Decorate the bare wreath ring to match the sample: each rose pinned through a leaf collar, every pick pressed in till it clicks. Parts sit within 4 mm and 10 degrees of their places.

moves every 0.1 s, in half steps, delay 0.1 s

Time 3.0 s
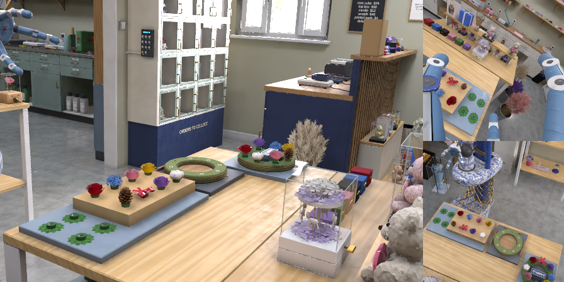C515 R389519540591529471469504405142t500418647i571541647m429541647e257490588

hold
R503500499t500506500i495497500m505497500
R504502499t500512500i490494500m510494500
Rt500511500i490494500m510494500
R501500498t500509499i491495499m509495499
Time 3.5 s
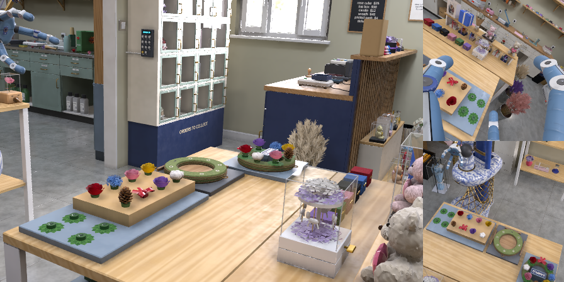C515 R390519540591529471469504405125t500429647i561535647m439535647e257489587

Rt500506500i491495500m509495500
Rt500505500i490495500m510495500
Rt500506500i490494500m510494500
Rt500507500i490494500m510494500
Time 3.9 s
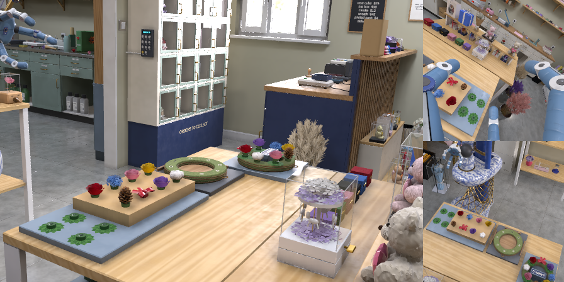C515 R390519540591529471469504405103t500437647i550529647m450529647e257489587

Rt500508500i490494500m510494500
Rt500508500i490494500m510494500
Rt500508500i490494500m510494500
Rt500508500i490494500m510494500
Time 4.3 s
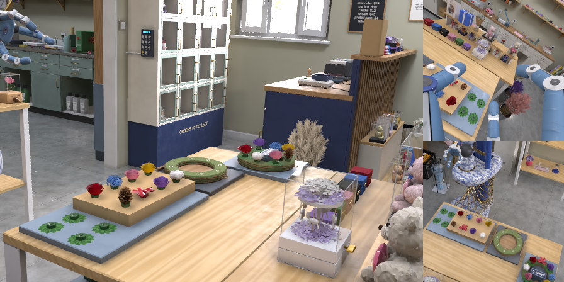C515 R390519540591529471469504405078t500447647i538522647m462522647e257489587

Rt500508500i489494500m511494500
Rt500511500i489494500m511494500 B500502500
Rt500512500i489494500m511494500 B501508500
Rt500512500i495497500m505497500 B501515500
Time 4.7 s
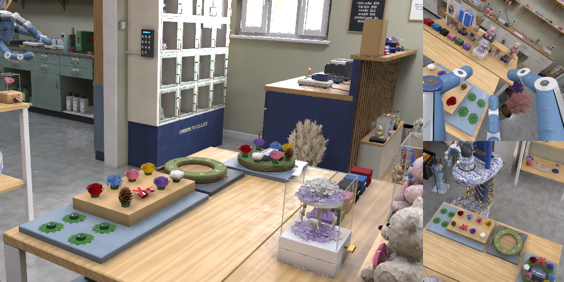C515 R390519540591529471469504405050t500460647i525515647m475515647e258489587

Rt500512500i495497500m505497500 B501521500
Rt500513500 B502527500
Rt500505498i491495497m509495497 B503532500
Rt500501500i499499500m501499500 B503537500
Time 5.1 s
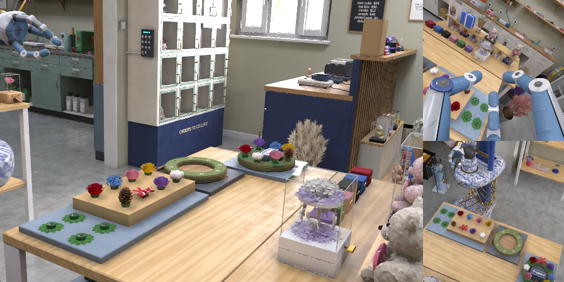C515 R400519548591529471469504405031t500474646i519511646m481511646e267489594

Rt500502500 B503542500
B503545500
R502500501i502501500m498501500 B504548500
B504551501
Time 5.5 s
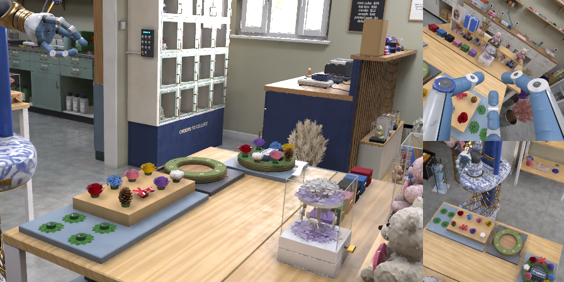C515 R417519561591529471469504405031t500476646i520512647m480512647e283489606

B504552501
B504551500
B504551500
B504550500
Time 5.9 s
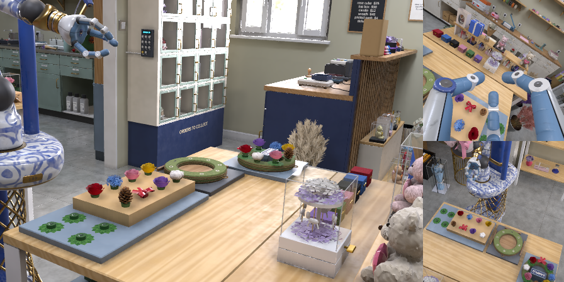C515 R433519574591529471469504405032t500476646i521512647m479512647e301489621

B503548500
B503545500
B503541500
B503537500
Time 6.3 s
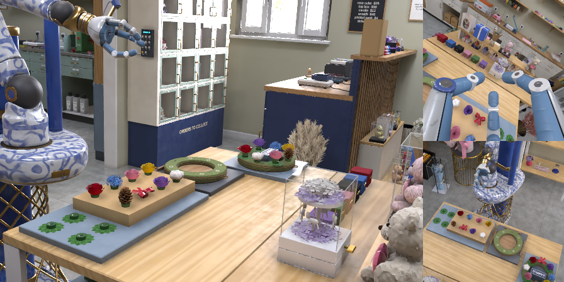C515 R449519586591529471469504405032t500476646i521512647m479512647e316489633

B503532500
B502526500
B501520500
B501514500
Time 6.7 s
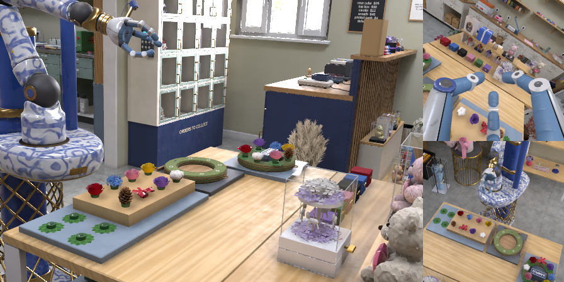C515 R458519594591529471469504405032t500476646i521512647m479512647e326489640

B501508500
hold
hold
hold
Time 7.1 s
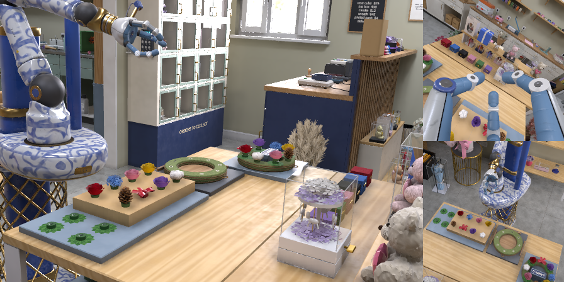C515 R459519595591529471469504405032t500476646i521512647m479512647e327489642

hold
hold
R500498494505504497500
R505494478515512492500
R509490454532524485500
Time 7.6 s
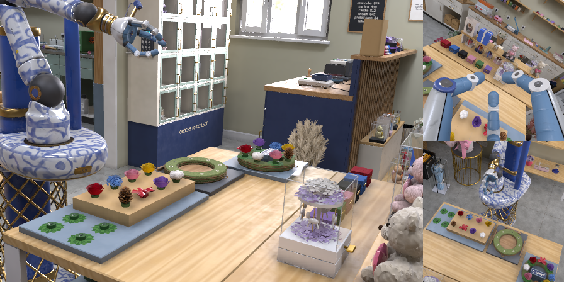C515 R460518593591529469465510407032t500476646i521512647m479512647e328489641

R511488428547536478500
R509490402563550470500
R500494378575562459500
R487506356584576450500e568474478
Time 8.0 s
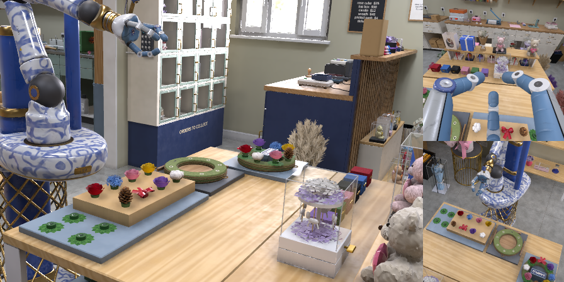C515 R461516572582528451444557439032t500476646i521512647m479512647e339484640

R468522337591588442500e580474476
R447542331594600432500e584478463
R421566331595614422500e586482451
R399590342593624417500e585488440
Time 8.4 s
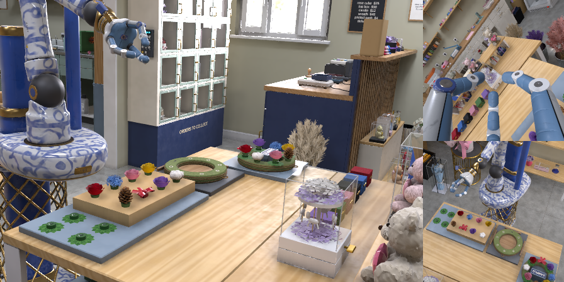C515 R450526535551540424474592531032t500476646i521512647m479512647e357479632

R385612365589634416500e583494428
R378626396582640418500
R382634429572642423500
R393634460565642431500
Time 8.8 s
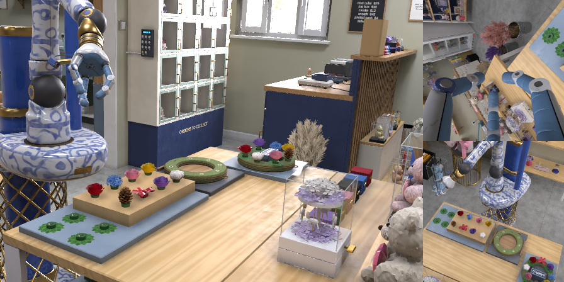C515 R423553512505572431575543550032t500476646i521512647m479512647e373479615

R410628487559638437500e543522409
R433614505552630446500e529524413
R451598513547620454500e521528418
R469582517542606463500e514530427
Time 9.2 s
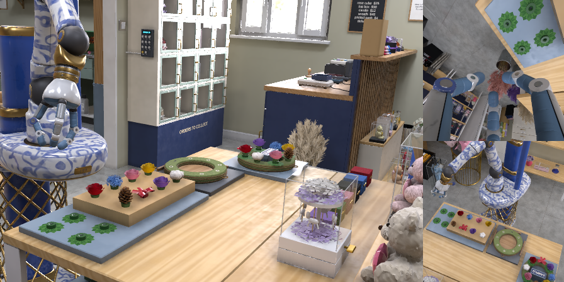C515 R407579512490595471594499466032t500476646i521512647m479512647e380484596

R484562518537588472500
R491546514531572477500
R497532509522552484500
R498518506514532490500
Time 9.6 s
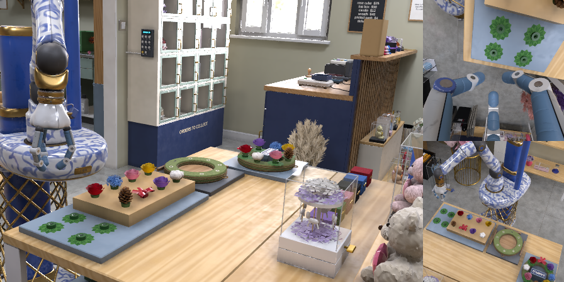C515 R405590516498600497561499421032t500476646i521512647m479512647e381489586

R499508502506514496500
R500502500
R500500500500500500500
hold
hold
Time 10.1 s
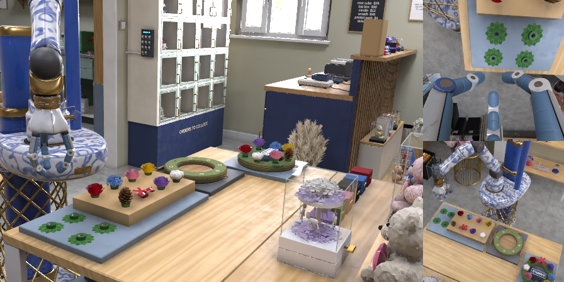C515 R405591517500600500555500417032t500476646i521512647m479512647e381490584

R500510500
R500530500
R500548500
R500562500
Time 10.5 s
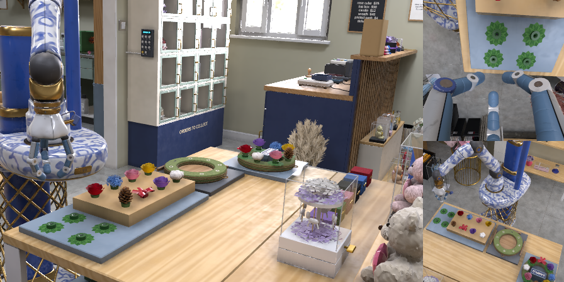C515 R405597516500600500555500417032t500476646i521512647m479512647e382492582

R499558502
R500544500
R500524500
R499510502
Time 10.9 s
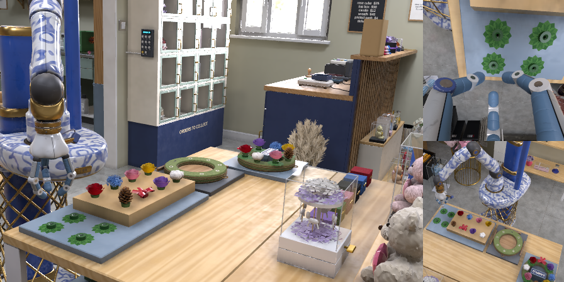C515 R405607516500600500555500417032t500476646i521512647m479512647e384495577

hold
hold
R501502498
R499514496
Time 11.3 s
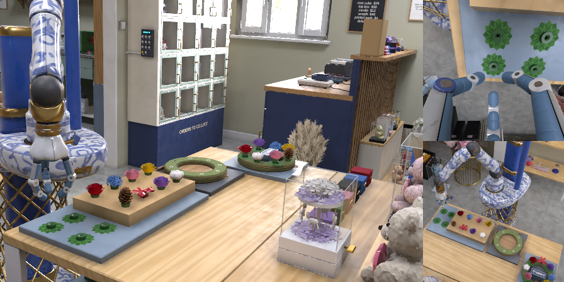C515 R405608517500600500555500417032t500476646i521512647m479512647e384495577

R497528495
R497544495
R499554496
R499554497
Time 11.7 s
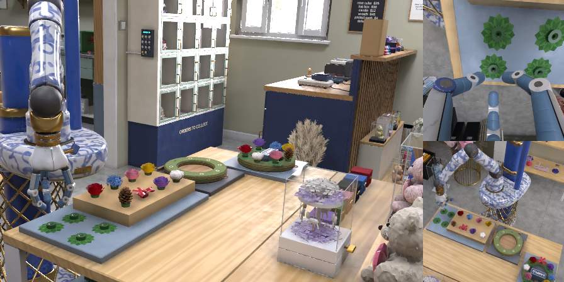C515 R404617516500600500555500417032t500476646i521512647m479512647e385499572

R498548499
R498540499
R500532500
R500524500
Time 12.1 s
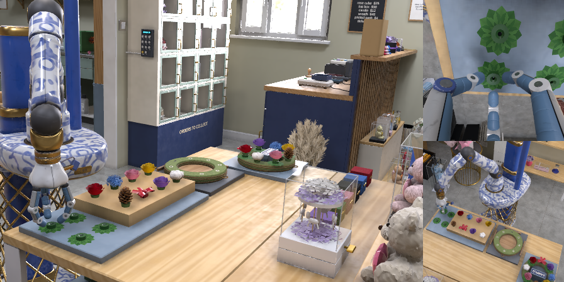C515 R404627515500600500555500417032t500476646i521512647m479512647e387504568

R500516500
R499510502
Rt500504501i497498501m503498501
hold
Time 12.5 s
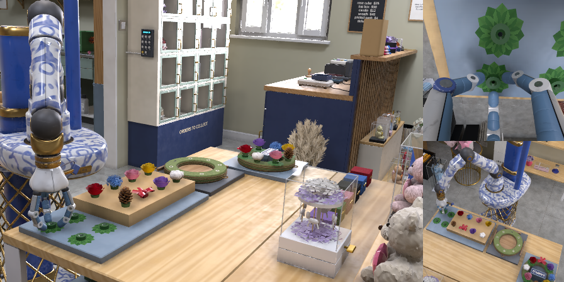C515 R404627515500600500555500417030t500477646i520512646m480512646e387504567

R500510500t500504500i496498500m504498500
Rt500505500i496497500m505497500
Rt500505500i496498500
Rt500499500i501500500m504498500
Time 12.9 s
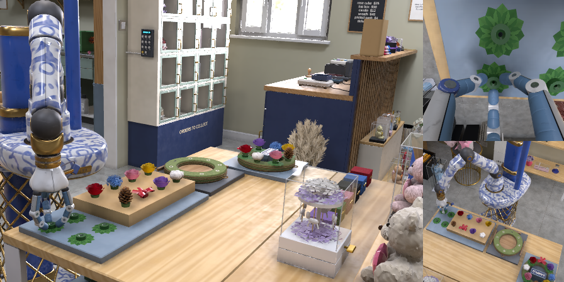C515 R404627515500600500555500417021t500481647i516510647m485509647e387504567

Rt500502499i498499499m502499499
Rt500505498i493496497m506496497
Rt500506498
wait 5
R500498500
R500484500
R500468500
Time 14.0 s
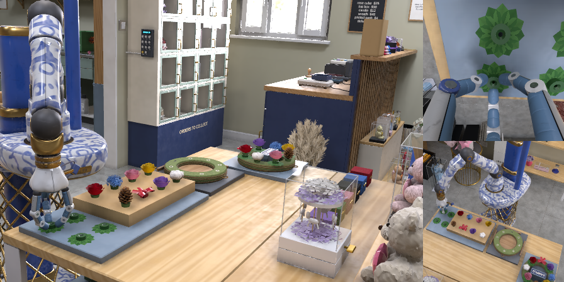C515 R404627515500600500555500417019t500482646i516509646m485508646e387504568

R501456503
R508444509
R517434518
R533436540
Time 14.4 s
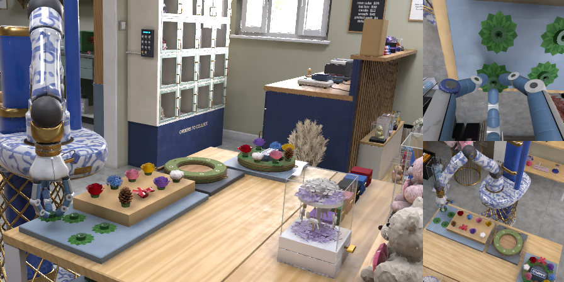C515 R405616517500600500555500417019t500482646i516509646m485508646e386497575

R550442559
R561454571
R564466574
R565476576
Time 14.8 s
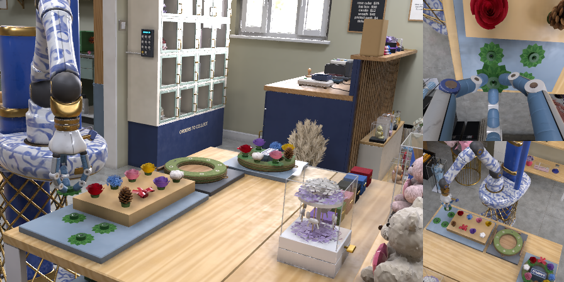C515 R416605530500600499555499417019t500482646i516509646m485508646e388490588

R568484580503498499500
R568488580i495495497m506497497
R568492580
R568494582
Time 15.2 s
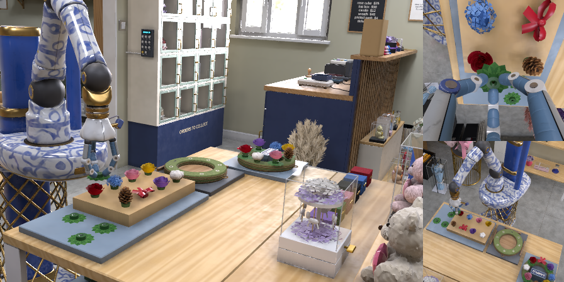C515 R431601547500600500556500417019t500482646i516509646m485508646e390487597

R568496580
R568498580
R568500580
R568500580
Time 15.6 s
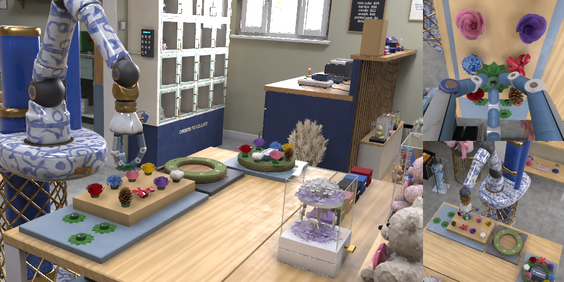C515 R448600567500600500556500417019t500482646i516508646m486508646e395487602

R568498582
R568498582
R568500580
R568500580
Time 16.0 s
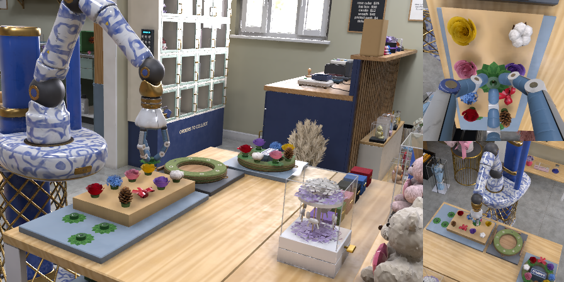C515 R461600583500600500556500417019t500482646i516508646m486508646e402489607

R568500580i494496497m504496498
R570500580
R568500580
R568500582
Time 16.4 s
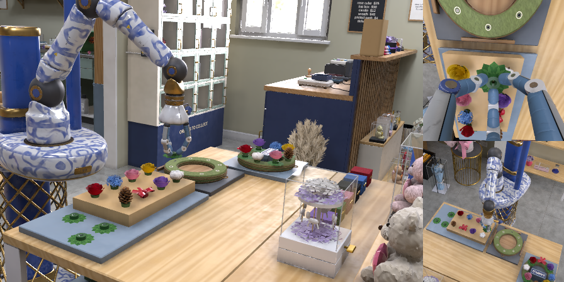C515 R476600600500600500556500417019t500482646i516508646m485508646e411493612

R568500582
R568500580
R570498580
R570498582
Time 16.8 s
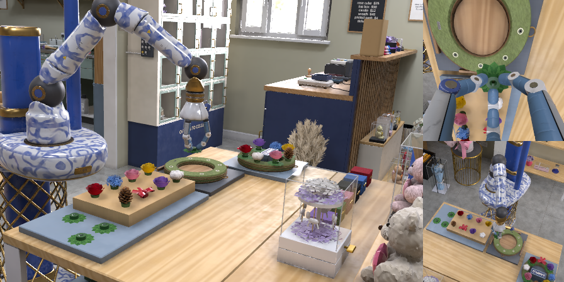C515 R493600620500600500556500417019t500482646i516508646m485508646e421500619

R567500579
R561500571
R553500562
R539500547
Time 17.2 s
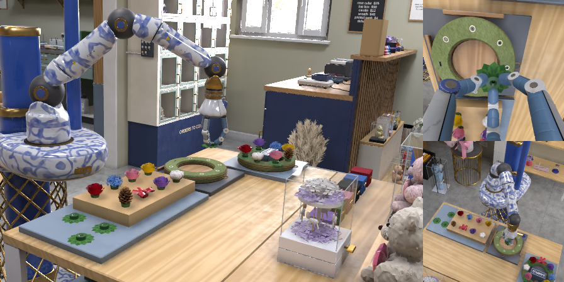C515 R505600634500600500556500417019t500482646i516508646m485508646e431509626

R525500532
R512500515
hold
R500500500
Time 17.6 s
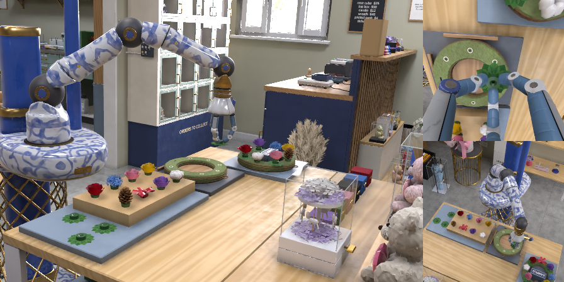C515 R510600640500600500556500417019t500481646i516508646m485508646e433513628

hold
R500502500
R503514499
R503530499
R504548499
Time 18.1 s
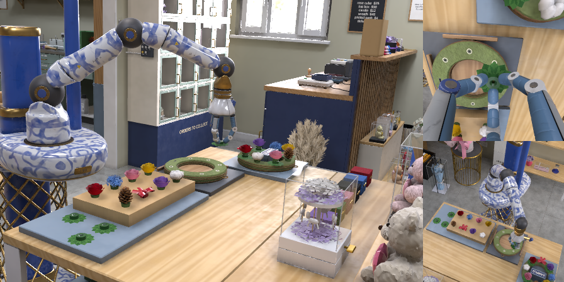C515 R511602640500600500556500417019t500482646i516508646m485508646e434514628

R502558501
R502556501
R500546500500500500500
R500538500
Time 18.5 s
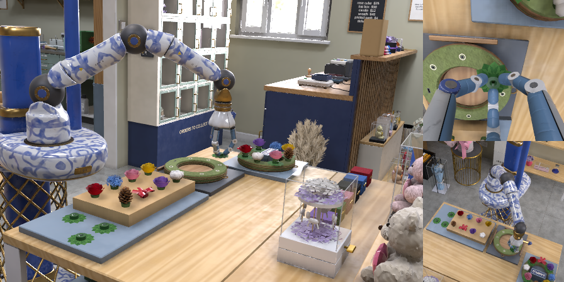C515 R511614641500600500556500417019t500481646i516508646m485508646e438519629

R500530500
R500520500
R500512500
R500506500
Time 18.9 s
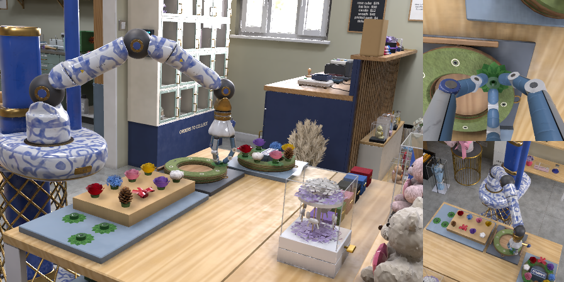C515 R511620640500600500556500417019t500482646i516508646m485508646e439521629

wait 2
R498500499t500503499i497498499m503498499
R498498499t500500501i499500500m501500500
Rt500499500i501500500m499500500
Rt500498500i502501500m498501500
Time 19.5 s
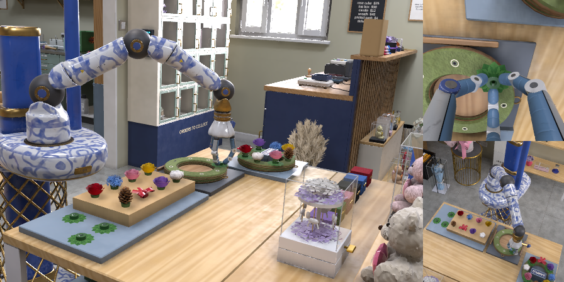C515 R511620640500600500556500417022t500480647i517509647m484509647e439521629

Rt500498499
Rt500497500i502501500m497501500
Ri503502500m496502500
Rt500498500m497502500
R500496500m498502500
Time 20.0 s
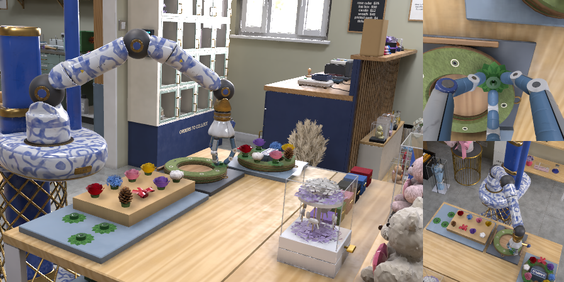C515 R511620640500600500556500417029t500477647i520511647m480510646e439521629

R500484500t500499500
R498468499t500497500i502502500m498502500
R489454494500498500500t500492500i507504500m493504500
R478446484500496500500t500487500i511507500m489507500
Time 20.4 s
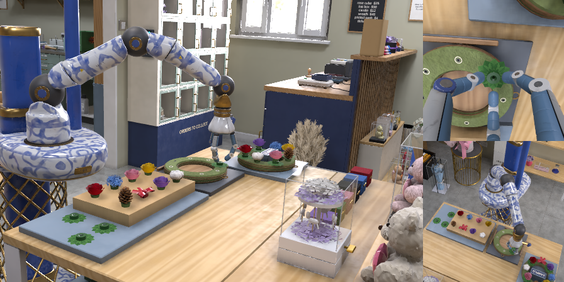C515 R510614640500600500557500418036t500473647i523513647m478513646e437517628

R456448468500492500500
R433456455499488502500
R422468449499486502500
R417478445499484502500
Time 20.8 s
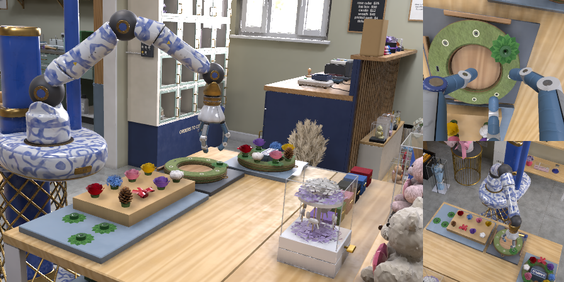C515 R497604631500600500563500422057t500463647i531519647m469518647e426503623

R415488444499480502500m499500500
R412492441499478502500
R414496442501478503500
R414498442501480503500
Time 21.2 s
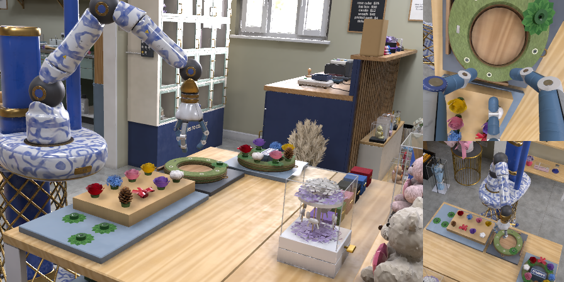C515 R479602619500600500574500433058t500463647i532519647m468518647e412493617

R414500442499480502500
R415500444499482502500
R424500449499484502500
R435500455499486502500
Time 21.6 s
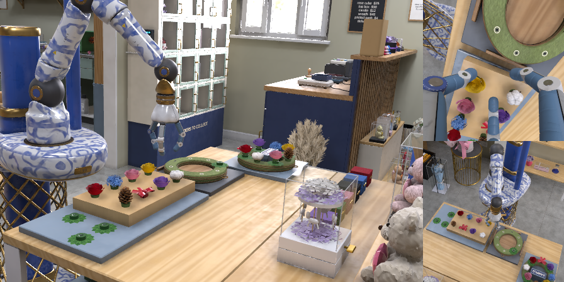C515 R461602607500600500583500444058t500463647i532519647m468518647e400486614

R452500467499490502500
R469500479499494502500
R482500490
hold
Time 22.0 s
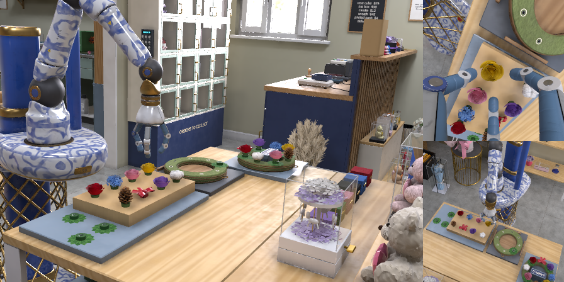C515 R453602602500600500586500449058t500463647i532519647m468518647e395484613

hold
hold
R501518498
R499536496
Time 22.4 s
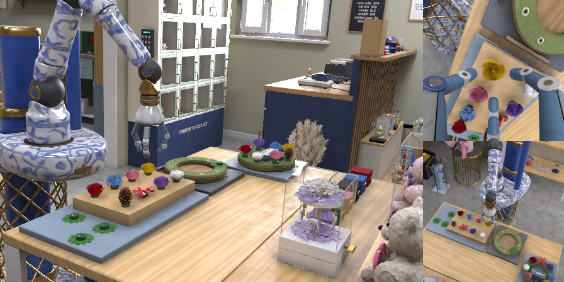C515 R453604602499600500586500449058t500463647i532519647m468518647e396485613

R499544496
R499544497t500503500i498498500m502499500
R498534499t500505500i496497500m504498500
R500524500t500505500i496497500
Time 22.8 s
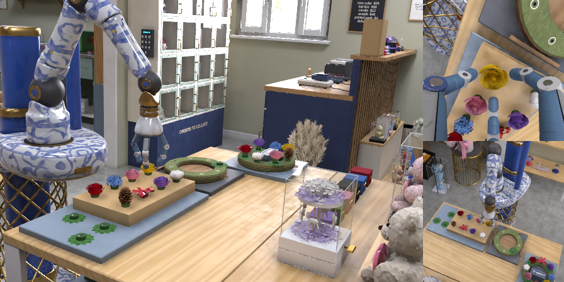C515 R453614601499600500586501448052t500466647i529517647m470517647e402488610

Rt500505500i496498500m504498500
R500502500t500505500i496498500m504498500
R500500500t500499500i499500500m504498500
Rt500502499i497498499m502498499
Rt500506498i493496497m506496497
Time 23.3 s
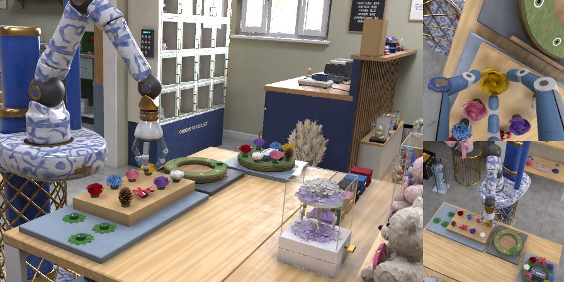C515 R453614601500600500586500449047t500468647i527516647m473516647e403488610

Rt500510497i489493496m510494496
Ri489493496m511494496
hold
Rm510494497
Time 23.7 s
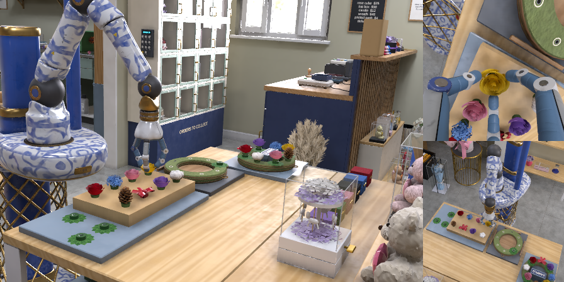C515 R453615601500600500586500449044t500470646i526514646m474515646e403488610

hold
R500498500i489495497m509494497
R500488500
R500474500
R500456500
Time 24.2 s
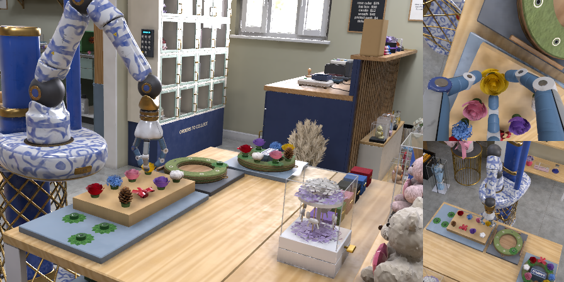C515 R453613601500600500586500449043t500471646i526514646m474515646e401487611

R502442501
R508432507
R522434516
R550458533
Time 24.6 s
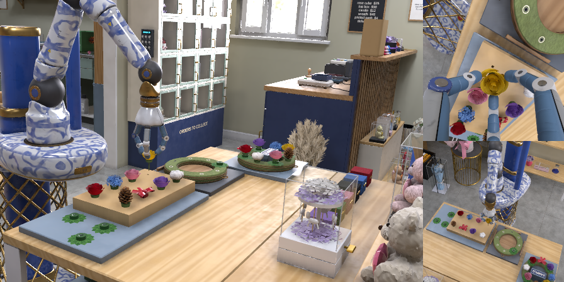C515 R454600602500600500586500449042t500471646i525514646m474515646e393484614

R576486551
R589500557
R588502559
R588500559
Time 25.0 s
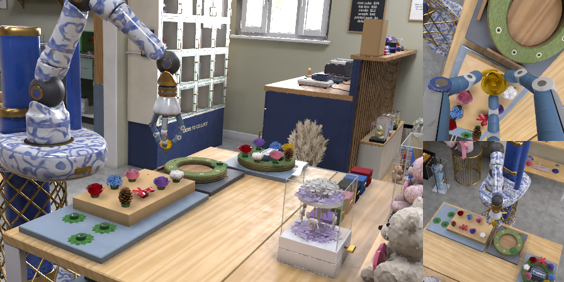C515 R470596613499600500586501449041t500471646i525514646m474515646e406489615

R586500558
R588500559i491497497m509493497
R588502559
R588502559
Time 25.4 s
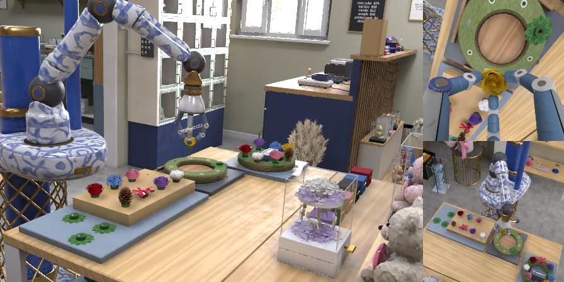C515 R490596626499600500586501448041t500471646i524514646m474514646e420498619

R586502558
R578506551
R564512542
R542520527
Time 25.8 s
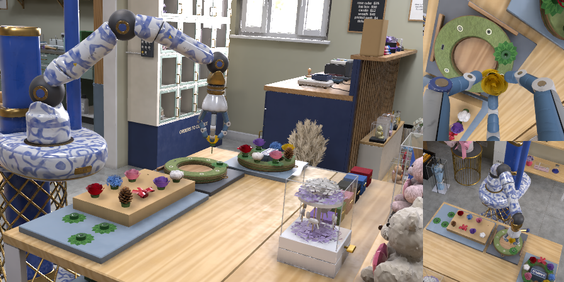C515 R507597638499600500586501448041t500471646i524514646m474514646e433512625

R519526513
R505518504501498498500
hold
R501500498501500498500i493495497m510494496
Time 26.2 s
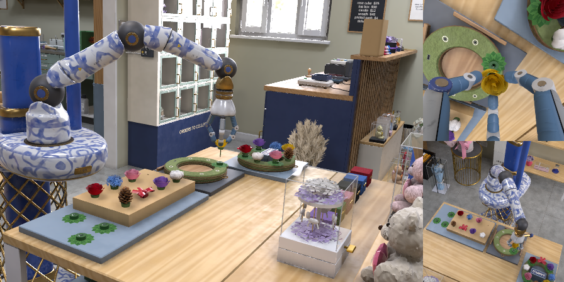C515 R511602641499600500586501449041t500471646i524514646m474514646e435515626

hold
hold
R498506499
R498510499
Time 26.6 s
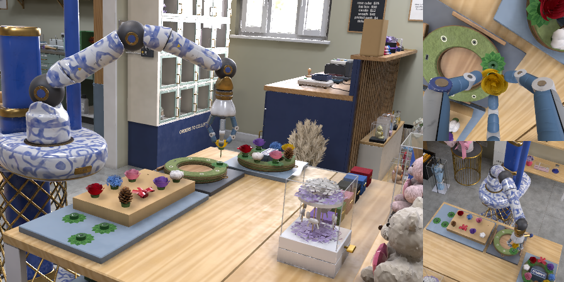C515 R511602641500600500586500449041t500471646i524513646m475514646e435515626

R501514498
R501518498
R500520500
R500522500e502506494
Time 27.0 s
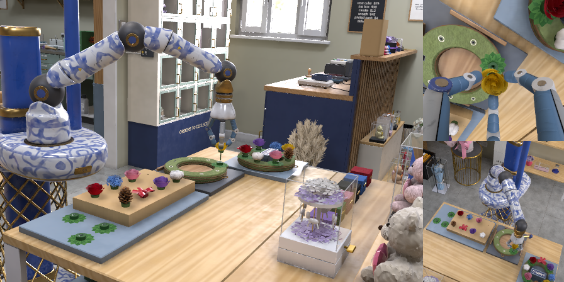C515 R511605640500600500586500449041t500471646i524513646m475514646e436516626

R500524500e504508493
R500524500e505508497
R500524500e504508499
R498530499e504510499
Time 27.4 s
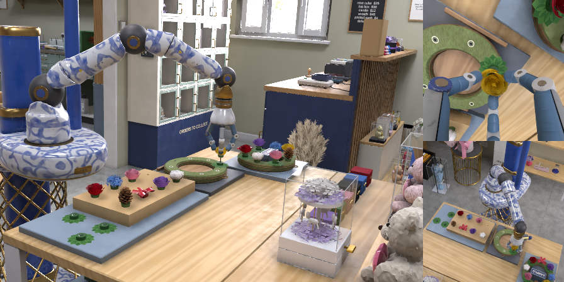C515 R511609640500600500586500449040t500472646i525513645m475513645e437518625

R500520500i490495497m506498499e503506499
Rt500508498i490492496m503500500
hold
Ri492489497m503501500
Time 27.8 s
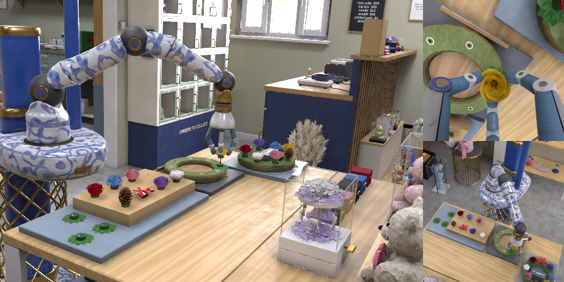C515 R511613641500600500586500449036t500473646i523516646m480510644e438519625

hold
R499500497504500499500t500508498i493487497
R499498497509500499500
R499498497513500498500i492486495m501501500
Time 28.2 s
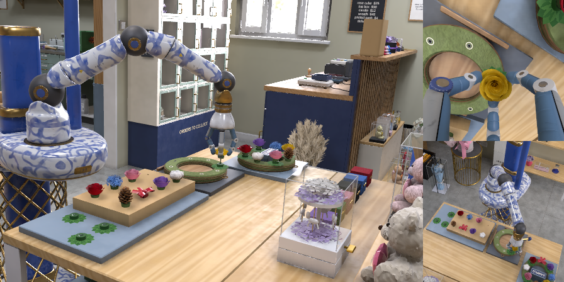C515 R511613640500600503586501449037t500472646i525517647m481511644e437518623

R501498498518500497500
R499496496520500498500
R499496496520500498500
R499496497520500498500
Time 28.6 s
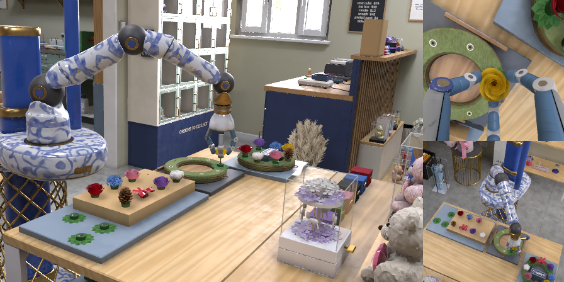C515 R511612640502599515586506449037t500472646i525514646m481511645e437517616

R499498497522500499500
R499498497522500499500
R499498496522500499500
R499498497522500499500t500508497i490489496m501501500
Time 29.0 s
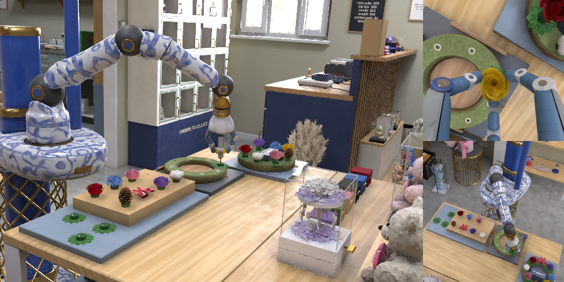C515 R511611640503595530586513451036t500473646i525513646m481512645e436518609

R499500497521500501500
R499502497519500500500i491490496
R499500497517500499500
R499500497513500498500
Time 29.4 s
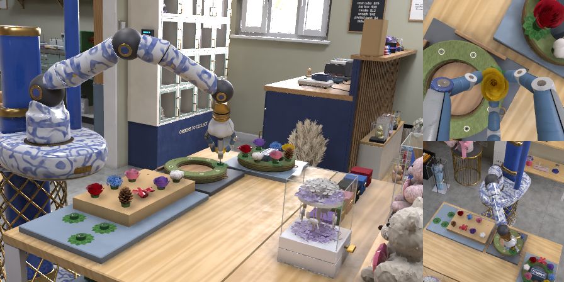C515 R511611640503590543586519453035t500473646i525513646m481512645e436521602

R499500497509500499500t500508497m500499500
hold
R500500500502500501500
hold
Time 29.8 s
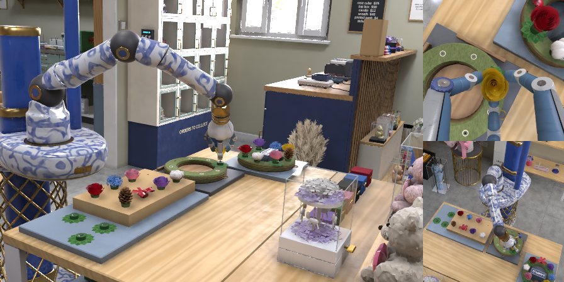C515 R511611640504587548586521454035t500474646i524513646m480512645e435522600

hold
R499500502496500505500
R501500503493500508500
R501502503494500506500
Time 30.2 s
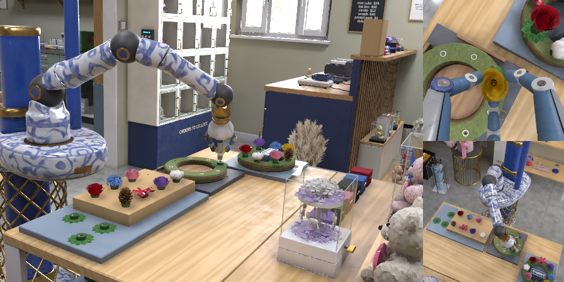C515 R511611640502588547586523454035t500474646i524513646m480512645e437523602

R500506500
R498508499
R499510502
hold
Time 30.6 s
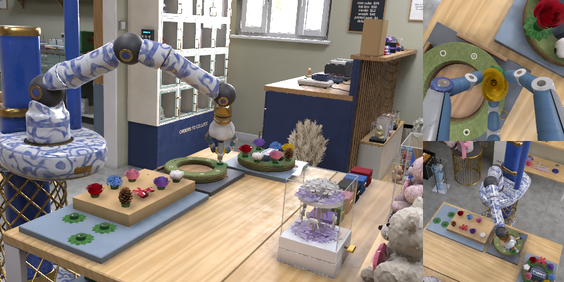C515 R511613640500589545585524453035t500474646i524513646m480512645e437524602

hold
Ri491491495m502498498
hold
Rt501507498i491492496m502499499
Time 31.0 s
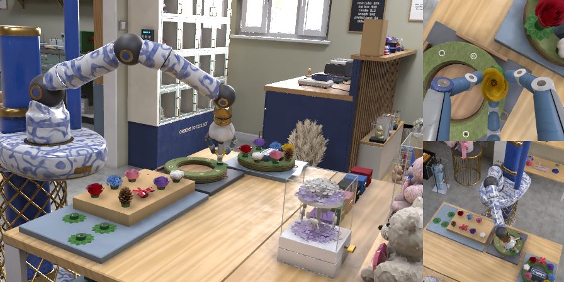C515 R511613640500589545585524453034t500474646i524513646m480511645e437524602

R498504499
R499508497
R501510498
R500510500
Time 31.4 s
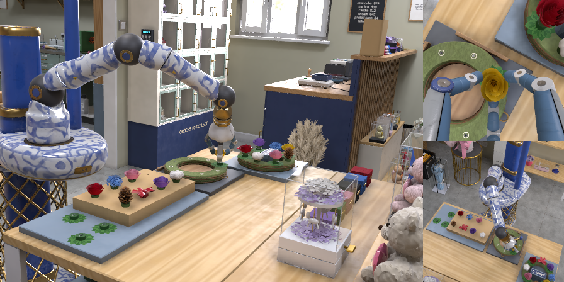C515 R511615640500589545585524453035t500474646i524513646m480511645e438525602

hold
hold
hold
Rt500504498i496496498m501500499
Rt500501500i499500500m501500500
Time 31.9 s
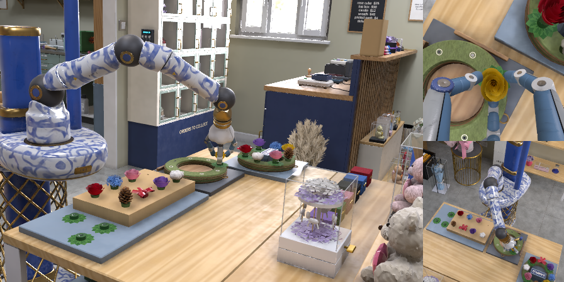C515 R511616640500589545585524453035t500473646i524513646m480511645e438525602

Rt500499500i501500500m499501500
Rt500498500i501500500m498501500
Rt500498500i501500500m497501500
Rt500497500i502500500m497502500
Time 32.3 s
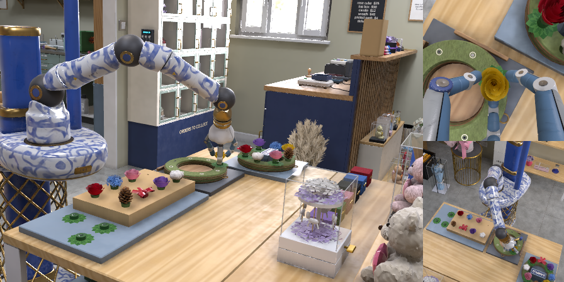C515 R511616640500589545585524453040t500471646i526515646m478512645e438525602

Rt500491500i508504500m491505501
Ri509505500m491505501
Ri505504500m492505501
Ri501501500
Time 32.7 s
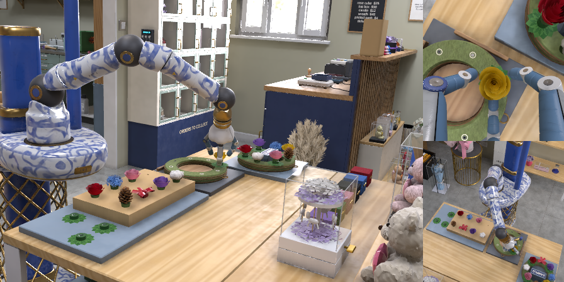C515 R511616640500589545585524453059t500462646i534519646m469518646e438525602

hold
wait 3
R501496498
R499490496
R500484494
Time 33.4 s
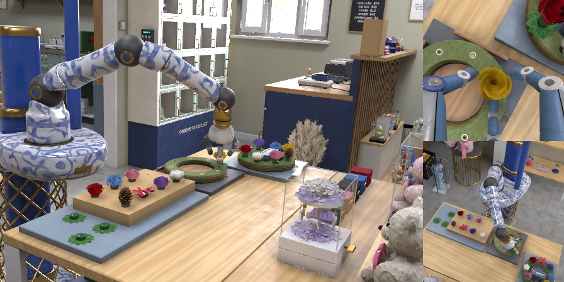C515 R511615640500589545585524453059t500462646i533519646m468519646e438524602

R498476493
R499470491
R499468489
R501472492494500500500t500505500i496498500m504498500
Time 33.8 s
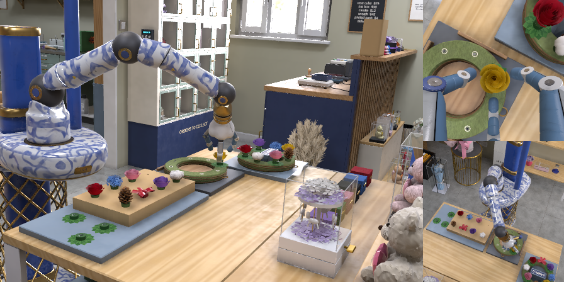C515 R511610638500589545585524453059t500462646i533519646m468519646e436522602

R501480498481500500500t500511500i491495500m509495500
R499488508472500501500t500511500i490495500m509495500
R500492513468500500500t500512500i490494500m509495500
R502494513466500499500t500510500i490495500m509495500
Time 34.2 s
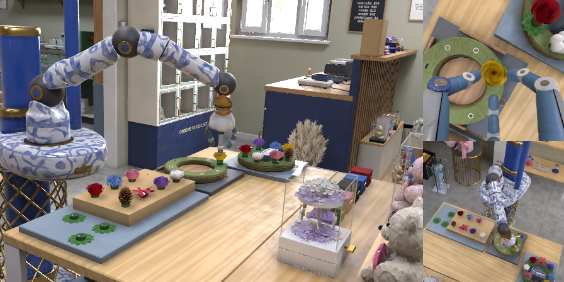C515 R511606638500595532585517450040t500473646i525514646m476514646e435517610

R502496513468500500500t500503499i497498499m503498499
R500498513468500500500t500501500i499500500m500500501
R501498511468500500500t500502500i498498500m503498500
R500498506475500500500t500503499i496498499m503498499
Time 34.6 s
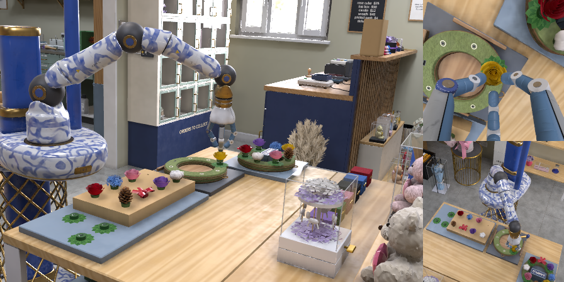C515 R511606640500600508585504448028t500479646i519511646m480512646e436516622

Rt500501500i499499500m501499500
Ri499500500m501499500
R500498500t500503499i496498498m505497498
Rt500499500i501500500m499500500
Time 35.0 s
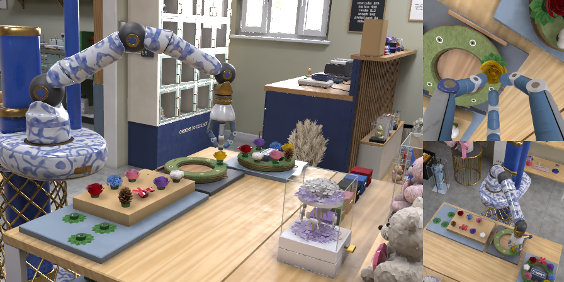C515 R511606640500600500585500448023t500481646i517510646m483510646e436516625

R499504502t500503499i496498499m503498499
R499514502t500499501i501500501m499501501
R499520502498500499500t500504499i496497498m505498498
R500518500t500507497i491495496m510495496
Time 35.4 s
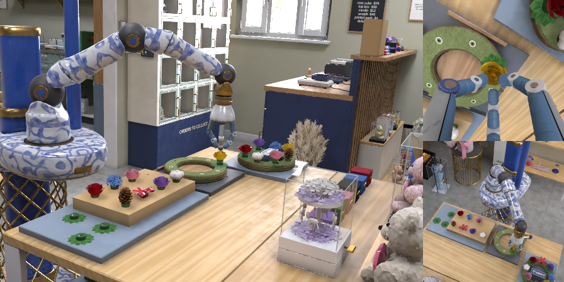C515 R511607641500600500585500448019t500482646i515508645m485509645e437517625

R500514500t500498501i502501502m498501502
R498514499i505503503
R498518499t500493503
R500524500t500493504i506504503m494503503
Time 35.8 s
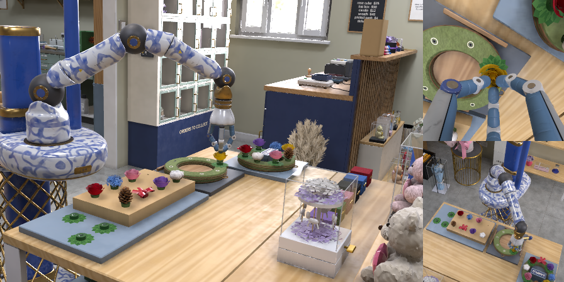C515 R511609641501600500585499448011t500486644i512507644m489507644e437517625

R500528500t500491504i507504503m493504503
Rt500490505i508505504m492504504
Rt500489505i509505504m491505504
Rt500488506i510506505m490505505
Rt500487506i511506505m489506505
R500520500t500483506i514508505m485508505
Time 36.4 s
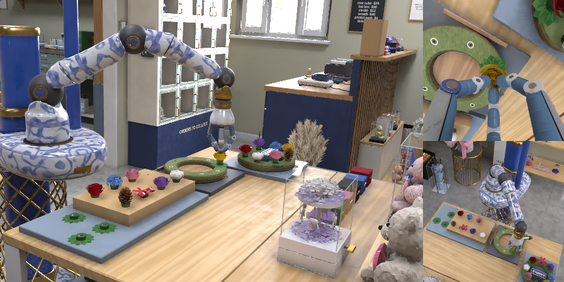C515 R511609641501600500585499448012t500486644i512507644m488507644e437518625

R498504499t500481506i515509505m484508505
R497492501t500480506i515510505m495503501
R499476502t500494501i500501499m504498498
R496464494501500498500t500505498i496498498m504498498
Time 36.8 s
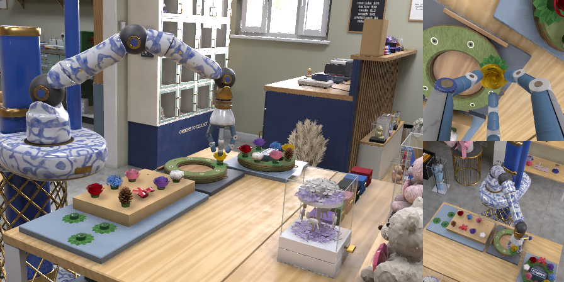C515 R511608641500600500585500448045t500468650i526516649m475514649e436516625

R489460482501500496500t500508497i495497498m503499498
R475464460501502490500
R460482436501504485500
R449494420500504481500
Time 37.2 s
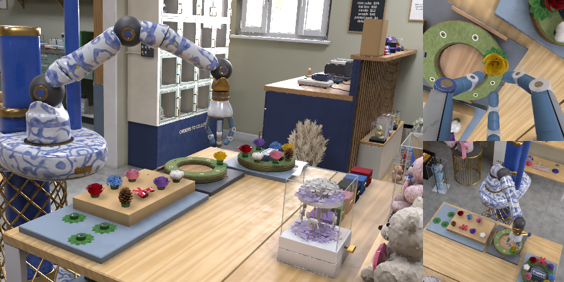C515 R506601633507600500584494446033t500476647i521513647m479512646e428506620

R444498414498506474500
R443498412497508472500
R441500411496508469500
R443502412494510468500
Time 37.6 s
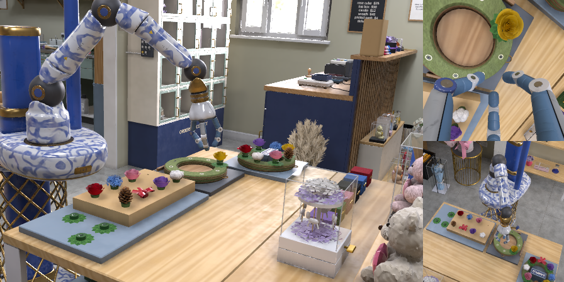C515 R496601616525597498579478443032t500476647i521513647m479512646e411492614

R442502413491510470500
R444502414490512473500
R444500414489514475500
R444500414488514479500
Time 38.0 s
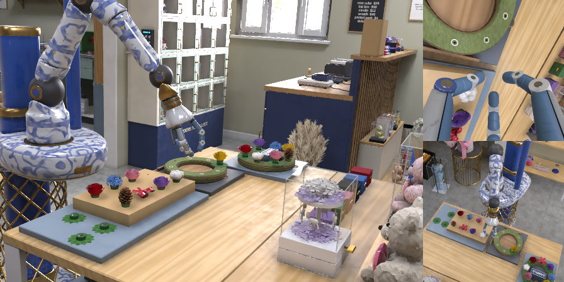C515 R485601596546588489567458439032t500476647i521513647m479512646e400486613

R445500412488514485500
R449500413490514492500
R449500413490514499500
R447500411494516506500
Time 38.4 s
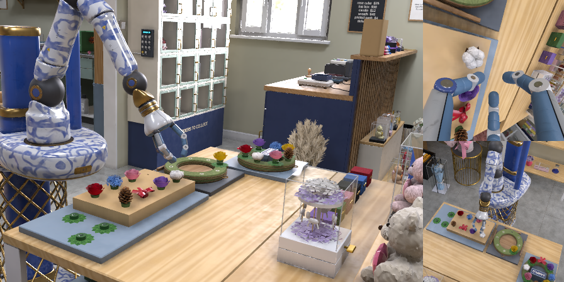C515 R473601577552582478556447436032t500476647i521513647m479512646e395484612

R447500411498516512500
R448500409501514517500
R449498412506514521500
R449496412509514524500
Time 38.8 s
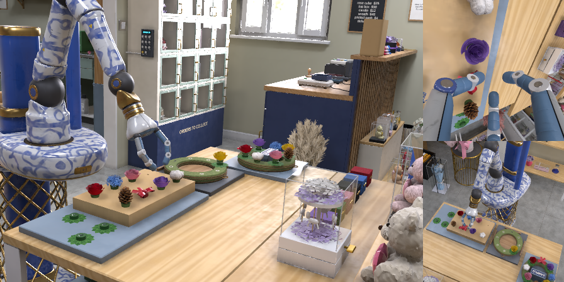C515 R461601558542586472554452431032t500476647i521513647m479512646e390485602

R448498409514512528500
R449498412518512527500
R450498410521510526500e491530432
R448502409521510526500e496538429
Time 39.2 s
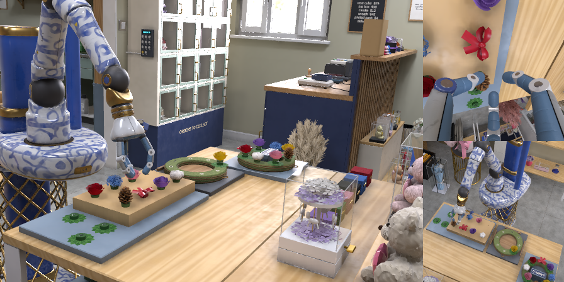C515 R450601539521596480555471422032t500476647i521513647m479512646e387489588

R448510409520508523500
R456526422519506519500
R468544445516506514500
R480550464513506511500
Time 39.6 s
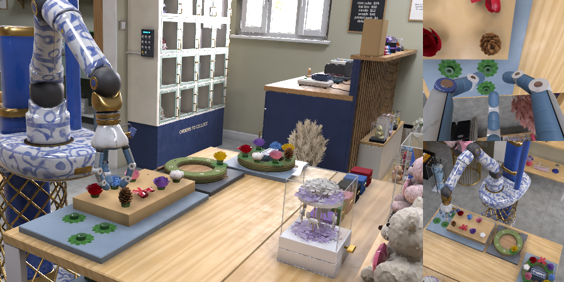C515 R439604521505600494554492416032t500476647i521513647m479512646e388500573

R491542482508502507500
R497528495503500505500
hold
hold
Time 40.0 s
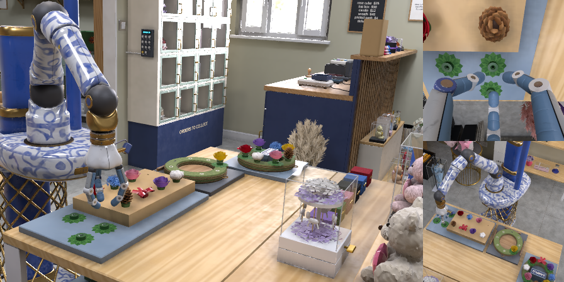C515 R437613518500600500552500415032t500476647i521513647m479512646e391505568

hold
hold
R499518502502502501500
R499536502
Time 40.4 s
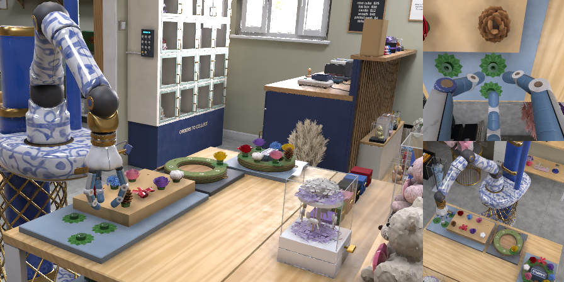C515 R437614518500600500552500414032t500476647i521513647m479512646e391506567

R500546500
R500548500
R499542502
R500534500
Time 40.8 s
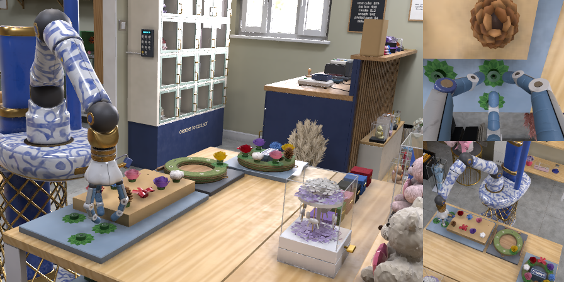C515 R437624518500600500551501414032t500476647i521513647m479512646e393510564

R500526500
R500518500
hold
Rt500505500i496497500m504498500
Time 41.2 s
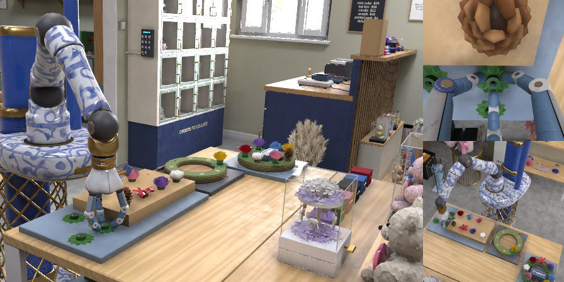C515 R437627518500600500552500414031t500476646i521512646m479512646e394512563

hold
R500508500500500500500t500505500m503497500
Rt500505500i496498500m503497500
Rt500505500i496498500m503498500
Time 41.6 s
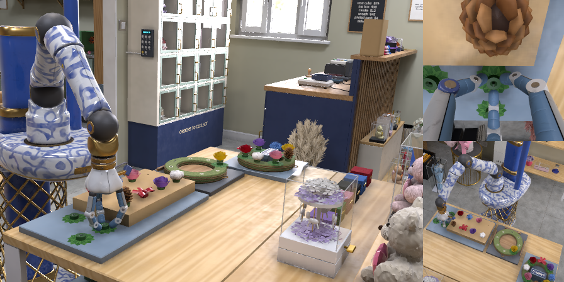C515 R437627518500600500551500414021t500482647i516510646m483510646e394512563

Rt500499500i501500500m501499500
Rt500502498i497498498m503498498
Rt500505498i493496497m507496497
Rm506497497
Ri494497498
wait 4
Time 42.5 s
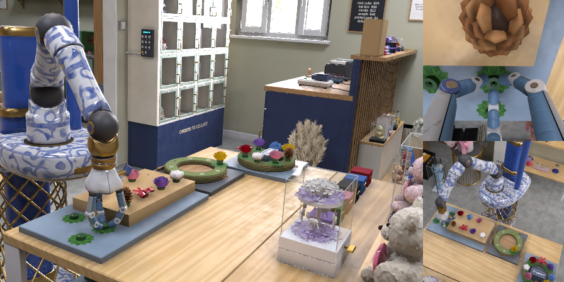C515 R437627518500600500552500414019t500483646i515509646m484509646e394512563

R500496500
R500484500
R500468500i495495497m505497498
R500456500
R500444500
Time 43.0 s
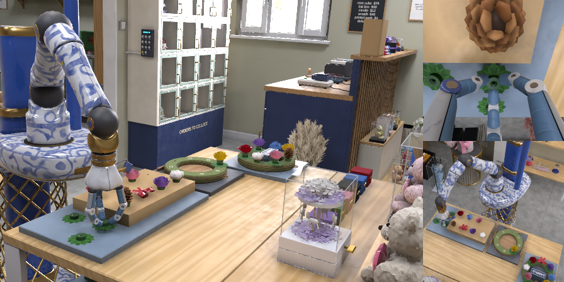C515 R437622518500600500551500414019t500483647i516509646m484509646e393509565

R501428504
R505414516
R510410533
R521432558
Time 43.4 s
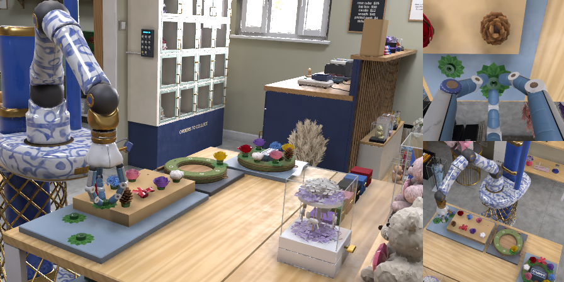C515 R438606521500600500551500414019t500482647i516509646m484509646e390500573

R530458582e495462547
R534480595
R533494597
R534500600
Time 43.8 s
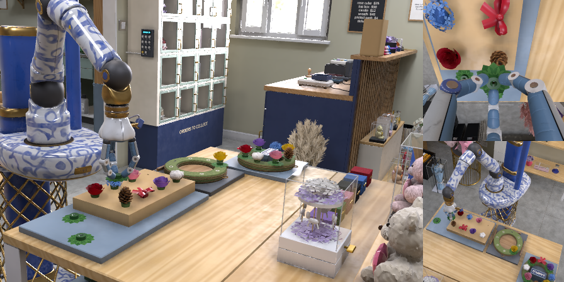C515 R444598539500600500552500414019t500482647i516509646m484509646e390493584

R534500600
R534500600
R536500601
R536498601t500505497i494497497
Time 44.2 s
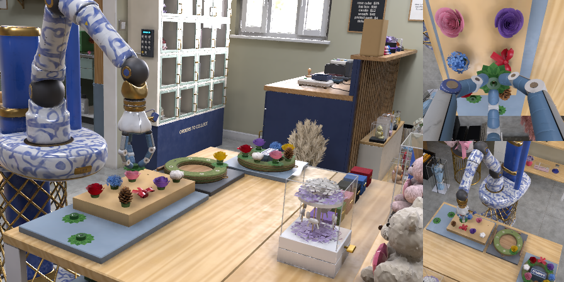C515 R451598561500600500551500414019t500482647i516509646m484509646e393489593

R534498600
R534500600
R532500599
R534500600
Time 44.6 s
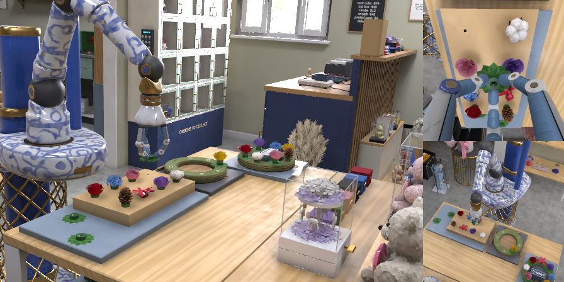C515 R459598582500600500551500414019t500483646i515509646m484509646e396487601

R536498601
R534498600
R534500600
R534500600
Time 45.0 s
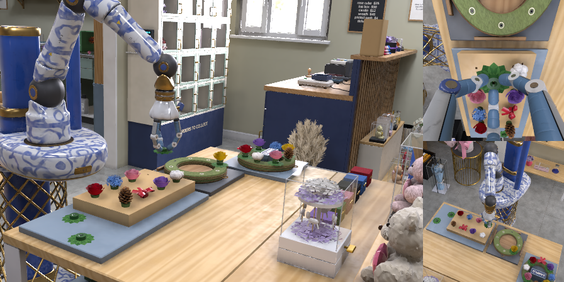C515 R466598604500600500551500414019t500483646i515509646m484509646e401488607

R534500600
R534498600e531514521
R534500600
R534500600
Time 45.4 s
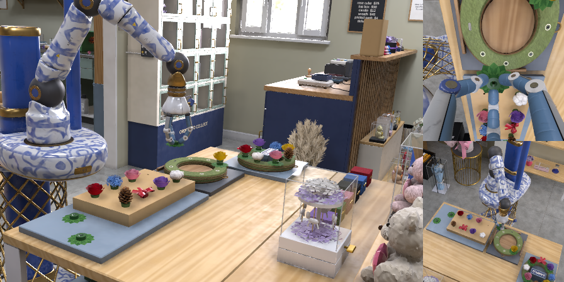C515 R474598627499600500551500414019t500483646i515509646m484509646e409491613

R534500600
R529500590
R527500576
R520504555
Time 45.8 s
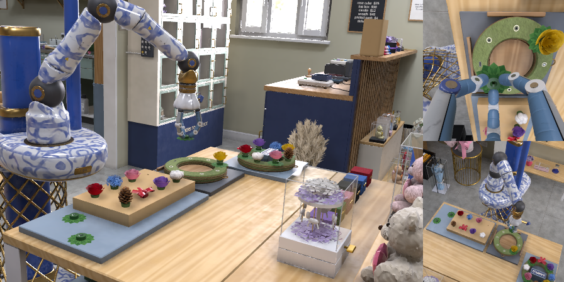C515 R482598649499600500551500414019t500483646i515509646m484509646e417496620

R510510533
R504506514
R501502503
hold
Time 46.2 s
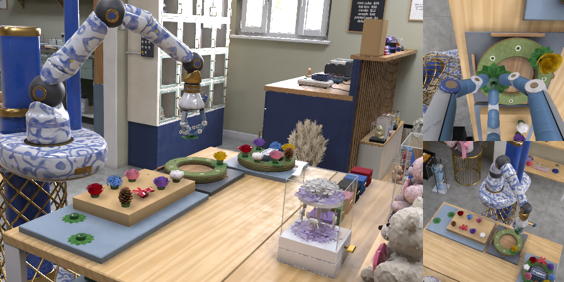C515 R483599653500600500551500414019t500483646i515509646m484509646e419497622

hold
R502512507
R503530516i495496498m505496498
R503550516
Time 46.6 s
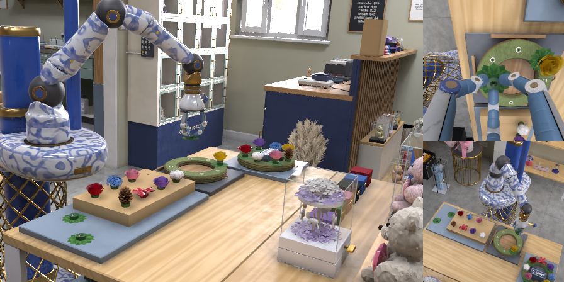C515 R484602655500600500551500414019t500483646i515509646m484509646e421499623

R503562511
R503560505
R499552502
R498540499
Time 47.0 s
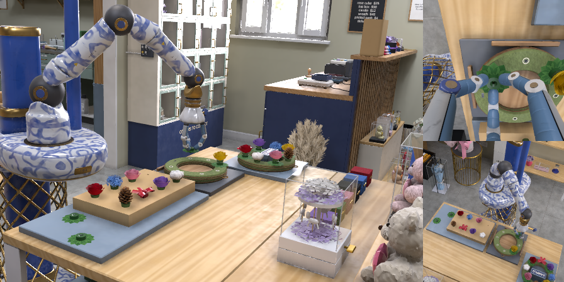C515 R484615657500600500552500414019t500483646i516509646m484509646e426504625

R501530498
R502520501
R500514500
hold
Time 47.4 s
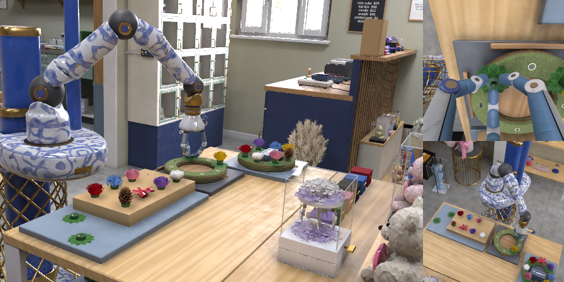C515 R484620656500600500551500414019t500482646i516509646m484509646e428506625

hold
R500500500t500502499i497498499m502498499
R500498500t500501500i500500501m500500501
Rt500499500i501501500m499501500
Rt500499500i502501500m499501500
Rt500498499m498501499
Rt500497500i503501500m497501500
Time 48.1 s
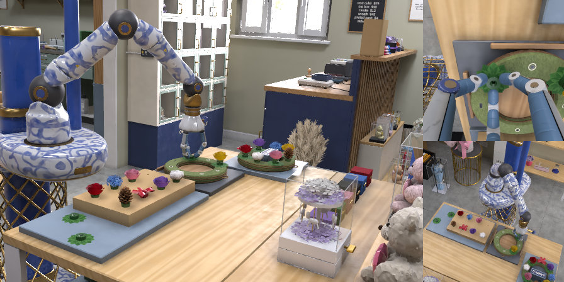C515 R484620656500600500552500414023t500481646i517510646m483509646e428506625

hold
Ri502501500m498501500
Rt500499500i501501500
hold
Rt500499500
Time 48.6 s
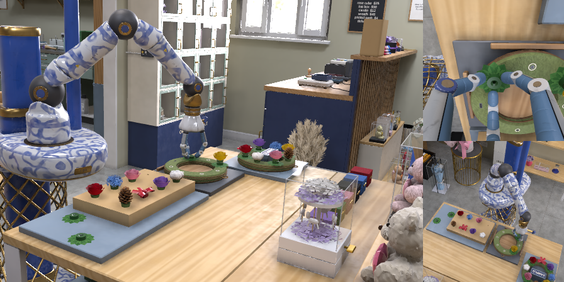C515 R484620656500600500552500414030t500477646i520512646m480511646e428506625

Ri501501500m499501500
Rt500499500
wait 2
R500484500
R499466497t500496500i503502500m497502500
R496450486500498500500t500491500i508505500m492505500
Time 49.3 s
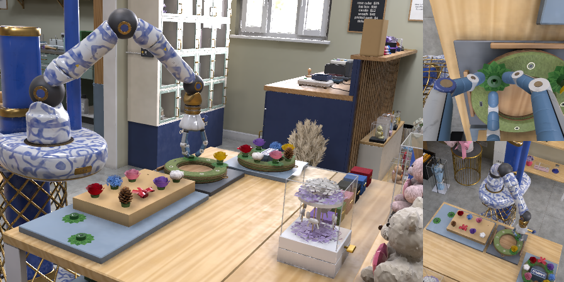C515 R484616656500600500552500414033t500476646i521512646m479512646e427505625

R493444470500494500500t500487500i511506500m489507500
R487448439500492500500e463466458
R482458414500488500500
R481470399500484500500
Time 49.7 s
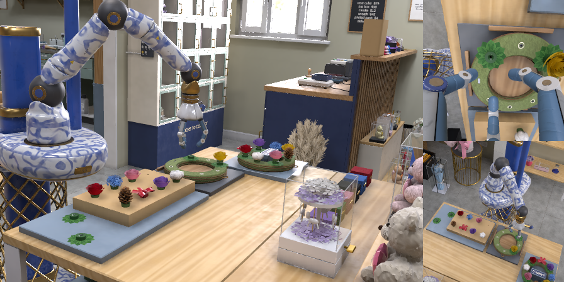C515 R481606644501600500557500418057t500463646i531518647m468518646e419497617

R478480394499480502500
R476488393499478502500
R478494394500478500500
R479498392500476500500
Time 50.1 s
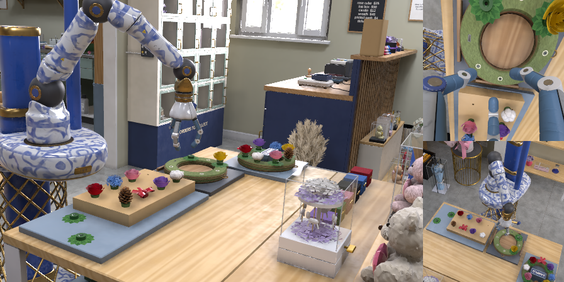C515 R477602621501600501569500428058t500463646i532518646m468519646e411493607

R477500391499476502500
R476500393499476502500
R478500394498476499500
R479500392498478499500
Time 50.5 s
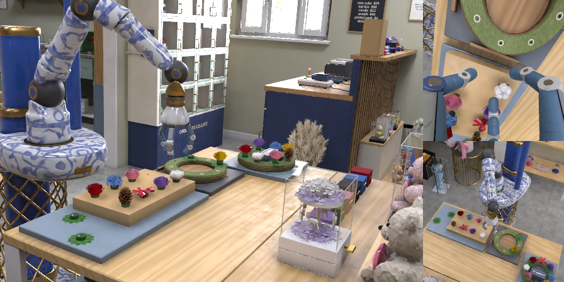C515 R472603597501600501581500442058t500463646i532518646m468519646e405493597

R478500394499480502500e478510451
R480502401499482502500
R482502416498486499500
R485500436498490499500
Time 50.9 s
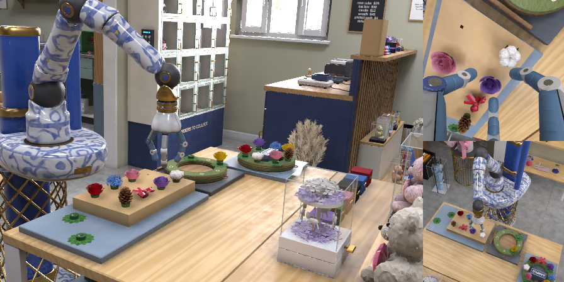C515 R468603576500600501588500453058t500463646i532518646m468519646e401495588

R490498459500494500500
R496500480
R500500494
R500500500498500499500
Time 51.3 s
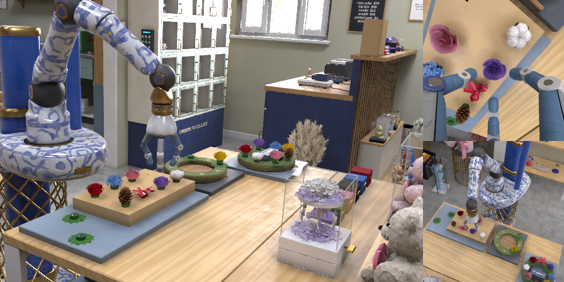C515 R467603570500600501590500456058t500463646i532518646m468519646e400496585

hold
hold
R502516501
R502534501499500502500
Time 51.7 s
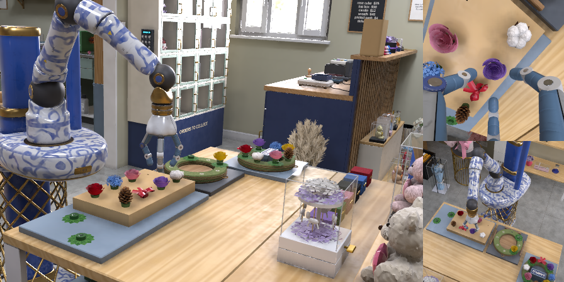C515 R467604570501600500590500456058t500463646i532518646m468519646e400496585

R502542501
R500542500t500502500i498499500m502499500
R499534502t500504500i496498500m504498500
R500524500i496498500
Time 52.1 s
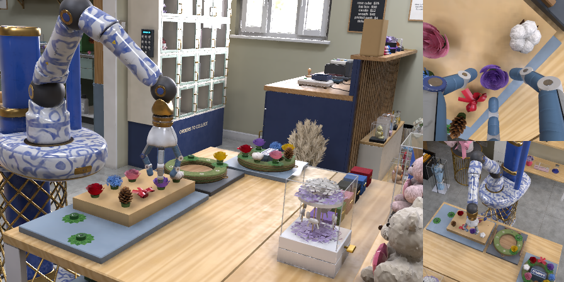C515 R467613571499600500590501456055t500465646i531517646m469518646e404500583

Rt500504500i496498500m503498500
Rt500504500i496498500m503498500
Rt500504500i496498500m503498500
R500500500t500499500i500499500m503498500
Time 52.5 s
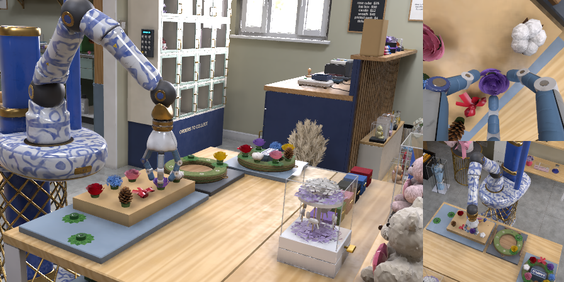C515 R467614570500600500590500456047t500469646i527516647m472516646e405500583

Rt500502500i497498499
Rt500505498i492495497m506496498
Rt500510497i488493495m510495496
Ri489494496m510495496
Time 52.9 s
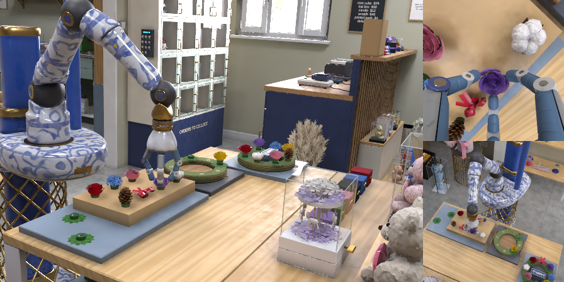C515 R467614570500600500590500456044t500469646i526515646m473515646e405501583

Rt500508498
hold
R500498500m509495497
R500488500i491494497
R500474500
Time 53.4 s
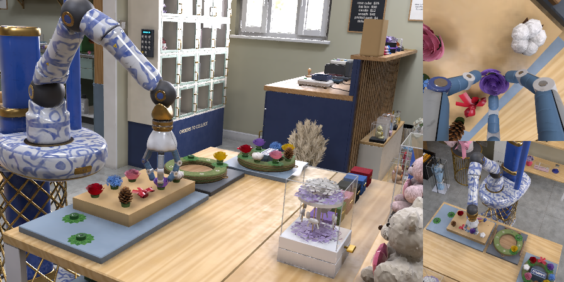C515 R467614570500600500590500456043t500470646i525515646m474515646e404500583

R500456500
R499440502
R501428511
R505426523
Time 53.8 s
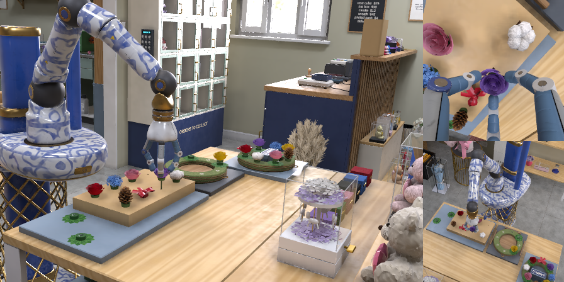C515 R467603571500600500590500456042t500470646i524514646m474515646e400495587

R511448554
R518476584e503488530
R520492597e511492529
R518500597
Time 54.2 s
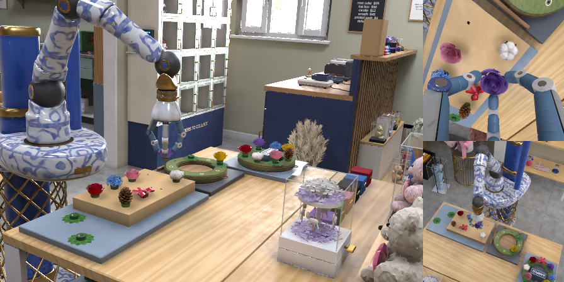C515 R470594587500600500590500456042t500471646i524514646m474515646e400492594

R520500599
R520500599
R520500599
R520500599
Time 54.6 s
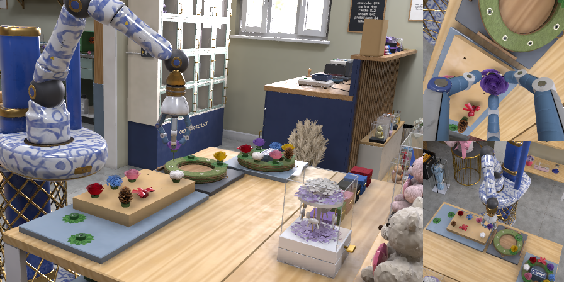C515 R474594606499600500590500456041t500471646i524514646m475515646e404491601

R522500600
R520500599
R520500597i494494497m508494497
R520500597
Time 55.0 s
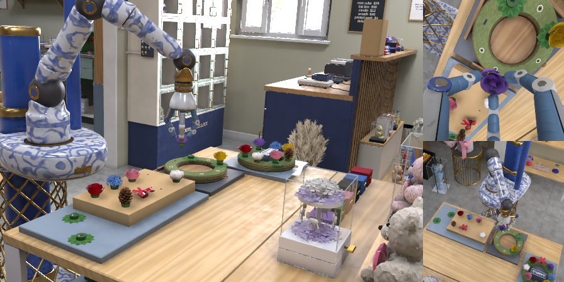C515 R478594628499600500590500456041t500471646i524514646m475514646e411493609

R520500597
R519502595501498498500
R515512583
R512524565e533526521
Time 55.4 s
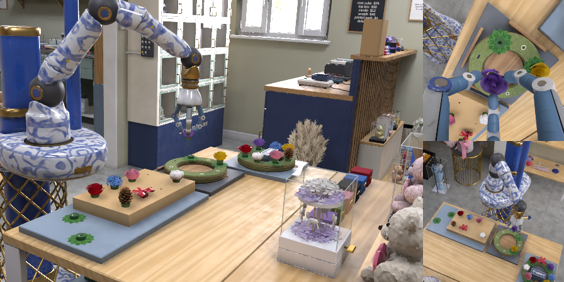C515 R483595649500600499590500457041t500470646i524513645m475514645e418497617

R507532536
R503530516
R501516504
R500504500
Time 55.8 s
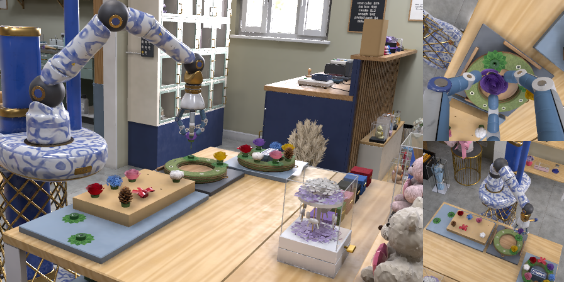C515 R484601656500600500590500457041t500470646i524513645m475514645e422501619

hold
hold
R502506501
R504512501502500501500i494496498m507494497
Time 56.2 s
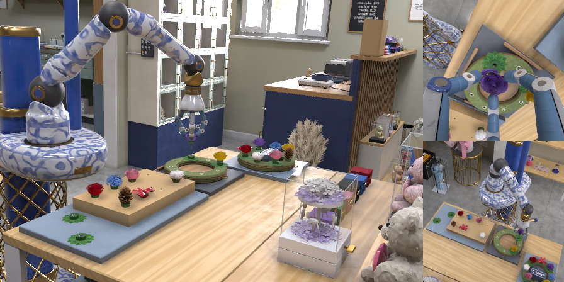C515 R484601656500600500590500457041t500470646i524513645m475514645e423501619

R504516501
R502518501
R500522500
R498522499
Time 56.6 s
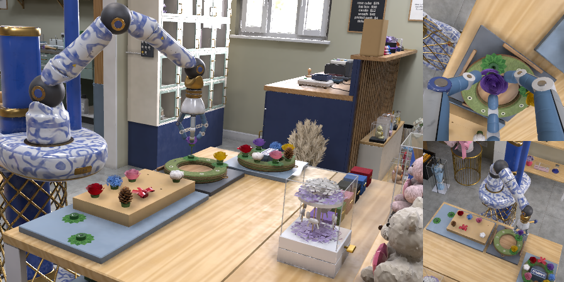C515 R485606657500600501590501457041t500470646i524513646m475514645e425503619

R498512499
hold
R500500500
hold
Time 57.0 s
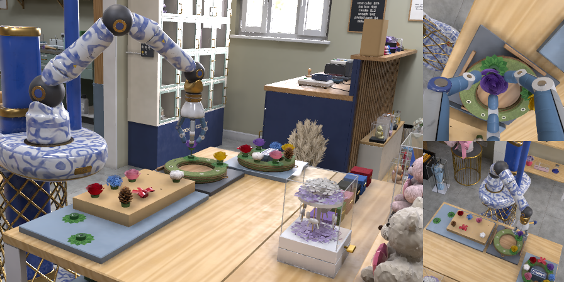C515 R485608656500600501590501457041t500470646i524513646m475514645e425503619

hold
R498500499
R497502497
R499508497
R500516500
R499522502
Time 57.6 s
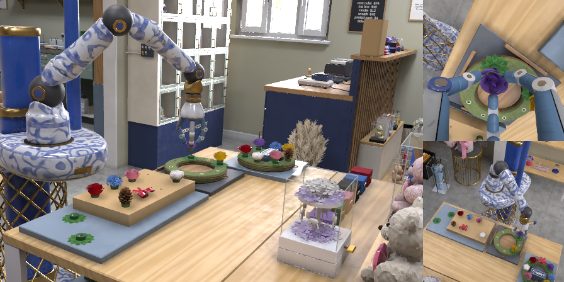C515 R484609656500600501590501457041t500470646i524513646m475514645e426504619

R500524500t500508497i494495498m507494497
R500514500
R500504500
hold
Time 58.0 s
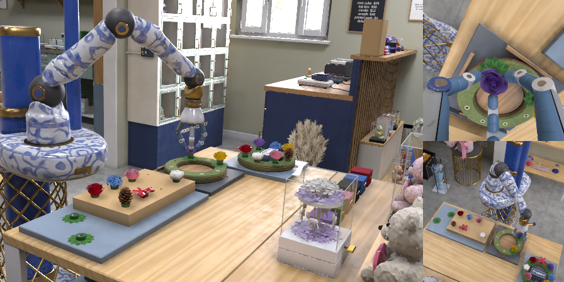C515 R484613656500600501590501457041t500470646i524513646m475514645e427505619

hold
Rt500504499i497497499m503497499
Rt500500501i499500500m501500500
Rt500499500i501500500m499500500
Rt500499500i502501500m499501500
Rt500498499i502501500m498501500
Ri502501500m498501500
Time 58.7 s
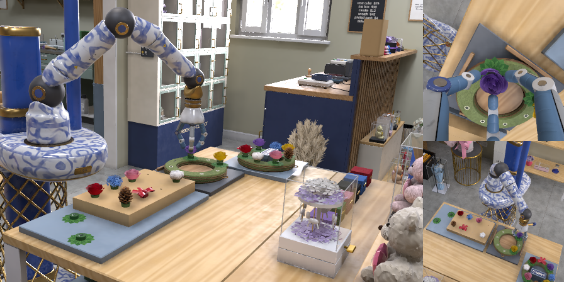C515 R484613656500600501590501457047t500467646i526515646m472515646e427505619

Rt500498500
Rt500499500i503502500m499501500
Rm499501500
Rt500499500
Rt500499501i501501500m499501501
Ri501501500
R500494500
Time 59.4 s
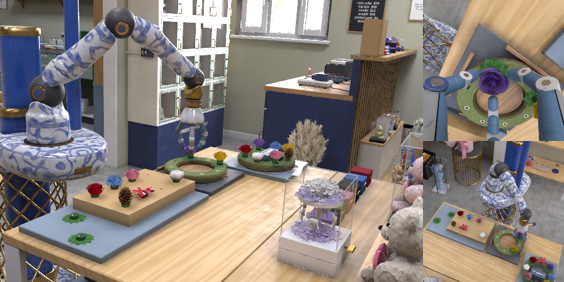C515 R484613656500600501590501457053t500465647i530517646m470517647e427505619

R500484500m500501500
R500478500t500506500i495497500m505497500
R498476499t500511500i490494500m510494500
R498482499t500513500i490494500m511494500
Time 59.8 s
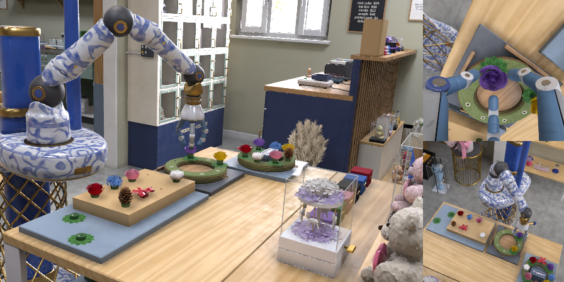C515 R484608656500600501590500457038t500473647i524514647m476513647e425503619

R498490499t500505500i493496500m507496500
R501498498t500504498i495497498m506497498
R501502498t500503500i498499500m502499500
R500506500t500502500i499499500m502499500
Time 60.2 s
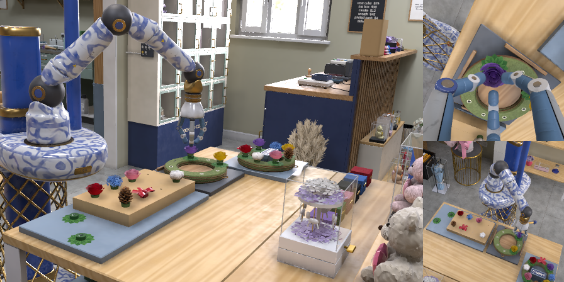C515 R484608656500600501590501457026t500479646i518510646m482510646e425503619

R498510499t500504499i494497498m506497498
R498514499t500501500i499500500m501499500
R500516500t500502499i498499499m502499499
R500518500t500505498i494497498m507496497
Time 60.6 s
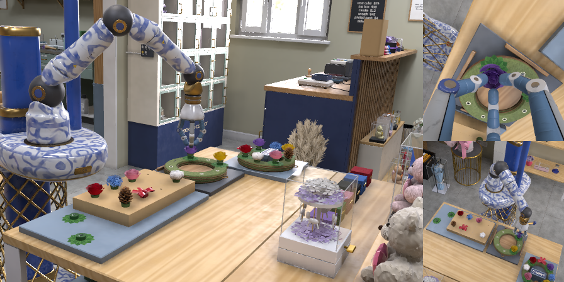C515 R484610656500600501590500457020t500481646i516509645m485508645e426504619

R498524499t500509496i489494495m512494494
R498526499t500510496
hold
hold
R498512499t500508497i490495496m510495496
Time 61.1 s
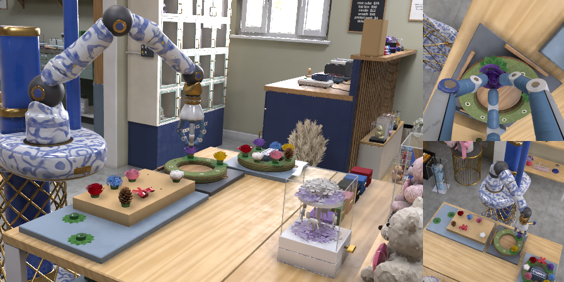C515 R484610656501600501590500457020t500481646i516509644m485508645e426504619

R498496499t500503499i496498499m504498499
R498484499t500495501i504503502m495503502
R497474495t500490502i510506504m488507504
R487480477t500492502
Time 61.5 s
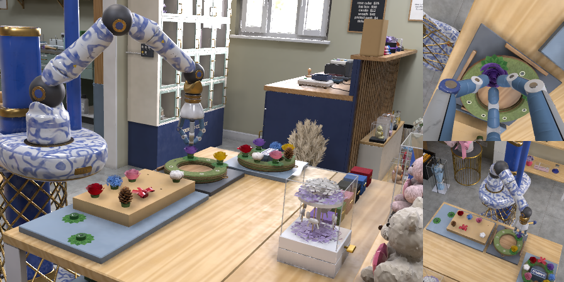C515 R484607656500600501590500457022t500480646i517510645m484509645e424502619

R473494453500502500500
R462498430500504500500
R454498417499506502500e457470458
R450500410499508502500
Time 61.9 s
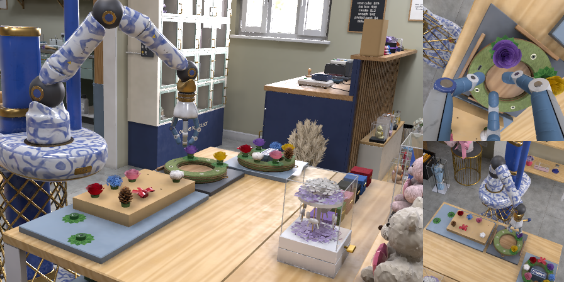C515 R476606642500600501589500454032t500476647i521512647m479512646e416496612

R449502407500508500500
R448500409500510500500
R447498406499512502500
R449500407499514502500
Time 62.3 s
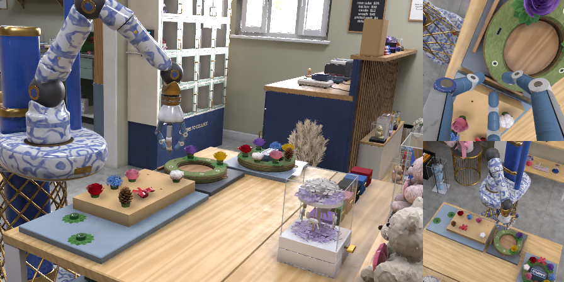C515 R465606622500600501585500448032t500476647i521512647m479512646e405490606

R449500407499514502500
R449500407497514501500
R449500407497516501500
R448500409499516502500
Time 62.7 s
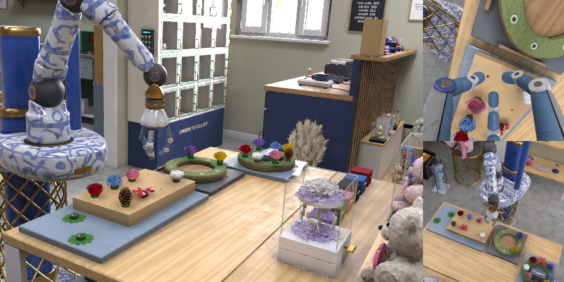C515 R452606599500600501578500437032t500476647i521512647m479512646e395487602

R449500407499516502500
R447500406499516502500
R447498406498516499500
R448500409498516499500e470500475
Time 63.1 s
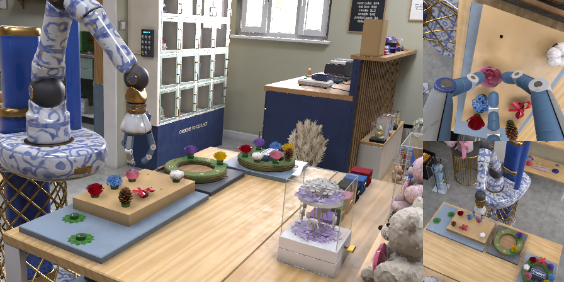C515 R442606581500600501571500429032t500476647i521512647m479512646e388485599

R449500407499516502500
R449500407499514502500
R448500409497514501500
R448500409498514499500
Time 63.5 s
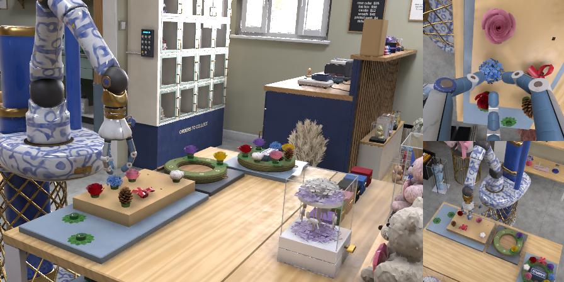C515 R431606561500600501562501422032t500476647i521512647m479512646e382486592

R449500407500512500500
R449502407499510502500
R449506412497510501500
R454514422497508501500
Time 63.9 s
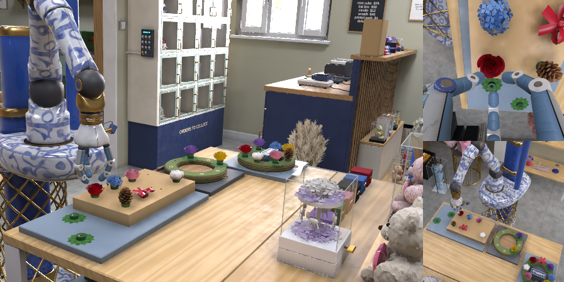C515 R420607541500600501555501417032t500476647i521512647m479512646e378489584

R461522432498506499500
R477526456498506499500
R488526479
R496516492
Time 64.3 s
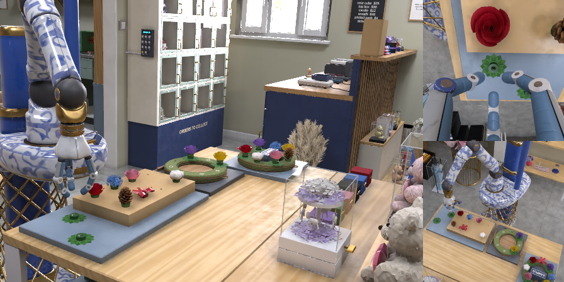C515 R414612530500600501552500415032t500476647i521512647m479512646e377494577

hold
hold
hold
R501518503
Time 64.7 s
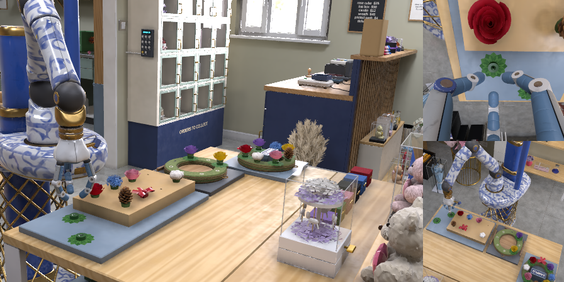C515 R414613530500600500552500415032t500476647i521512647m479512646e377494577

R501536503
R499544502
R499546502
R500542500e508522475
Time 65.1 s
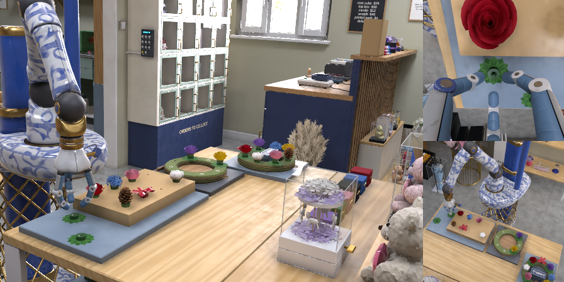C515 R414622531500600500552500415032t500476647i521512647m479512646e380498572

R500536500e505520478
R500524500e504514487
R499516502e505508491
Re504504495
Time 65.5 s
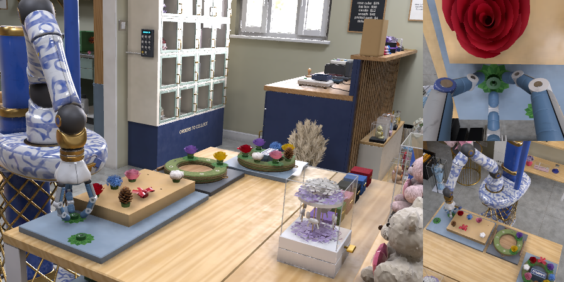C515 R414627531500600500552500415032t500476646i521512646m479512646e381501569

R500508500t500505500i496498500m504498500
hold
hold
Rt500504500i496498500m503498500
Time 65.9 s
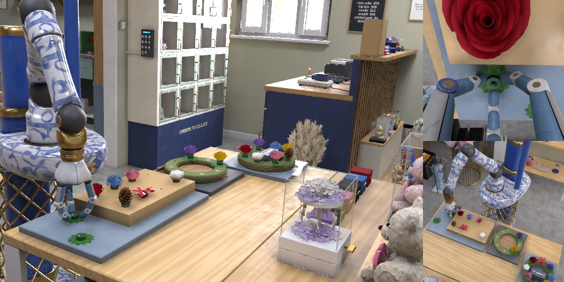C515 R414627531500600500552500415024t500480646i517510646m482511646e381501569

Rt500504501i497498501m503498501
Rt500499501i501500501m503498501
Rt500501499i498498499m502499499
Rt500505497i494496496m506497496
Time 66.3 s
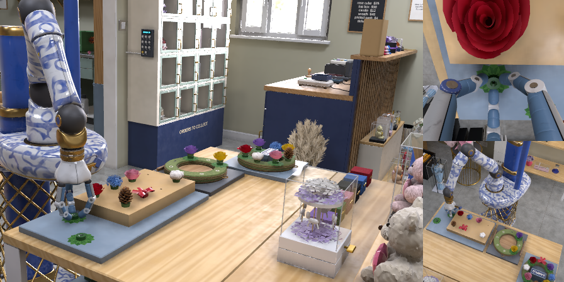C515 R414627531500600500552500415021t500481647i516509647m484509647e381501569

Rm505497497
hold
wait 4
R500496500
R500486500
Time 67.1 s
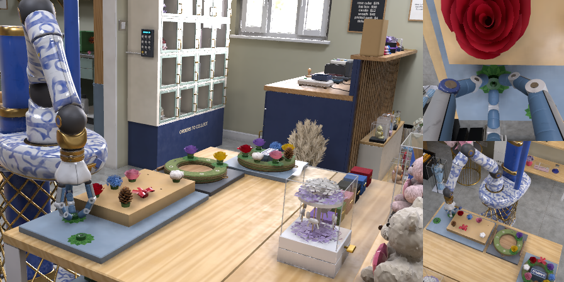C515 R414627531500600500552500415020t500482646i515509645m484509646e381501569

R500470500i495496498
R499456502
R504442506
R513432513
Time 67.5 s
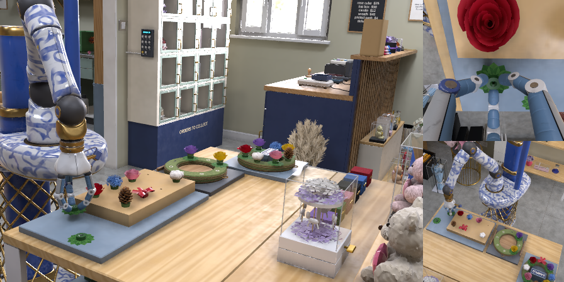C515 R415618531500600500552500415020t500482646i515509646m484509646e379496574

R527426526
R544426544
R559442557
R568458567
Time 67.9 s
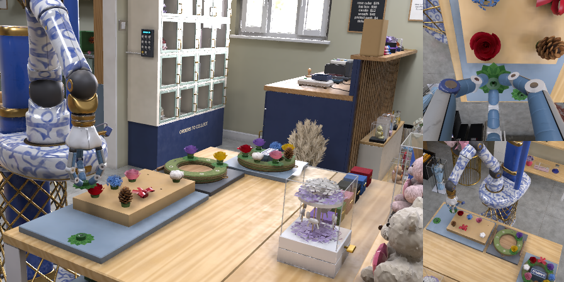C515 R423603540500600499552500415020t500482646i515509646m484509646e379489586

R572472570
R573484573
R576492576
R576496576e528504509
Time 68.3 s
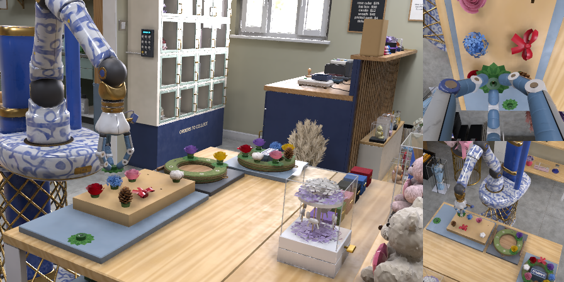C515 R439599556500600500552500415020t500482646i515509646m484509646e385487592

R575498573
R575500573
R576500576
R575500573
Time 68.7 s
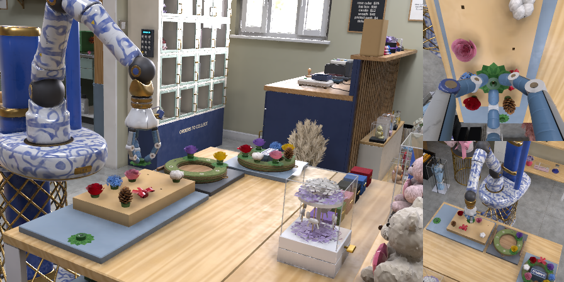C515 R456598572499600500552500415020t500482646i515509646m484509646e393489594

R575500573
R574500575
R574500575
R576500576
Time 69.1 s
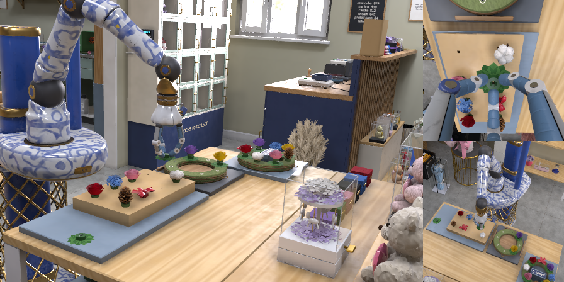C515 R472598589499600500552500415020t500482646i515509646m484509646e404493597

R575500573
R573500573
R568502569e550532514
R556502559
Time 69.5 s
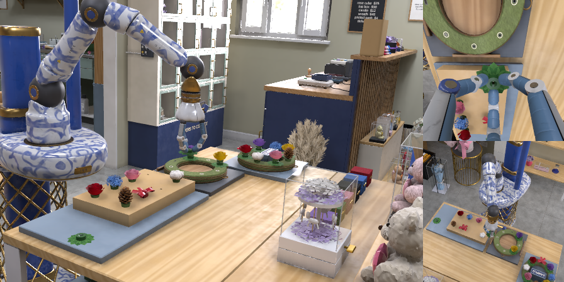C515 R488599605499600500552500415020t500482646i515509646m484509646e416499601

R539506540
R525510525
R511506510
R503502503
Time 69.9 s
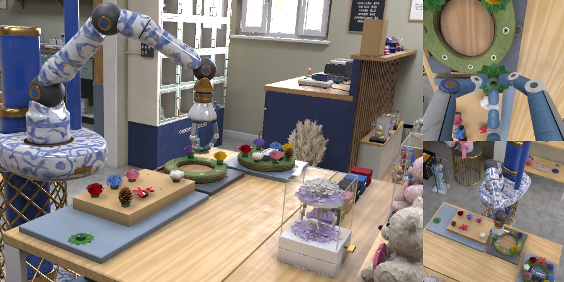C515 R494600611499600500552500415020t500482646i515509646m484509646e421503603

hold
hold
hold
hold
R503512505
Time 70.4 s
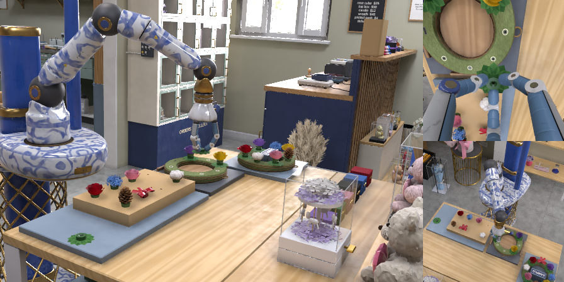C515 R494600611500600500552500415020t500482646i515509646m484509646e421503603

R506528513
R506546513
R505558510
R503558505
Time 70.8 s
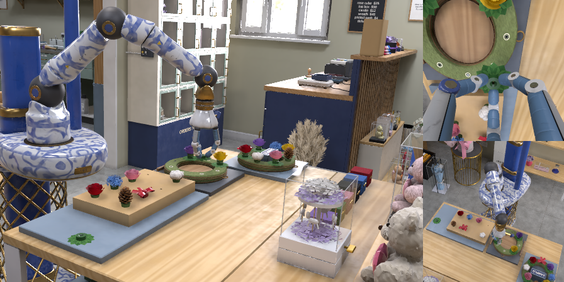C515 R496609614500600500552500415020t500482646i515509646m484509646e426507604

R499548502
R499540502
R500530500
R498522499
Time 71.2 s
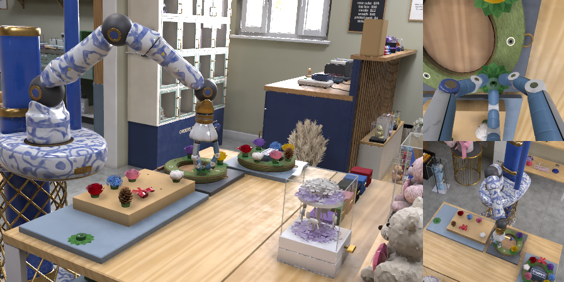C515 R496619614500600500552500415020t500482646i515509646m484509646e429511603

R500512500
R500506500
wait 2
R498500499t500502499i497498499m502498499
R498498499t500501500i499500500m501500500
Rt500499500i501500500m499501500
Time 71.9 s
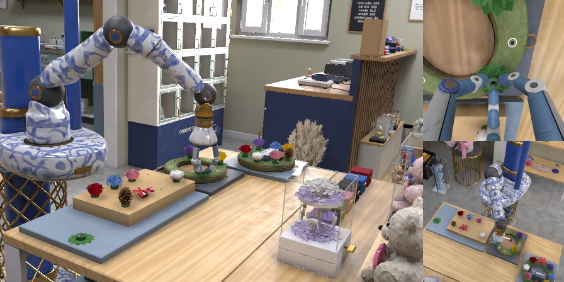C515 R496620614500600500552500415021t500481646i516509646m484509646e429511603

Rt500498500i502501500m499501500
Rt500498500i502501500m498501500
Rt500498500i502501500m498501500
R500496500t500498500i502501500m498501500
R500484500t500498500i502501500m498501500
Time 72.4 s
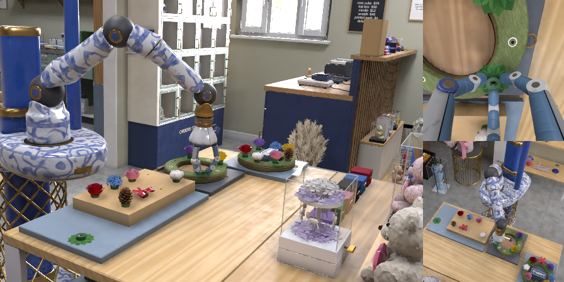C515 R496620614500600500552500415026t500479646i518510646m482511646e429511603

R498468499t500497500i503502500m497501500
R489452494500498500500t500492500i507504500m493504500
R475446485500494500500t500487500i512507500m488507500
R451448471500488500500t500488500
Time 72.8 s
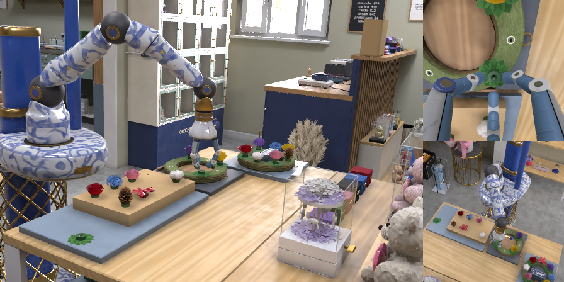C515 R494612613500600500553500415037t500473646i523513646m477513646e424505603

R427456459501482503500e433450474
R415468453501478503500
R409478449499474502500
R409486451499472502500
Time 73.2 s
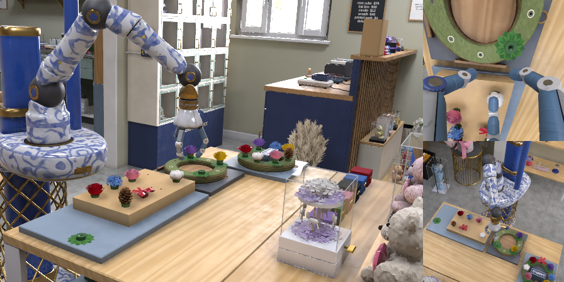C515 R478604604500600500565500424057t500463646i531518646m469518646e408495599

R407492450501470503500
R406498448501472503500
R408500448500474500500
R416500453500476500500
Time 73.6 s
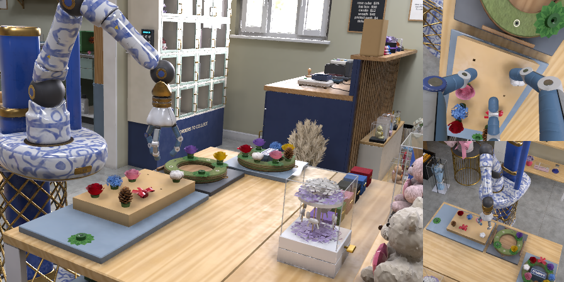C515 R458602593500600500579500439057t500463646i531518646m468518646e393487598

R427498459499480502500
R445500469499484502500
R465500480499490502500
R482500490
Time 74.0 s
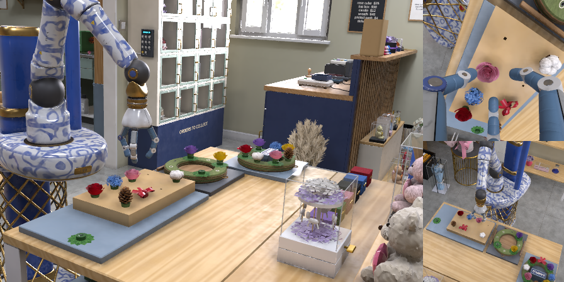C515 R444602585501600500587500451057t500463646i531518646m468518646e385484600

hold
hold
hold
R501518498
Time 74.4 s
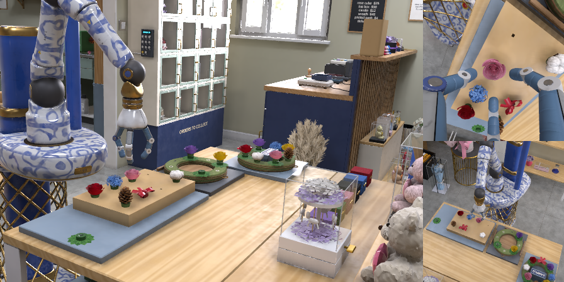C515 R443602584500600500587500451057t500463646i531518646m468518646e385484600

R501536498502500501500
R501544498
R498544499t500502500i498499500m502499500e521518469
R500534500t500504500i496498500m503498500
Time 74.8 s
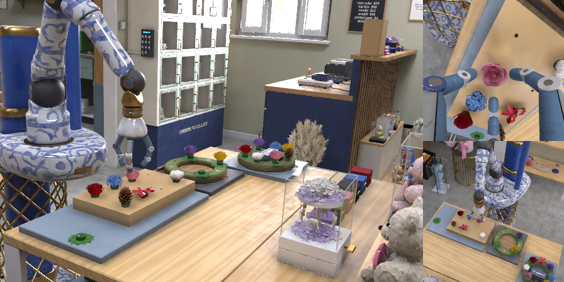C515 R443611584499600501587501451056t500463646i531518646m469518646e390488594

R500524500
R500512500t500504500i496498500m503498500
Rt500504500i497498500m503498500
Rt500504500i497498500m503498500
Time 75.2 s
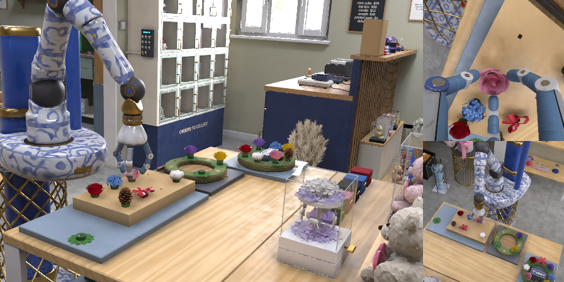C515 R443614584500600501587501452047t500468646i527516646m472516646e392489592

Rt500499500i500500501m499500500
Rt500503499i496497499m504498499
Rt500507498i491495497m508495498
Rt500509497i489493495m511494496
hold
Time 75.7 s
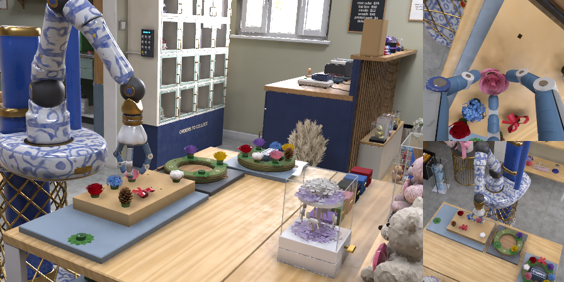C515 R443614584500600501587501452044t500469646i526515646m474515646e392489592

hold
R500488500i491495497m509495497
R500474500
R500456500t500507498
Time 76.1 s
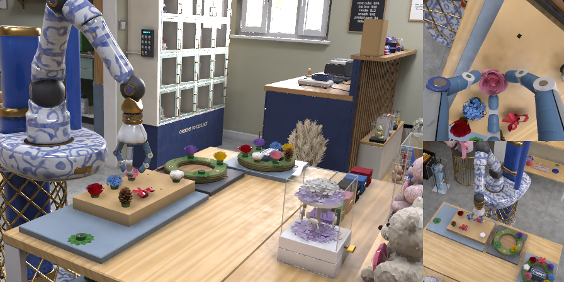C515 R443612584500600501587501451043t500470646i525515646m475515645e390488594

R502440501
R511430506
R525432515
R555458531
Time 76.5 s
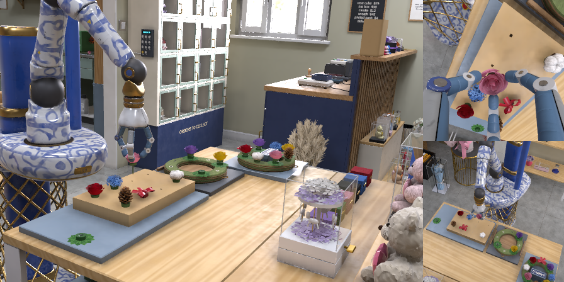C515 R445598585500600500587500451042t500470646i525514646m475514645e384484601

R582486546
R594500552
R594502552
R594500552
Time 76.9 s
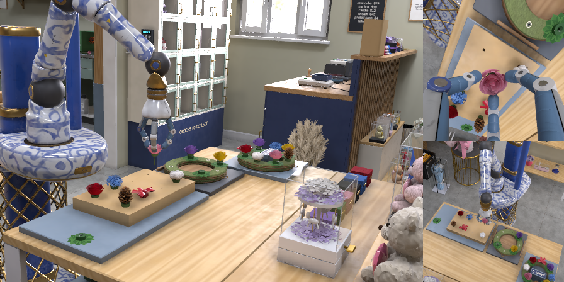C515 R464596596499600500587501451041t500471645i525514646m475514645e397489598

R594500552
R594502554501498498500e571542496
R592502552
R585506547
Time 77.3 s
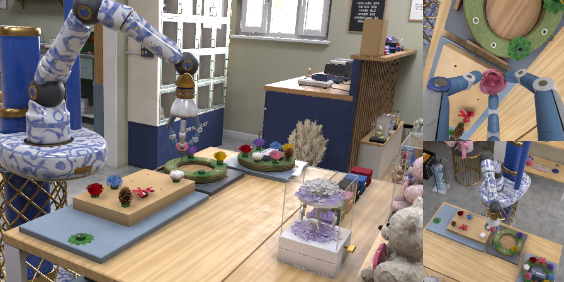C515 R485596608499600501588502452041t500471645i525514646m475514645e413498597

R573512541
R545520523
R522526511
R506518502
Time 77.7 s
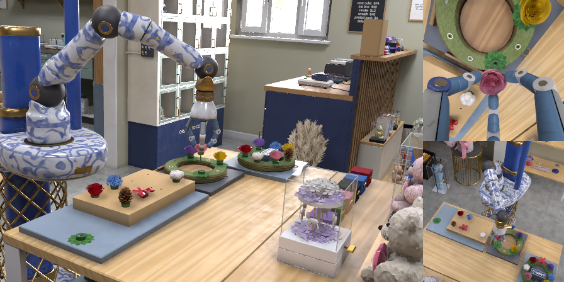C515 R496600614499600501588501452041t500471645i525514646m475514645e423505600

R500506500
hold
hold
R500504500498500499500
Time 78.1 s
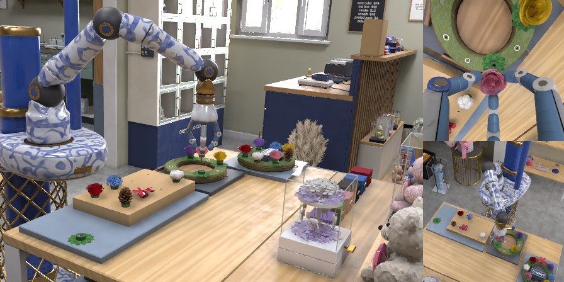C515 R496601614499600501588501452041t500471645i525514646m475514645e423506600

R500510500
R501516503
R499518502
R500520500
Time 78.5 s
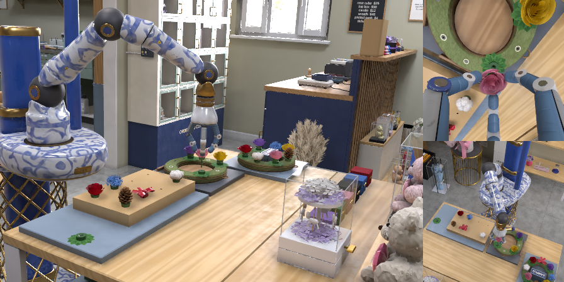C515 R496604614500600500588500452041t500471645i525514646m475514645e424507600

R500520500
R500514500
hold
hold
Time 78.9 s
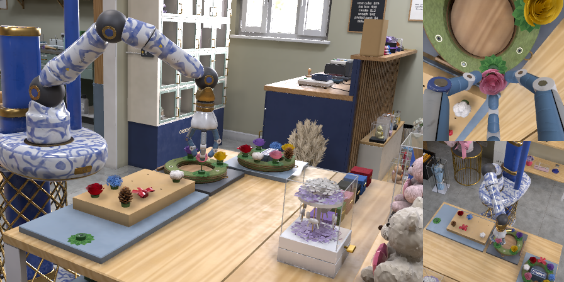C515 R496607614500600500588500452041t500471645i525514646m475514645e425508600

hold
R500508500
R500518500
R500524500
R500522500
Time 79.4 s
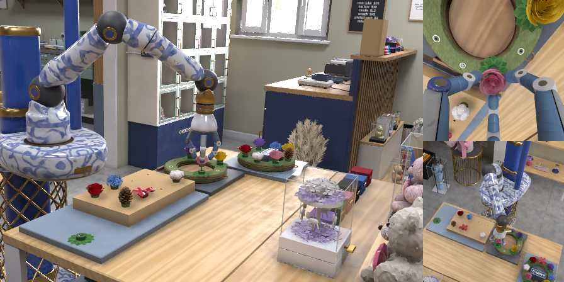C515 R496611614500600500588500452041t500471645i525514646m475514645e426509600

R500514500
R498506499
hold
hold
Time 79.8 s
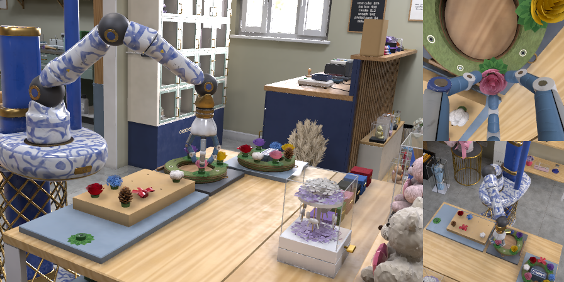C515 R496613614500600500588500452041t500471645i525514646m475514645e426510600

Rt500504499i493496498m505496498
Rt500501500i498499500m502499500
Rt500499500i501500500m500501500
Rt500499500i501501500m499501500
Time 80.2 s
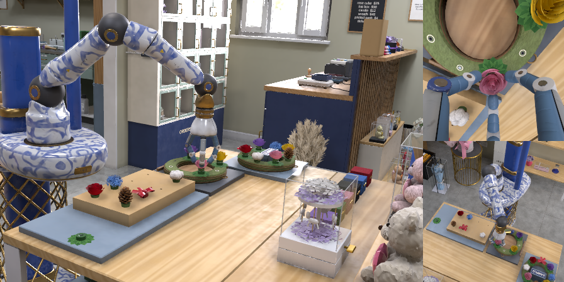C515 R496613614500600500588500452043t500470646i525514646m475515646e426510599

Rt500498500i502501500m498501500
Rt500498500m498501500
hold
hold
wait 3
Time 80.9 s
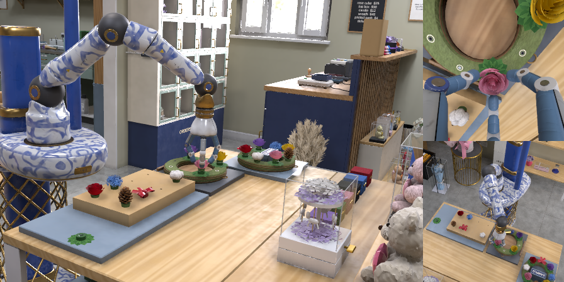C515 R496613614500600500588500452048t500467646i527516646m472516646e426510599

hold
R500498500
R500488500
R500480500t500501501i498499501m501499501
R500476500t500507501i494496501m506497501
R500476500t500511500i490494500m509495500
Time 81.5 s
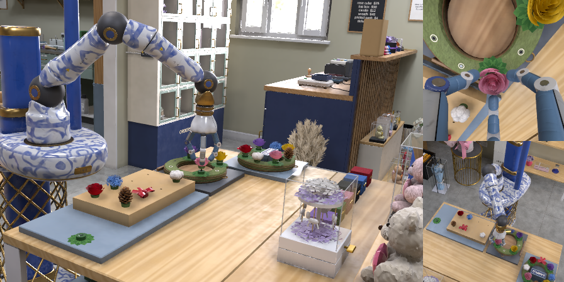C515 R496609614500600500588500452046t500468647i527515647m473516647e425508600

R500484500t500502499i497498499m502499499
R499494497t500505497i492495495m507495496
R499502497t500509496i486492493m512491494
R498506499t500511496i486492493m513492494
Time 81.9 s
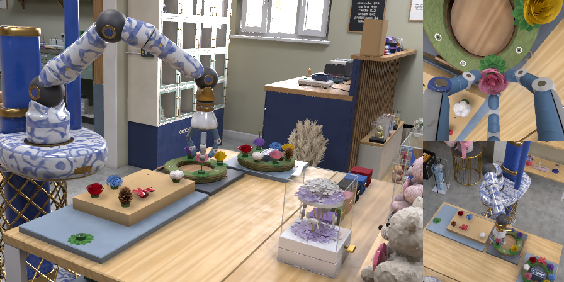C515 R496607614500600500588500452043t500469647i525514646m474515646e425508600

R500510500i487493495
R500512500
R500514500
R500514500i488492495m512494496
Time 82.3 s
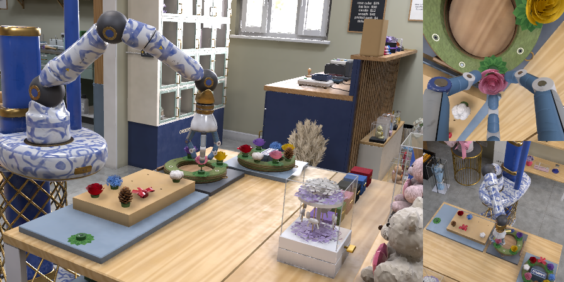C515 R496610614500600500588500452041t500470646i524514646m475514645e426509600

R501514498e504508493
R499514497e504508493
R498510499e501504496
hold
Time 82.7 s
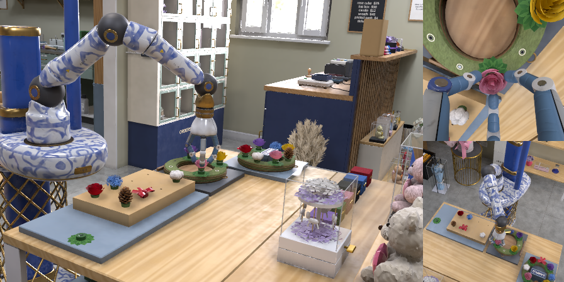C515 R496613614500600500588500452040t500471646i524513646m476514645e426510599

hold
R500514500
R500524500
R501522498
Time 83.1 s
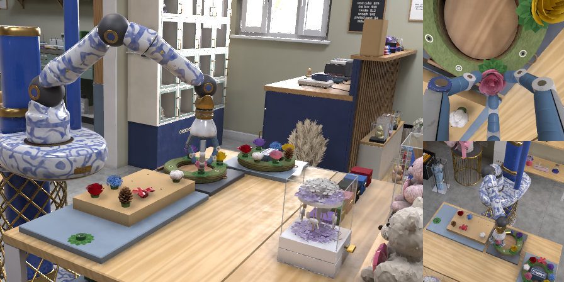C515 R496614614500600500588500452038t500472645i524513645m477514645e427511599

R501520498
hold
hold
R500506500t500506498i492496498m507496498
R498496499t500502500i497499500m502498500
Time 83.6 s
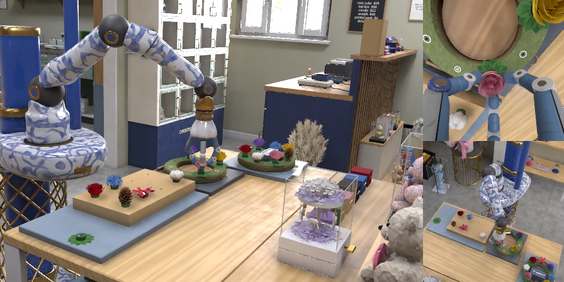C515 R496614614500600500588500452037t500472645i522513644m478514645e427511599

Rt500499500i501500500m499500500
Rt500499500m499500500
Rt500499499i501500499m499501499
R500496500t500498500i502501500m498501500
R500486500t500497500i503501500m497501500
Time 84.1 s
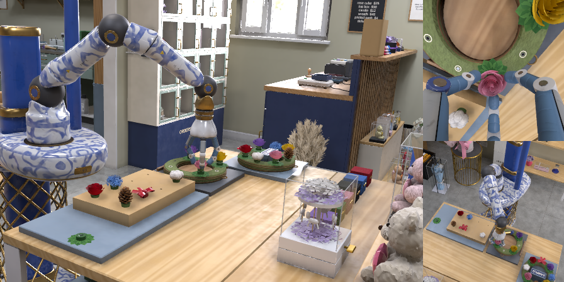C515 R496614614500600500588500452042t500469645i524514644m476515645e427510599

R500476500i503501500m498501500
R500474500i501500500
R500476500i502501500m498501500
R500482500t500499500i503502501m497501501
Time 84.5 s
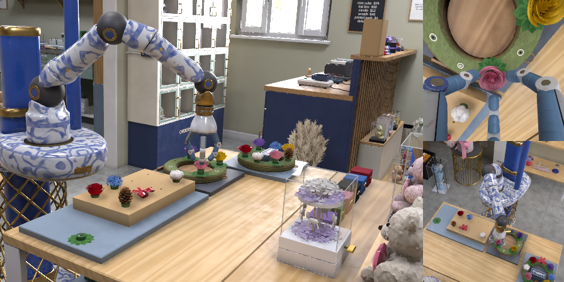C515 R496609614500600500588500452048t500466646i527515645m473516645e425508599

R500488500t500498501i503502502
R500494500i503502502m497501501
hold
hold
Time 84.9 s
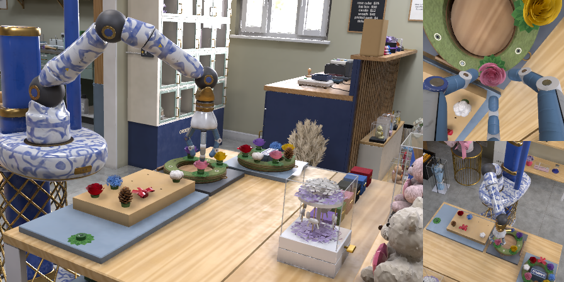C515 R496607614500600500588500452055t500464647i531517647m470517646e425508599

Rt500505500i495498500m504498501
Rt500511500i490495500m509495501
Rt500512500i489494500m510494500
Rt500511500i490494500m511494500
Rt500504499i495497498m506497498
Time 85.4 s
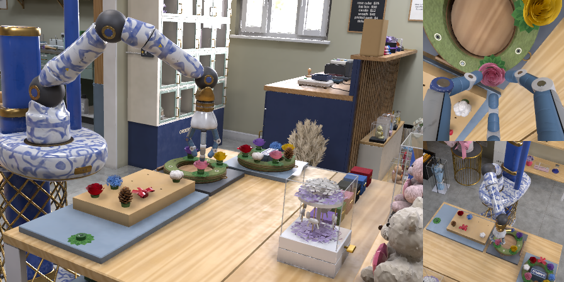C515 R496607614500600500588500452034t500476647i522513647m478513647e425508599

Rt500501500i498499500m502499500
Rt500501499i498499499m502499499
Rt500506498i493496497m507496497
Rt500500501i499500500m500499500
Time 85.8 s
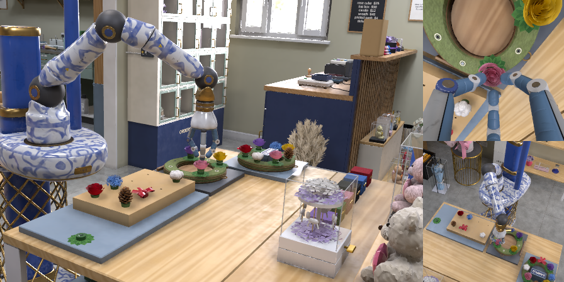C515 R496607614500600500588500452021t500480645i516509645m484509645e425508599

Rt500503500i496498499m504498499
Rt500499501i502501502m498501502
Rt500503499i498498499m502499499
Rt500499500i502501501m498501501
Rt500499501i502501501
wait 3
R496502499
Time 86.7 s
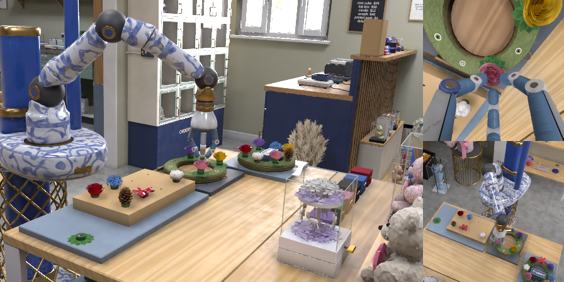C515 R496607614500600500588500452021t500481647i516509646m484509646e425508599

R495506496
R497510497
R498512499
R500514500
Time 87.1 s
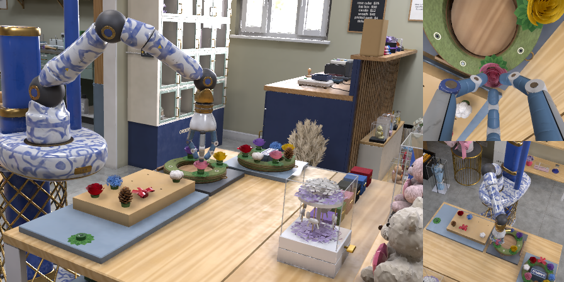C515 R495609613500600500588500452021t500481647i516509646m484509646e425508599

R500514500
R498520499
R498524499
Ri501501502
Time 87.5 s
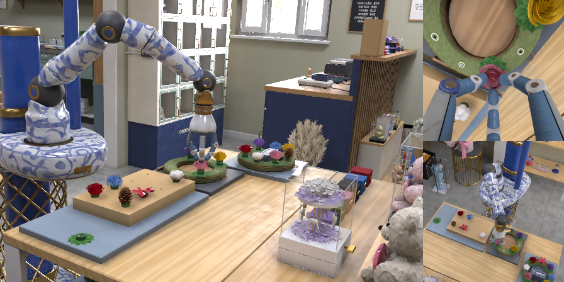C515 R495610613501600500588499452021t500481647i516509645m484509646e425508599

R498524499m500500501
Rt500503499i499500501m502499500
Rt500506497i495497498m506496497
R498522499t500508497i493496497m508495496
R498510499499500502500t500505498i495497499m506497498
R498496499t500500499i500500501m501500500
R498482499t500496501i503502502m496502502
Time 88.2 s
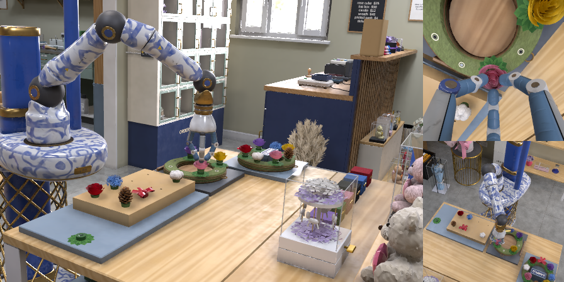C515 R495609613500600500588500452017t500483645i515509645m486508645e425508599

R497470497t500494501i505503501m494503502
R492460487499500496500t500495501i505503501m494503501
R482458471498500493500m497502500
R465466446498500487500
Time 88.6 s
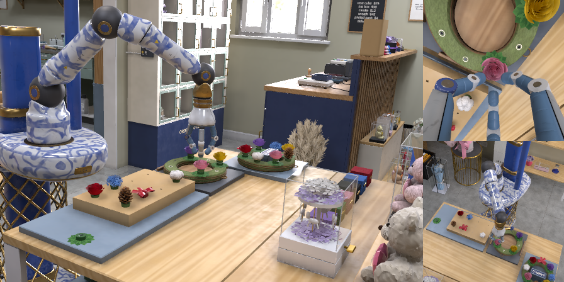C515 R493602610503600499588497452030t500477646i520512647m480512646e419503599

R454478428496500480500e425452477
R447488419493500477500
R444494416490500473500
R444498416485500470500
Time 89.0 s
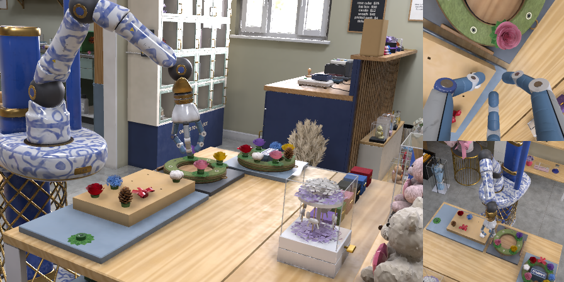C515 R483599593520598494586479453031t500476647i521512647m479512646e402492596

R442500413481500468500
R444502414480502470500
R447502417479504474500
R454500428480502483500
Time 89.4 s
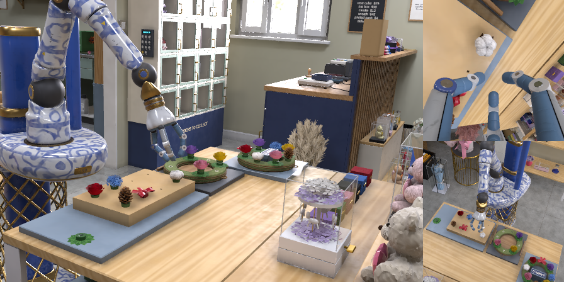C515 R471599574541589480578454457031t500476647i521512647m479512646e390485602

R463498441482502490500
R463500441485504493500
R457498433485504495500
R452496421484504499500
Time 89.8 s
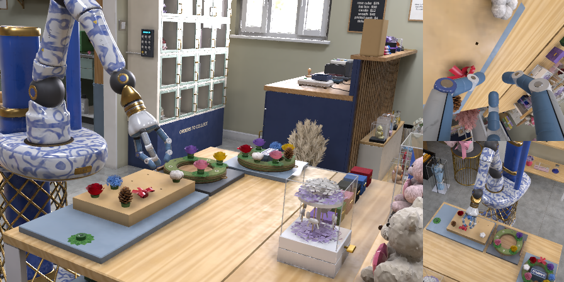C515 R463599560547583470574445461031t500476647i521512647m479512646e391484608

R451496418487504506500
R453500419492506512500
R460500430496504513500
R471498448500502513500
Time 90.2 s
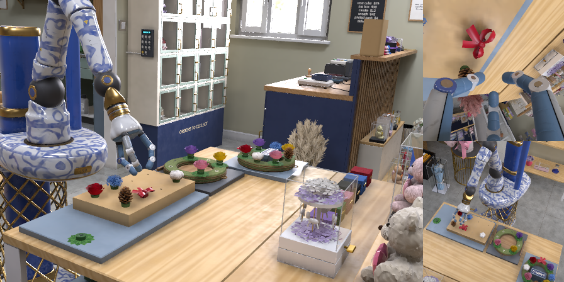C515 R453599544540584463576447463031t500476647i521512647m479512646e387485601

R476494458503502511500
R477496461503502511500
R475500456504502512500
R464502437511502518500
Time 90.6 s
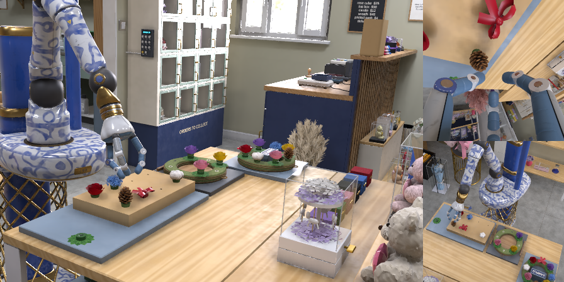C515 R447599535532588465580455461031t500476647i521512647m479512646e379487590

R453504419519502525500
R449508412523502527500
R451512414523502525500
R452520417524500523500
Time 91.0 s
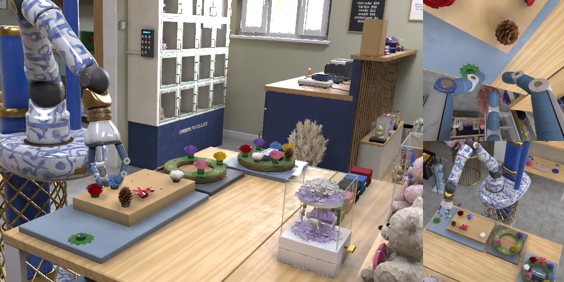C515 R436600517514597479586477454031t500476647i521512647m479512646e373497572

R453530419525500519500
R463542435522500516500
R473546453517500512500
R485540474512500508500
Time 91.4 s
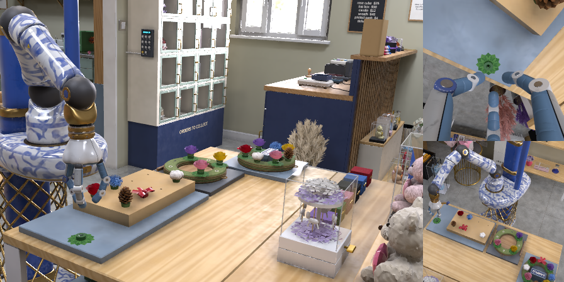C515 R428609503503600497588496453031t500476647i521512647m479512646e374512557

R493528489506502506500
R499514497
hold
hold
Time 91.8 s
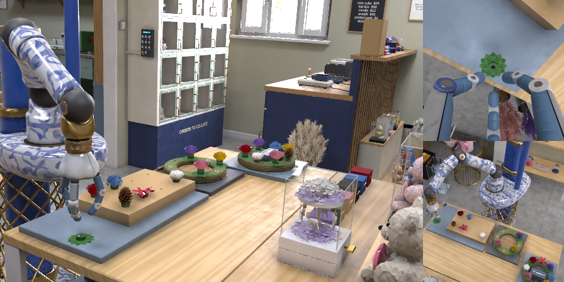C515 R427613502500600500588500452031t500476647i521512647m479512646e375516555

hold
R500516500
R499534502
R499546502
R499548502
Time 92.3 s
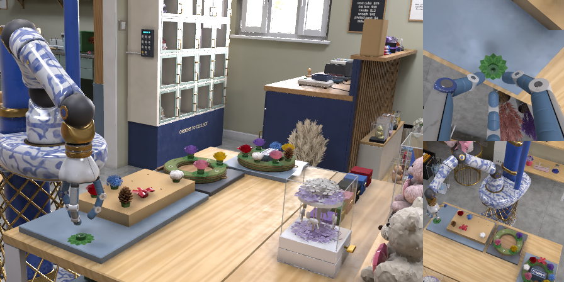C515 R427618502500600500588500452031t500476647i521512647m479512646e376519553

R499544502500498500500
R500534500
R500524500
R500516500e496512492
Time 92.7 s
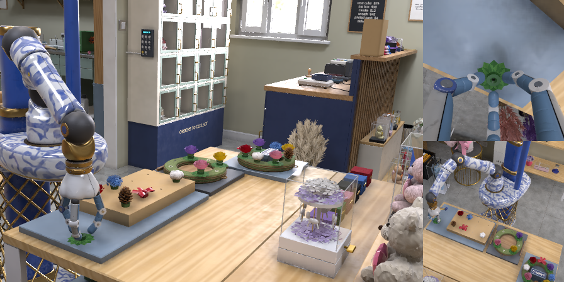C515 R427626502500600500588500452031t500476647i521512647m479512646e377522551

R500510500
hold
Rt500504501i497498501m503498501
hold
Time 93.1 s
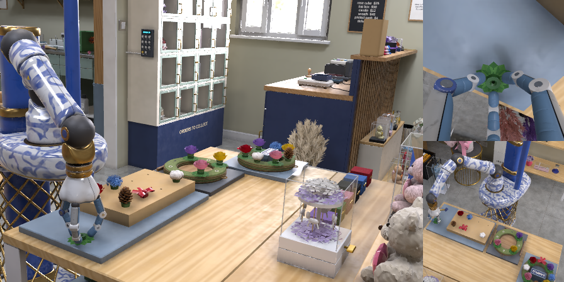C515 R427627502500600500588500452030t500477646i520512646m480512646e376523551

Rt500504500i496498500m504498500
Rt500506500i496497500m505497500
Rt500501500i496497500
Ri501500500m504497500
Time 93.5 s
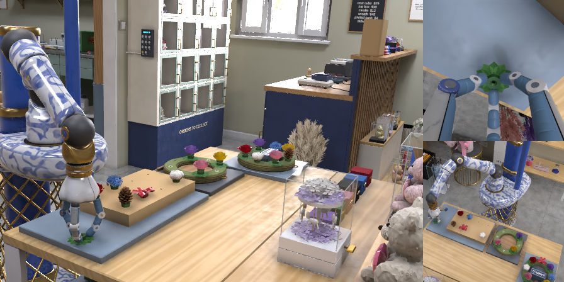C515 R427627502500600500588500452021t500482647i516510647m484509647e376523551

Rt500502499i498499499m502499499
Rt500506498i494497497m505498497
Rt500507498i492496497m506497497
hold
R500508500i493495497
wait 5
R500498500
R500484500
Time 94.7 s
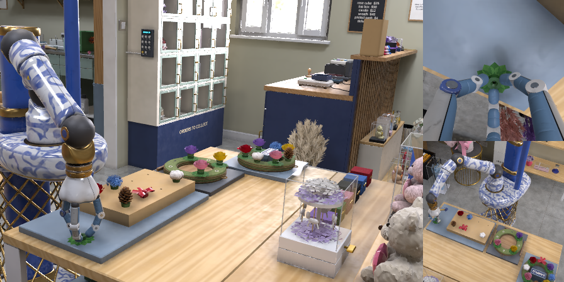C515 R427627502500600500588500452019t500483647i516510646m486509646e376523551

R500468500i493494497
R501456503
R505444510
R509434524
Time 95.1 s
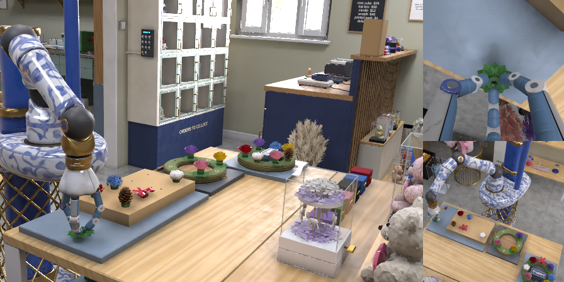C515 R427618503500600500588500452019t500482647i516510647m486508646e375518554

R515432549
R524438573
R529452590
R532466595e502452545
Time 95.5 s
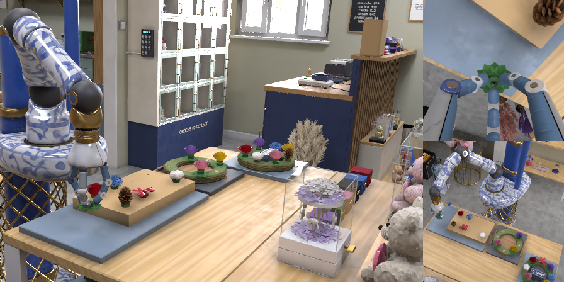C515 R432605517500600499588499452019t500482647i516510647m486508646e376505564

R532476599
R534482602502502501500
R535486604
R536490602
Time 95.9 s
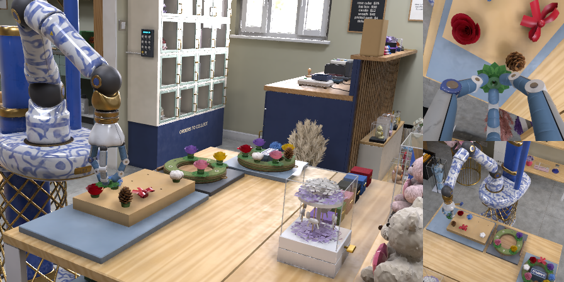C515 R438601536500600499587500452019t500482647i516510647m486508646e378496574

R536494602
R536498602
R534498602e516484533
R534498602
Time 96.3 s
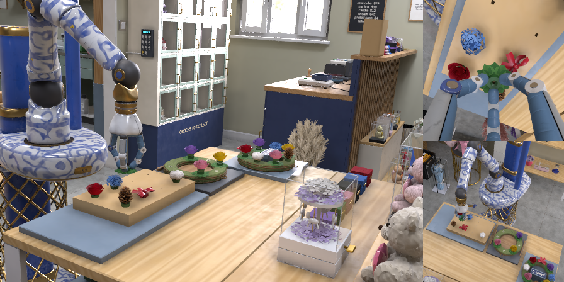C515 R446600559500600499587500451019t500482647i516510647m486508646e383491583

R534500602
R536500602503502499500
R534500602
R534500602
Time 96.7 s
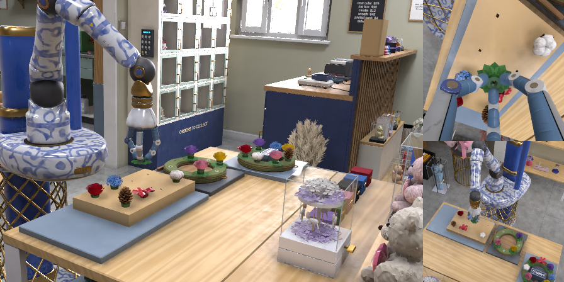C515 R453600581500600500587500451019t500482647i516510647m486508646e388489590

R534500602
R534500602e533504521
R534500602e536506518
R534498600t500506497i494493496m505498498e539508521
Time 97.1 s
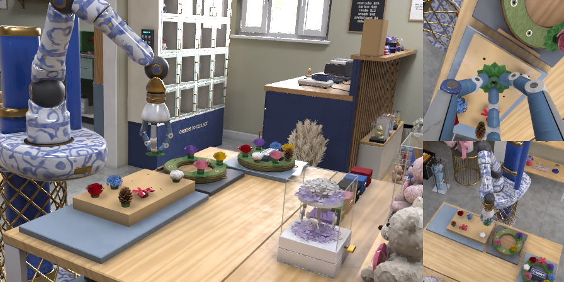C515 R460600604500600500587500451019t500482647i516510647m486508646e396489596

R530498592e539508523
R526500580e535510520
R520500561
R514500540
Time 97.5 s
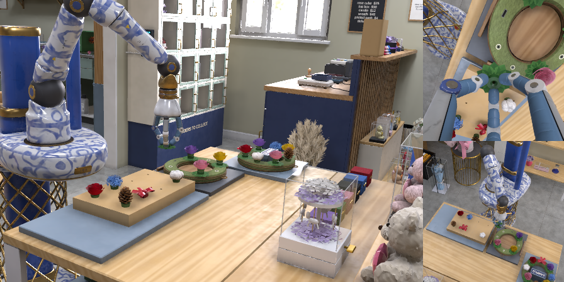C515 R467600623500600500587500451019t500482647i516509646m486509646e404491601

R506500519
hold
hold
hold
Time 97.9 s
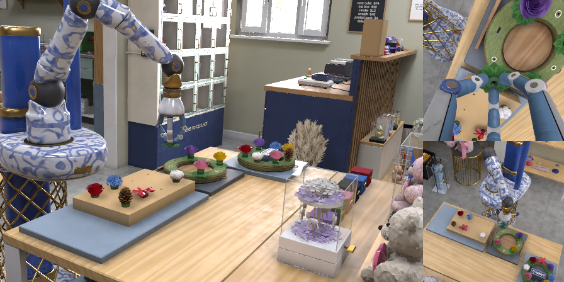C515 R468600627500600500587500451019t500482647i516509646m486509646e405492601

hold
R500512506500502500500
R500528513
R502548513500502500500i493495497m505497498
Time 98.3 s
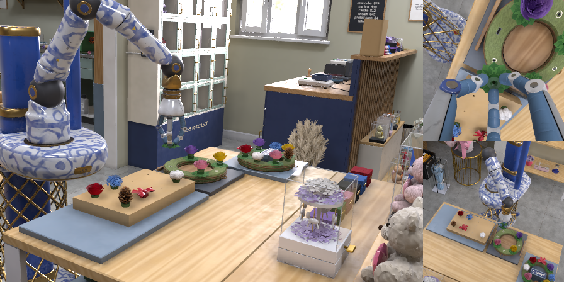C515 R468604628500600500586500450019t500482647i516509646m486509646e407493602

R501560509500504500500
R501558504
R500548500
R498540499
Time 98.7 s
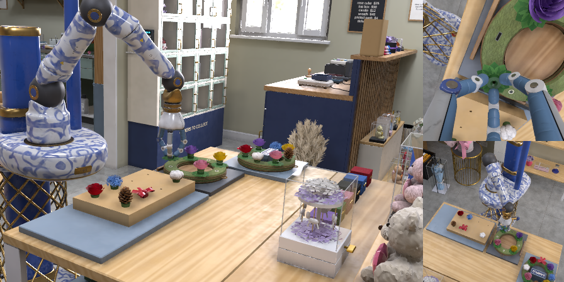C515 R468615629500600500586500449019t500482646i516510647m486509646e414498601

R498532499
R500520500
R500512500
R500506500
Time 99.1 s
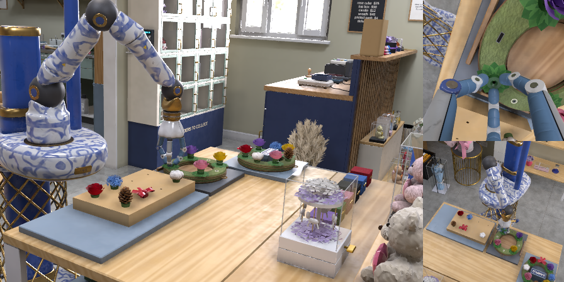C515 R468620629500600500586500449019t500482646i516510646m486509646e417500602

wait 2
R500500500t500503499i497497498m502498499
R500498500t500499500i500499500m501500500
Ri501500500m499501500
Rt500499500i501501500m499501500
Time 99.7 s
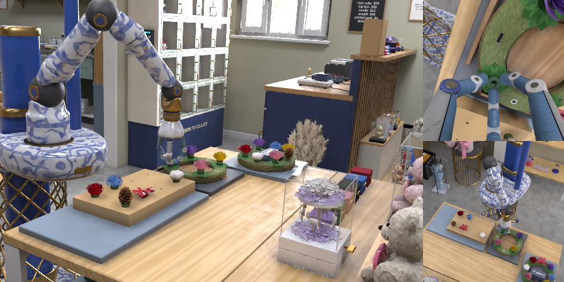C515 R468620629500600500586500449022t500481647i517510647m485509647e417500602

Rt500498500i502501500m498501500
Rt500497500i502501500m497502500
Rt500497500i503502500m496502500
Rt500497500i502501500m496502500
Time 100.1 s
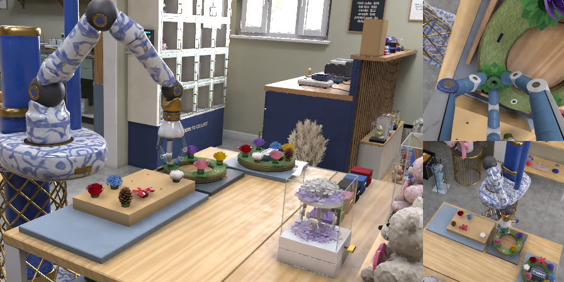C515 R468620629500600500586500449027t500478647i519511647m482511647e417500602

R498496499
R498484499
R499468497t500498500i502501500m498501500e483488494
R495454490t500493500i507504500m493504500e469480492
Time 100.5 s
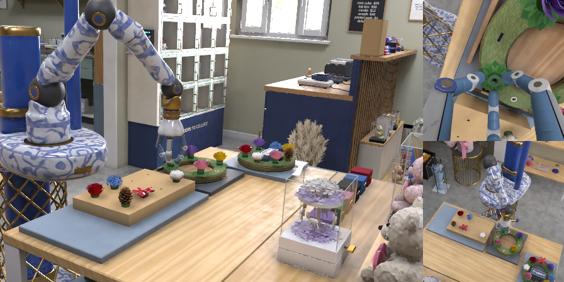C515 R468616629500600500586500448032t500476647i521512647m479512647e415498601

R487448477t500487500i511506500m489506500e456474492
R473450453e443468487
R462456430e434466484
R452468417e432470484
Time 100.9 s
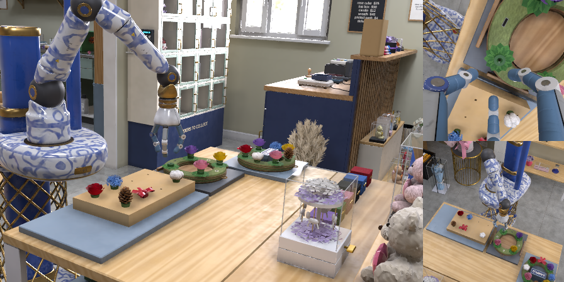C515 R463606619501600500586500448056t500463647i531518647m469518647e403491599

R450480416m499501500e437478486
R451488414
R449492412
R449496412
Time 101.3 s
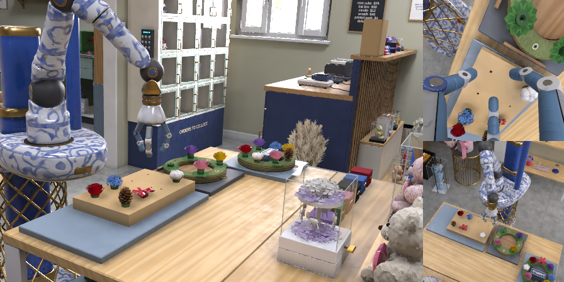C515 R452602600501600500586500449057t500463647i532518647m468518647e389487596

R449498412
R449498412
R449500412
R449500412497502501500e466500480
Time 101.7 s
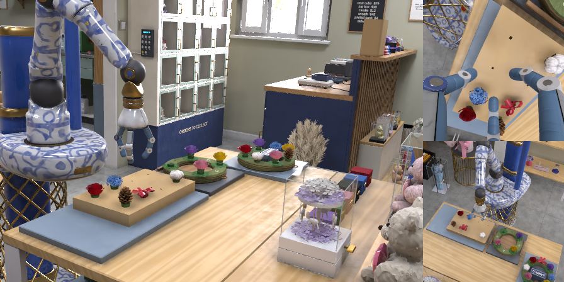C515 R440602581500600501586500449057t500463647i532518647m468518647e381485594

R449500412
R449500412
R450498416
R454498422
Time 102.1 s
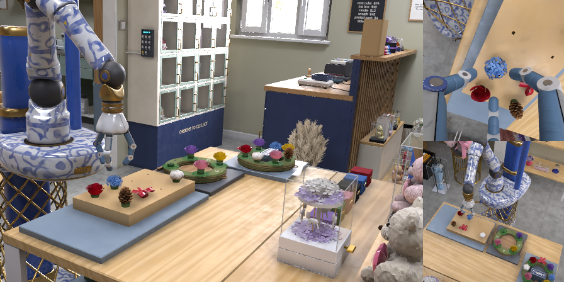C515 R429602562500600500585500448057t500463647i532518647m468518647e374486589

R461500432
R473500449
R481500468
R490500484
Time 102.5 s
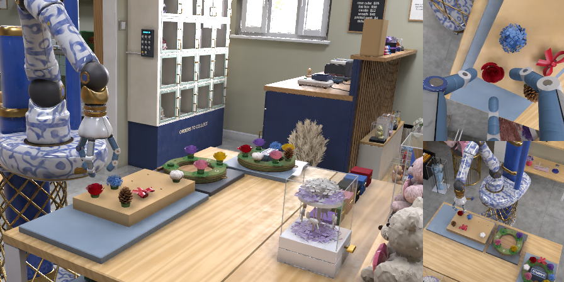C515 R423602550500600500585500448057t500463647i532518647m468518647e370488585

hold
R500498500
hold
R500502500
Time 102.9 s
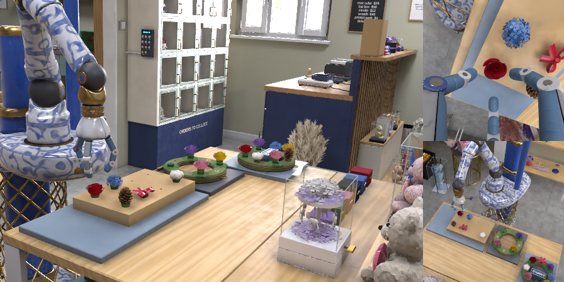C515 R422602549500600500585500448057t500463647i532518647m468518647e370488585

R502520501
R504536499
R504544499
R502544501t500503500i497498500m503498500
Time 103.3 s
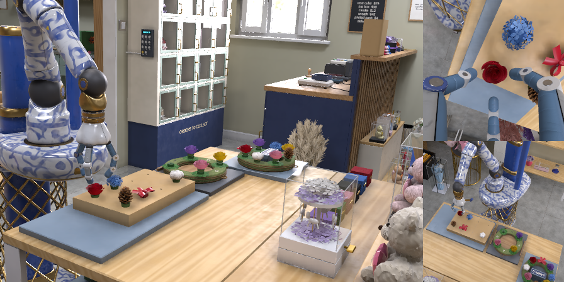C515 R423609549500600500585500448057t500463647i532518647m468518647e372491581

R500534500500500500500t500505500i495497500m504497500
R500524500t500505500m504497500
Rt500505500i495497500m505497500e497508489
Rt500505500i495497500m505498500
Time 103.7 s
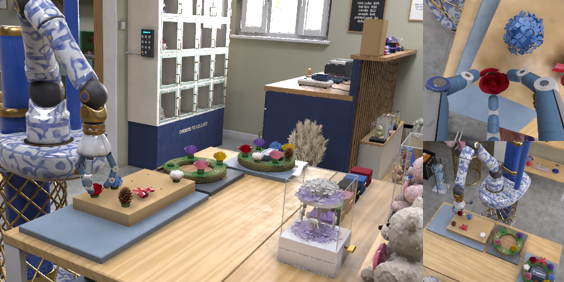C515 R423614549500600500585500448047t500468647i527516647m472516647e374493577

Rt500502499i498499499m502499499
Rt500504498i494497497m506497497
R500502500t500508497i490494496m510494496
Rt500509497i488493496m511493496
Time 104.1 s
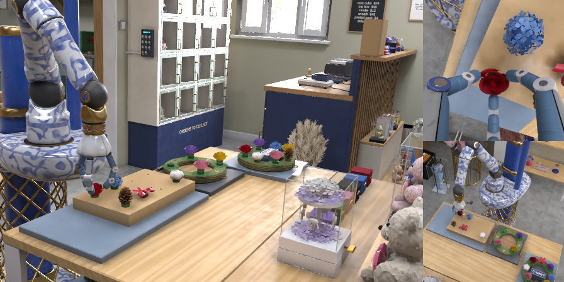C515 R423614549500600500585500448045t500469646i526515646m474515646e373493577

hold
Ri489494496
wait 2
R500486500
R500472500
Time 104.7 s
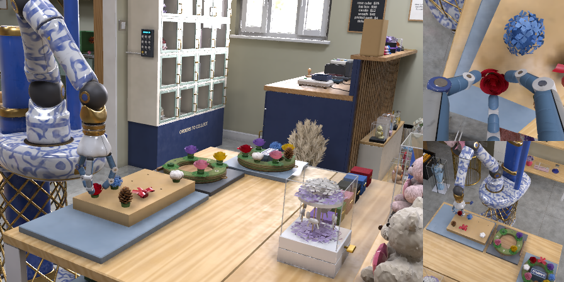C515 R423613549500600500585500448042t500470646i525514646m474515646e373493577

R500456500
R502442501
R507426511
R514420528
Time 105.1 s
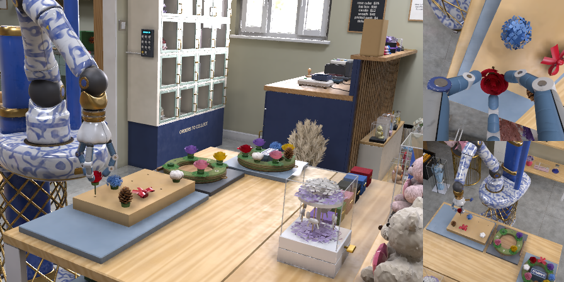C515 R424601550500600500585500448042t500470646i524514646m474515646e370488586

R529440554
R544462576
R551484588
R552496591
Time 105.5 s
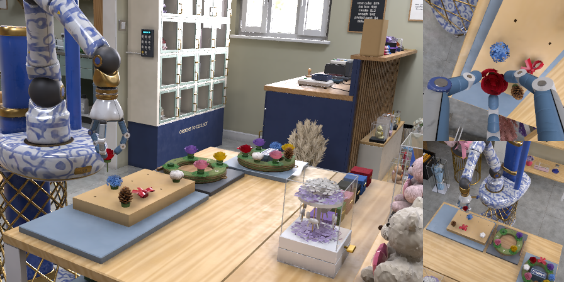C515 R432592565499600499585500448041t500471646i524513646m475515646e373483598

R553500594
R553500594503502499500e520500509
R551500593i491497497m509493496
R552500591
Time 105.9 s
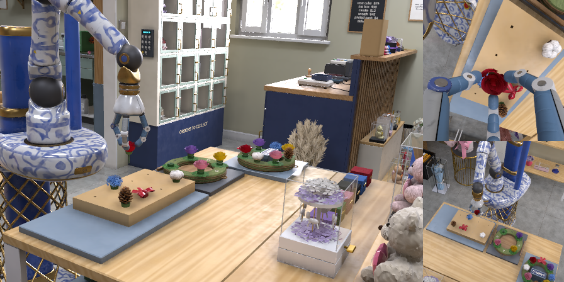C515 R443592586500600500585500447041t500471646i524513646m475514646e378483601

R553500594
R553500594
R552500591
R553500594
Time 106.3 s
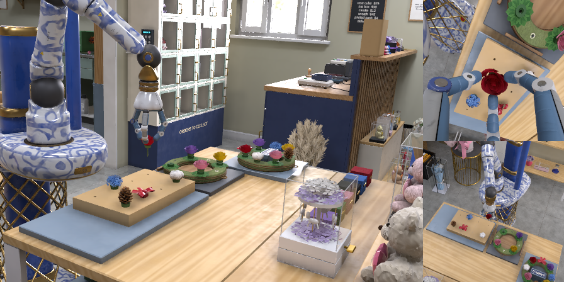C515 R455592606499600500585500447041t500471646i523514646m474514646e387484601

R553502594
R550506590e559522499
R542522575e560526497
R532540557501502498500e558528498
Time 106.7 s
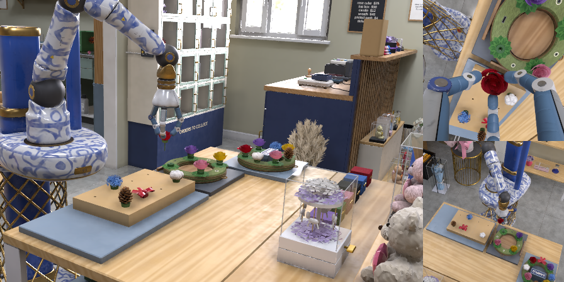C515 R466594625499600500585500447041t500471646i523514646m474514646e400489601

R517542531e542522499
R506534513i492495497
R501518503
hold
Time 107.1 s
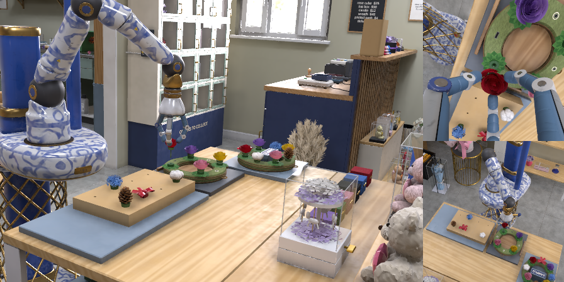C515 R468601630500600500584500446041t500471646i524514646m475513646e407493601

hold
hold
hold
R500506500
R501512498501500503500
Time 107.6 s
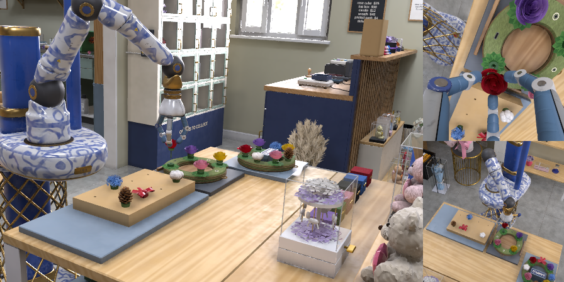C515 R468601630500600500584500446041t500471646i524513646m475513646e407493601

R501516498
R500520500
R499522502
R500520500
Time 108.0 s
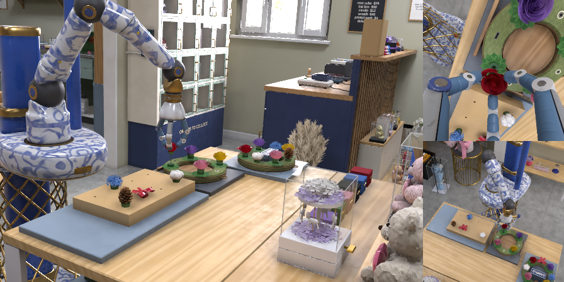C515 R468606630499600501584501446041t500471646i524513646m475513646e410495600

R499512497
R498504499
hold
hold
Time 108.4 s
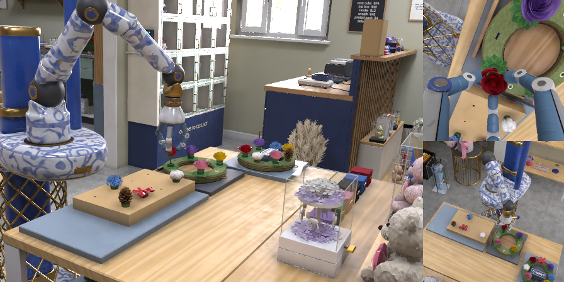C515 R468608629499600500584501446040t500471646i524513646m475513646e411495600

R502500501
R502502501
R502510501
R500516500
R500522500
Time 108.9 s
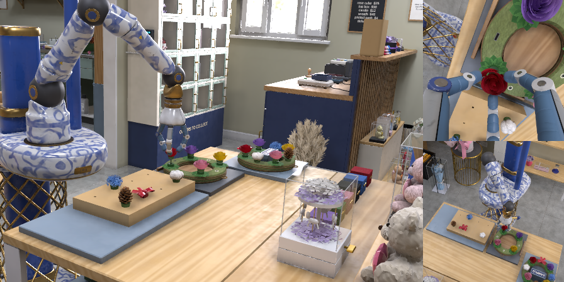C515 R468610629499600501584501446040t500471646i524513646m475513646e412496600

R500522500
R500514500m509495497
hold
hold
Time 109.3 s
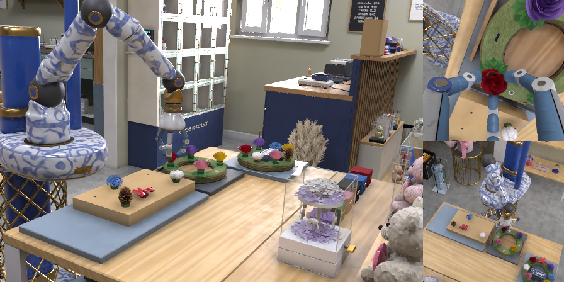C515 R468613630499600500584501446041t500471646i524513646m475514646e414498600

R500500500
Rt500506499i494497498m507496498
Rt500502499i498499499m502499499
Rt500499500i501500500m499500500
Rt500499500i501501500m499501500
Rt500498500i502501500m499501500
Rt500498500i502501500m498501500
Rt500497500i502501500m498501500
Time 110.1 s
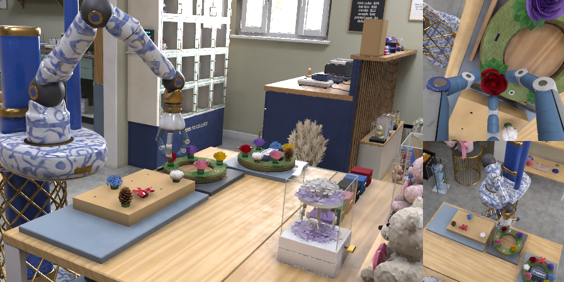C515 R468613630499600500584501446047t500468646i526515646m472515646e414498600

hold
Ri503502500m499501500
Rt500499500m499501500
Ri503502500
Rm499501501
Ri501501501
Rt500499500
R500498500
R500488500
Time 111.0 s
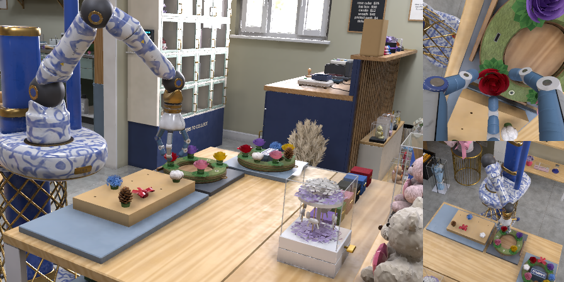C515 R468613630499600500584501446054t500465646i531518647m469517647e414498600

R500478500
R500474500
R500476500t500502501i497498500m503499500
R500484500t500507501i492496500m508496500
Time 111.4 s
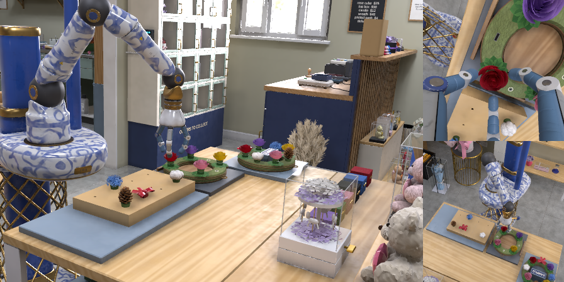C515 R468608629499600500584501446054t500465646i531518647m470517647e411495600

R500492500t500512500i489494500m511494500
Rt500513500i489494500m511494500
R498500499t500503499i496498499m504498499
Rt500507497i491495496m509495496
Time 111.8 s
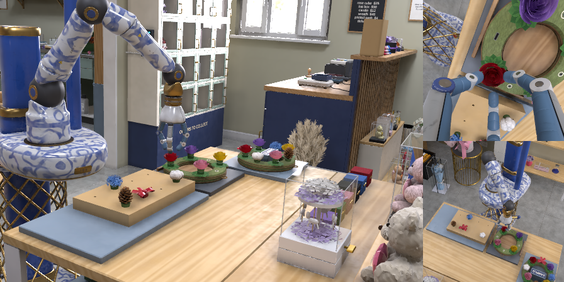C515 R468607629499600500584501446029t500477647i520511647m481511647e410495600

R499502497t500502500i499499500m501499500
R499504497t500505499i495497498m505497498
R498508499t500506498i492495497m508495497
R500510500t500499501i501501501m499501501
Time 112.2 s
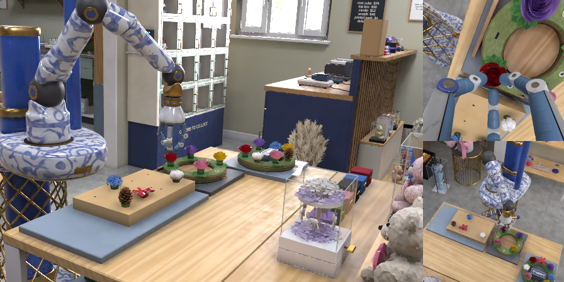C515 R468608629499600500584501446019t500481645i515509645m485509645e411495600

R500512500t500501500i498499500m502499500
R500514500t500498502i505503503m495503503
R498518499t500499501
R498522499i505503503m496502502
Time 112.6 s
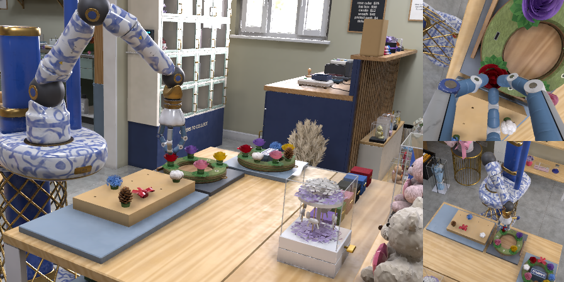C515 R468609629500600500584500446016t500482646i513507644m486508645e412496600

R498528499i506503504
R498530499i507504504m495503503
Ri507504505
Rt500501500i502501502m499500501
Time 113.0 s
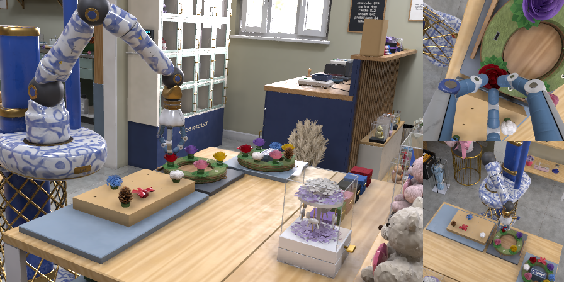C515 R468610629500600500584500446016t500482645i513508644m486508644e412496600

Rt500505498i496497499m505497498
R498526499t500507497i494496498m507496497
R500512500t500504499i498498500m504497499
R503496499t500498501i506503503m498500502
R502482501t500493502i511506504m493502503e489494496
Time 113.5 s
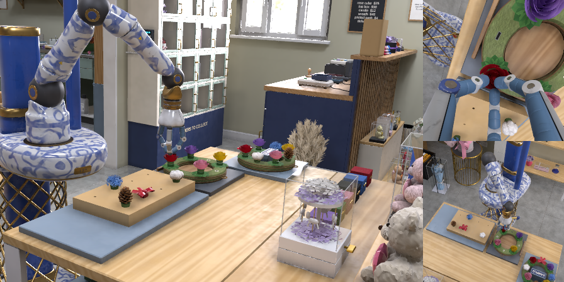C515 R468609629499600500584501446015t500483645i512507644m486508644e411496600

R499472497e482490496
R489468482t500490501i510506502m490505502e472482495
R480470464500502500500t500487501i512507501m488507501e463478492
R467480441500506500500t500486500i513508500m487507500e454476487
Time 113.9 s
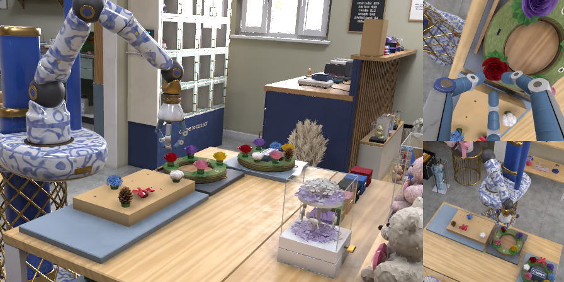C515 R466603625499600500584501446039t500472647i523513647m476514647e405493599

R458492425500510500500t500491500m491505500e448478485
R452498415500512500500i505503500e446480486
R451500412500512500500e449484487
R450500410499514502500e453486491
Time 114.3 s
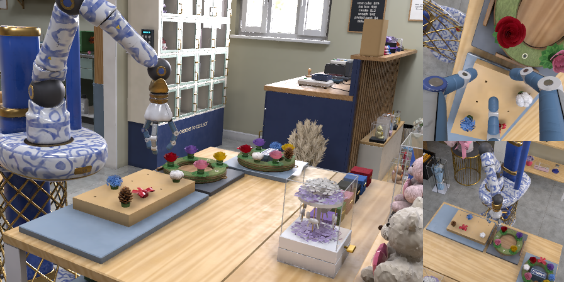C515 R456602608500600501579500439058t500463647i532519646m468518647e394488596

R450500410497516501500e456488492
R451500412497516501500
R449500413499516502500
R451500412500516500500
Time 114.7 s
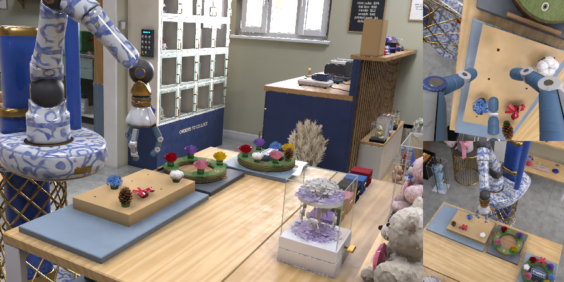C515 R445602588500600501571501430058t500463647i532519647m468519647e384486594

R451500412500514500500
R454500422499512502500
R461498434497510501500
R472498451497508501500
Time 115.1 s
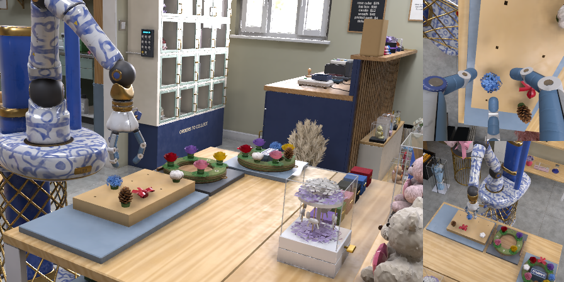C515 R435602570500600501564501423058t500463647i532519647m468519647e378486592

R482500467
R493500483
hold
R500500500
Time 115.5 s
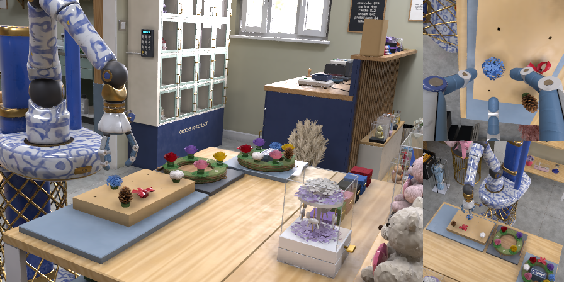C515 R433602566499600500563501422058t500463647i532519647m468519647e377486591

hold
R499504502
R499518504
R499536504501502498500
R499544502e510516470
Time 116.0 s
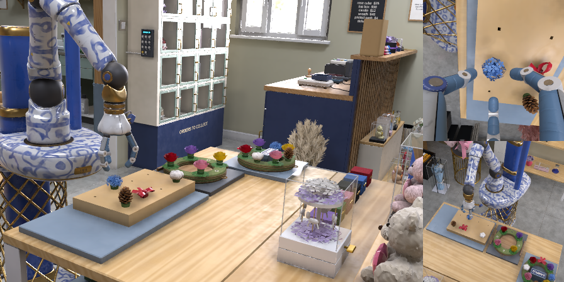C515 R433605567499600500563501422058t500463647i532519647m468519647e379487589

R499544502498500499500t500503500i498499500m503499500e512518470
R497534501t500505500i496497500m504497500e513514479
R500522500t500505500m504497500e511508487
R500510500t500505500i496497500m504497500e506504494
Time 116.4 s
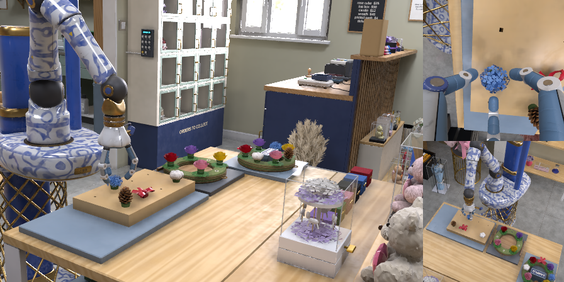C515 R433613567500600500563500422052t500466647i530517647m470517647e381490584

R500504500t500505500i496498500m505498500e503502499
Rt500505500i496498500m505498500e499500502
Rt500502499i497499499m503499499
Rt500503498i495497498m505497498
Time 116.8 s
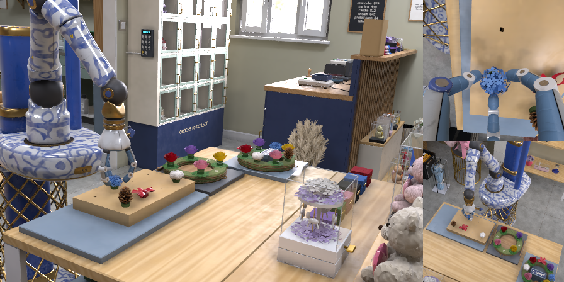C515 R433614567500600500563500422045t500470647i527516647m473516647e381490584

hold
hold
hold
R500488500
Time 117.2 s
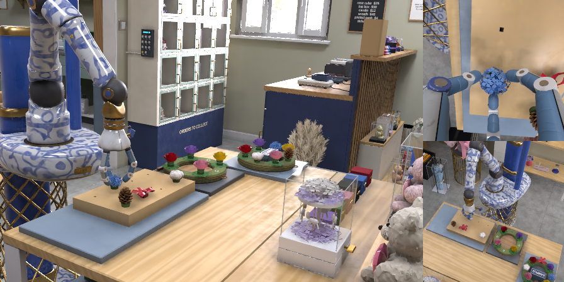C515 R433614567500600500563500422044t500470646i527515646m474515646e381490584

R500476500
R500466500
R503462503
R515468520
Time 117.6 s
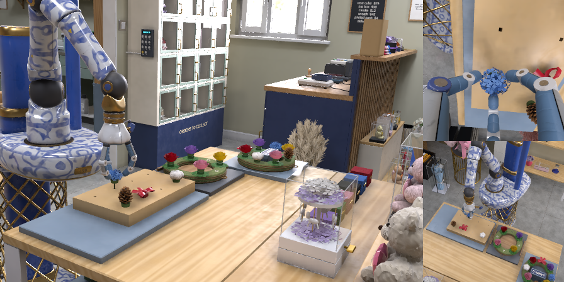C515 R434607568500600499563499422044t500470646i526515646m474515646e379488588

R531474540
R549486561
R560494575
R564500580
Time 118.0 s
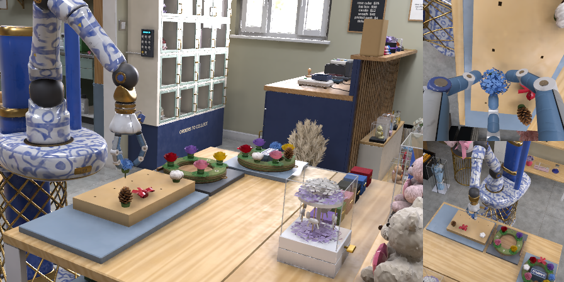C515 R443604579500600499563500422043t500470646i526515646m474515646e384487592

R564500580
R565500583
R566500581e550516502
R566500581503502499500e552520502
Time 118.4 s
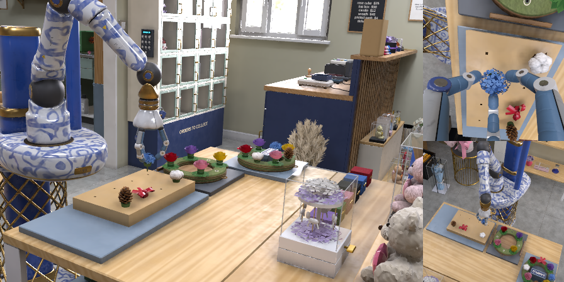C515 R457604597499600499563500422043t500470646i526515646m475514646e395489594

R566500581e554520509
R565500583e556522516
R563500582e557524519
R563500582e558528523
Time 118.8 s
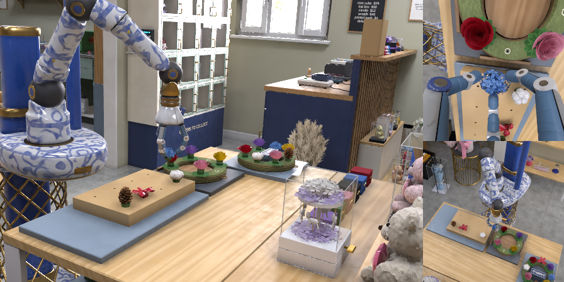C515 R471604615499600500562500421043t500470646i526515646m475514646e407494597

R566500581e558530528
R565500583e559534530
R564500580i498497499m502498499e556536533
R564500580e556538540
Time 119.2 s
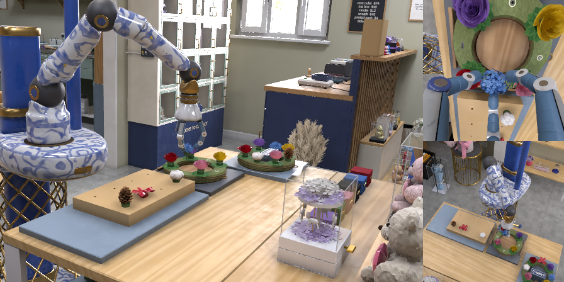C515 R485604633499600500562500422042t500470646i526515646m475514646e421502604

R562500580e553540543
R558500574501502498500e549540544
R549500563e540538539
R536504544
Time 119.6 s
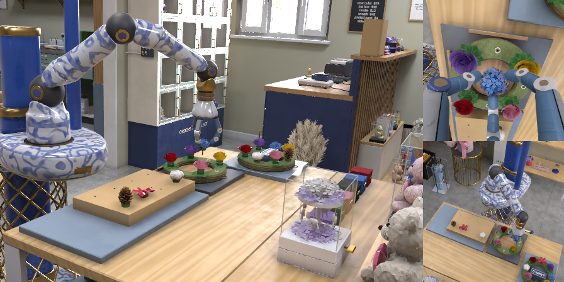C515 R498604649499600500561501421044t500470646i527514646m474514646e432511613

R523510527
R510506514
hold
hold
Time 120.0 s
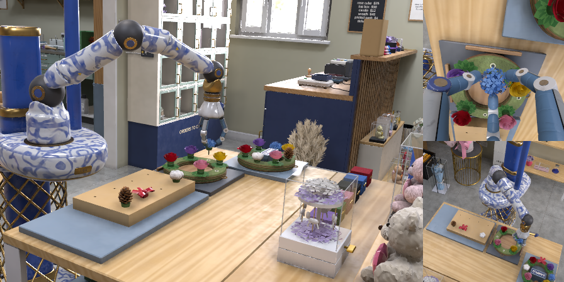C515 R501606653500600500561500421044t500470646i527514646m474514646e434514616

R499500497
hold
R499506502
R498514506498498499500
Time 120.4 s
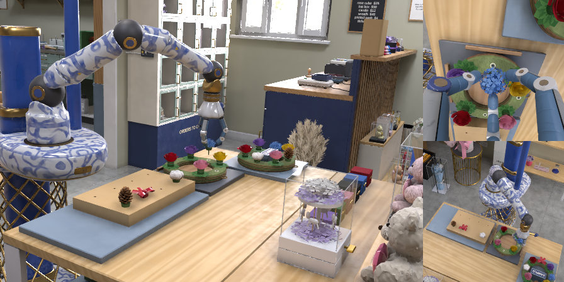C515 R501606653500600500561500421044t500470646i527514646m474514646e434514616

R499522504
R499524502
R500520500
R500516500t500503500i496499499m503497499
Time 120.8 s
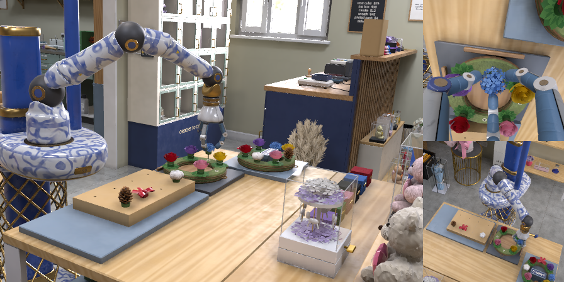C515 R501611654500600499562499422043t500470646i527514646m474514646e435516617

R498514499
R498514499
R500516500
R501516498
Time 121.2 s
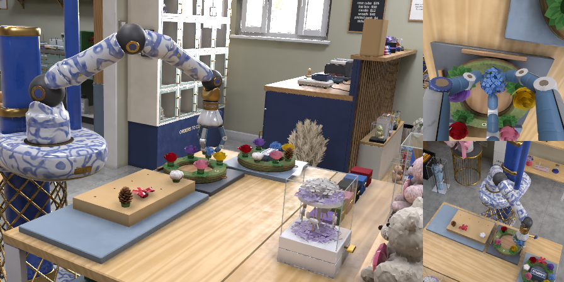C515 R501615654500600500562500422043t500471646i526514646m474513646e436517617

R501510498
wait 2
Rt500501500i499499500m502499500
R498500499t500499500i500501500m499500500
Ri501501500
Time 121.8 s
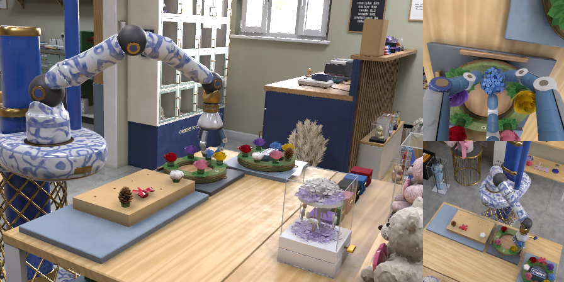C515 R501616654500600500562500422043t500470647i526514646m474513646e437518617

Rt500498500i502501500m498501500
Rt500498500i502501500m498501500
Rt500497500i503501500m497502500
Rt500497500i502501500
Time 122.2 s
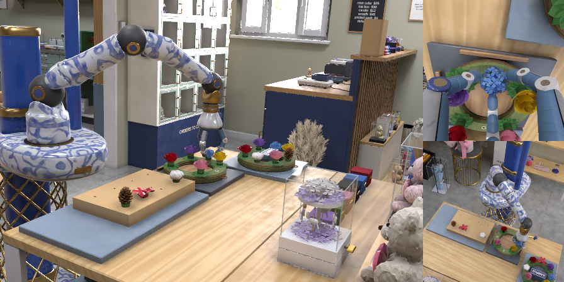C515 R501616653500600500562499422049t500468647i529516646m471515646e437518617

Rt500497500
Ri501501500m499502500
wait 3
Ri500501500
Ri500501501m500501500
R500494500
R500482500
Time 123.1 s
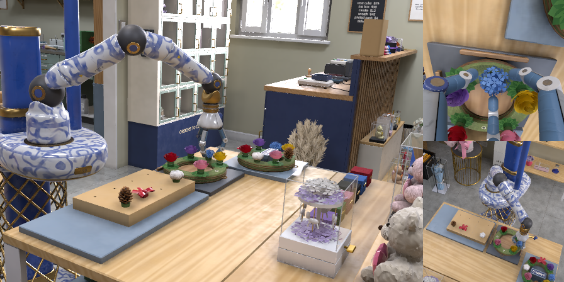C515 R501616653500600500562499422054t500465647i531518646m470517646e437518617

R500474500
R500474500
R500478500t500506500i495497500m504497500
R500486500t500511500i490494500m509495500
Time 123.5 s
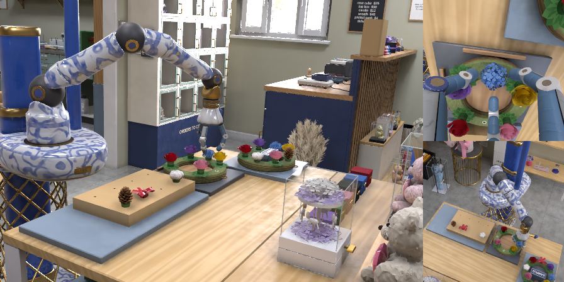C515 R501611654500600500562499421054t500465647i530518647m470518646e435515617

Rt500512500i489494500m510494500
Rt500511500i490494500m510494500
Rt500505500i495497499m504498500
R501500498t500503500i497498499m504498500
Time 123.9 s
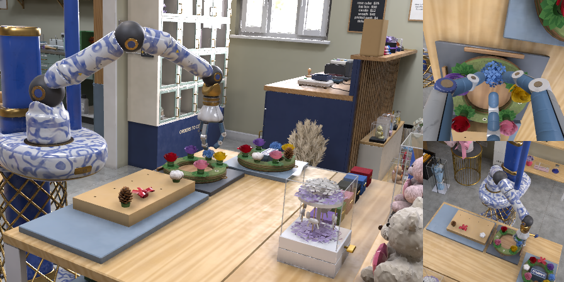C515 R501610654500600500562499422027t500479647i519511647m480511647e435515617

R501504498t500503499i495497498m504498499
R501506498t500501500i499499500m501499500
R498510499t500503499i497499499m503498499
R498512499t500499501i501501501m500500501
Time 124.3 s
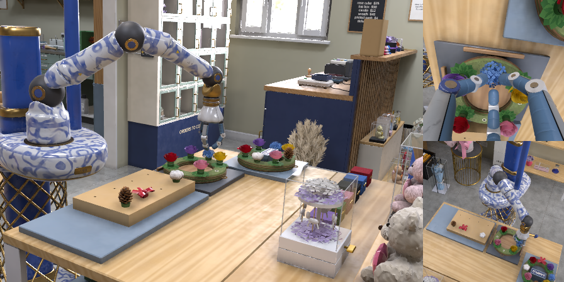C515 R501611653500600500562499422021t500482646i515509646m483510646e435516617

R500514500
R498518499i501500501
R499522497
R499528497
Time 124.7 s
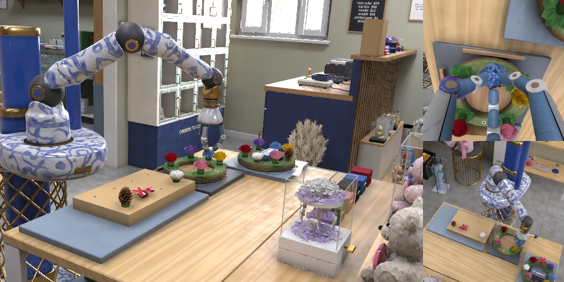C515 R501612654501600500562499422022t500482646i518511647m483510647e436516617

R499530497t500498501
Ri498498499m501499499
Rt500497502i497497499m502498499
Rt500498501m503497499
Rt500503499i492494496m508495496
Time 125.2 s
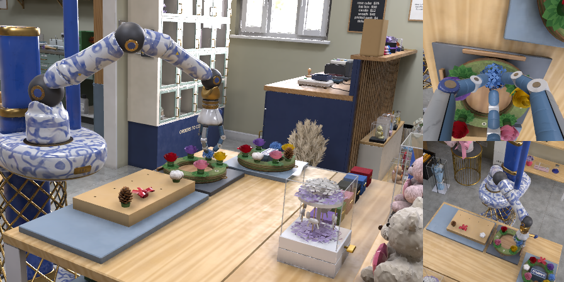C515 R501612654501600500562500422025t500481645i519511647m482511647e436516617

R499520497t500502499i492495497m507495497
R499504497t500500501i496497498m504498498e504506495
R499488497t500496502i499500500m499500500
R499472497t500495501i501501500m497502500
R496462488500498500500t500492501i506504501m493504501
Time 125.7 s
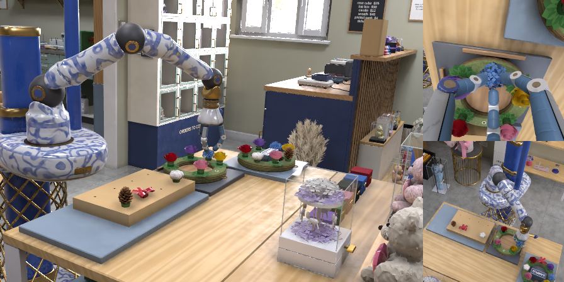C515 R501609653500600500562499422026t500478647i518511646m482510646e435516616

R489460471500494500500t500489500i510506500m490506500
R482468448499490502500t500489500i510506500m490506500
R472482425499484502500t500493500i507504500
R468494411500476500500
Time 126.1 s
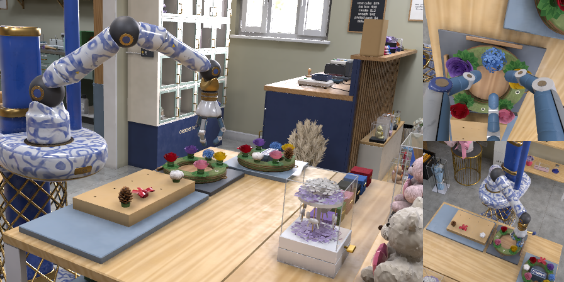C515 R498603645500600500567500425048t500467647i528516646m473516646e429509609

R468498407500472500500
R467500409499468502500e465484442
R465500408499466502500e463488439
R466500406499464502500
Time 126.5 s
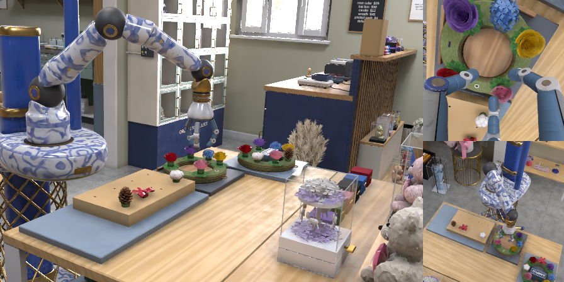C515 R491603625500600500582499442053t500465647i530517647m470517646e420505597

R468500407499464502500
R468500407500466500500
R467498409500468500500
R467500415499470502500
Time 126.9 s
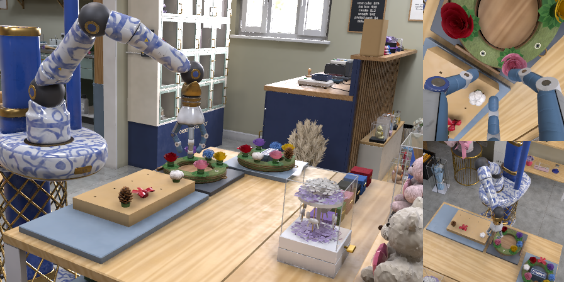C515 R482603602501600500595499468053t500465647i530517647m470517646e411503586

R472500425499474502500
R478500440499480502500
R485500457500486500500e480506477
R491500476500492500500e489506484
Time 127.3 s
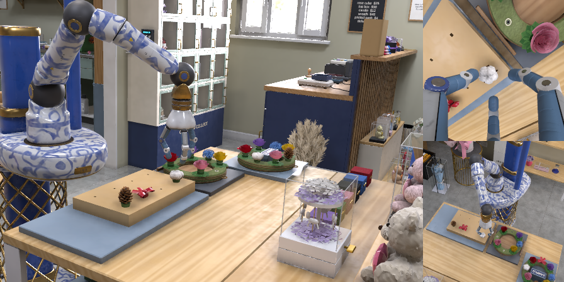C515 R478603589500600500599500483053t500465647i530517647m470517646e405503580

R497500491
hold
hold
R499518502
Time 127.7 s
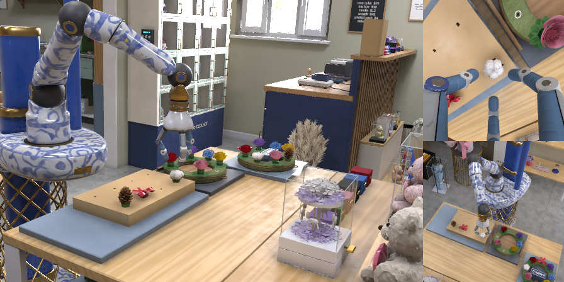C515 R477603587500600500599500485053t500465647i530517647m470517646e405503579

R499536502
R501544503
R501544503498500499500t500503500i498498500m502499500
R500534500t500506500i496497500m504498500
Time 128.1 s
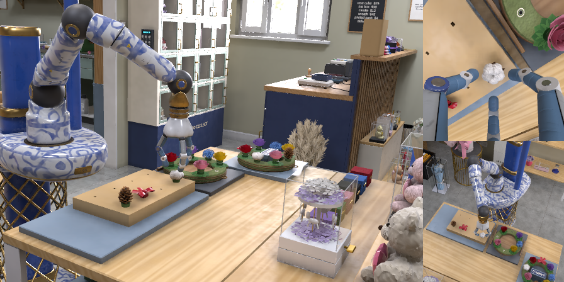C515 R477610588500600500599500485053t500466647i530517647m470517646e408507578

R498524499
R498512499t500506500i496498500m504498500
R500502500500500500500t500506500i496498500m504498500
Rt500501500i496498500m504498500
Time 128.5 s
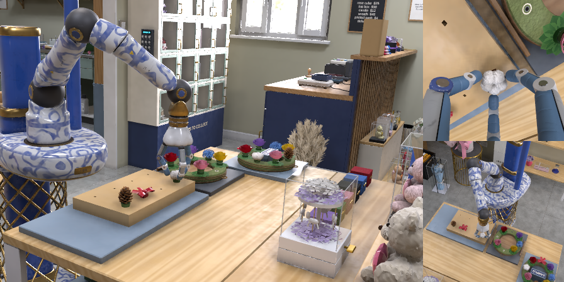C515 R477615588500600499599500485041t500473647i525515647m475515646e409508578

Ri500500499m504498501
Rt500503499i498499499m500499500
Rt500507498i494496498m504497498
Rm503498498
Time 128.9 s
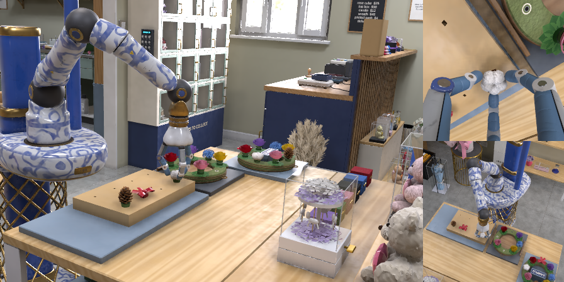C515 R477615588500600499599500485039t500473647i525515646m476514647e409508578

Rm504498498
R500500500i495497499
hold
R500498500
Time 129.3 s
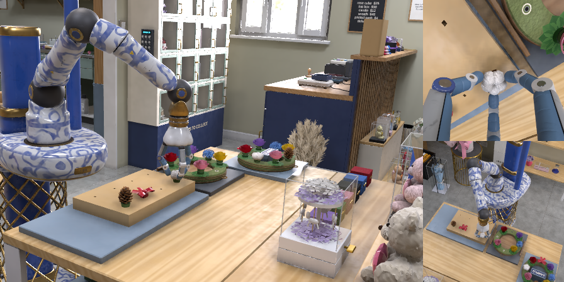C515 R477615588500600499599500485038t500474647i524514647m477514646e409508578

R500488500
R500476500
R500468500
R501464504
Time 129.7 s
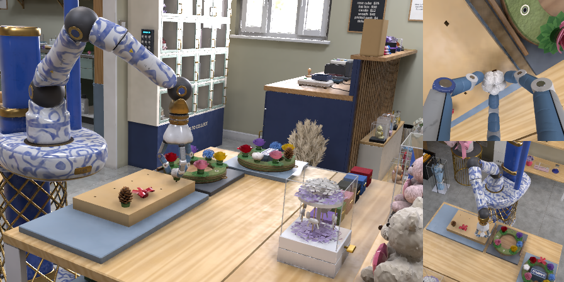C515 R477611588500600499599500485037t500474647i524514647m477514646e408506579

R501466522
R502472545e499486516
R503484573e509490524
R504494590500502500500e518490533
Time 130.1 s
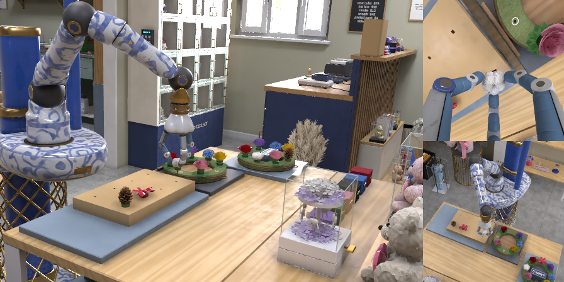C515 R477605595500600499599500485037t500475647i523514647m477514646e408503583

R505500588
R503502575502502501500
R501506553
R502508532
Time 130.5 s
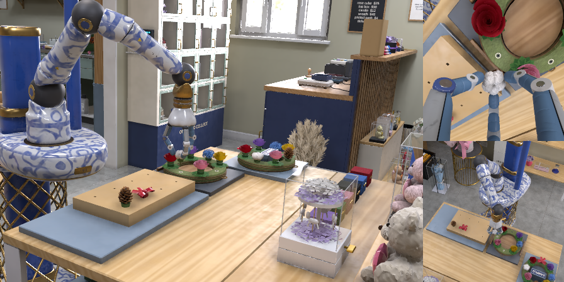C515 R478605612500600499599500484036t500475647i523514647m477514646e412502589

R502506513
hold
R498500499
hold
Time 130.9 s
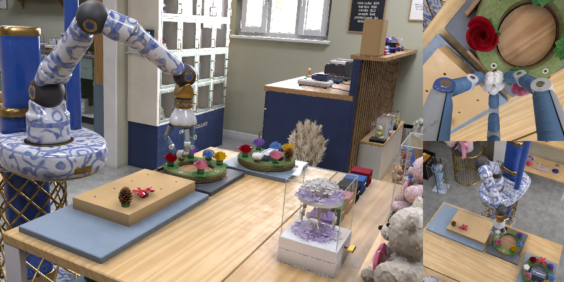C515 R478606615500600500599500484036t500475646i523514647m477514646e413502590

R500502500
R499508502
R498514506
R499520504
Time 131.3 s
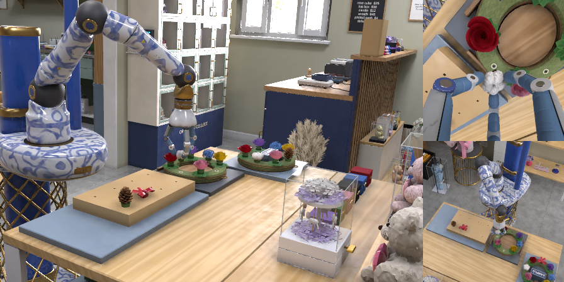C515 R478608616500600500599500484036t500475646i523514647m477514646e414503590

R499524502
R500520500
R500516500
R498514499
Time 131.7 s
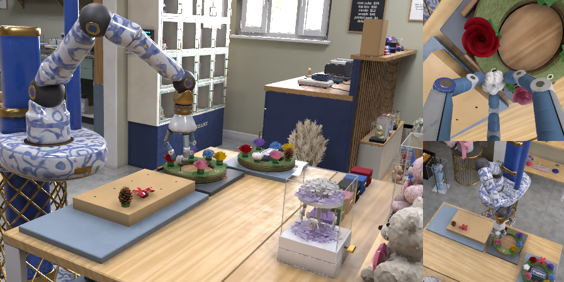C515 R478612616500600500599500484035t500476646i523514647m477514646e416504590

R498516499
R500516500
R500514500
R500508500t500502499i496498498m503497499
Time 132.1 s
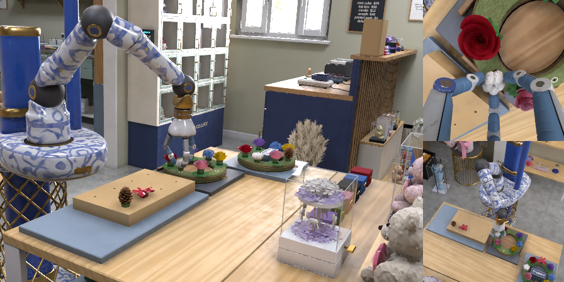C515 R478615616500600500599500484035t500476646i523514647m477514646e417506589

hold
hold
hold
Rt500501500i499499500m502499500
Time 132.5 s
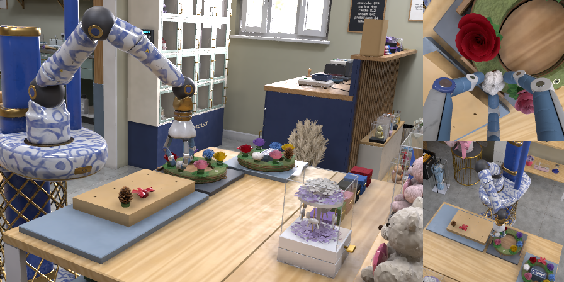C515 R478616616500600500599500484035t500475646i522513646m477513646e417506589

Rt500501500i500500501m500501500
Rt500499500i501500500m499501500
Rt500498500i501501500m498501500
Rt500497500i502501500m498501500
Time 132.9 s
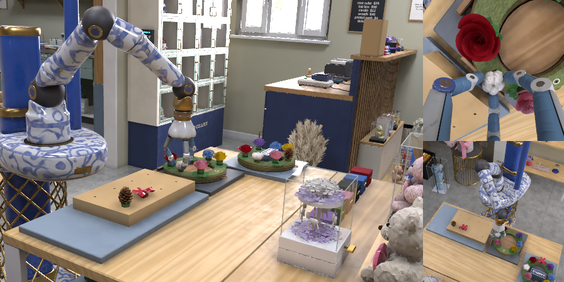C515 R478616616500600500599500484038t500474647i523514646m476514646e417506589

Rt500497500i503502500m497501500
Rt500497500i503502500
Rt500496500
Ri502501500m499501500
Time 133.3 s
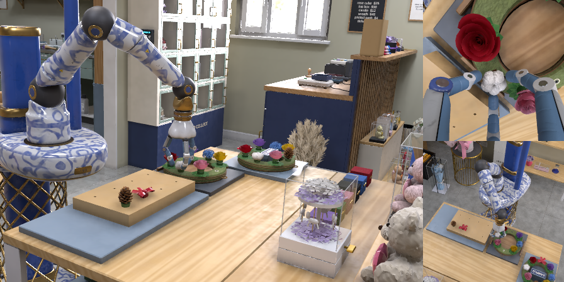C515 R478616616500600500599500484045t500470647i526516647m473515646e417506589

hold
hold
Ri501500500m499500501
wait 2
R500494500
R500486500
R498480499
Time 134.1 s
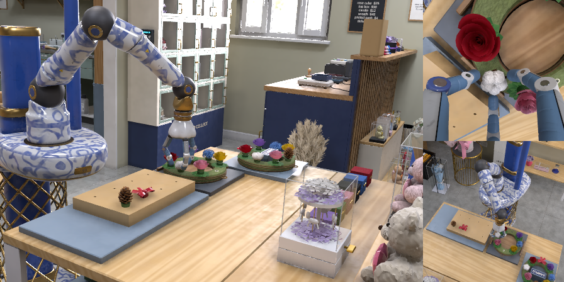C515 R478615616500600500599500484048t500468647i528516647m472516647e417505590

R498478499
R500482500t500506500i495497500m506497500
R502488501t500512500i490494500m511494500
R500494500t500512500i490494500m511494500
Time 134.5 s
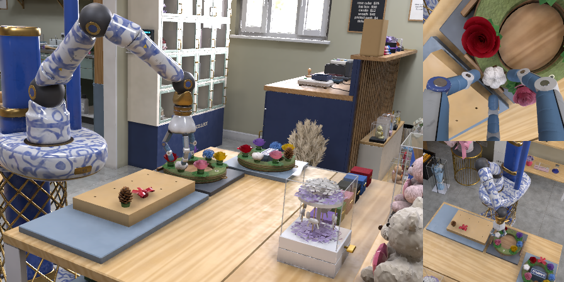C515 R478611616500600500599500484042t500471647i526515647m474514647e415504590

Rt500503499i496498499m505497498
R500500500t500507498i491495497m509495496
Rt500501500i499499500m502499500
R501504498t500505499i495497499m505497499
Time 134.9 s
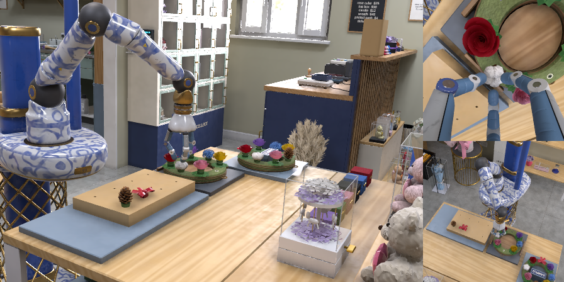C515 R478611616500600500599500484020t500481646i516509645m485508645e415504590

R501506498t500507497i492495496m508495496
R500508500t500499501i501500501m498501501e504508493
R500512500
R500514500i505503503m494504503
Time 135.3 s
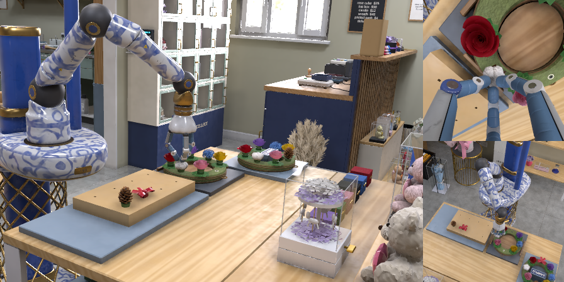C515 R478612616500600500599500484013t500484645i513507645m488507645e416505589

R500518500i504503502
R498522499i505504503
R499528497i507505505
R499530497i508505506
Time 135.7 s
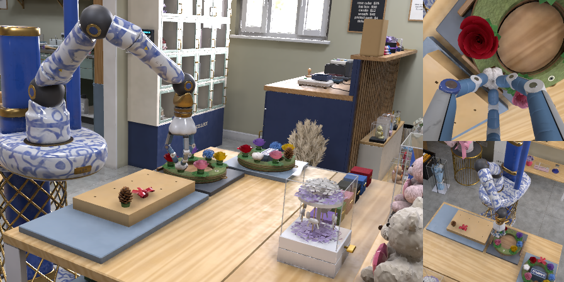C515 R478613616501600500599499484018t500481647i512506642m483509646e416505589

Ri509506507
Rt500503499i505503504m503499499
Rt500506498i500501502m506497498
hold
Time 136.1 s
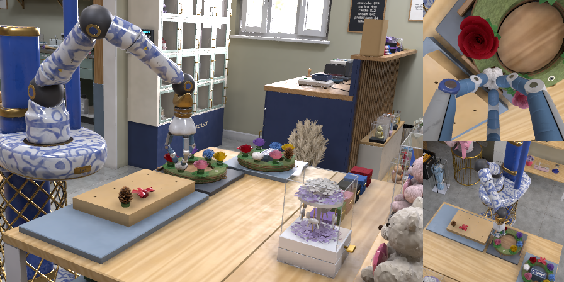C515 R478613616501600500599499484018t500481646i512506642m483510646e417505589

R499520497t500505498i501501502
R499504497t500501500i505503504m502498500
R500490500t500497500i508505505m498500501
R500476500t500495501i509506505m496501501
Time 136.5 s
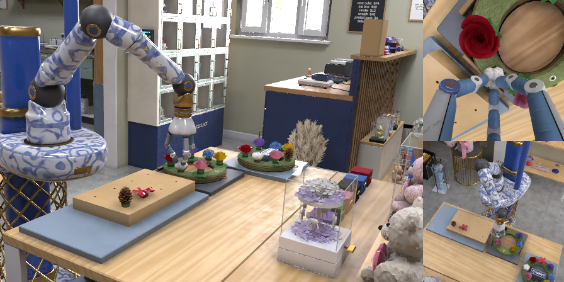C515 R478613616500600500599500483019t500482646i514508644m484509646e416505589

R496462494499500497500t500492501i509506503m493504501
R491456482498502493500t500489500i510506501m490506500
R484456461498504487500t500490500i509505500m491505500
R473464436497506478500t500494500
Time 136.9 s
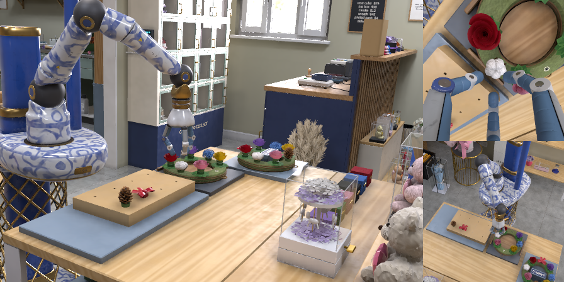C515 R477604611506600499598494482043t500470647i525515647m475514646e408498590

R465476421494508473500e413452501
R461486415491510470500m499501500e416456512
R462494412487512468500
R461498413487512470500
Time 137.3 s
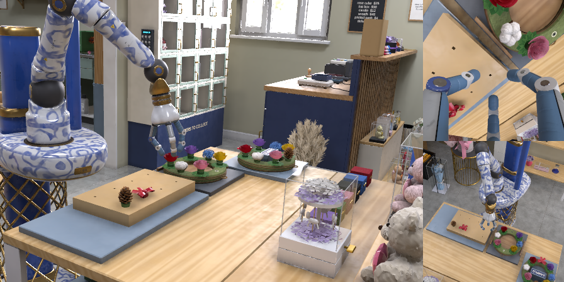C515 R469600591530595490592468476049t500468647i528516646m472516647e390488593

R461498413488514479500
R463500410490516486500
R464500410491516495500
R464500410496516505500
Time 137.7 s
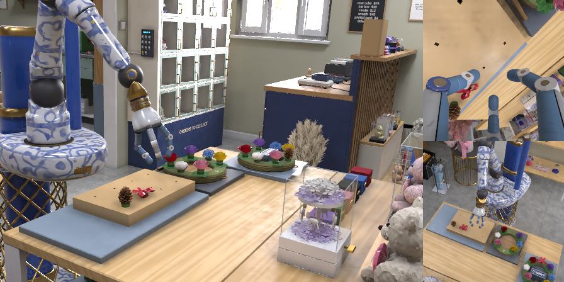C515 R462600574537591481586459469049t500468647i528516646m472516647e383485597

R464498410502516513500
R465498408510516520500e478526432
R467498409515514526500e482536420
R467500409518512529500e491544419
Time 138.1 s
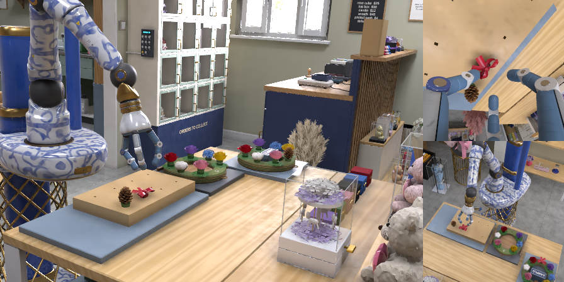C515 R453600551519597485587477456049t500468647i528516646m472516647e379490584

R469502416520512528500
R474504426520510523500
R481510443517506518500
R489516465510504514500
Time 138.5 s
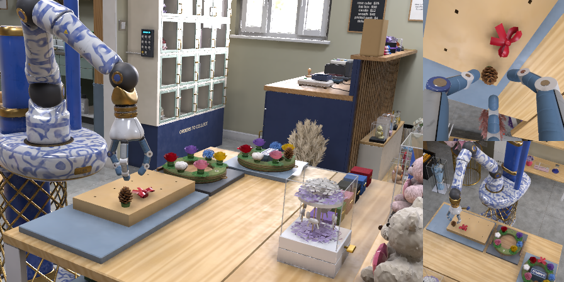C515 R448601538503600498586496449049t500468647i528516646m472516647e380500569

R493514483506504508500
R497506495501502503500
hold
hold
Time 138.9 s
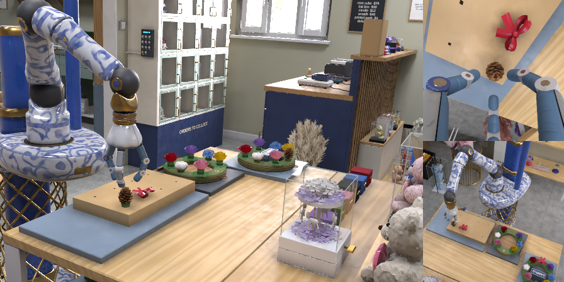C515 R447603536500600500585500448049t500468647i528516646m472516647e381503567

R502520501
R504538499
R504546499
R502544501t500503500i498499500m502499500
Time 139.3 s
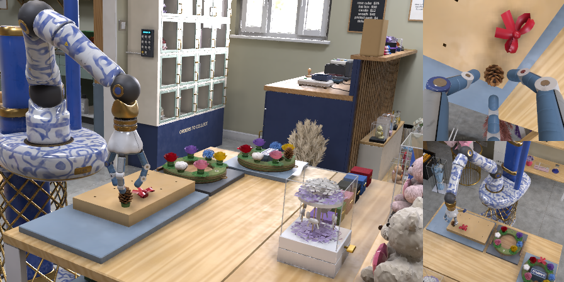C515 R447610536500600500585500448049t500468647i528516646m472516647e383506565

R500534500t500505500i496498500m504497500
R498522499t500505500
R500512500t500505500i496498500m504497500
Rt500505500i496497500m504498500
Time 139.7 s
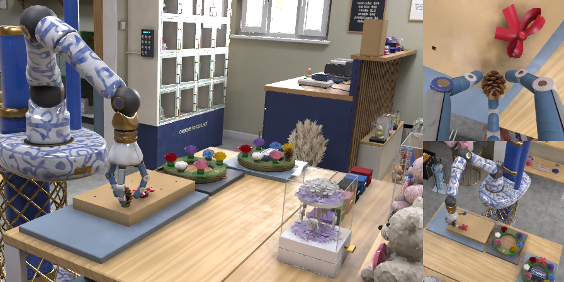C515 R447615536500600500585500448039t500473647i524514646m476514647e384508563

Rt500505500i496497500m504498500
Rt500501500i499499500m501500500
Rt500504498i495497498m505497498
Rt500508497i491495496m509495496
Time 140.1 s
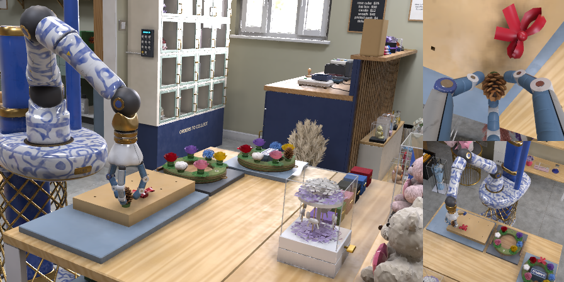C515 R447615536500600500585500448036t500475647i523513647m477513647e384508563

Rt500510496i489494495m512493495
Rm511494495
hold
Rt500508497
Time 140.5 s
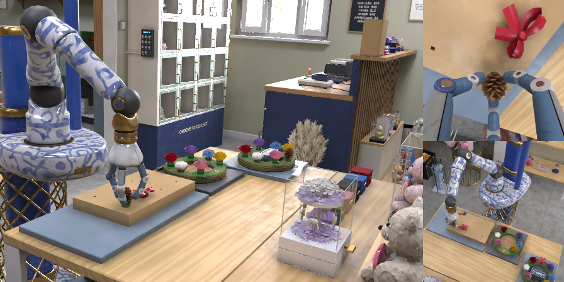C515 R447615536500600500585500448033t500476646i522513646m479513646e384508563

R500496500
R500486500
R500476500
R500468500
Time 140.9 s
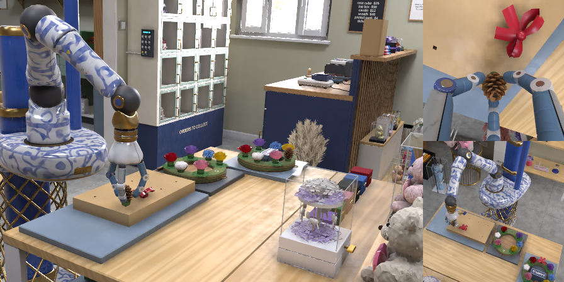C515 R447612536500600500585500448033t500476646i522513646m479513646e384507564

R502462501e489488509
R506450508e489482513
R511442518e495476522
R527442540i489494496m509493496e508474528
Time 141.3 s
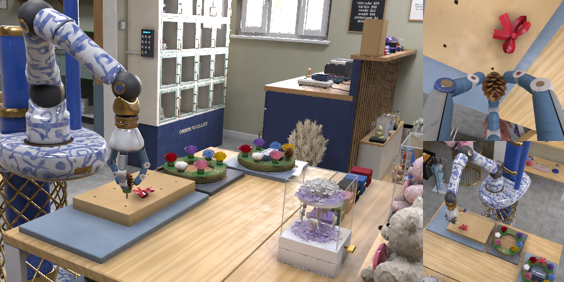C515 R448602538500600500585500448033t500476646i522513646m479513646e382502568

R543452561e519478532
R553468575e528484528
R559482583e536492525
R559492583e541498522
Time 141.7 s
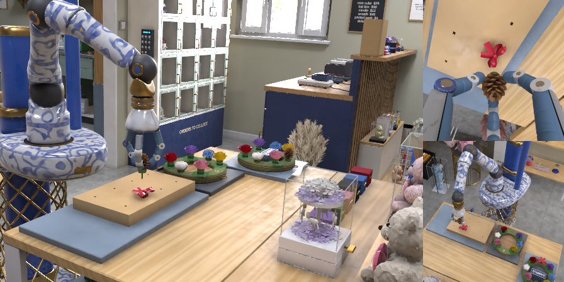C515 R459594553500600499585500448033t500476647i522513646m478512646e388499574

R559498583e542502520
R559500583e546504520
R559500583e546506520
R560500585500502500500e547510522
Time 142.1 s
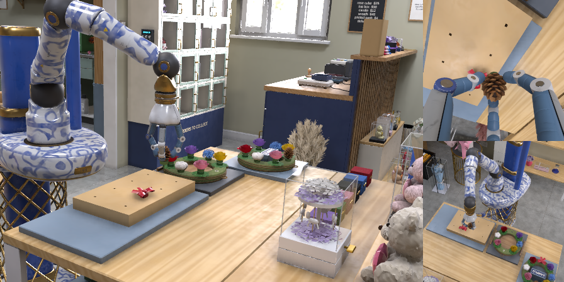C515 R472594571499600499585500448033t500476647i522513646m478512646e398499578

R559500583
R557500582
R557500582
R561500583
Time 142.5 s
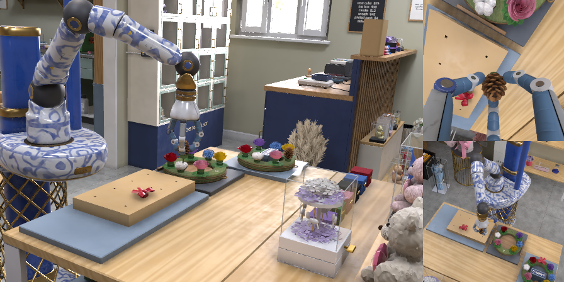C515 R485594590499600499585500447033t500476647i522513646m478512646e409503584

R559500583501500498500
R559500583e553528530
R557504582
R557512582
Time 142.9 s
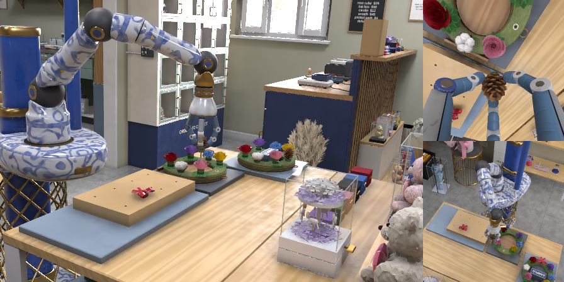C515 R498595608499600499585500447033t500476647i522513646m478512646e422509592

R556522580
R545536561
R532548544
R517544525
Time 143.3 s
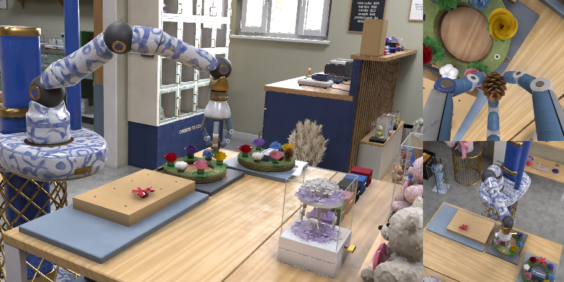C515 R508602622499600499585500447033t500476647i522513646m478512646e433518600

R505534510
R501518503
hold
hold
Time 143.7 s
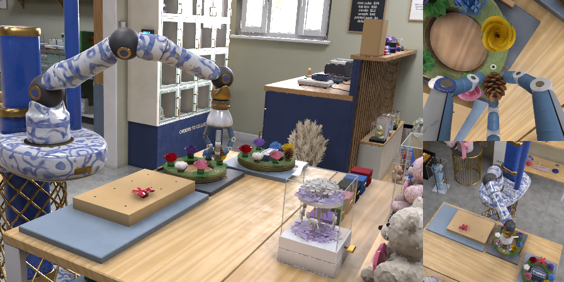C515 R509607623500600499585500447033t500476647i522513646m478512646e434520601

R499498497
hold
hold
R499506502500502500500
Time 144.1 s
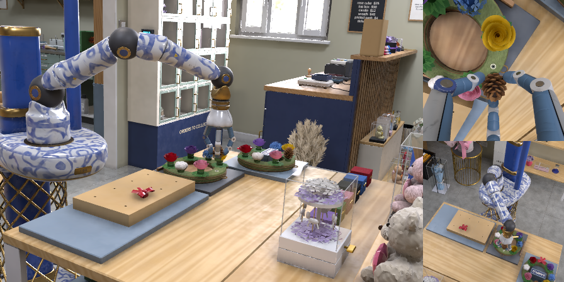C515 R509607623500600500585500447033t500476647i522513646m478512646e434520601

R497514503502504501500
R497520503
R499522502500500500500
R500518500
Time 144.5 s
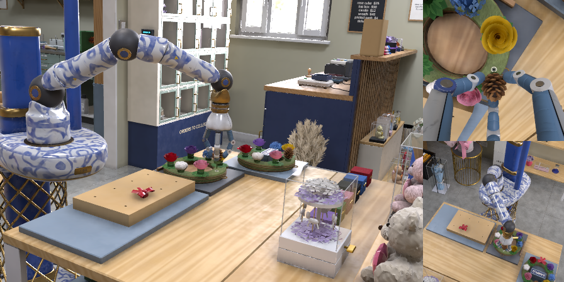C515 R508611623500600500584500446033t500476647i522513646m478512646e435521601

R500514500
R498514499e503508492
R500516500
R501516498
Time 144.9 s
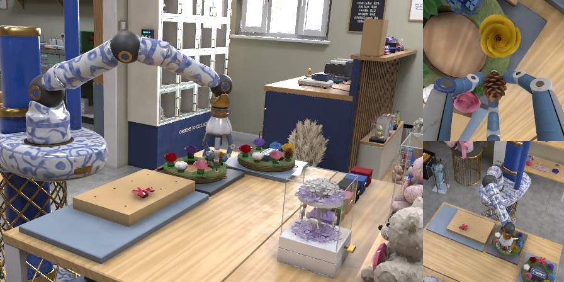C515 R508614624500600500584500446033t500476647i522513646m478512646e436523600

R500514500
R498510499
Ri489495495
hold
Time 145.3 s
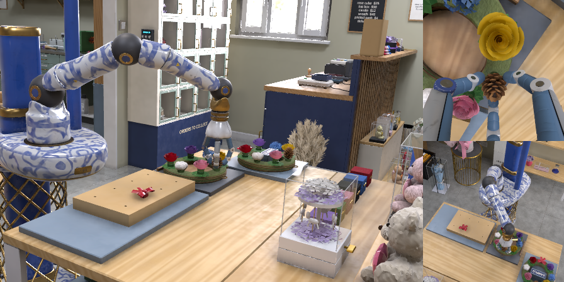C515 R508616624500600500584500446033t500476647i522513646m478512646e436524600

hold
Rt500504498i494497498m505497498
Rt500501500i500500501m501500500
Rt500499500i501500500m499500500
Rt500498500i501501500m498501500
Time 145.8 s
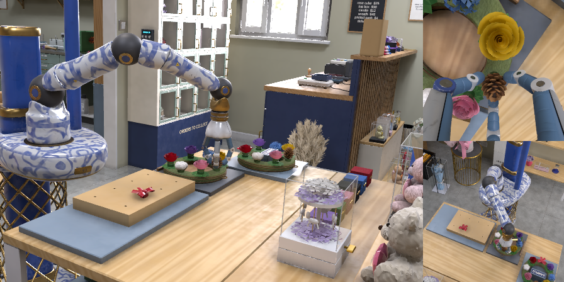C515 R508616624500600500584500446035t500475647i523513647m478513646e436524600

R500500500t500498500i501501500m498501500
Rt500497500i502501500m497501500
Rt500497500i503502500m498501500
Ri502501500
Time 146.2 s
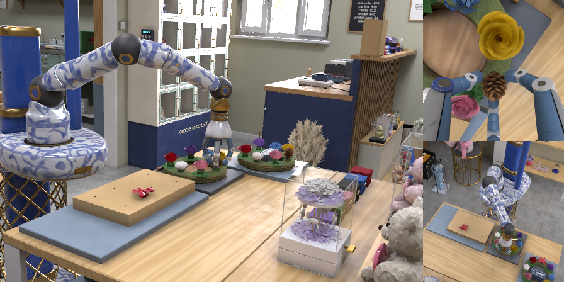C515 R508616623500600500584500446041t500472647i525514647m475514646e436524600

Rt500498500i500501500m499501500
Rm499501500
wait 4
R500492500
R500480500
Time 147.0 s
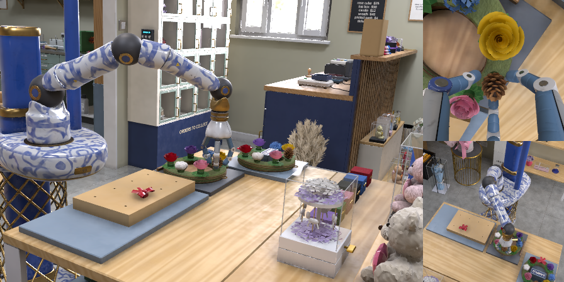C515 R508616624500600500584500446044t500470647i526516647m474515647e436523600

R500472500
R500470500
R501472498
R500472500
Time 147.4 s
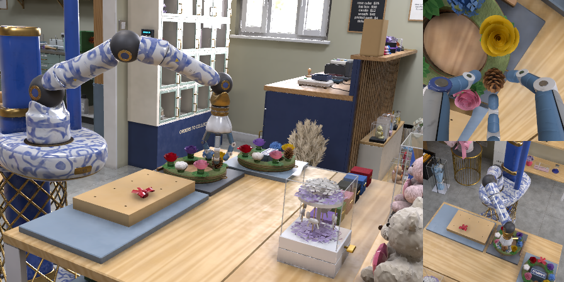C515 R508610623500600500584500446044t500470647i526516647m474515647e435521600

R498476499t500506500i496497500m505497500
R498484499t500512500i491494500m510495500
Rt500513500i490494500m510494500
Rt500506500i490494500m509495500
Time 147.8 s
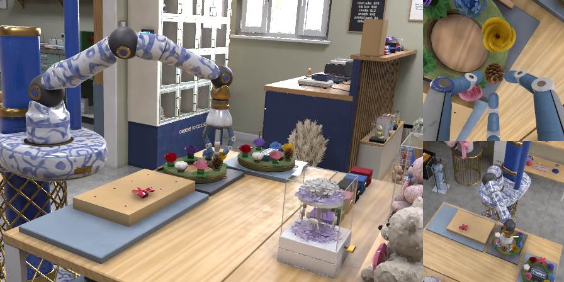C515 R508606623500600500584500446030t500478647i521512647m480512647e434519600

R500502500t500505500i495497500m505497500
Rt500502499i498499499m502499499
R501504498t500507498i495497497m506497497
R501506498t500501500i499499500m501499500
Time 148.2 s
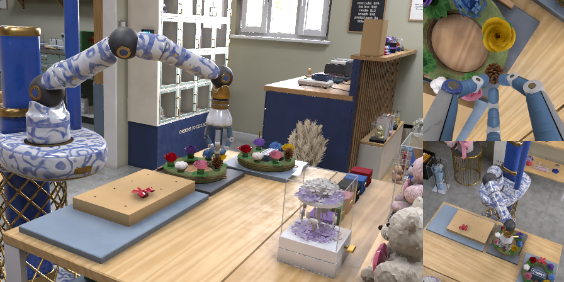C515 R508607623500600500584500446016t500484646i514508646m486508646e434520600

R501508498m500500501
R500512500
R500514500
R500514500
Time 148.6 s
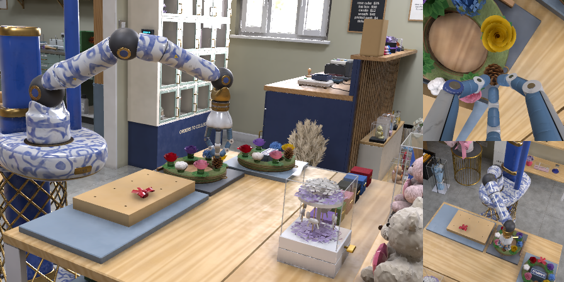C515 R508609623500600500584500446014t500485647i513508646m487507647e435521600

R500516500
R500520500
R499522497
R499526497
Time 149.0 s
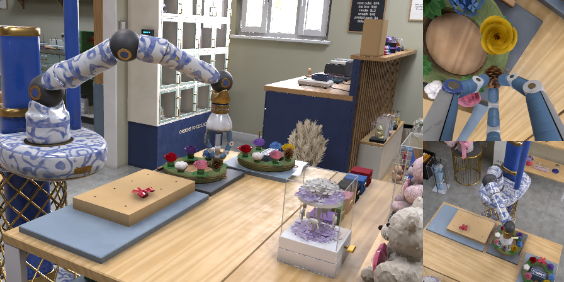C515 R508611623500600500584500446016t500484647i514509647m486508647e435521600

R501528498t500502500i498498500
Rt500503499i498497499m502499499
Rt500506498i493495497m508496497
Rt500510496i488492494m513493494
Rt500512494i485490492m515492492
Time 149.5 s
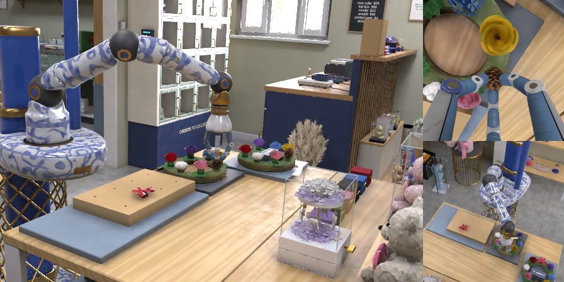C515 R508611623501600500584500446018t500483646i515510646m486508646e435522600

R501524498t500512495
R501528498
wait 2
R501512498t500506498i492495497m508496497
R501496498t500499500i499500500m501500500
R501484498i501500500m499500500e496496494
R501472498t500499500i502501500m498501500
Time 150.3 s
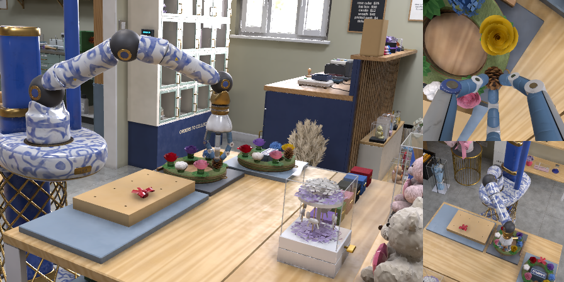C515 R508610623500600500584500446019t500482647i515510647m486508646e435521600

R498466499t500499500
R497468497500502500500t500498500i502501500m497502500
R482482479500512500500t500492500i506503500m493505500
R466494457500524500500t500487500i511506500m488507500
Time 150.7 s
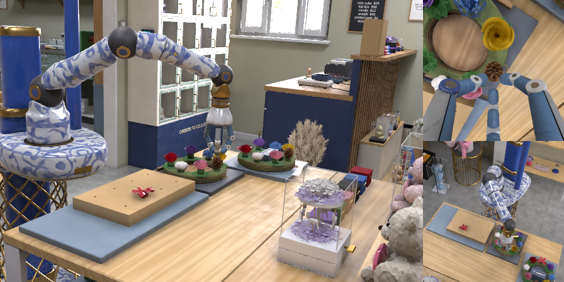C515 R508604622500600500583500444023t500480646i517511647m483509646e432517599

R451498437500528500500t500484500i514508500m485509500
R441498424500530500500t500483500i516508500m484509500
R435500417500530500500i511506500e444464458
R434500419501530503500
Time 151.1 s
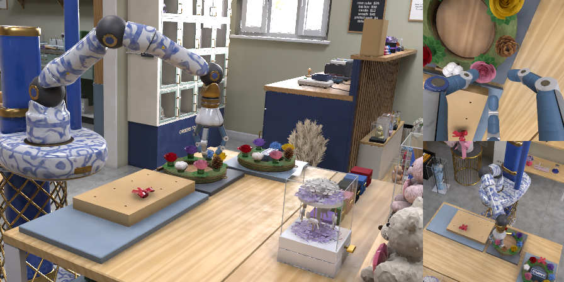C515 R495604606501600500567499426065t500459647i535520647m465520646e421508591

R435500417501528503500
R435500417499528502500
R435500417500530500500
R435500417500530500500
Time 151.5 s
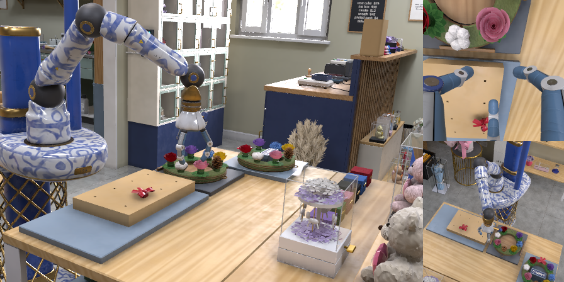C515 R482604590500600500552500414070t500457647i537521647m463521646e409502586

R435500417499528502500e451480477
R435498417499528502500e453484478
R435500417499530502500e455486483
R434500419499530502500
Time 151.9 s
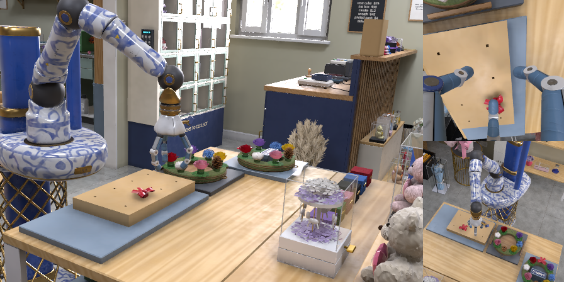C515 R468604572500600500532500405070t500457647i537521647m463521646e398498582

R440506425499528502500
R451512437500528500500
R468518458500530500500
R482522477499528502500
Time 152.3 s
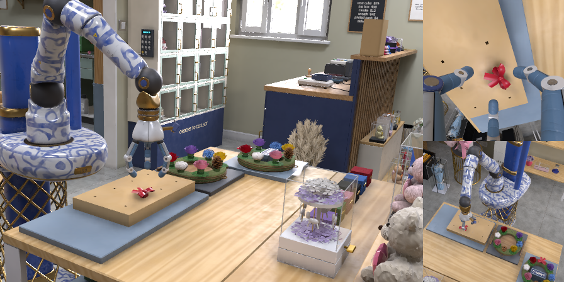C515 R456606557500600501510501400070t500457647i537521647m463521646e393497579

R492516491499516502500
hold
R499498502498500499500
hold
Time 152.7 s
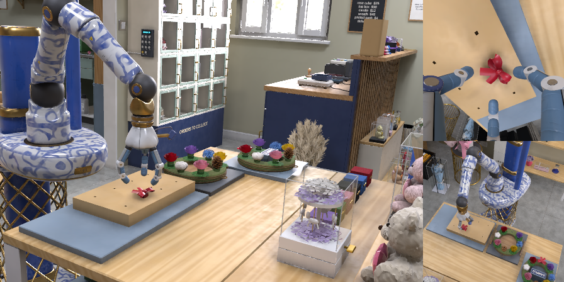C515 R455608555500600500499500400070t500457647i537521647m463521646e393497579

R500500500500500500500
R501502498
R500514500500498500500
R500528500500496500500
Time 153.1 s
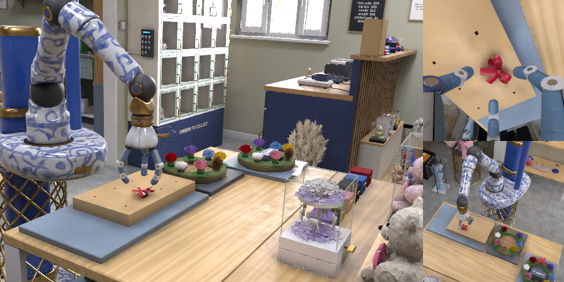C515 R455609555500600500499500400070t500457647i537521647m463521646e394498578

R500536500500496500500
R500536500
R500530500
R500522500
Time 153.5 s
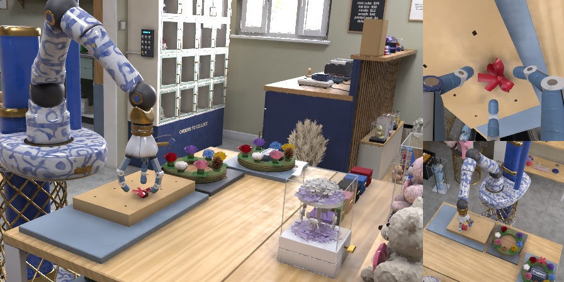C515 R455616555499600500502500400070t500457647i537521647m463521646e397501576

R500510500
hold
R498500499
Rt500503500i498499500m502499500
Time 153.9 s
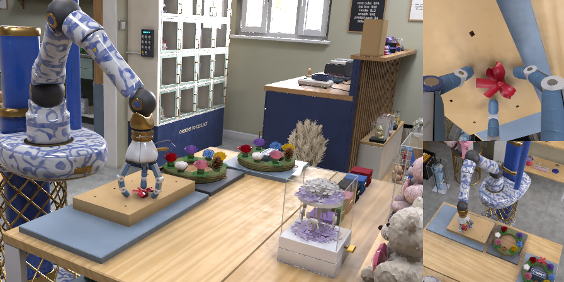C515 R455618555500600500502500400070t500457647i537521647m463521646e397502575

Rt500505500i496497500m504498500
Rt500505500
Rt500505500i496497500m504498500
Rt500505500i495498500m504498500
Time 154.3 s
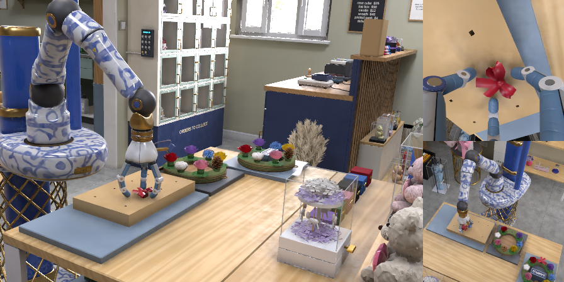C515 R455618555500600500502500400060t500462647i533519647m466519646e397502575

Rt500505500i495498500m504498500
Rt500505500i495498500m504498500
Rt500499500i496497500m504498500
R500500500t500501500i499499500m500499500
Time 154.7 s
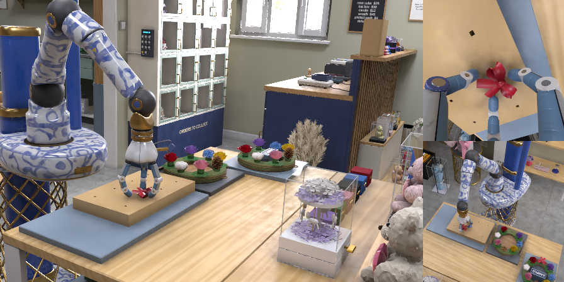C515 R455618555500600500502500400052t500466647i529517647m470518647e397502575

Rt500502499i499499499m500499499
hold
Rm501500500
hold
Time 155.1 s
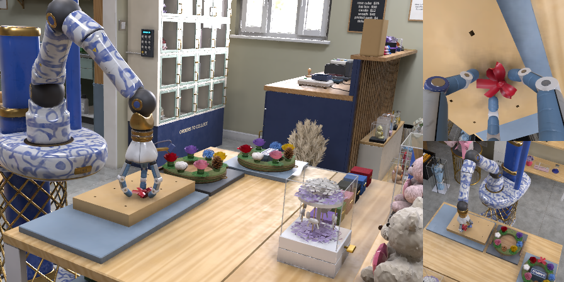C515 R455618555500600500502500400052t500466646i529517646m469517646e397502575

hold
R500488500
R500476500e487492502
R500466500
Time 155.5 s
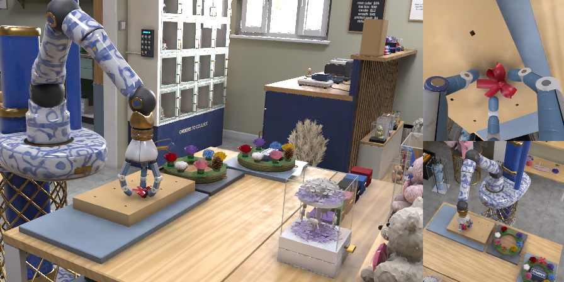C515 R455616555500600500502500400052t500466646i529517646m470518647e396501576

R501460503
R501454515
R504448531
R506454557
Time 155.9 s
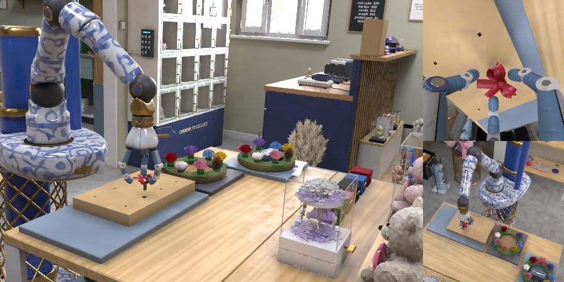C515 R455606558500600500502500400052t500466646i529517646m470518647e393496581

R510464583t500501500
R512476597500502500500
R513484601
R511492601502502501500
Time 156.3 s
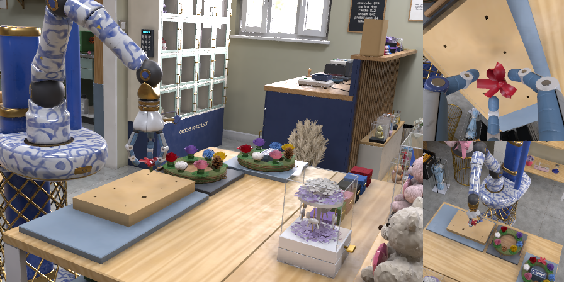C515 R457600578500600499501499400052t500466646i529517646m470518647e393490592

R511496601
R513498601502502501500e510492528
R513500601
R513500601503502499500
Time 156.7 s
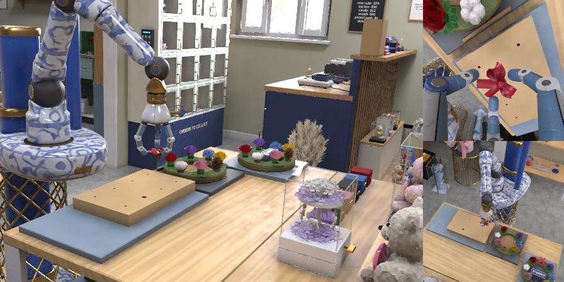C515 R460600600500600500499500400052t500466646i529517646m470518647e395488599

R511500601501502498500
R511500601500504500500
R513500601
R513498599
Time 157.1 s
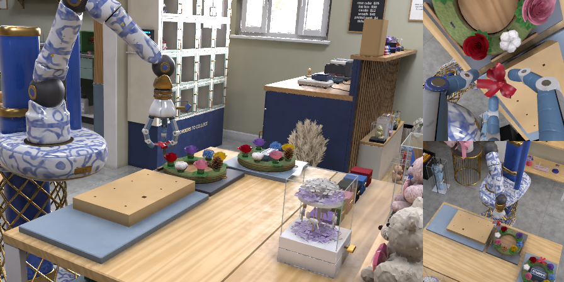C515 R462600622500600499497499400052t500466646i529517646m470518647e400487607

R512498599
R510502590502502501500
R508506577
R506512552e525512508
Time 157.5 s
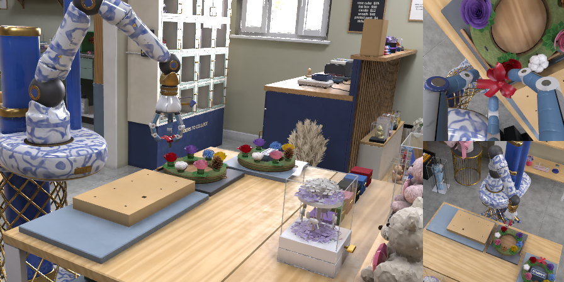C515 R465600642499600500496500400052t500466646i529517646m470518647e406489613

R503516530
R503512511
hold
R500500500501500498500
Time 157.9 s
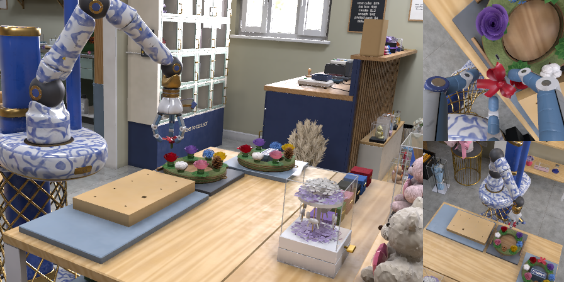C515 R465603646499600500496500400052t500466646i529517646m470518647e409491613

hold
hold
R507506504
R514514509497500501500
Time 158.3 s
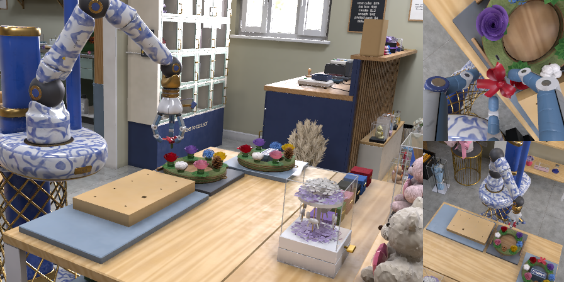C515 R466603646500600500496500400052t500466646i529517646m470518647e410491614

R516526509
R511536510497498501500
R507536504
R503530503
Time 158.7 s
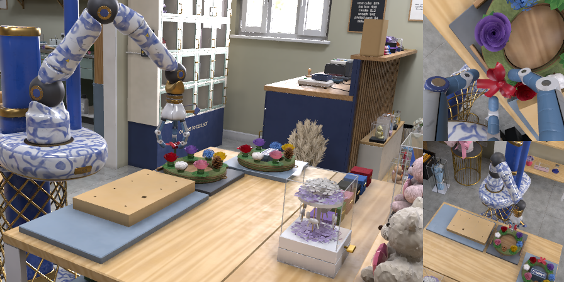C515 R468610648499600498497498400052t500466646i529517646m470518647e416496615

R500524500
R498522499
R500516500
R500514500
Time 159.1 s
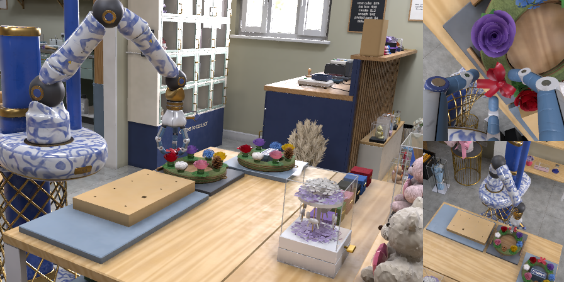C515 R468615648499600498497498400052t500466646i529517646m470518647e419498615

R500514500
R498516499
R500516500
R500512500
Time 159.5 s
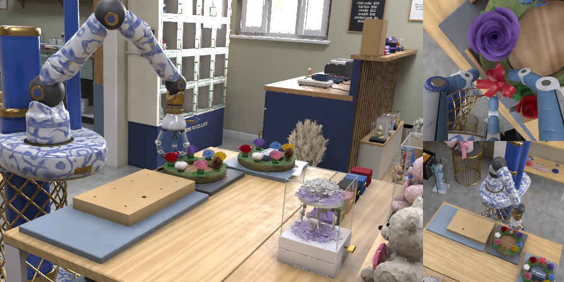C515 R468619648499600498497498400052t500466646i529517646m470518647e421499616

R500506500
hold
R500500500
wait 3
Rt500499500i501500500m499500500
Rt500498500i501501500m499501500
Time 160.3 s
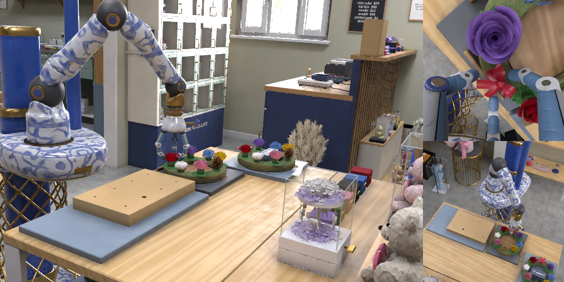C515 R468619648499600498497498400052t500466646i529517646m470518647e421500616

Rt500497500i502501500m498501500
Rt500497500i503502500m497502500
Rt500496500i504502500m497502500
hold
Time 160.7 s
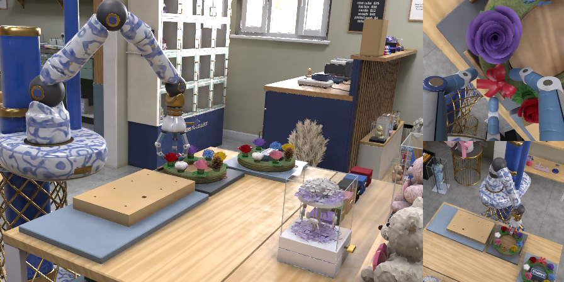C515 R468619648499600498497498400059t500462647i532519646m467519647e421500616

hold
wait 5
R500496500
R500488500
R500478500
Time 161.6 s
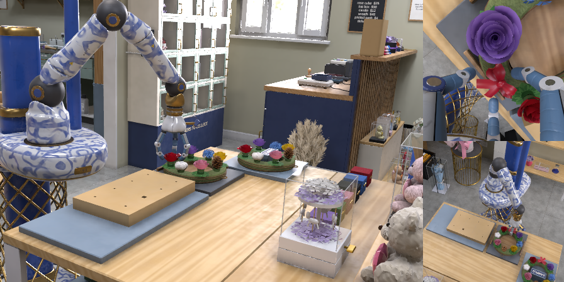C515 R468619648499600498497498400063t500461647i534520646m466520647e421499616

R501474498
R500474500t500503500i498499500m502498500
R498482499t500508500i493496500m507496500
R501490498t500512500i490494500m510494500
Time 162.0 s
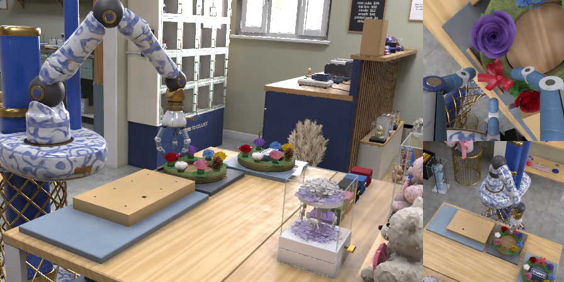C515 R468614648499600498497498400060t500462647i533519646m467519647e418497616

Rt500512500i490494500m510494500
R501500498i493496500m507496500
R501502498t500504499i495497499m505497499
R501502496t500502500i499499500m502499500
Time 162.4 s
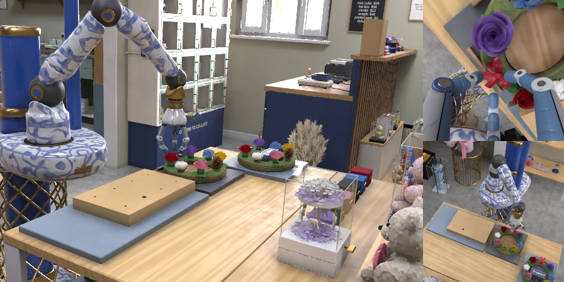C515 R469613648499600498497498400035t500475647i522513646m478513647e418497615

R501500496503500499500t500501500i499499500m501499500
R501500496t500504499i494497498m506497498
R501504496503500499500t500502500i499500500m502499500e502504488
R501508496t500502500i498499500m502499500
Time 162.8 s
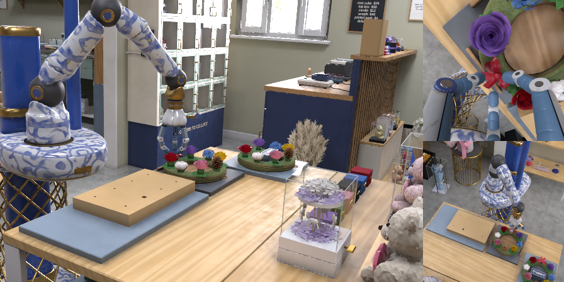C515 R469613647500600499497499400027t500478646i519511645m481511646e418497614

R501510498t500505499i494497498m506496498
R500512500t500501500i499500500m501499500
R500514500t500498501i501501501m498501501
R500516500
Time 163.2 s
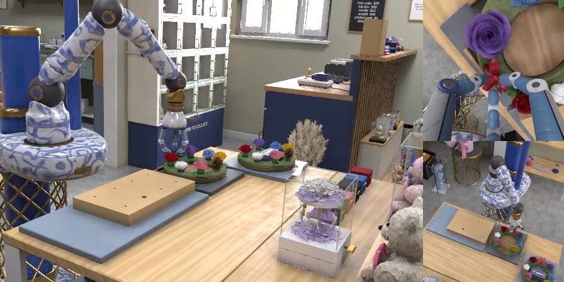C515 R469616647500600500497500400021t500481645i516510645m484509645e419498614

R500522500t500496502
R501526498t500494502m496502502
R501526498t500493503m495502502
Rt500492504i501500500m495502503
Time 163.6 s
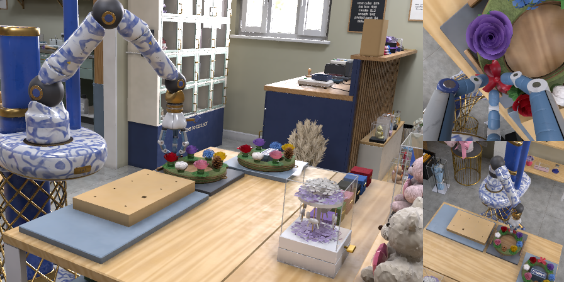C515 R469616647500600501497501400023t500482644i519511646m484510644e419498614

R499526497t500496503i497498499m498500502
Rt500500501i493495497m503497500
R499522497i493496497
R499510497t500498502i496497498m500499501
R499496497t500494503i500500499m496502502
R499480497t500492503i504502501m493504503
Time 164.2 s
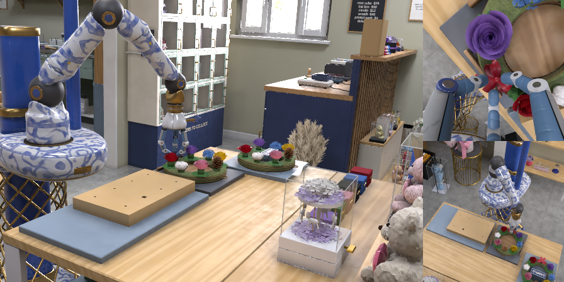C515 R469616647500600501497501400022t500481645i517510645m484510645e419498614

R500464500t500493502m494503502
R500450500i504502501m496502501
R500444500t500498500i503501500
R504456495501500492500t500493500i507504500m494504500
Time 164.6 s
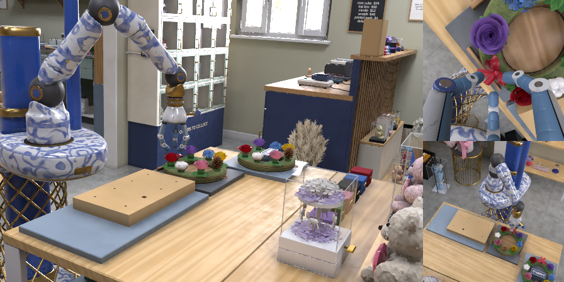C515 R469608647500600500497500400035t500474647i522513647m478513647e413494614

R508474488501500484500t500488500i511506500m489506500
R511476480502500475500t500484500i514508500m486508500
R512468477502500469500t500484500i514508500m485508500
R513458475503500465500i510506500
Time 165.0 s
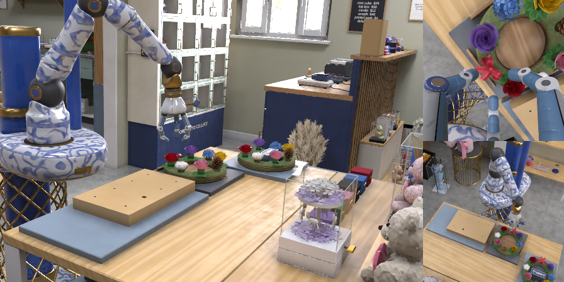C515 R472600643518598501497502400067t500457647i536521647m464521647e403488615

R515452475504500463500
R513446473502500461500
R511440474502500461500
R506440477503500465500
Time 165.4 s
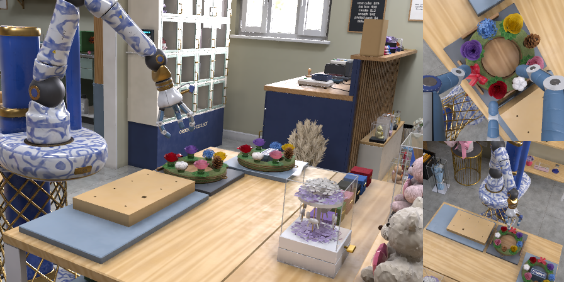C515 R475589638542591504498505400079t500452647i541524647m459523647e386481619

R505448478503500472500
R504458482501500477500
R502468488501500484500
R500482494501500490500
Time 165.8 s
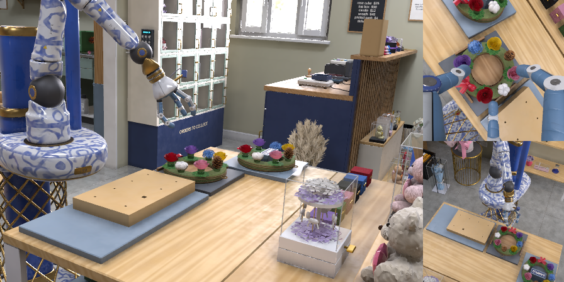C515 R477579634559581505499507400079t500452647i541524647m459524647e375479625

R501494498
hold
R500500500
hold
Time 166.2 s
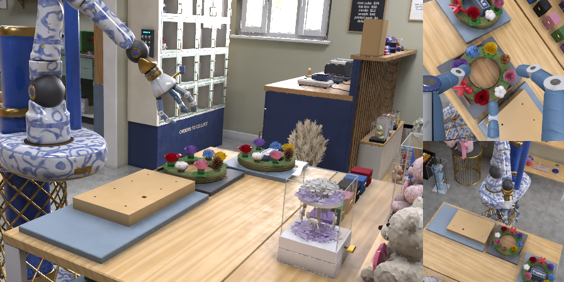C515 R477577634561579505499507400079t500452647i541524647m459524647e374479626

hold
hold
hold
hold
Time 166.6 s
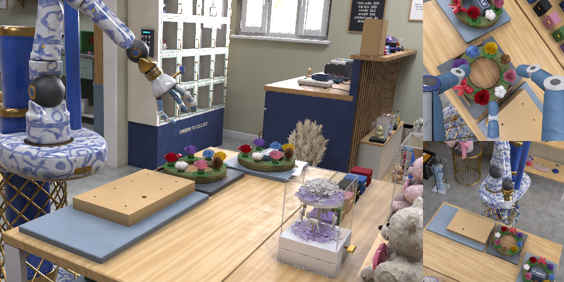C515 R477577634561579505499507400079t500452647i541524647m459524647e374479626

hold
hold
hold
hold
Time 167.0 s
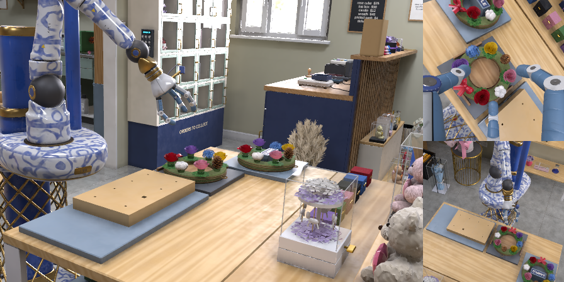C515 R477577634561579505499507400079t500452647i541524647m459524647e374479626

done
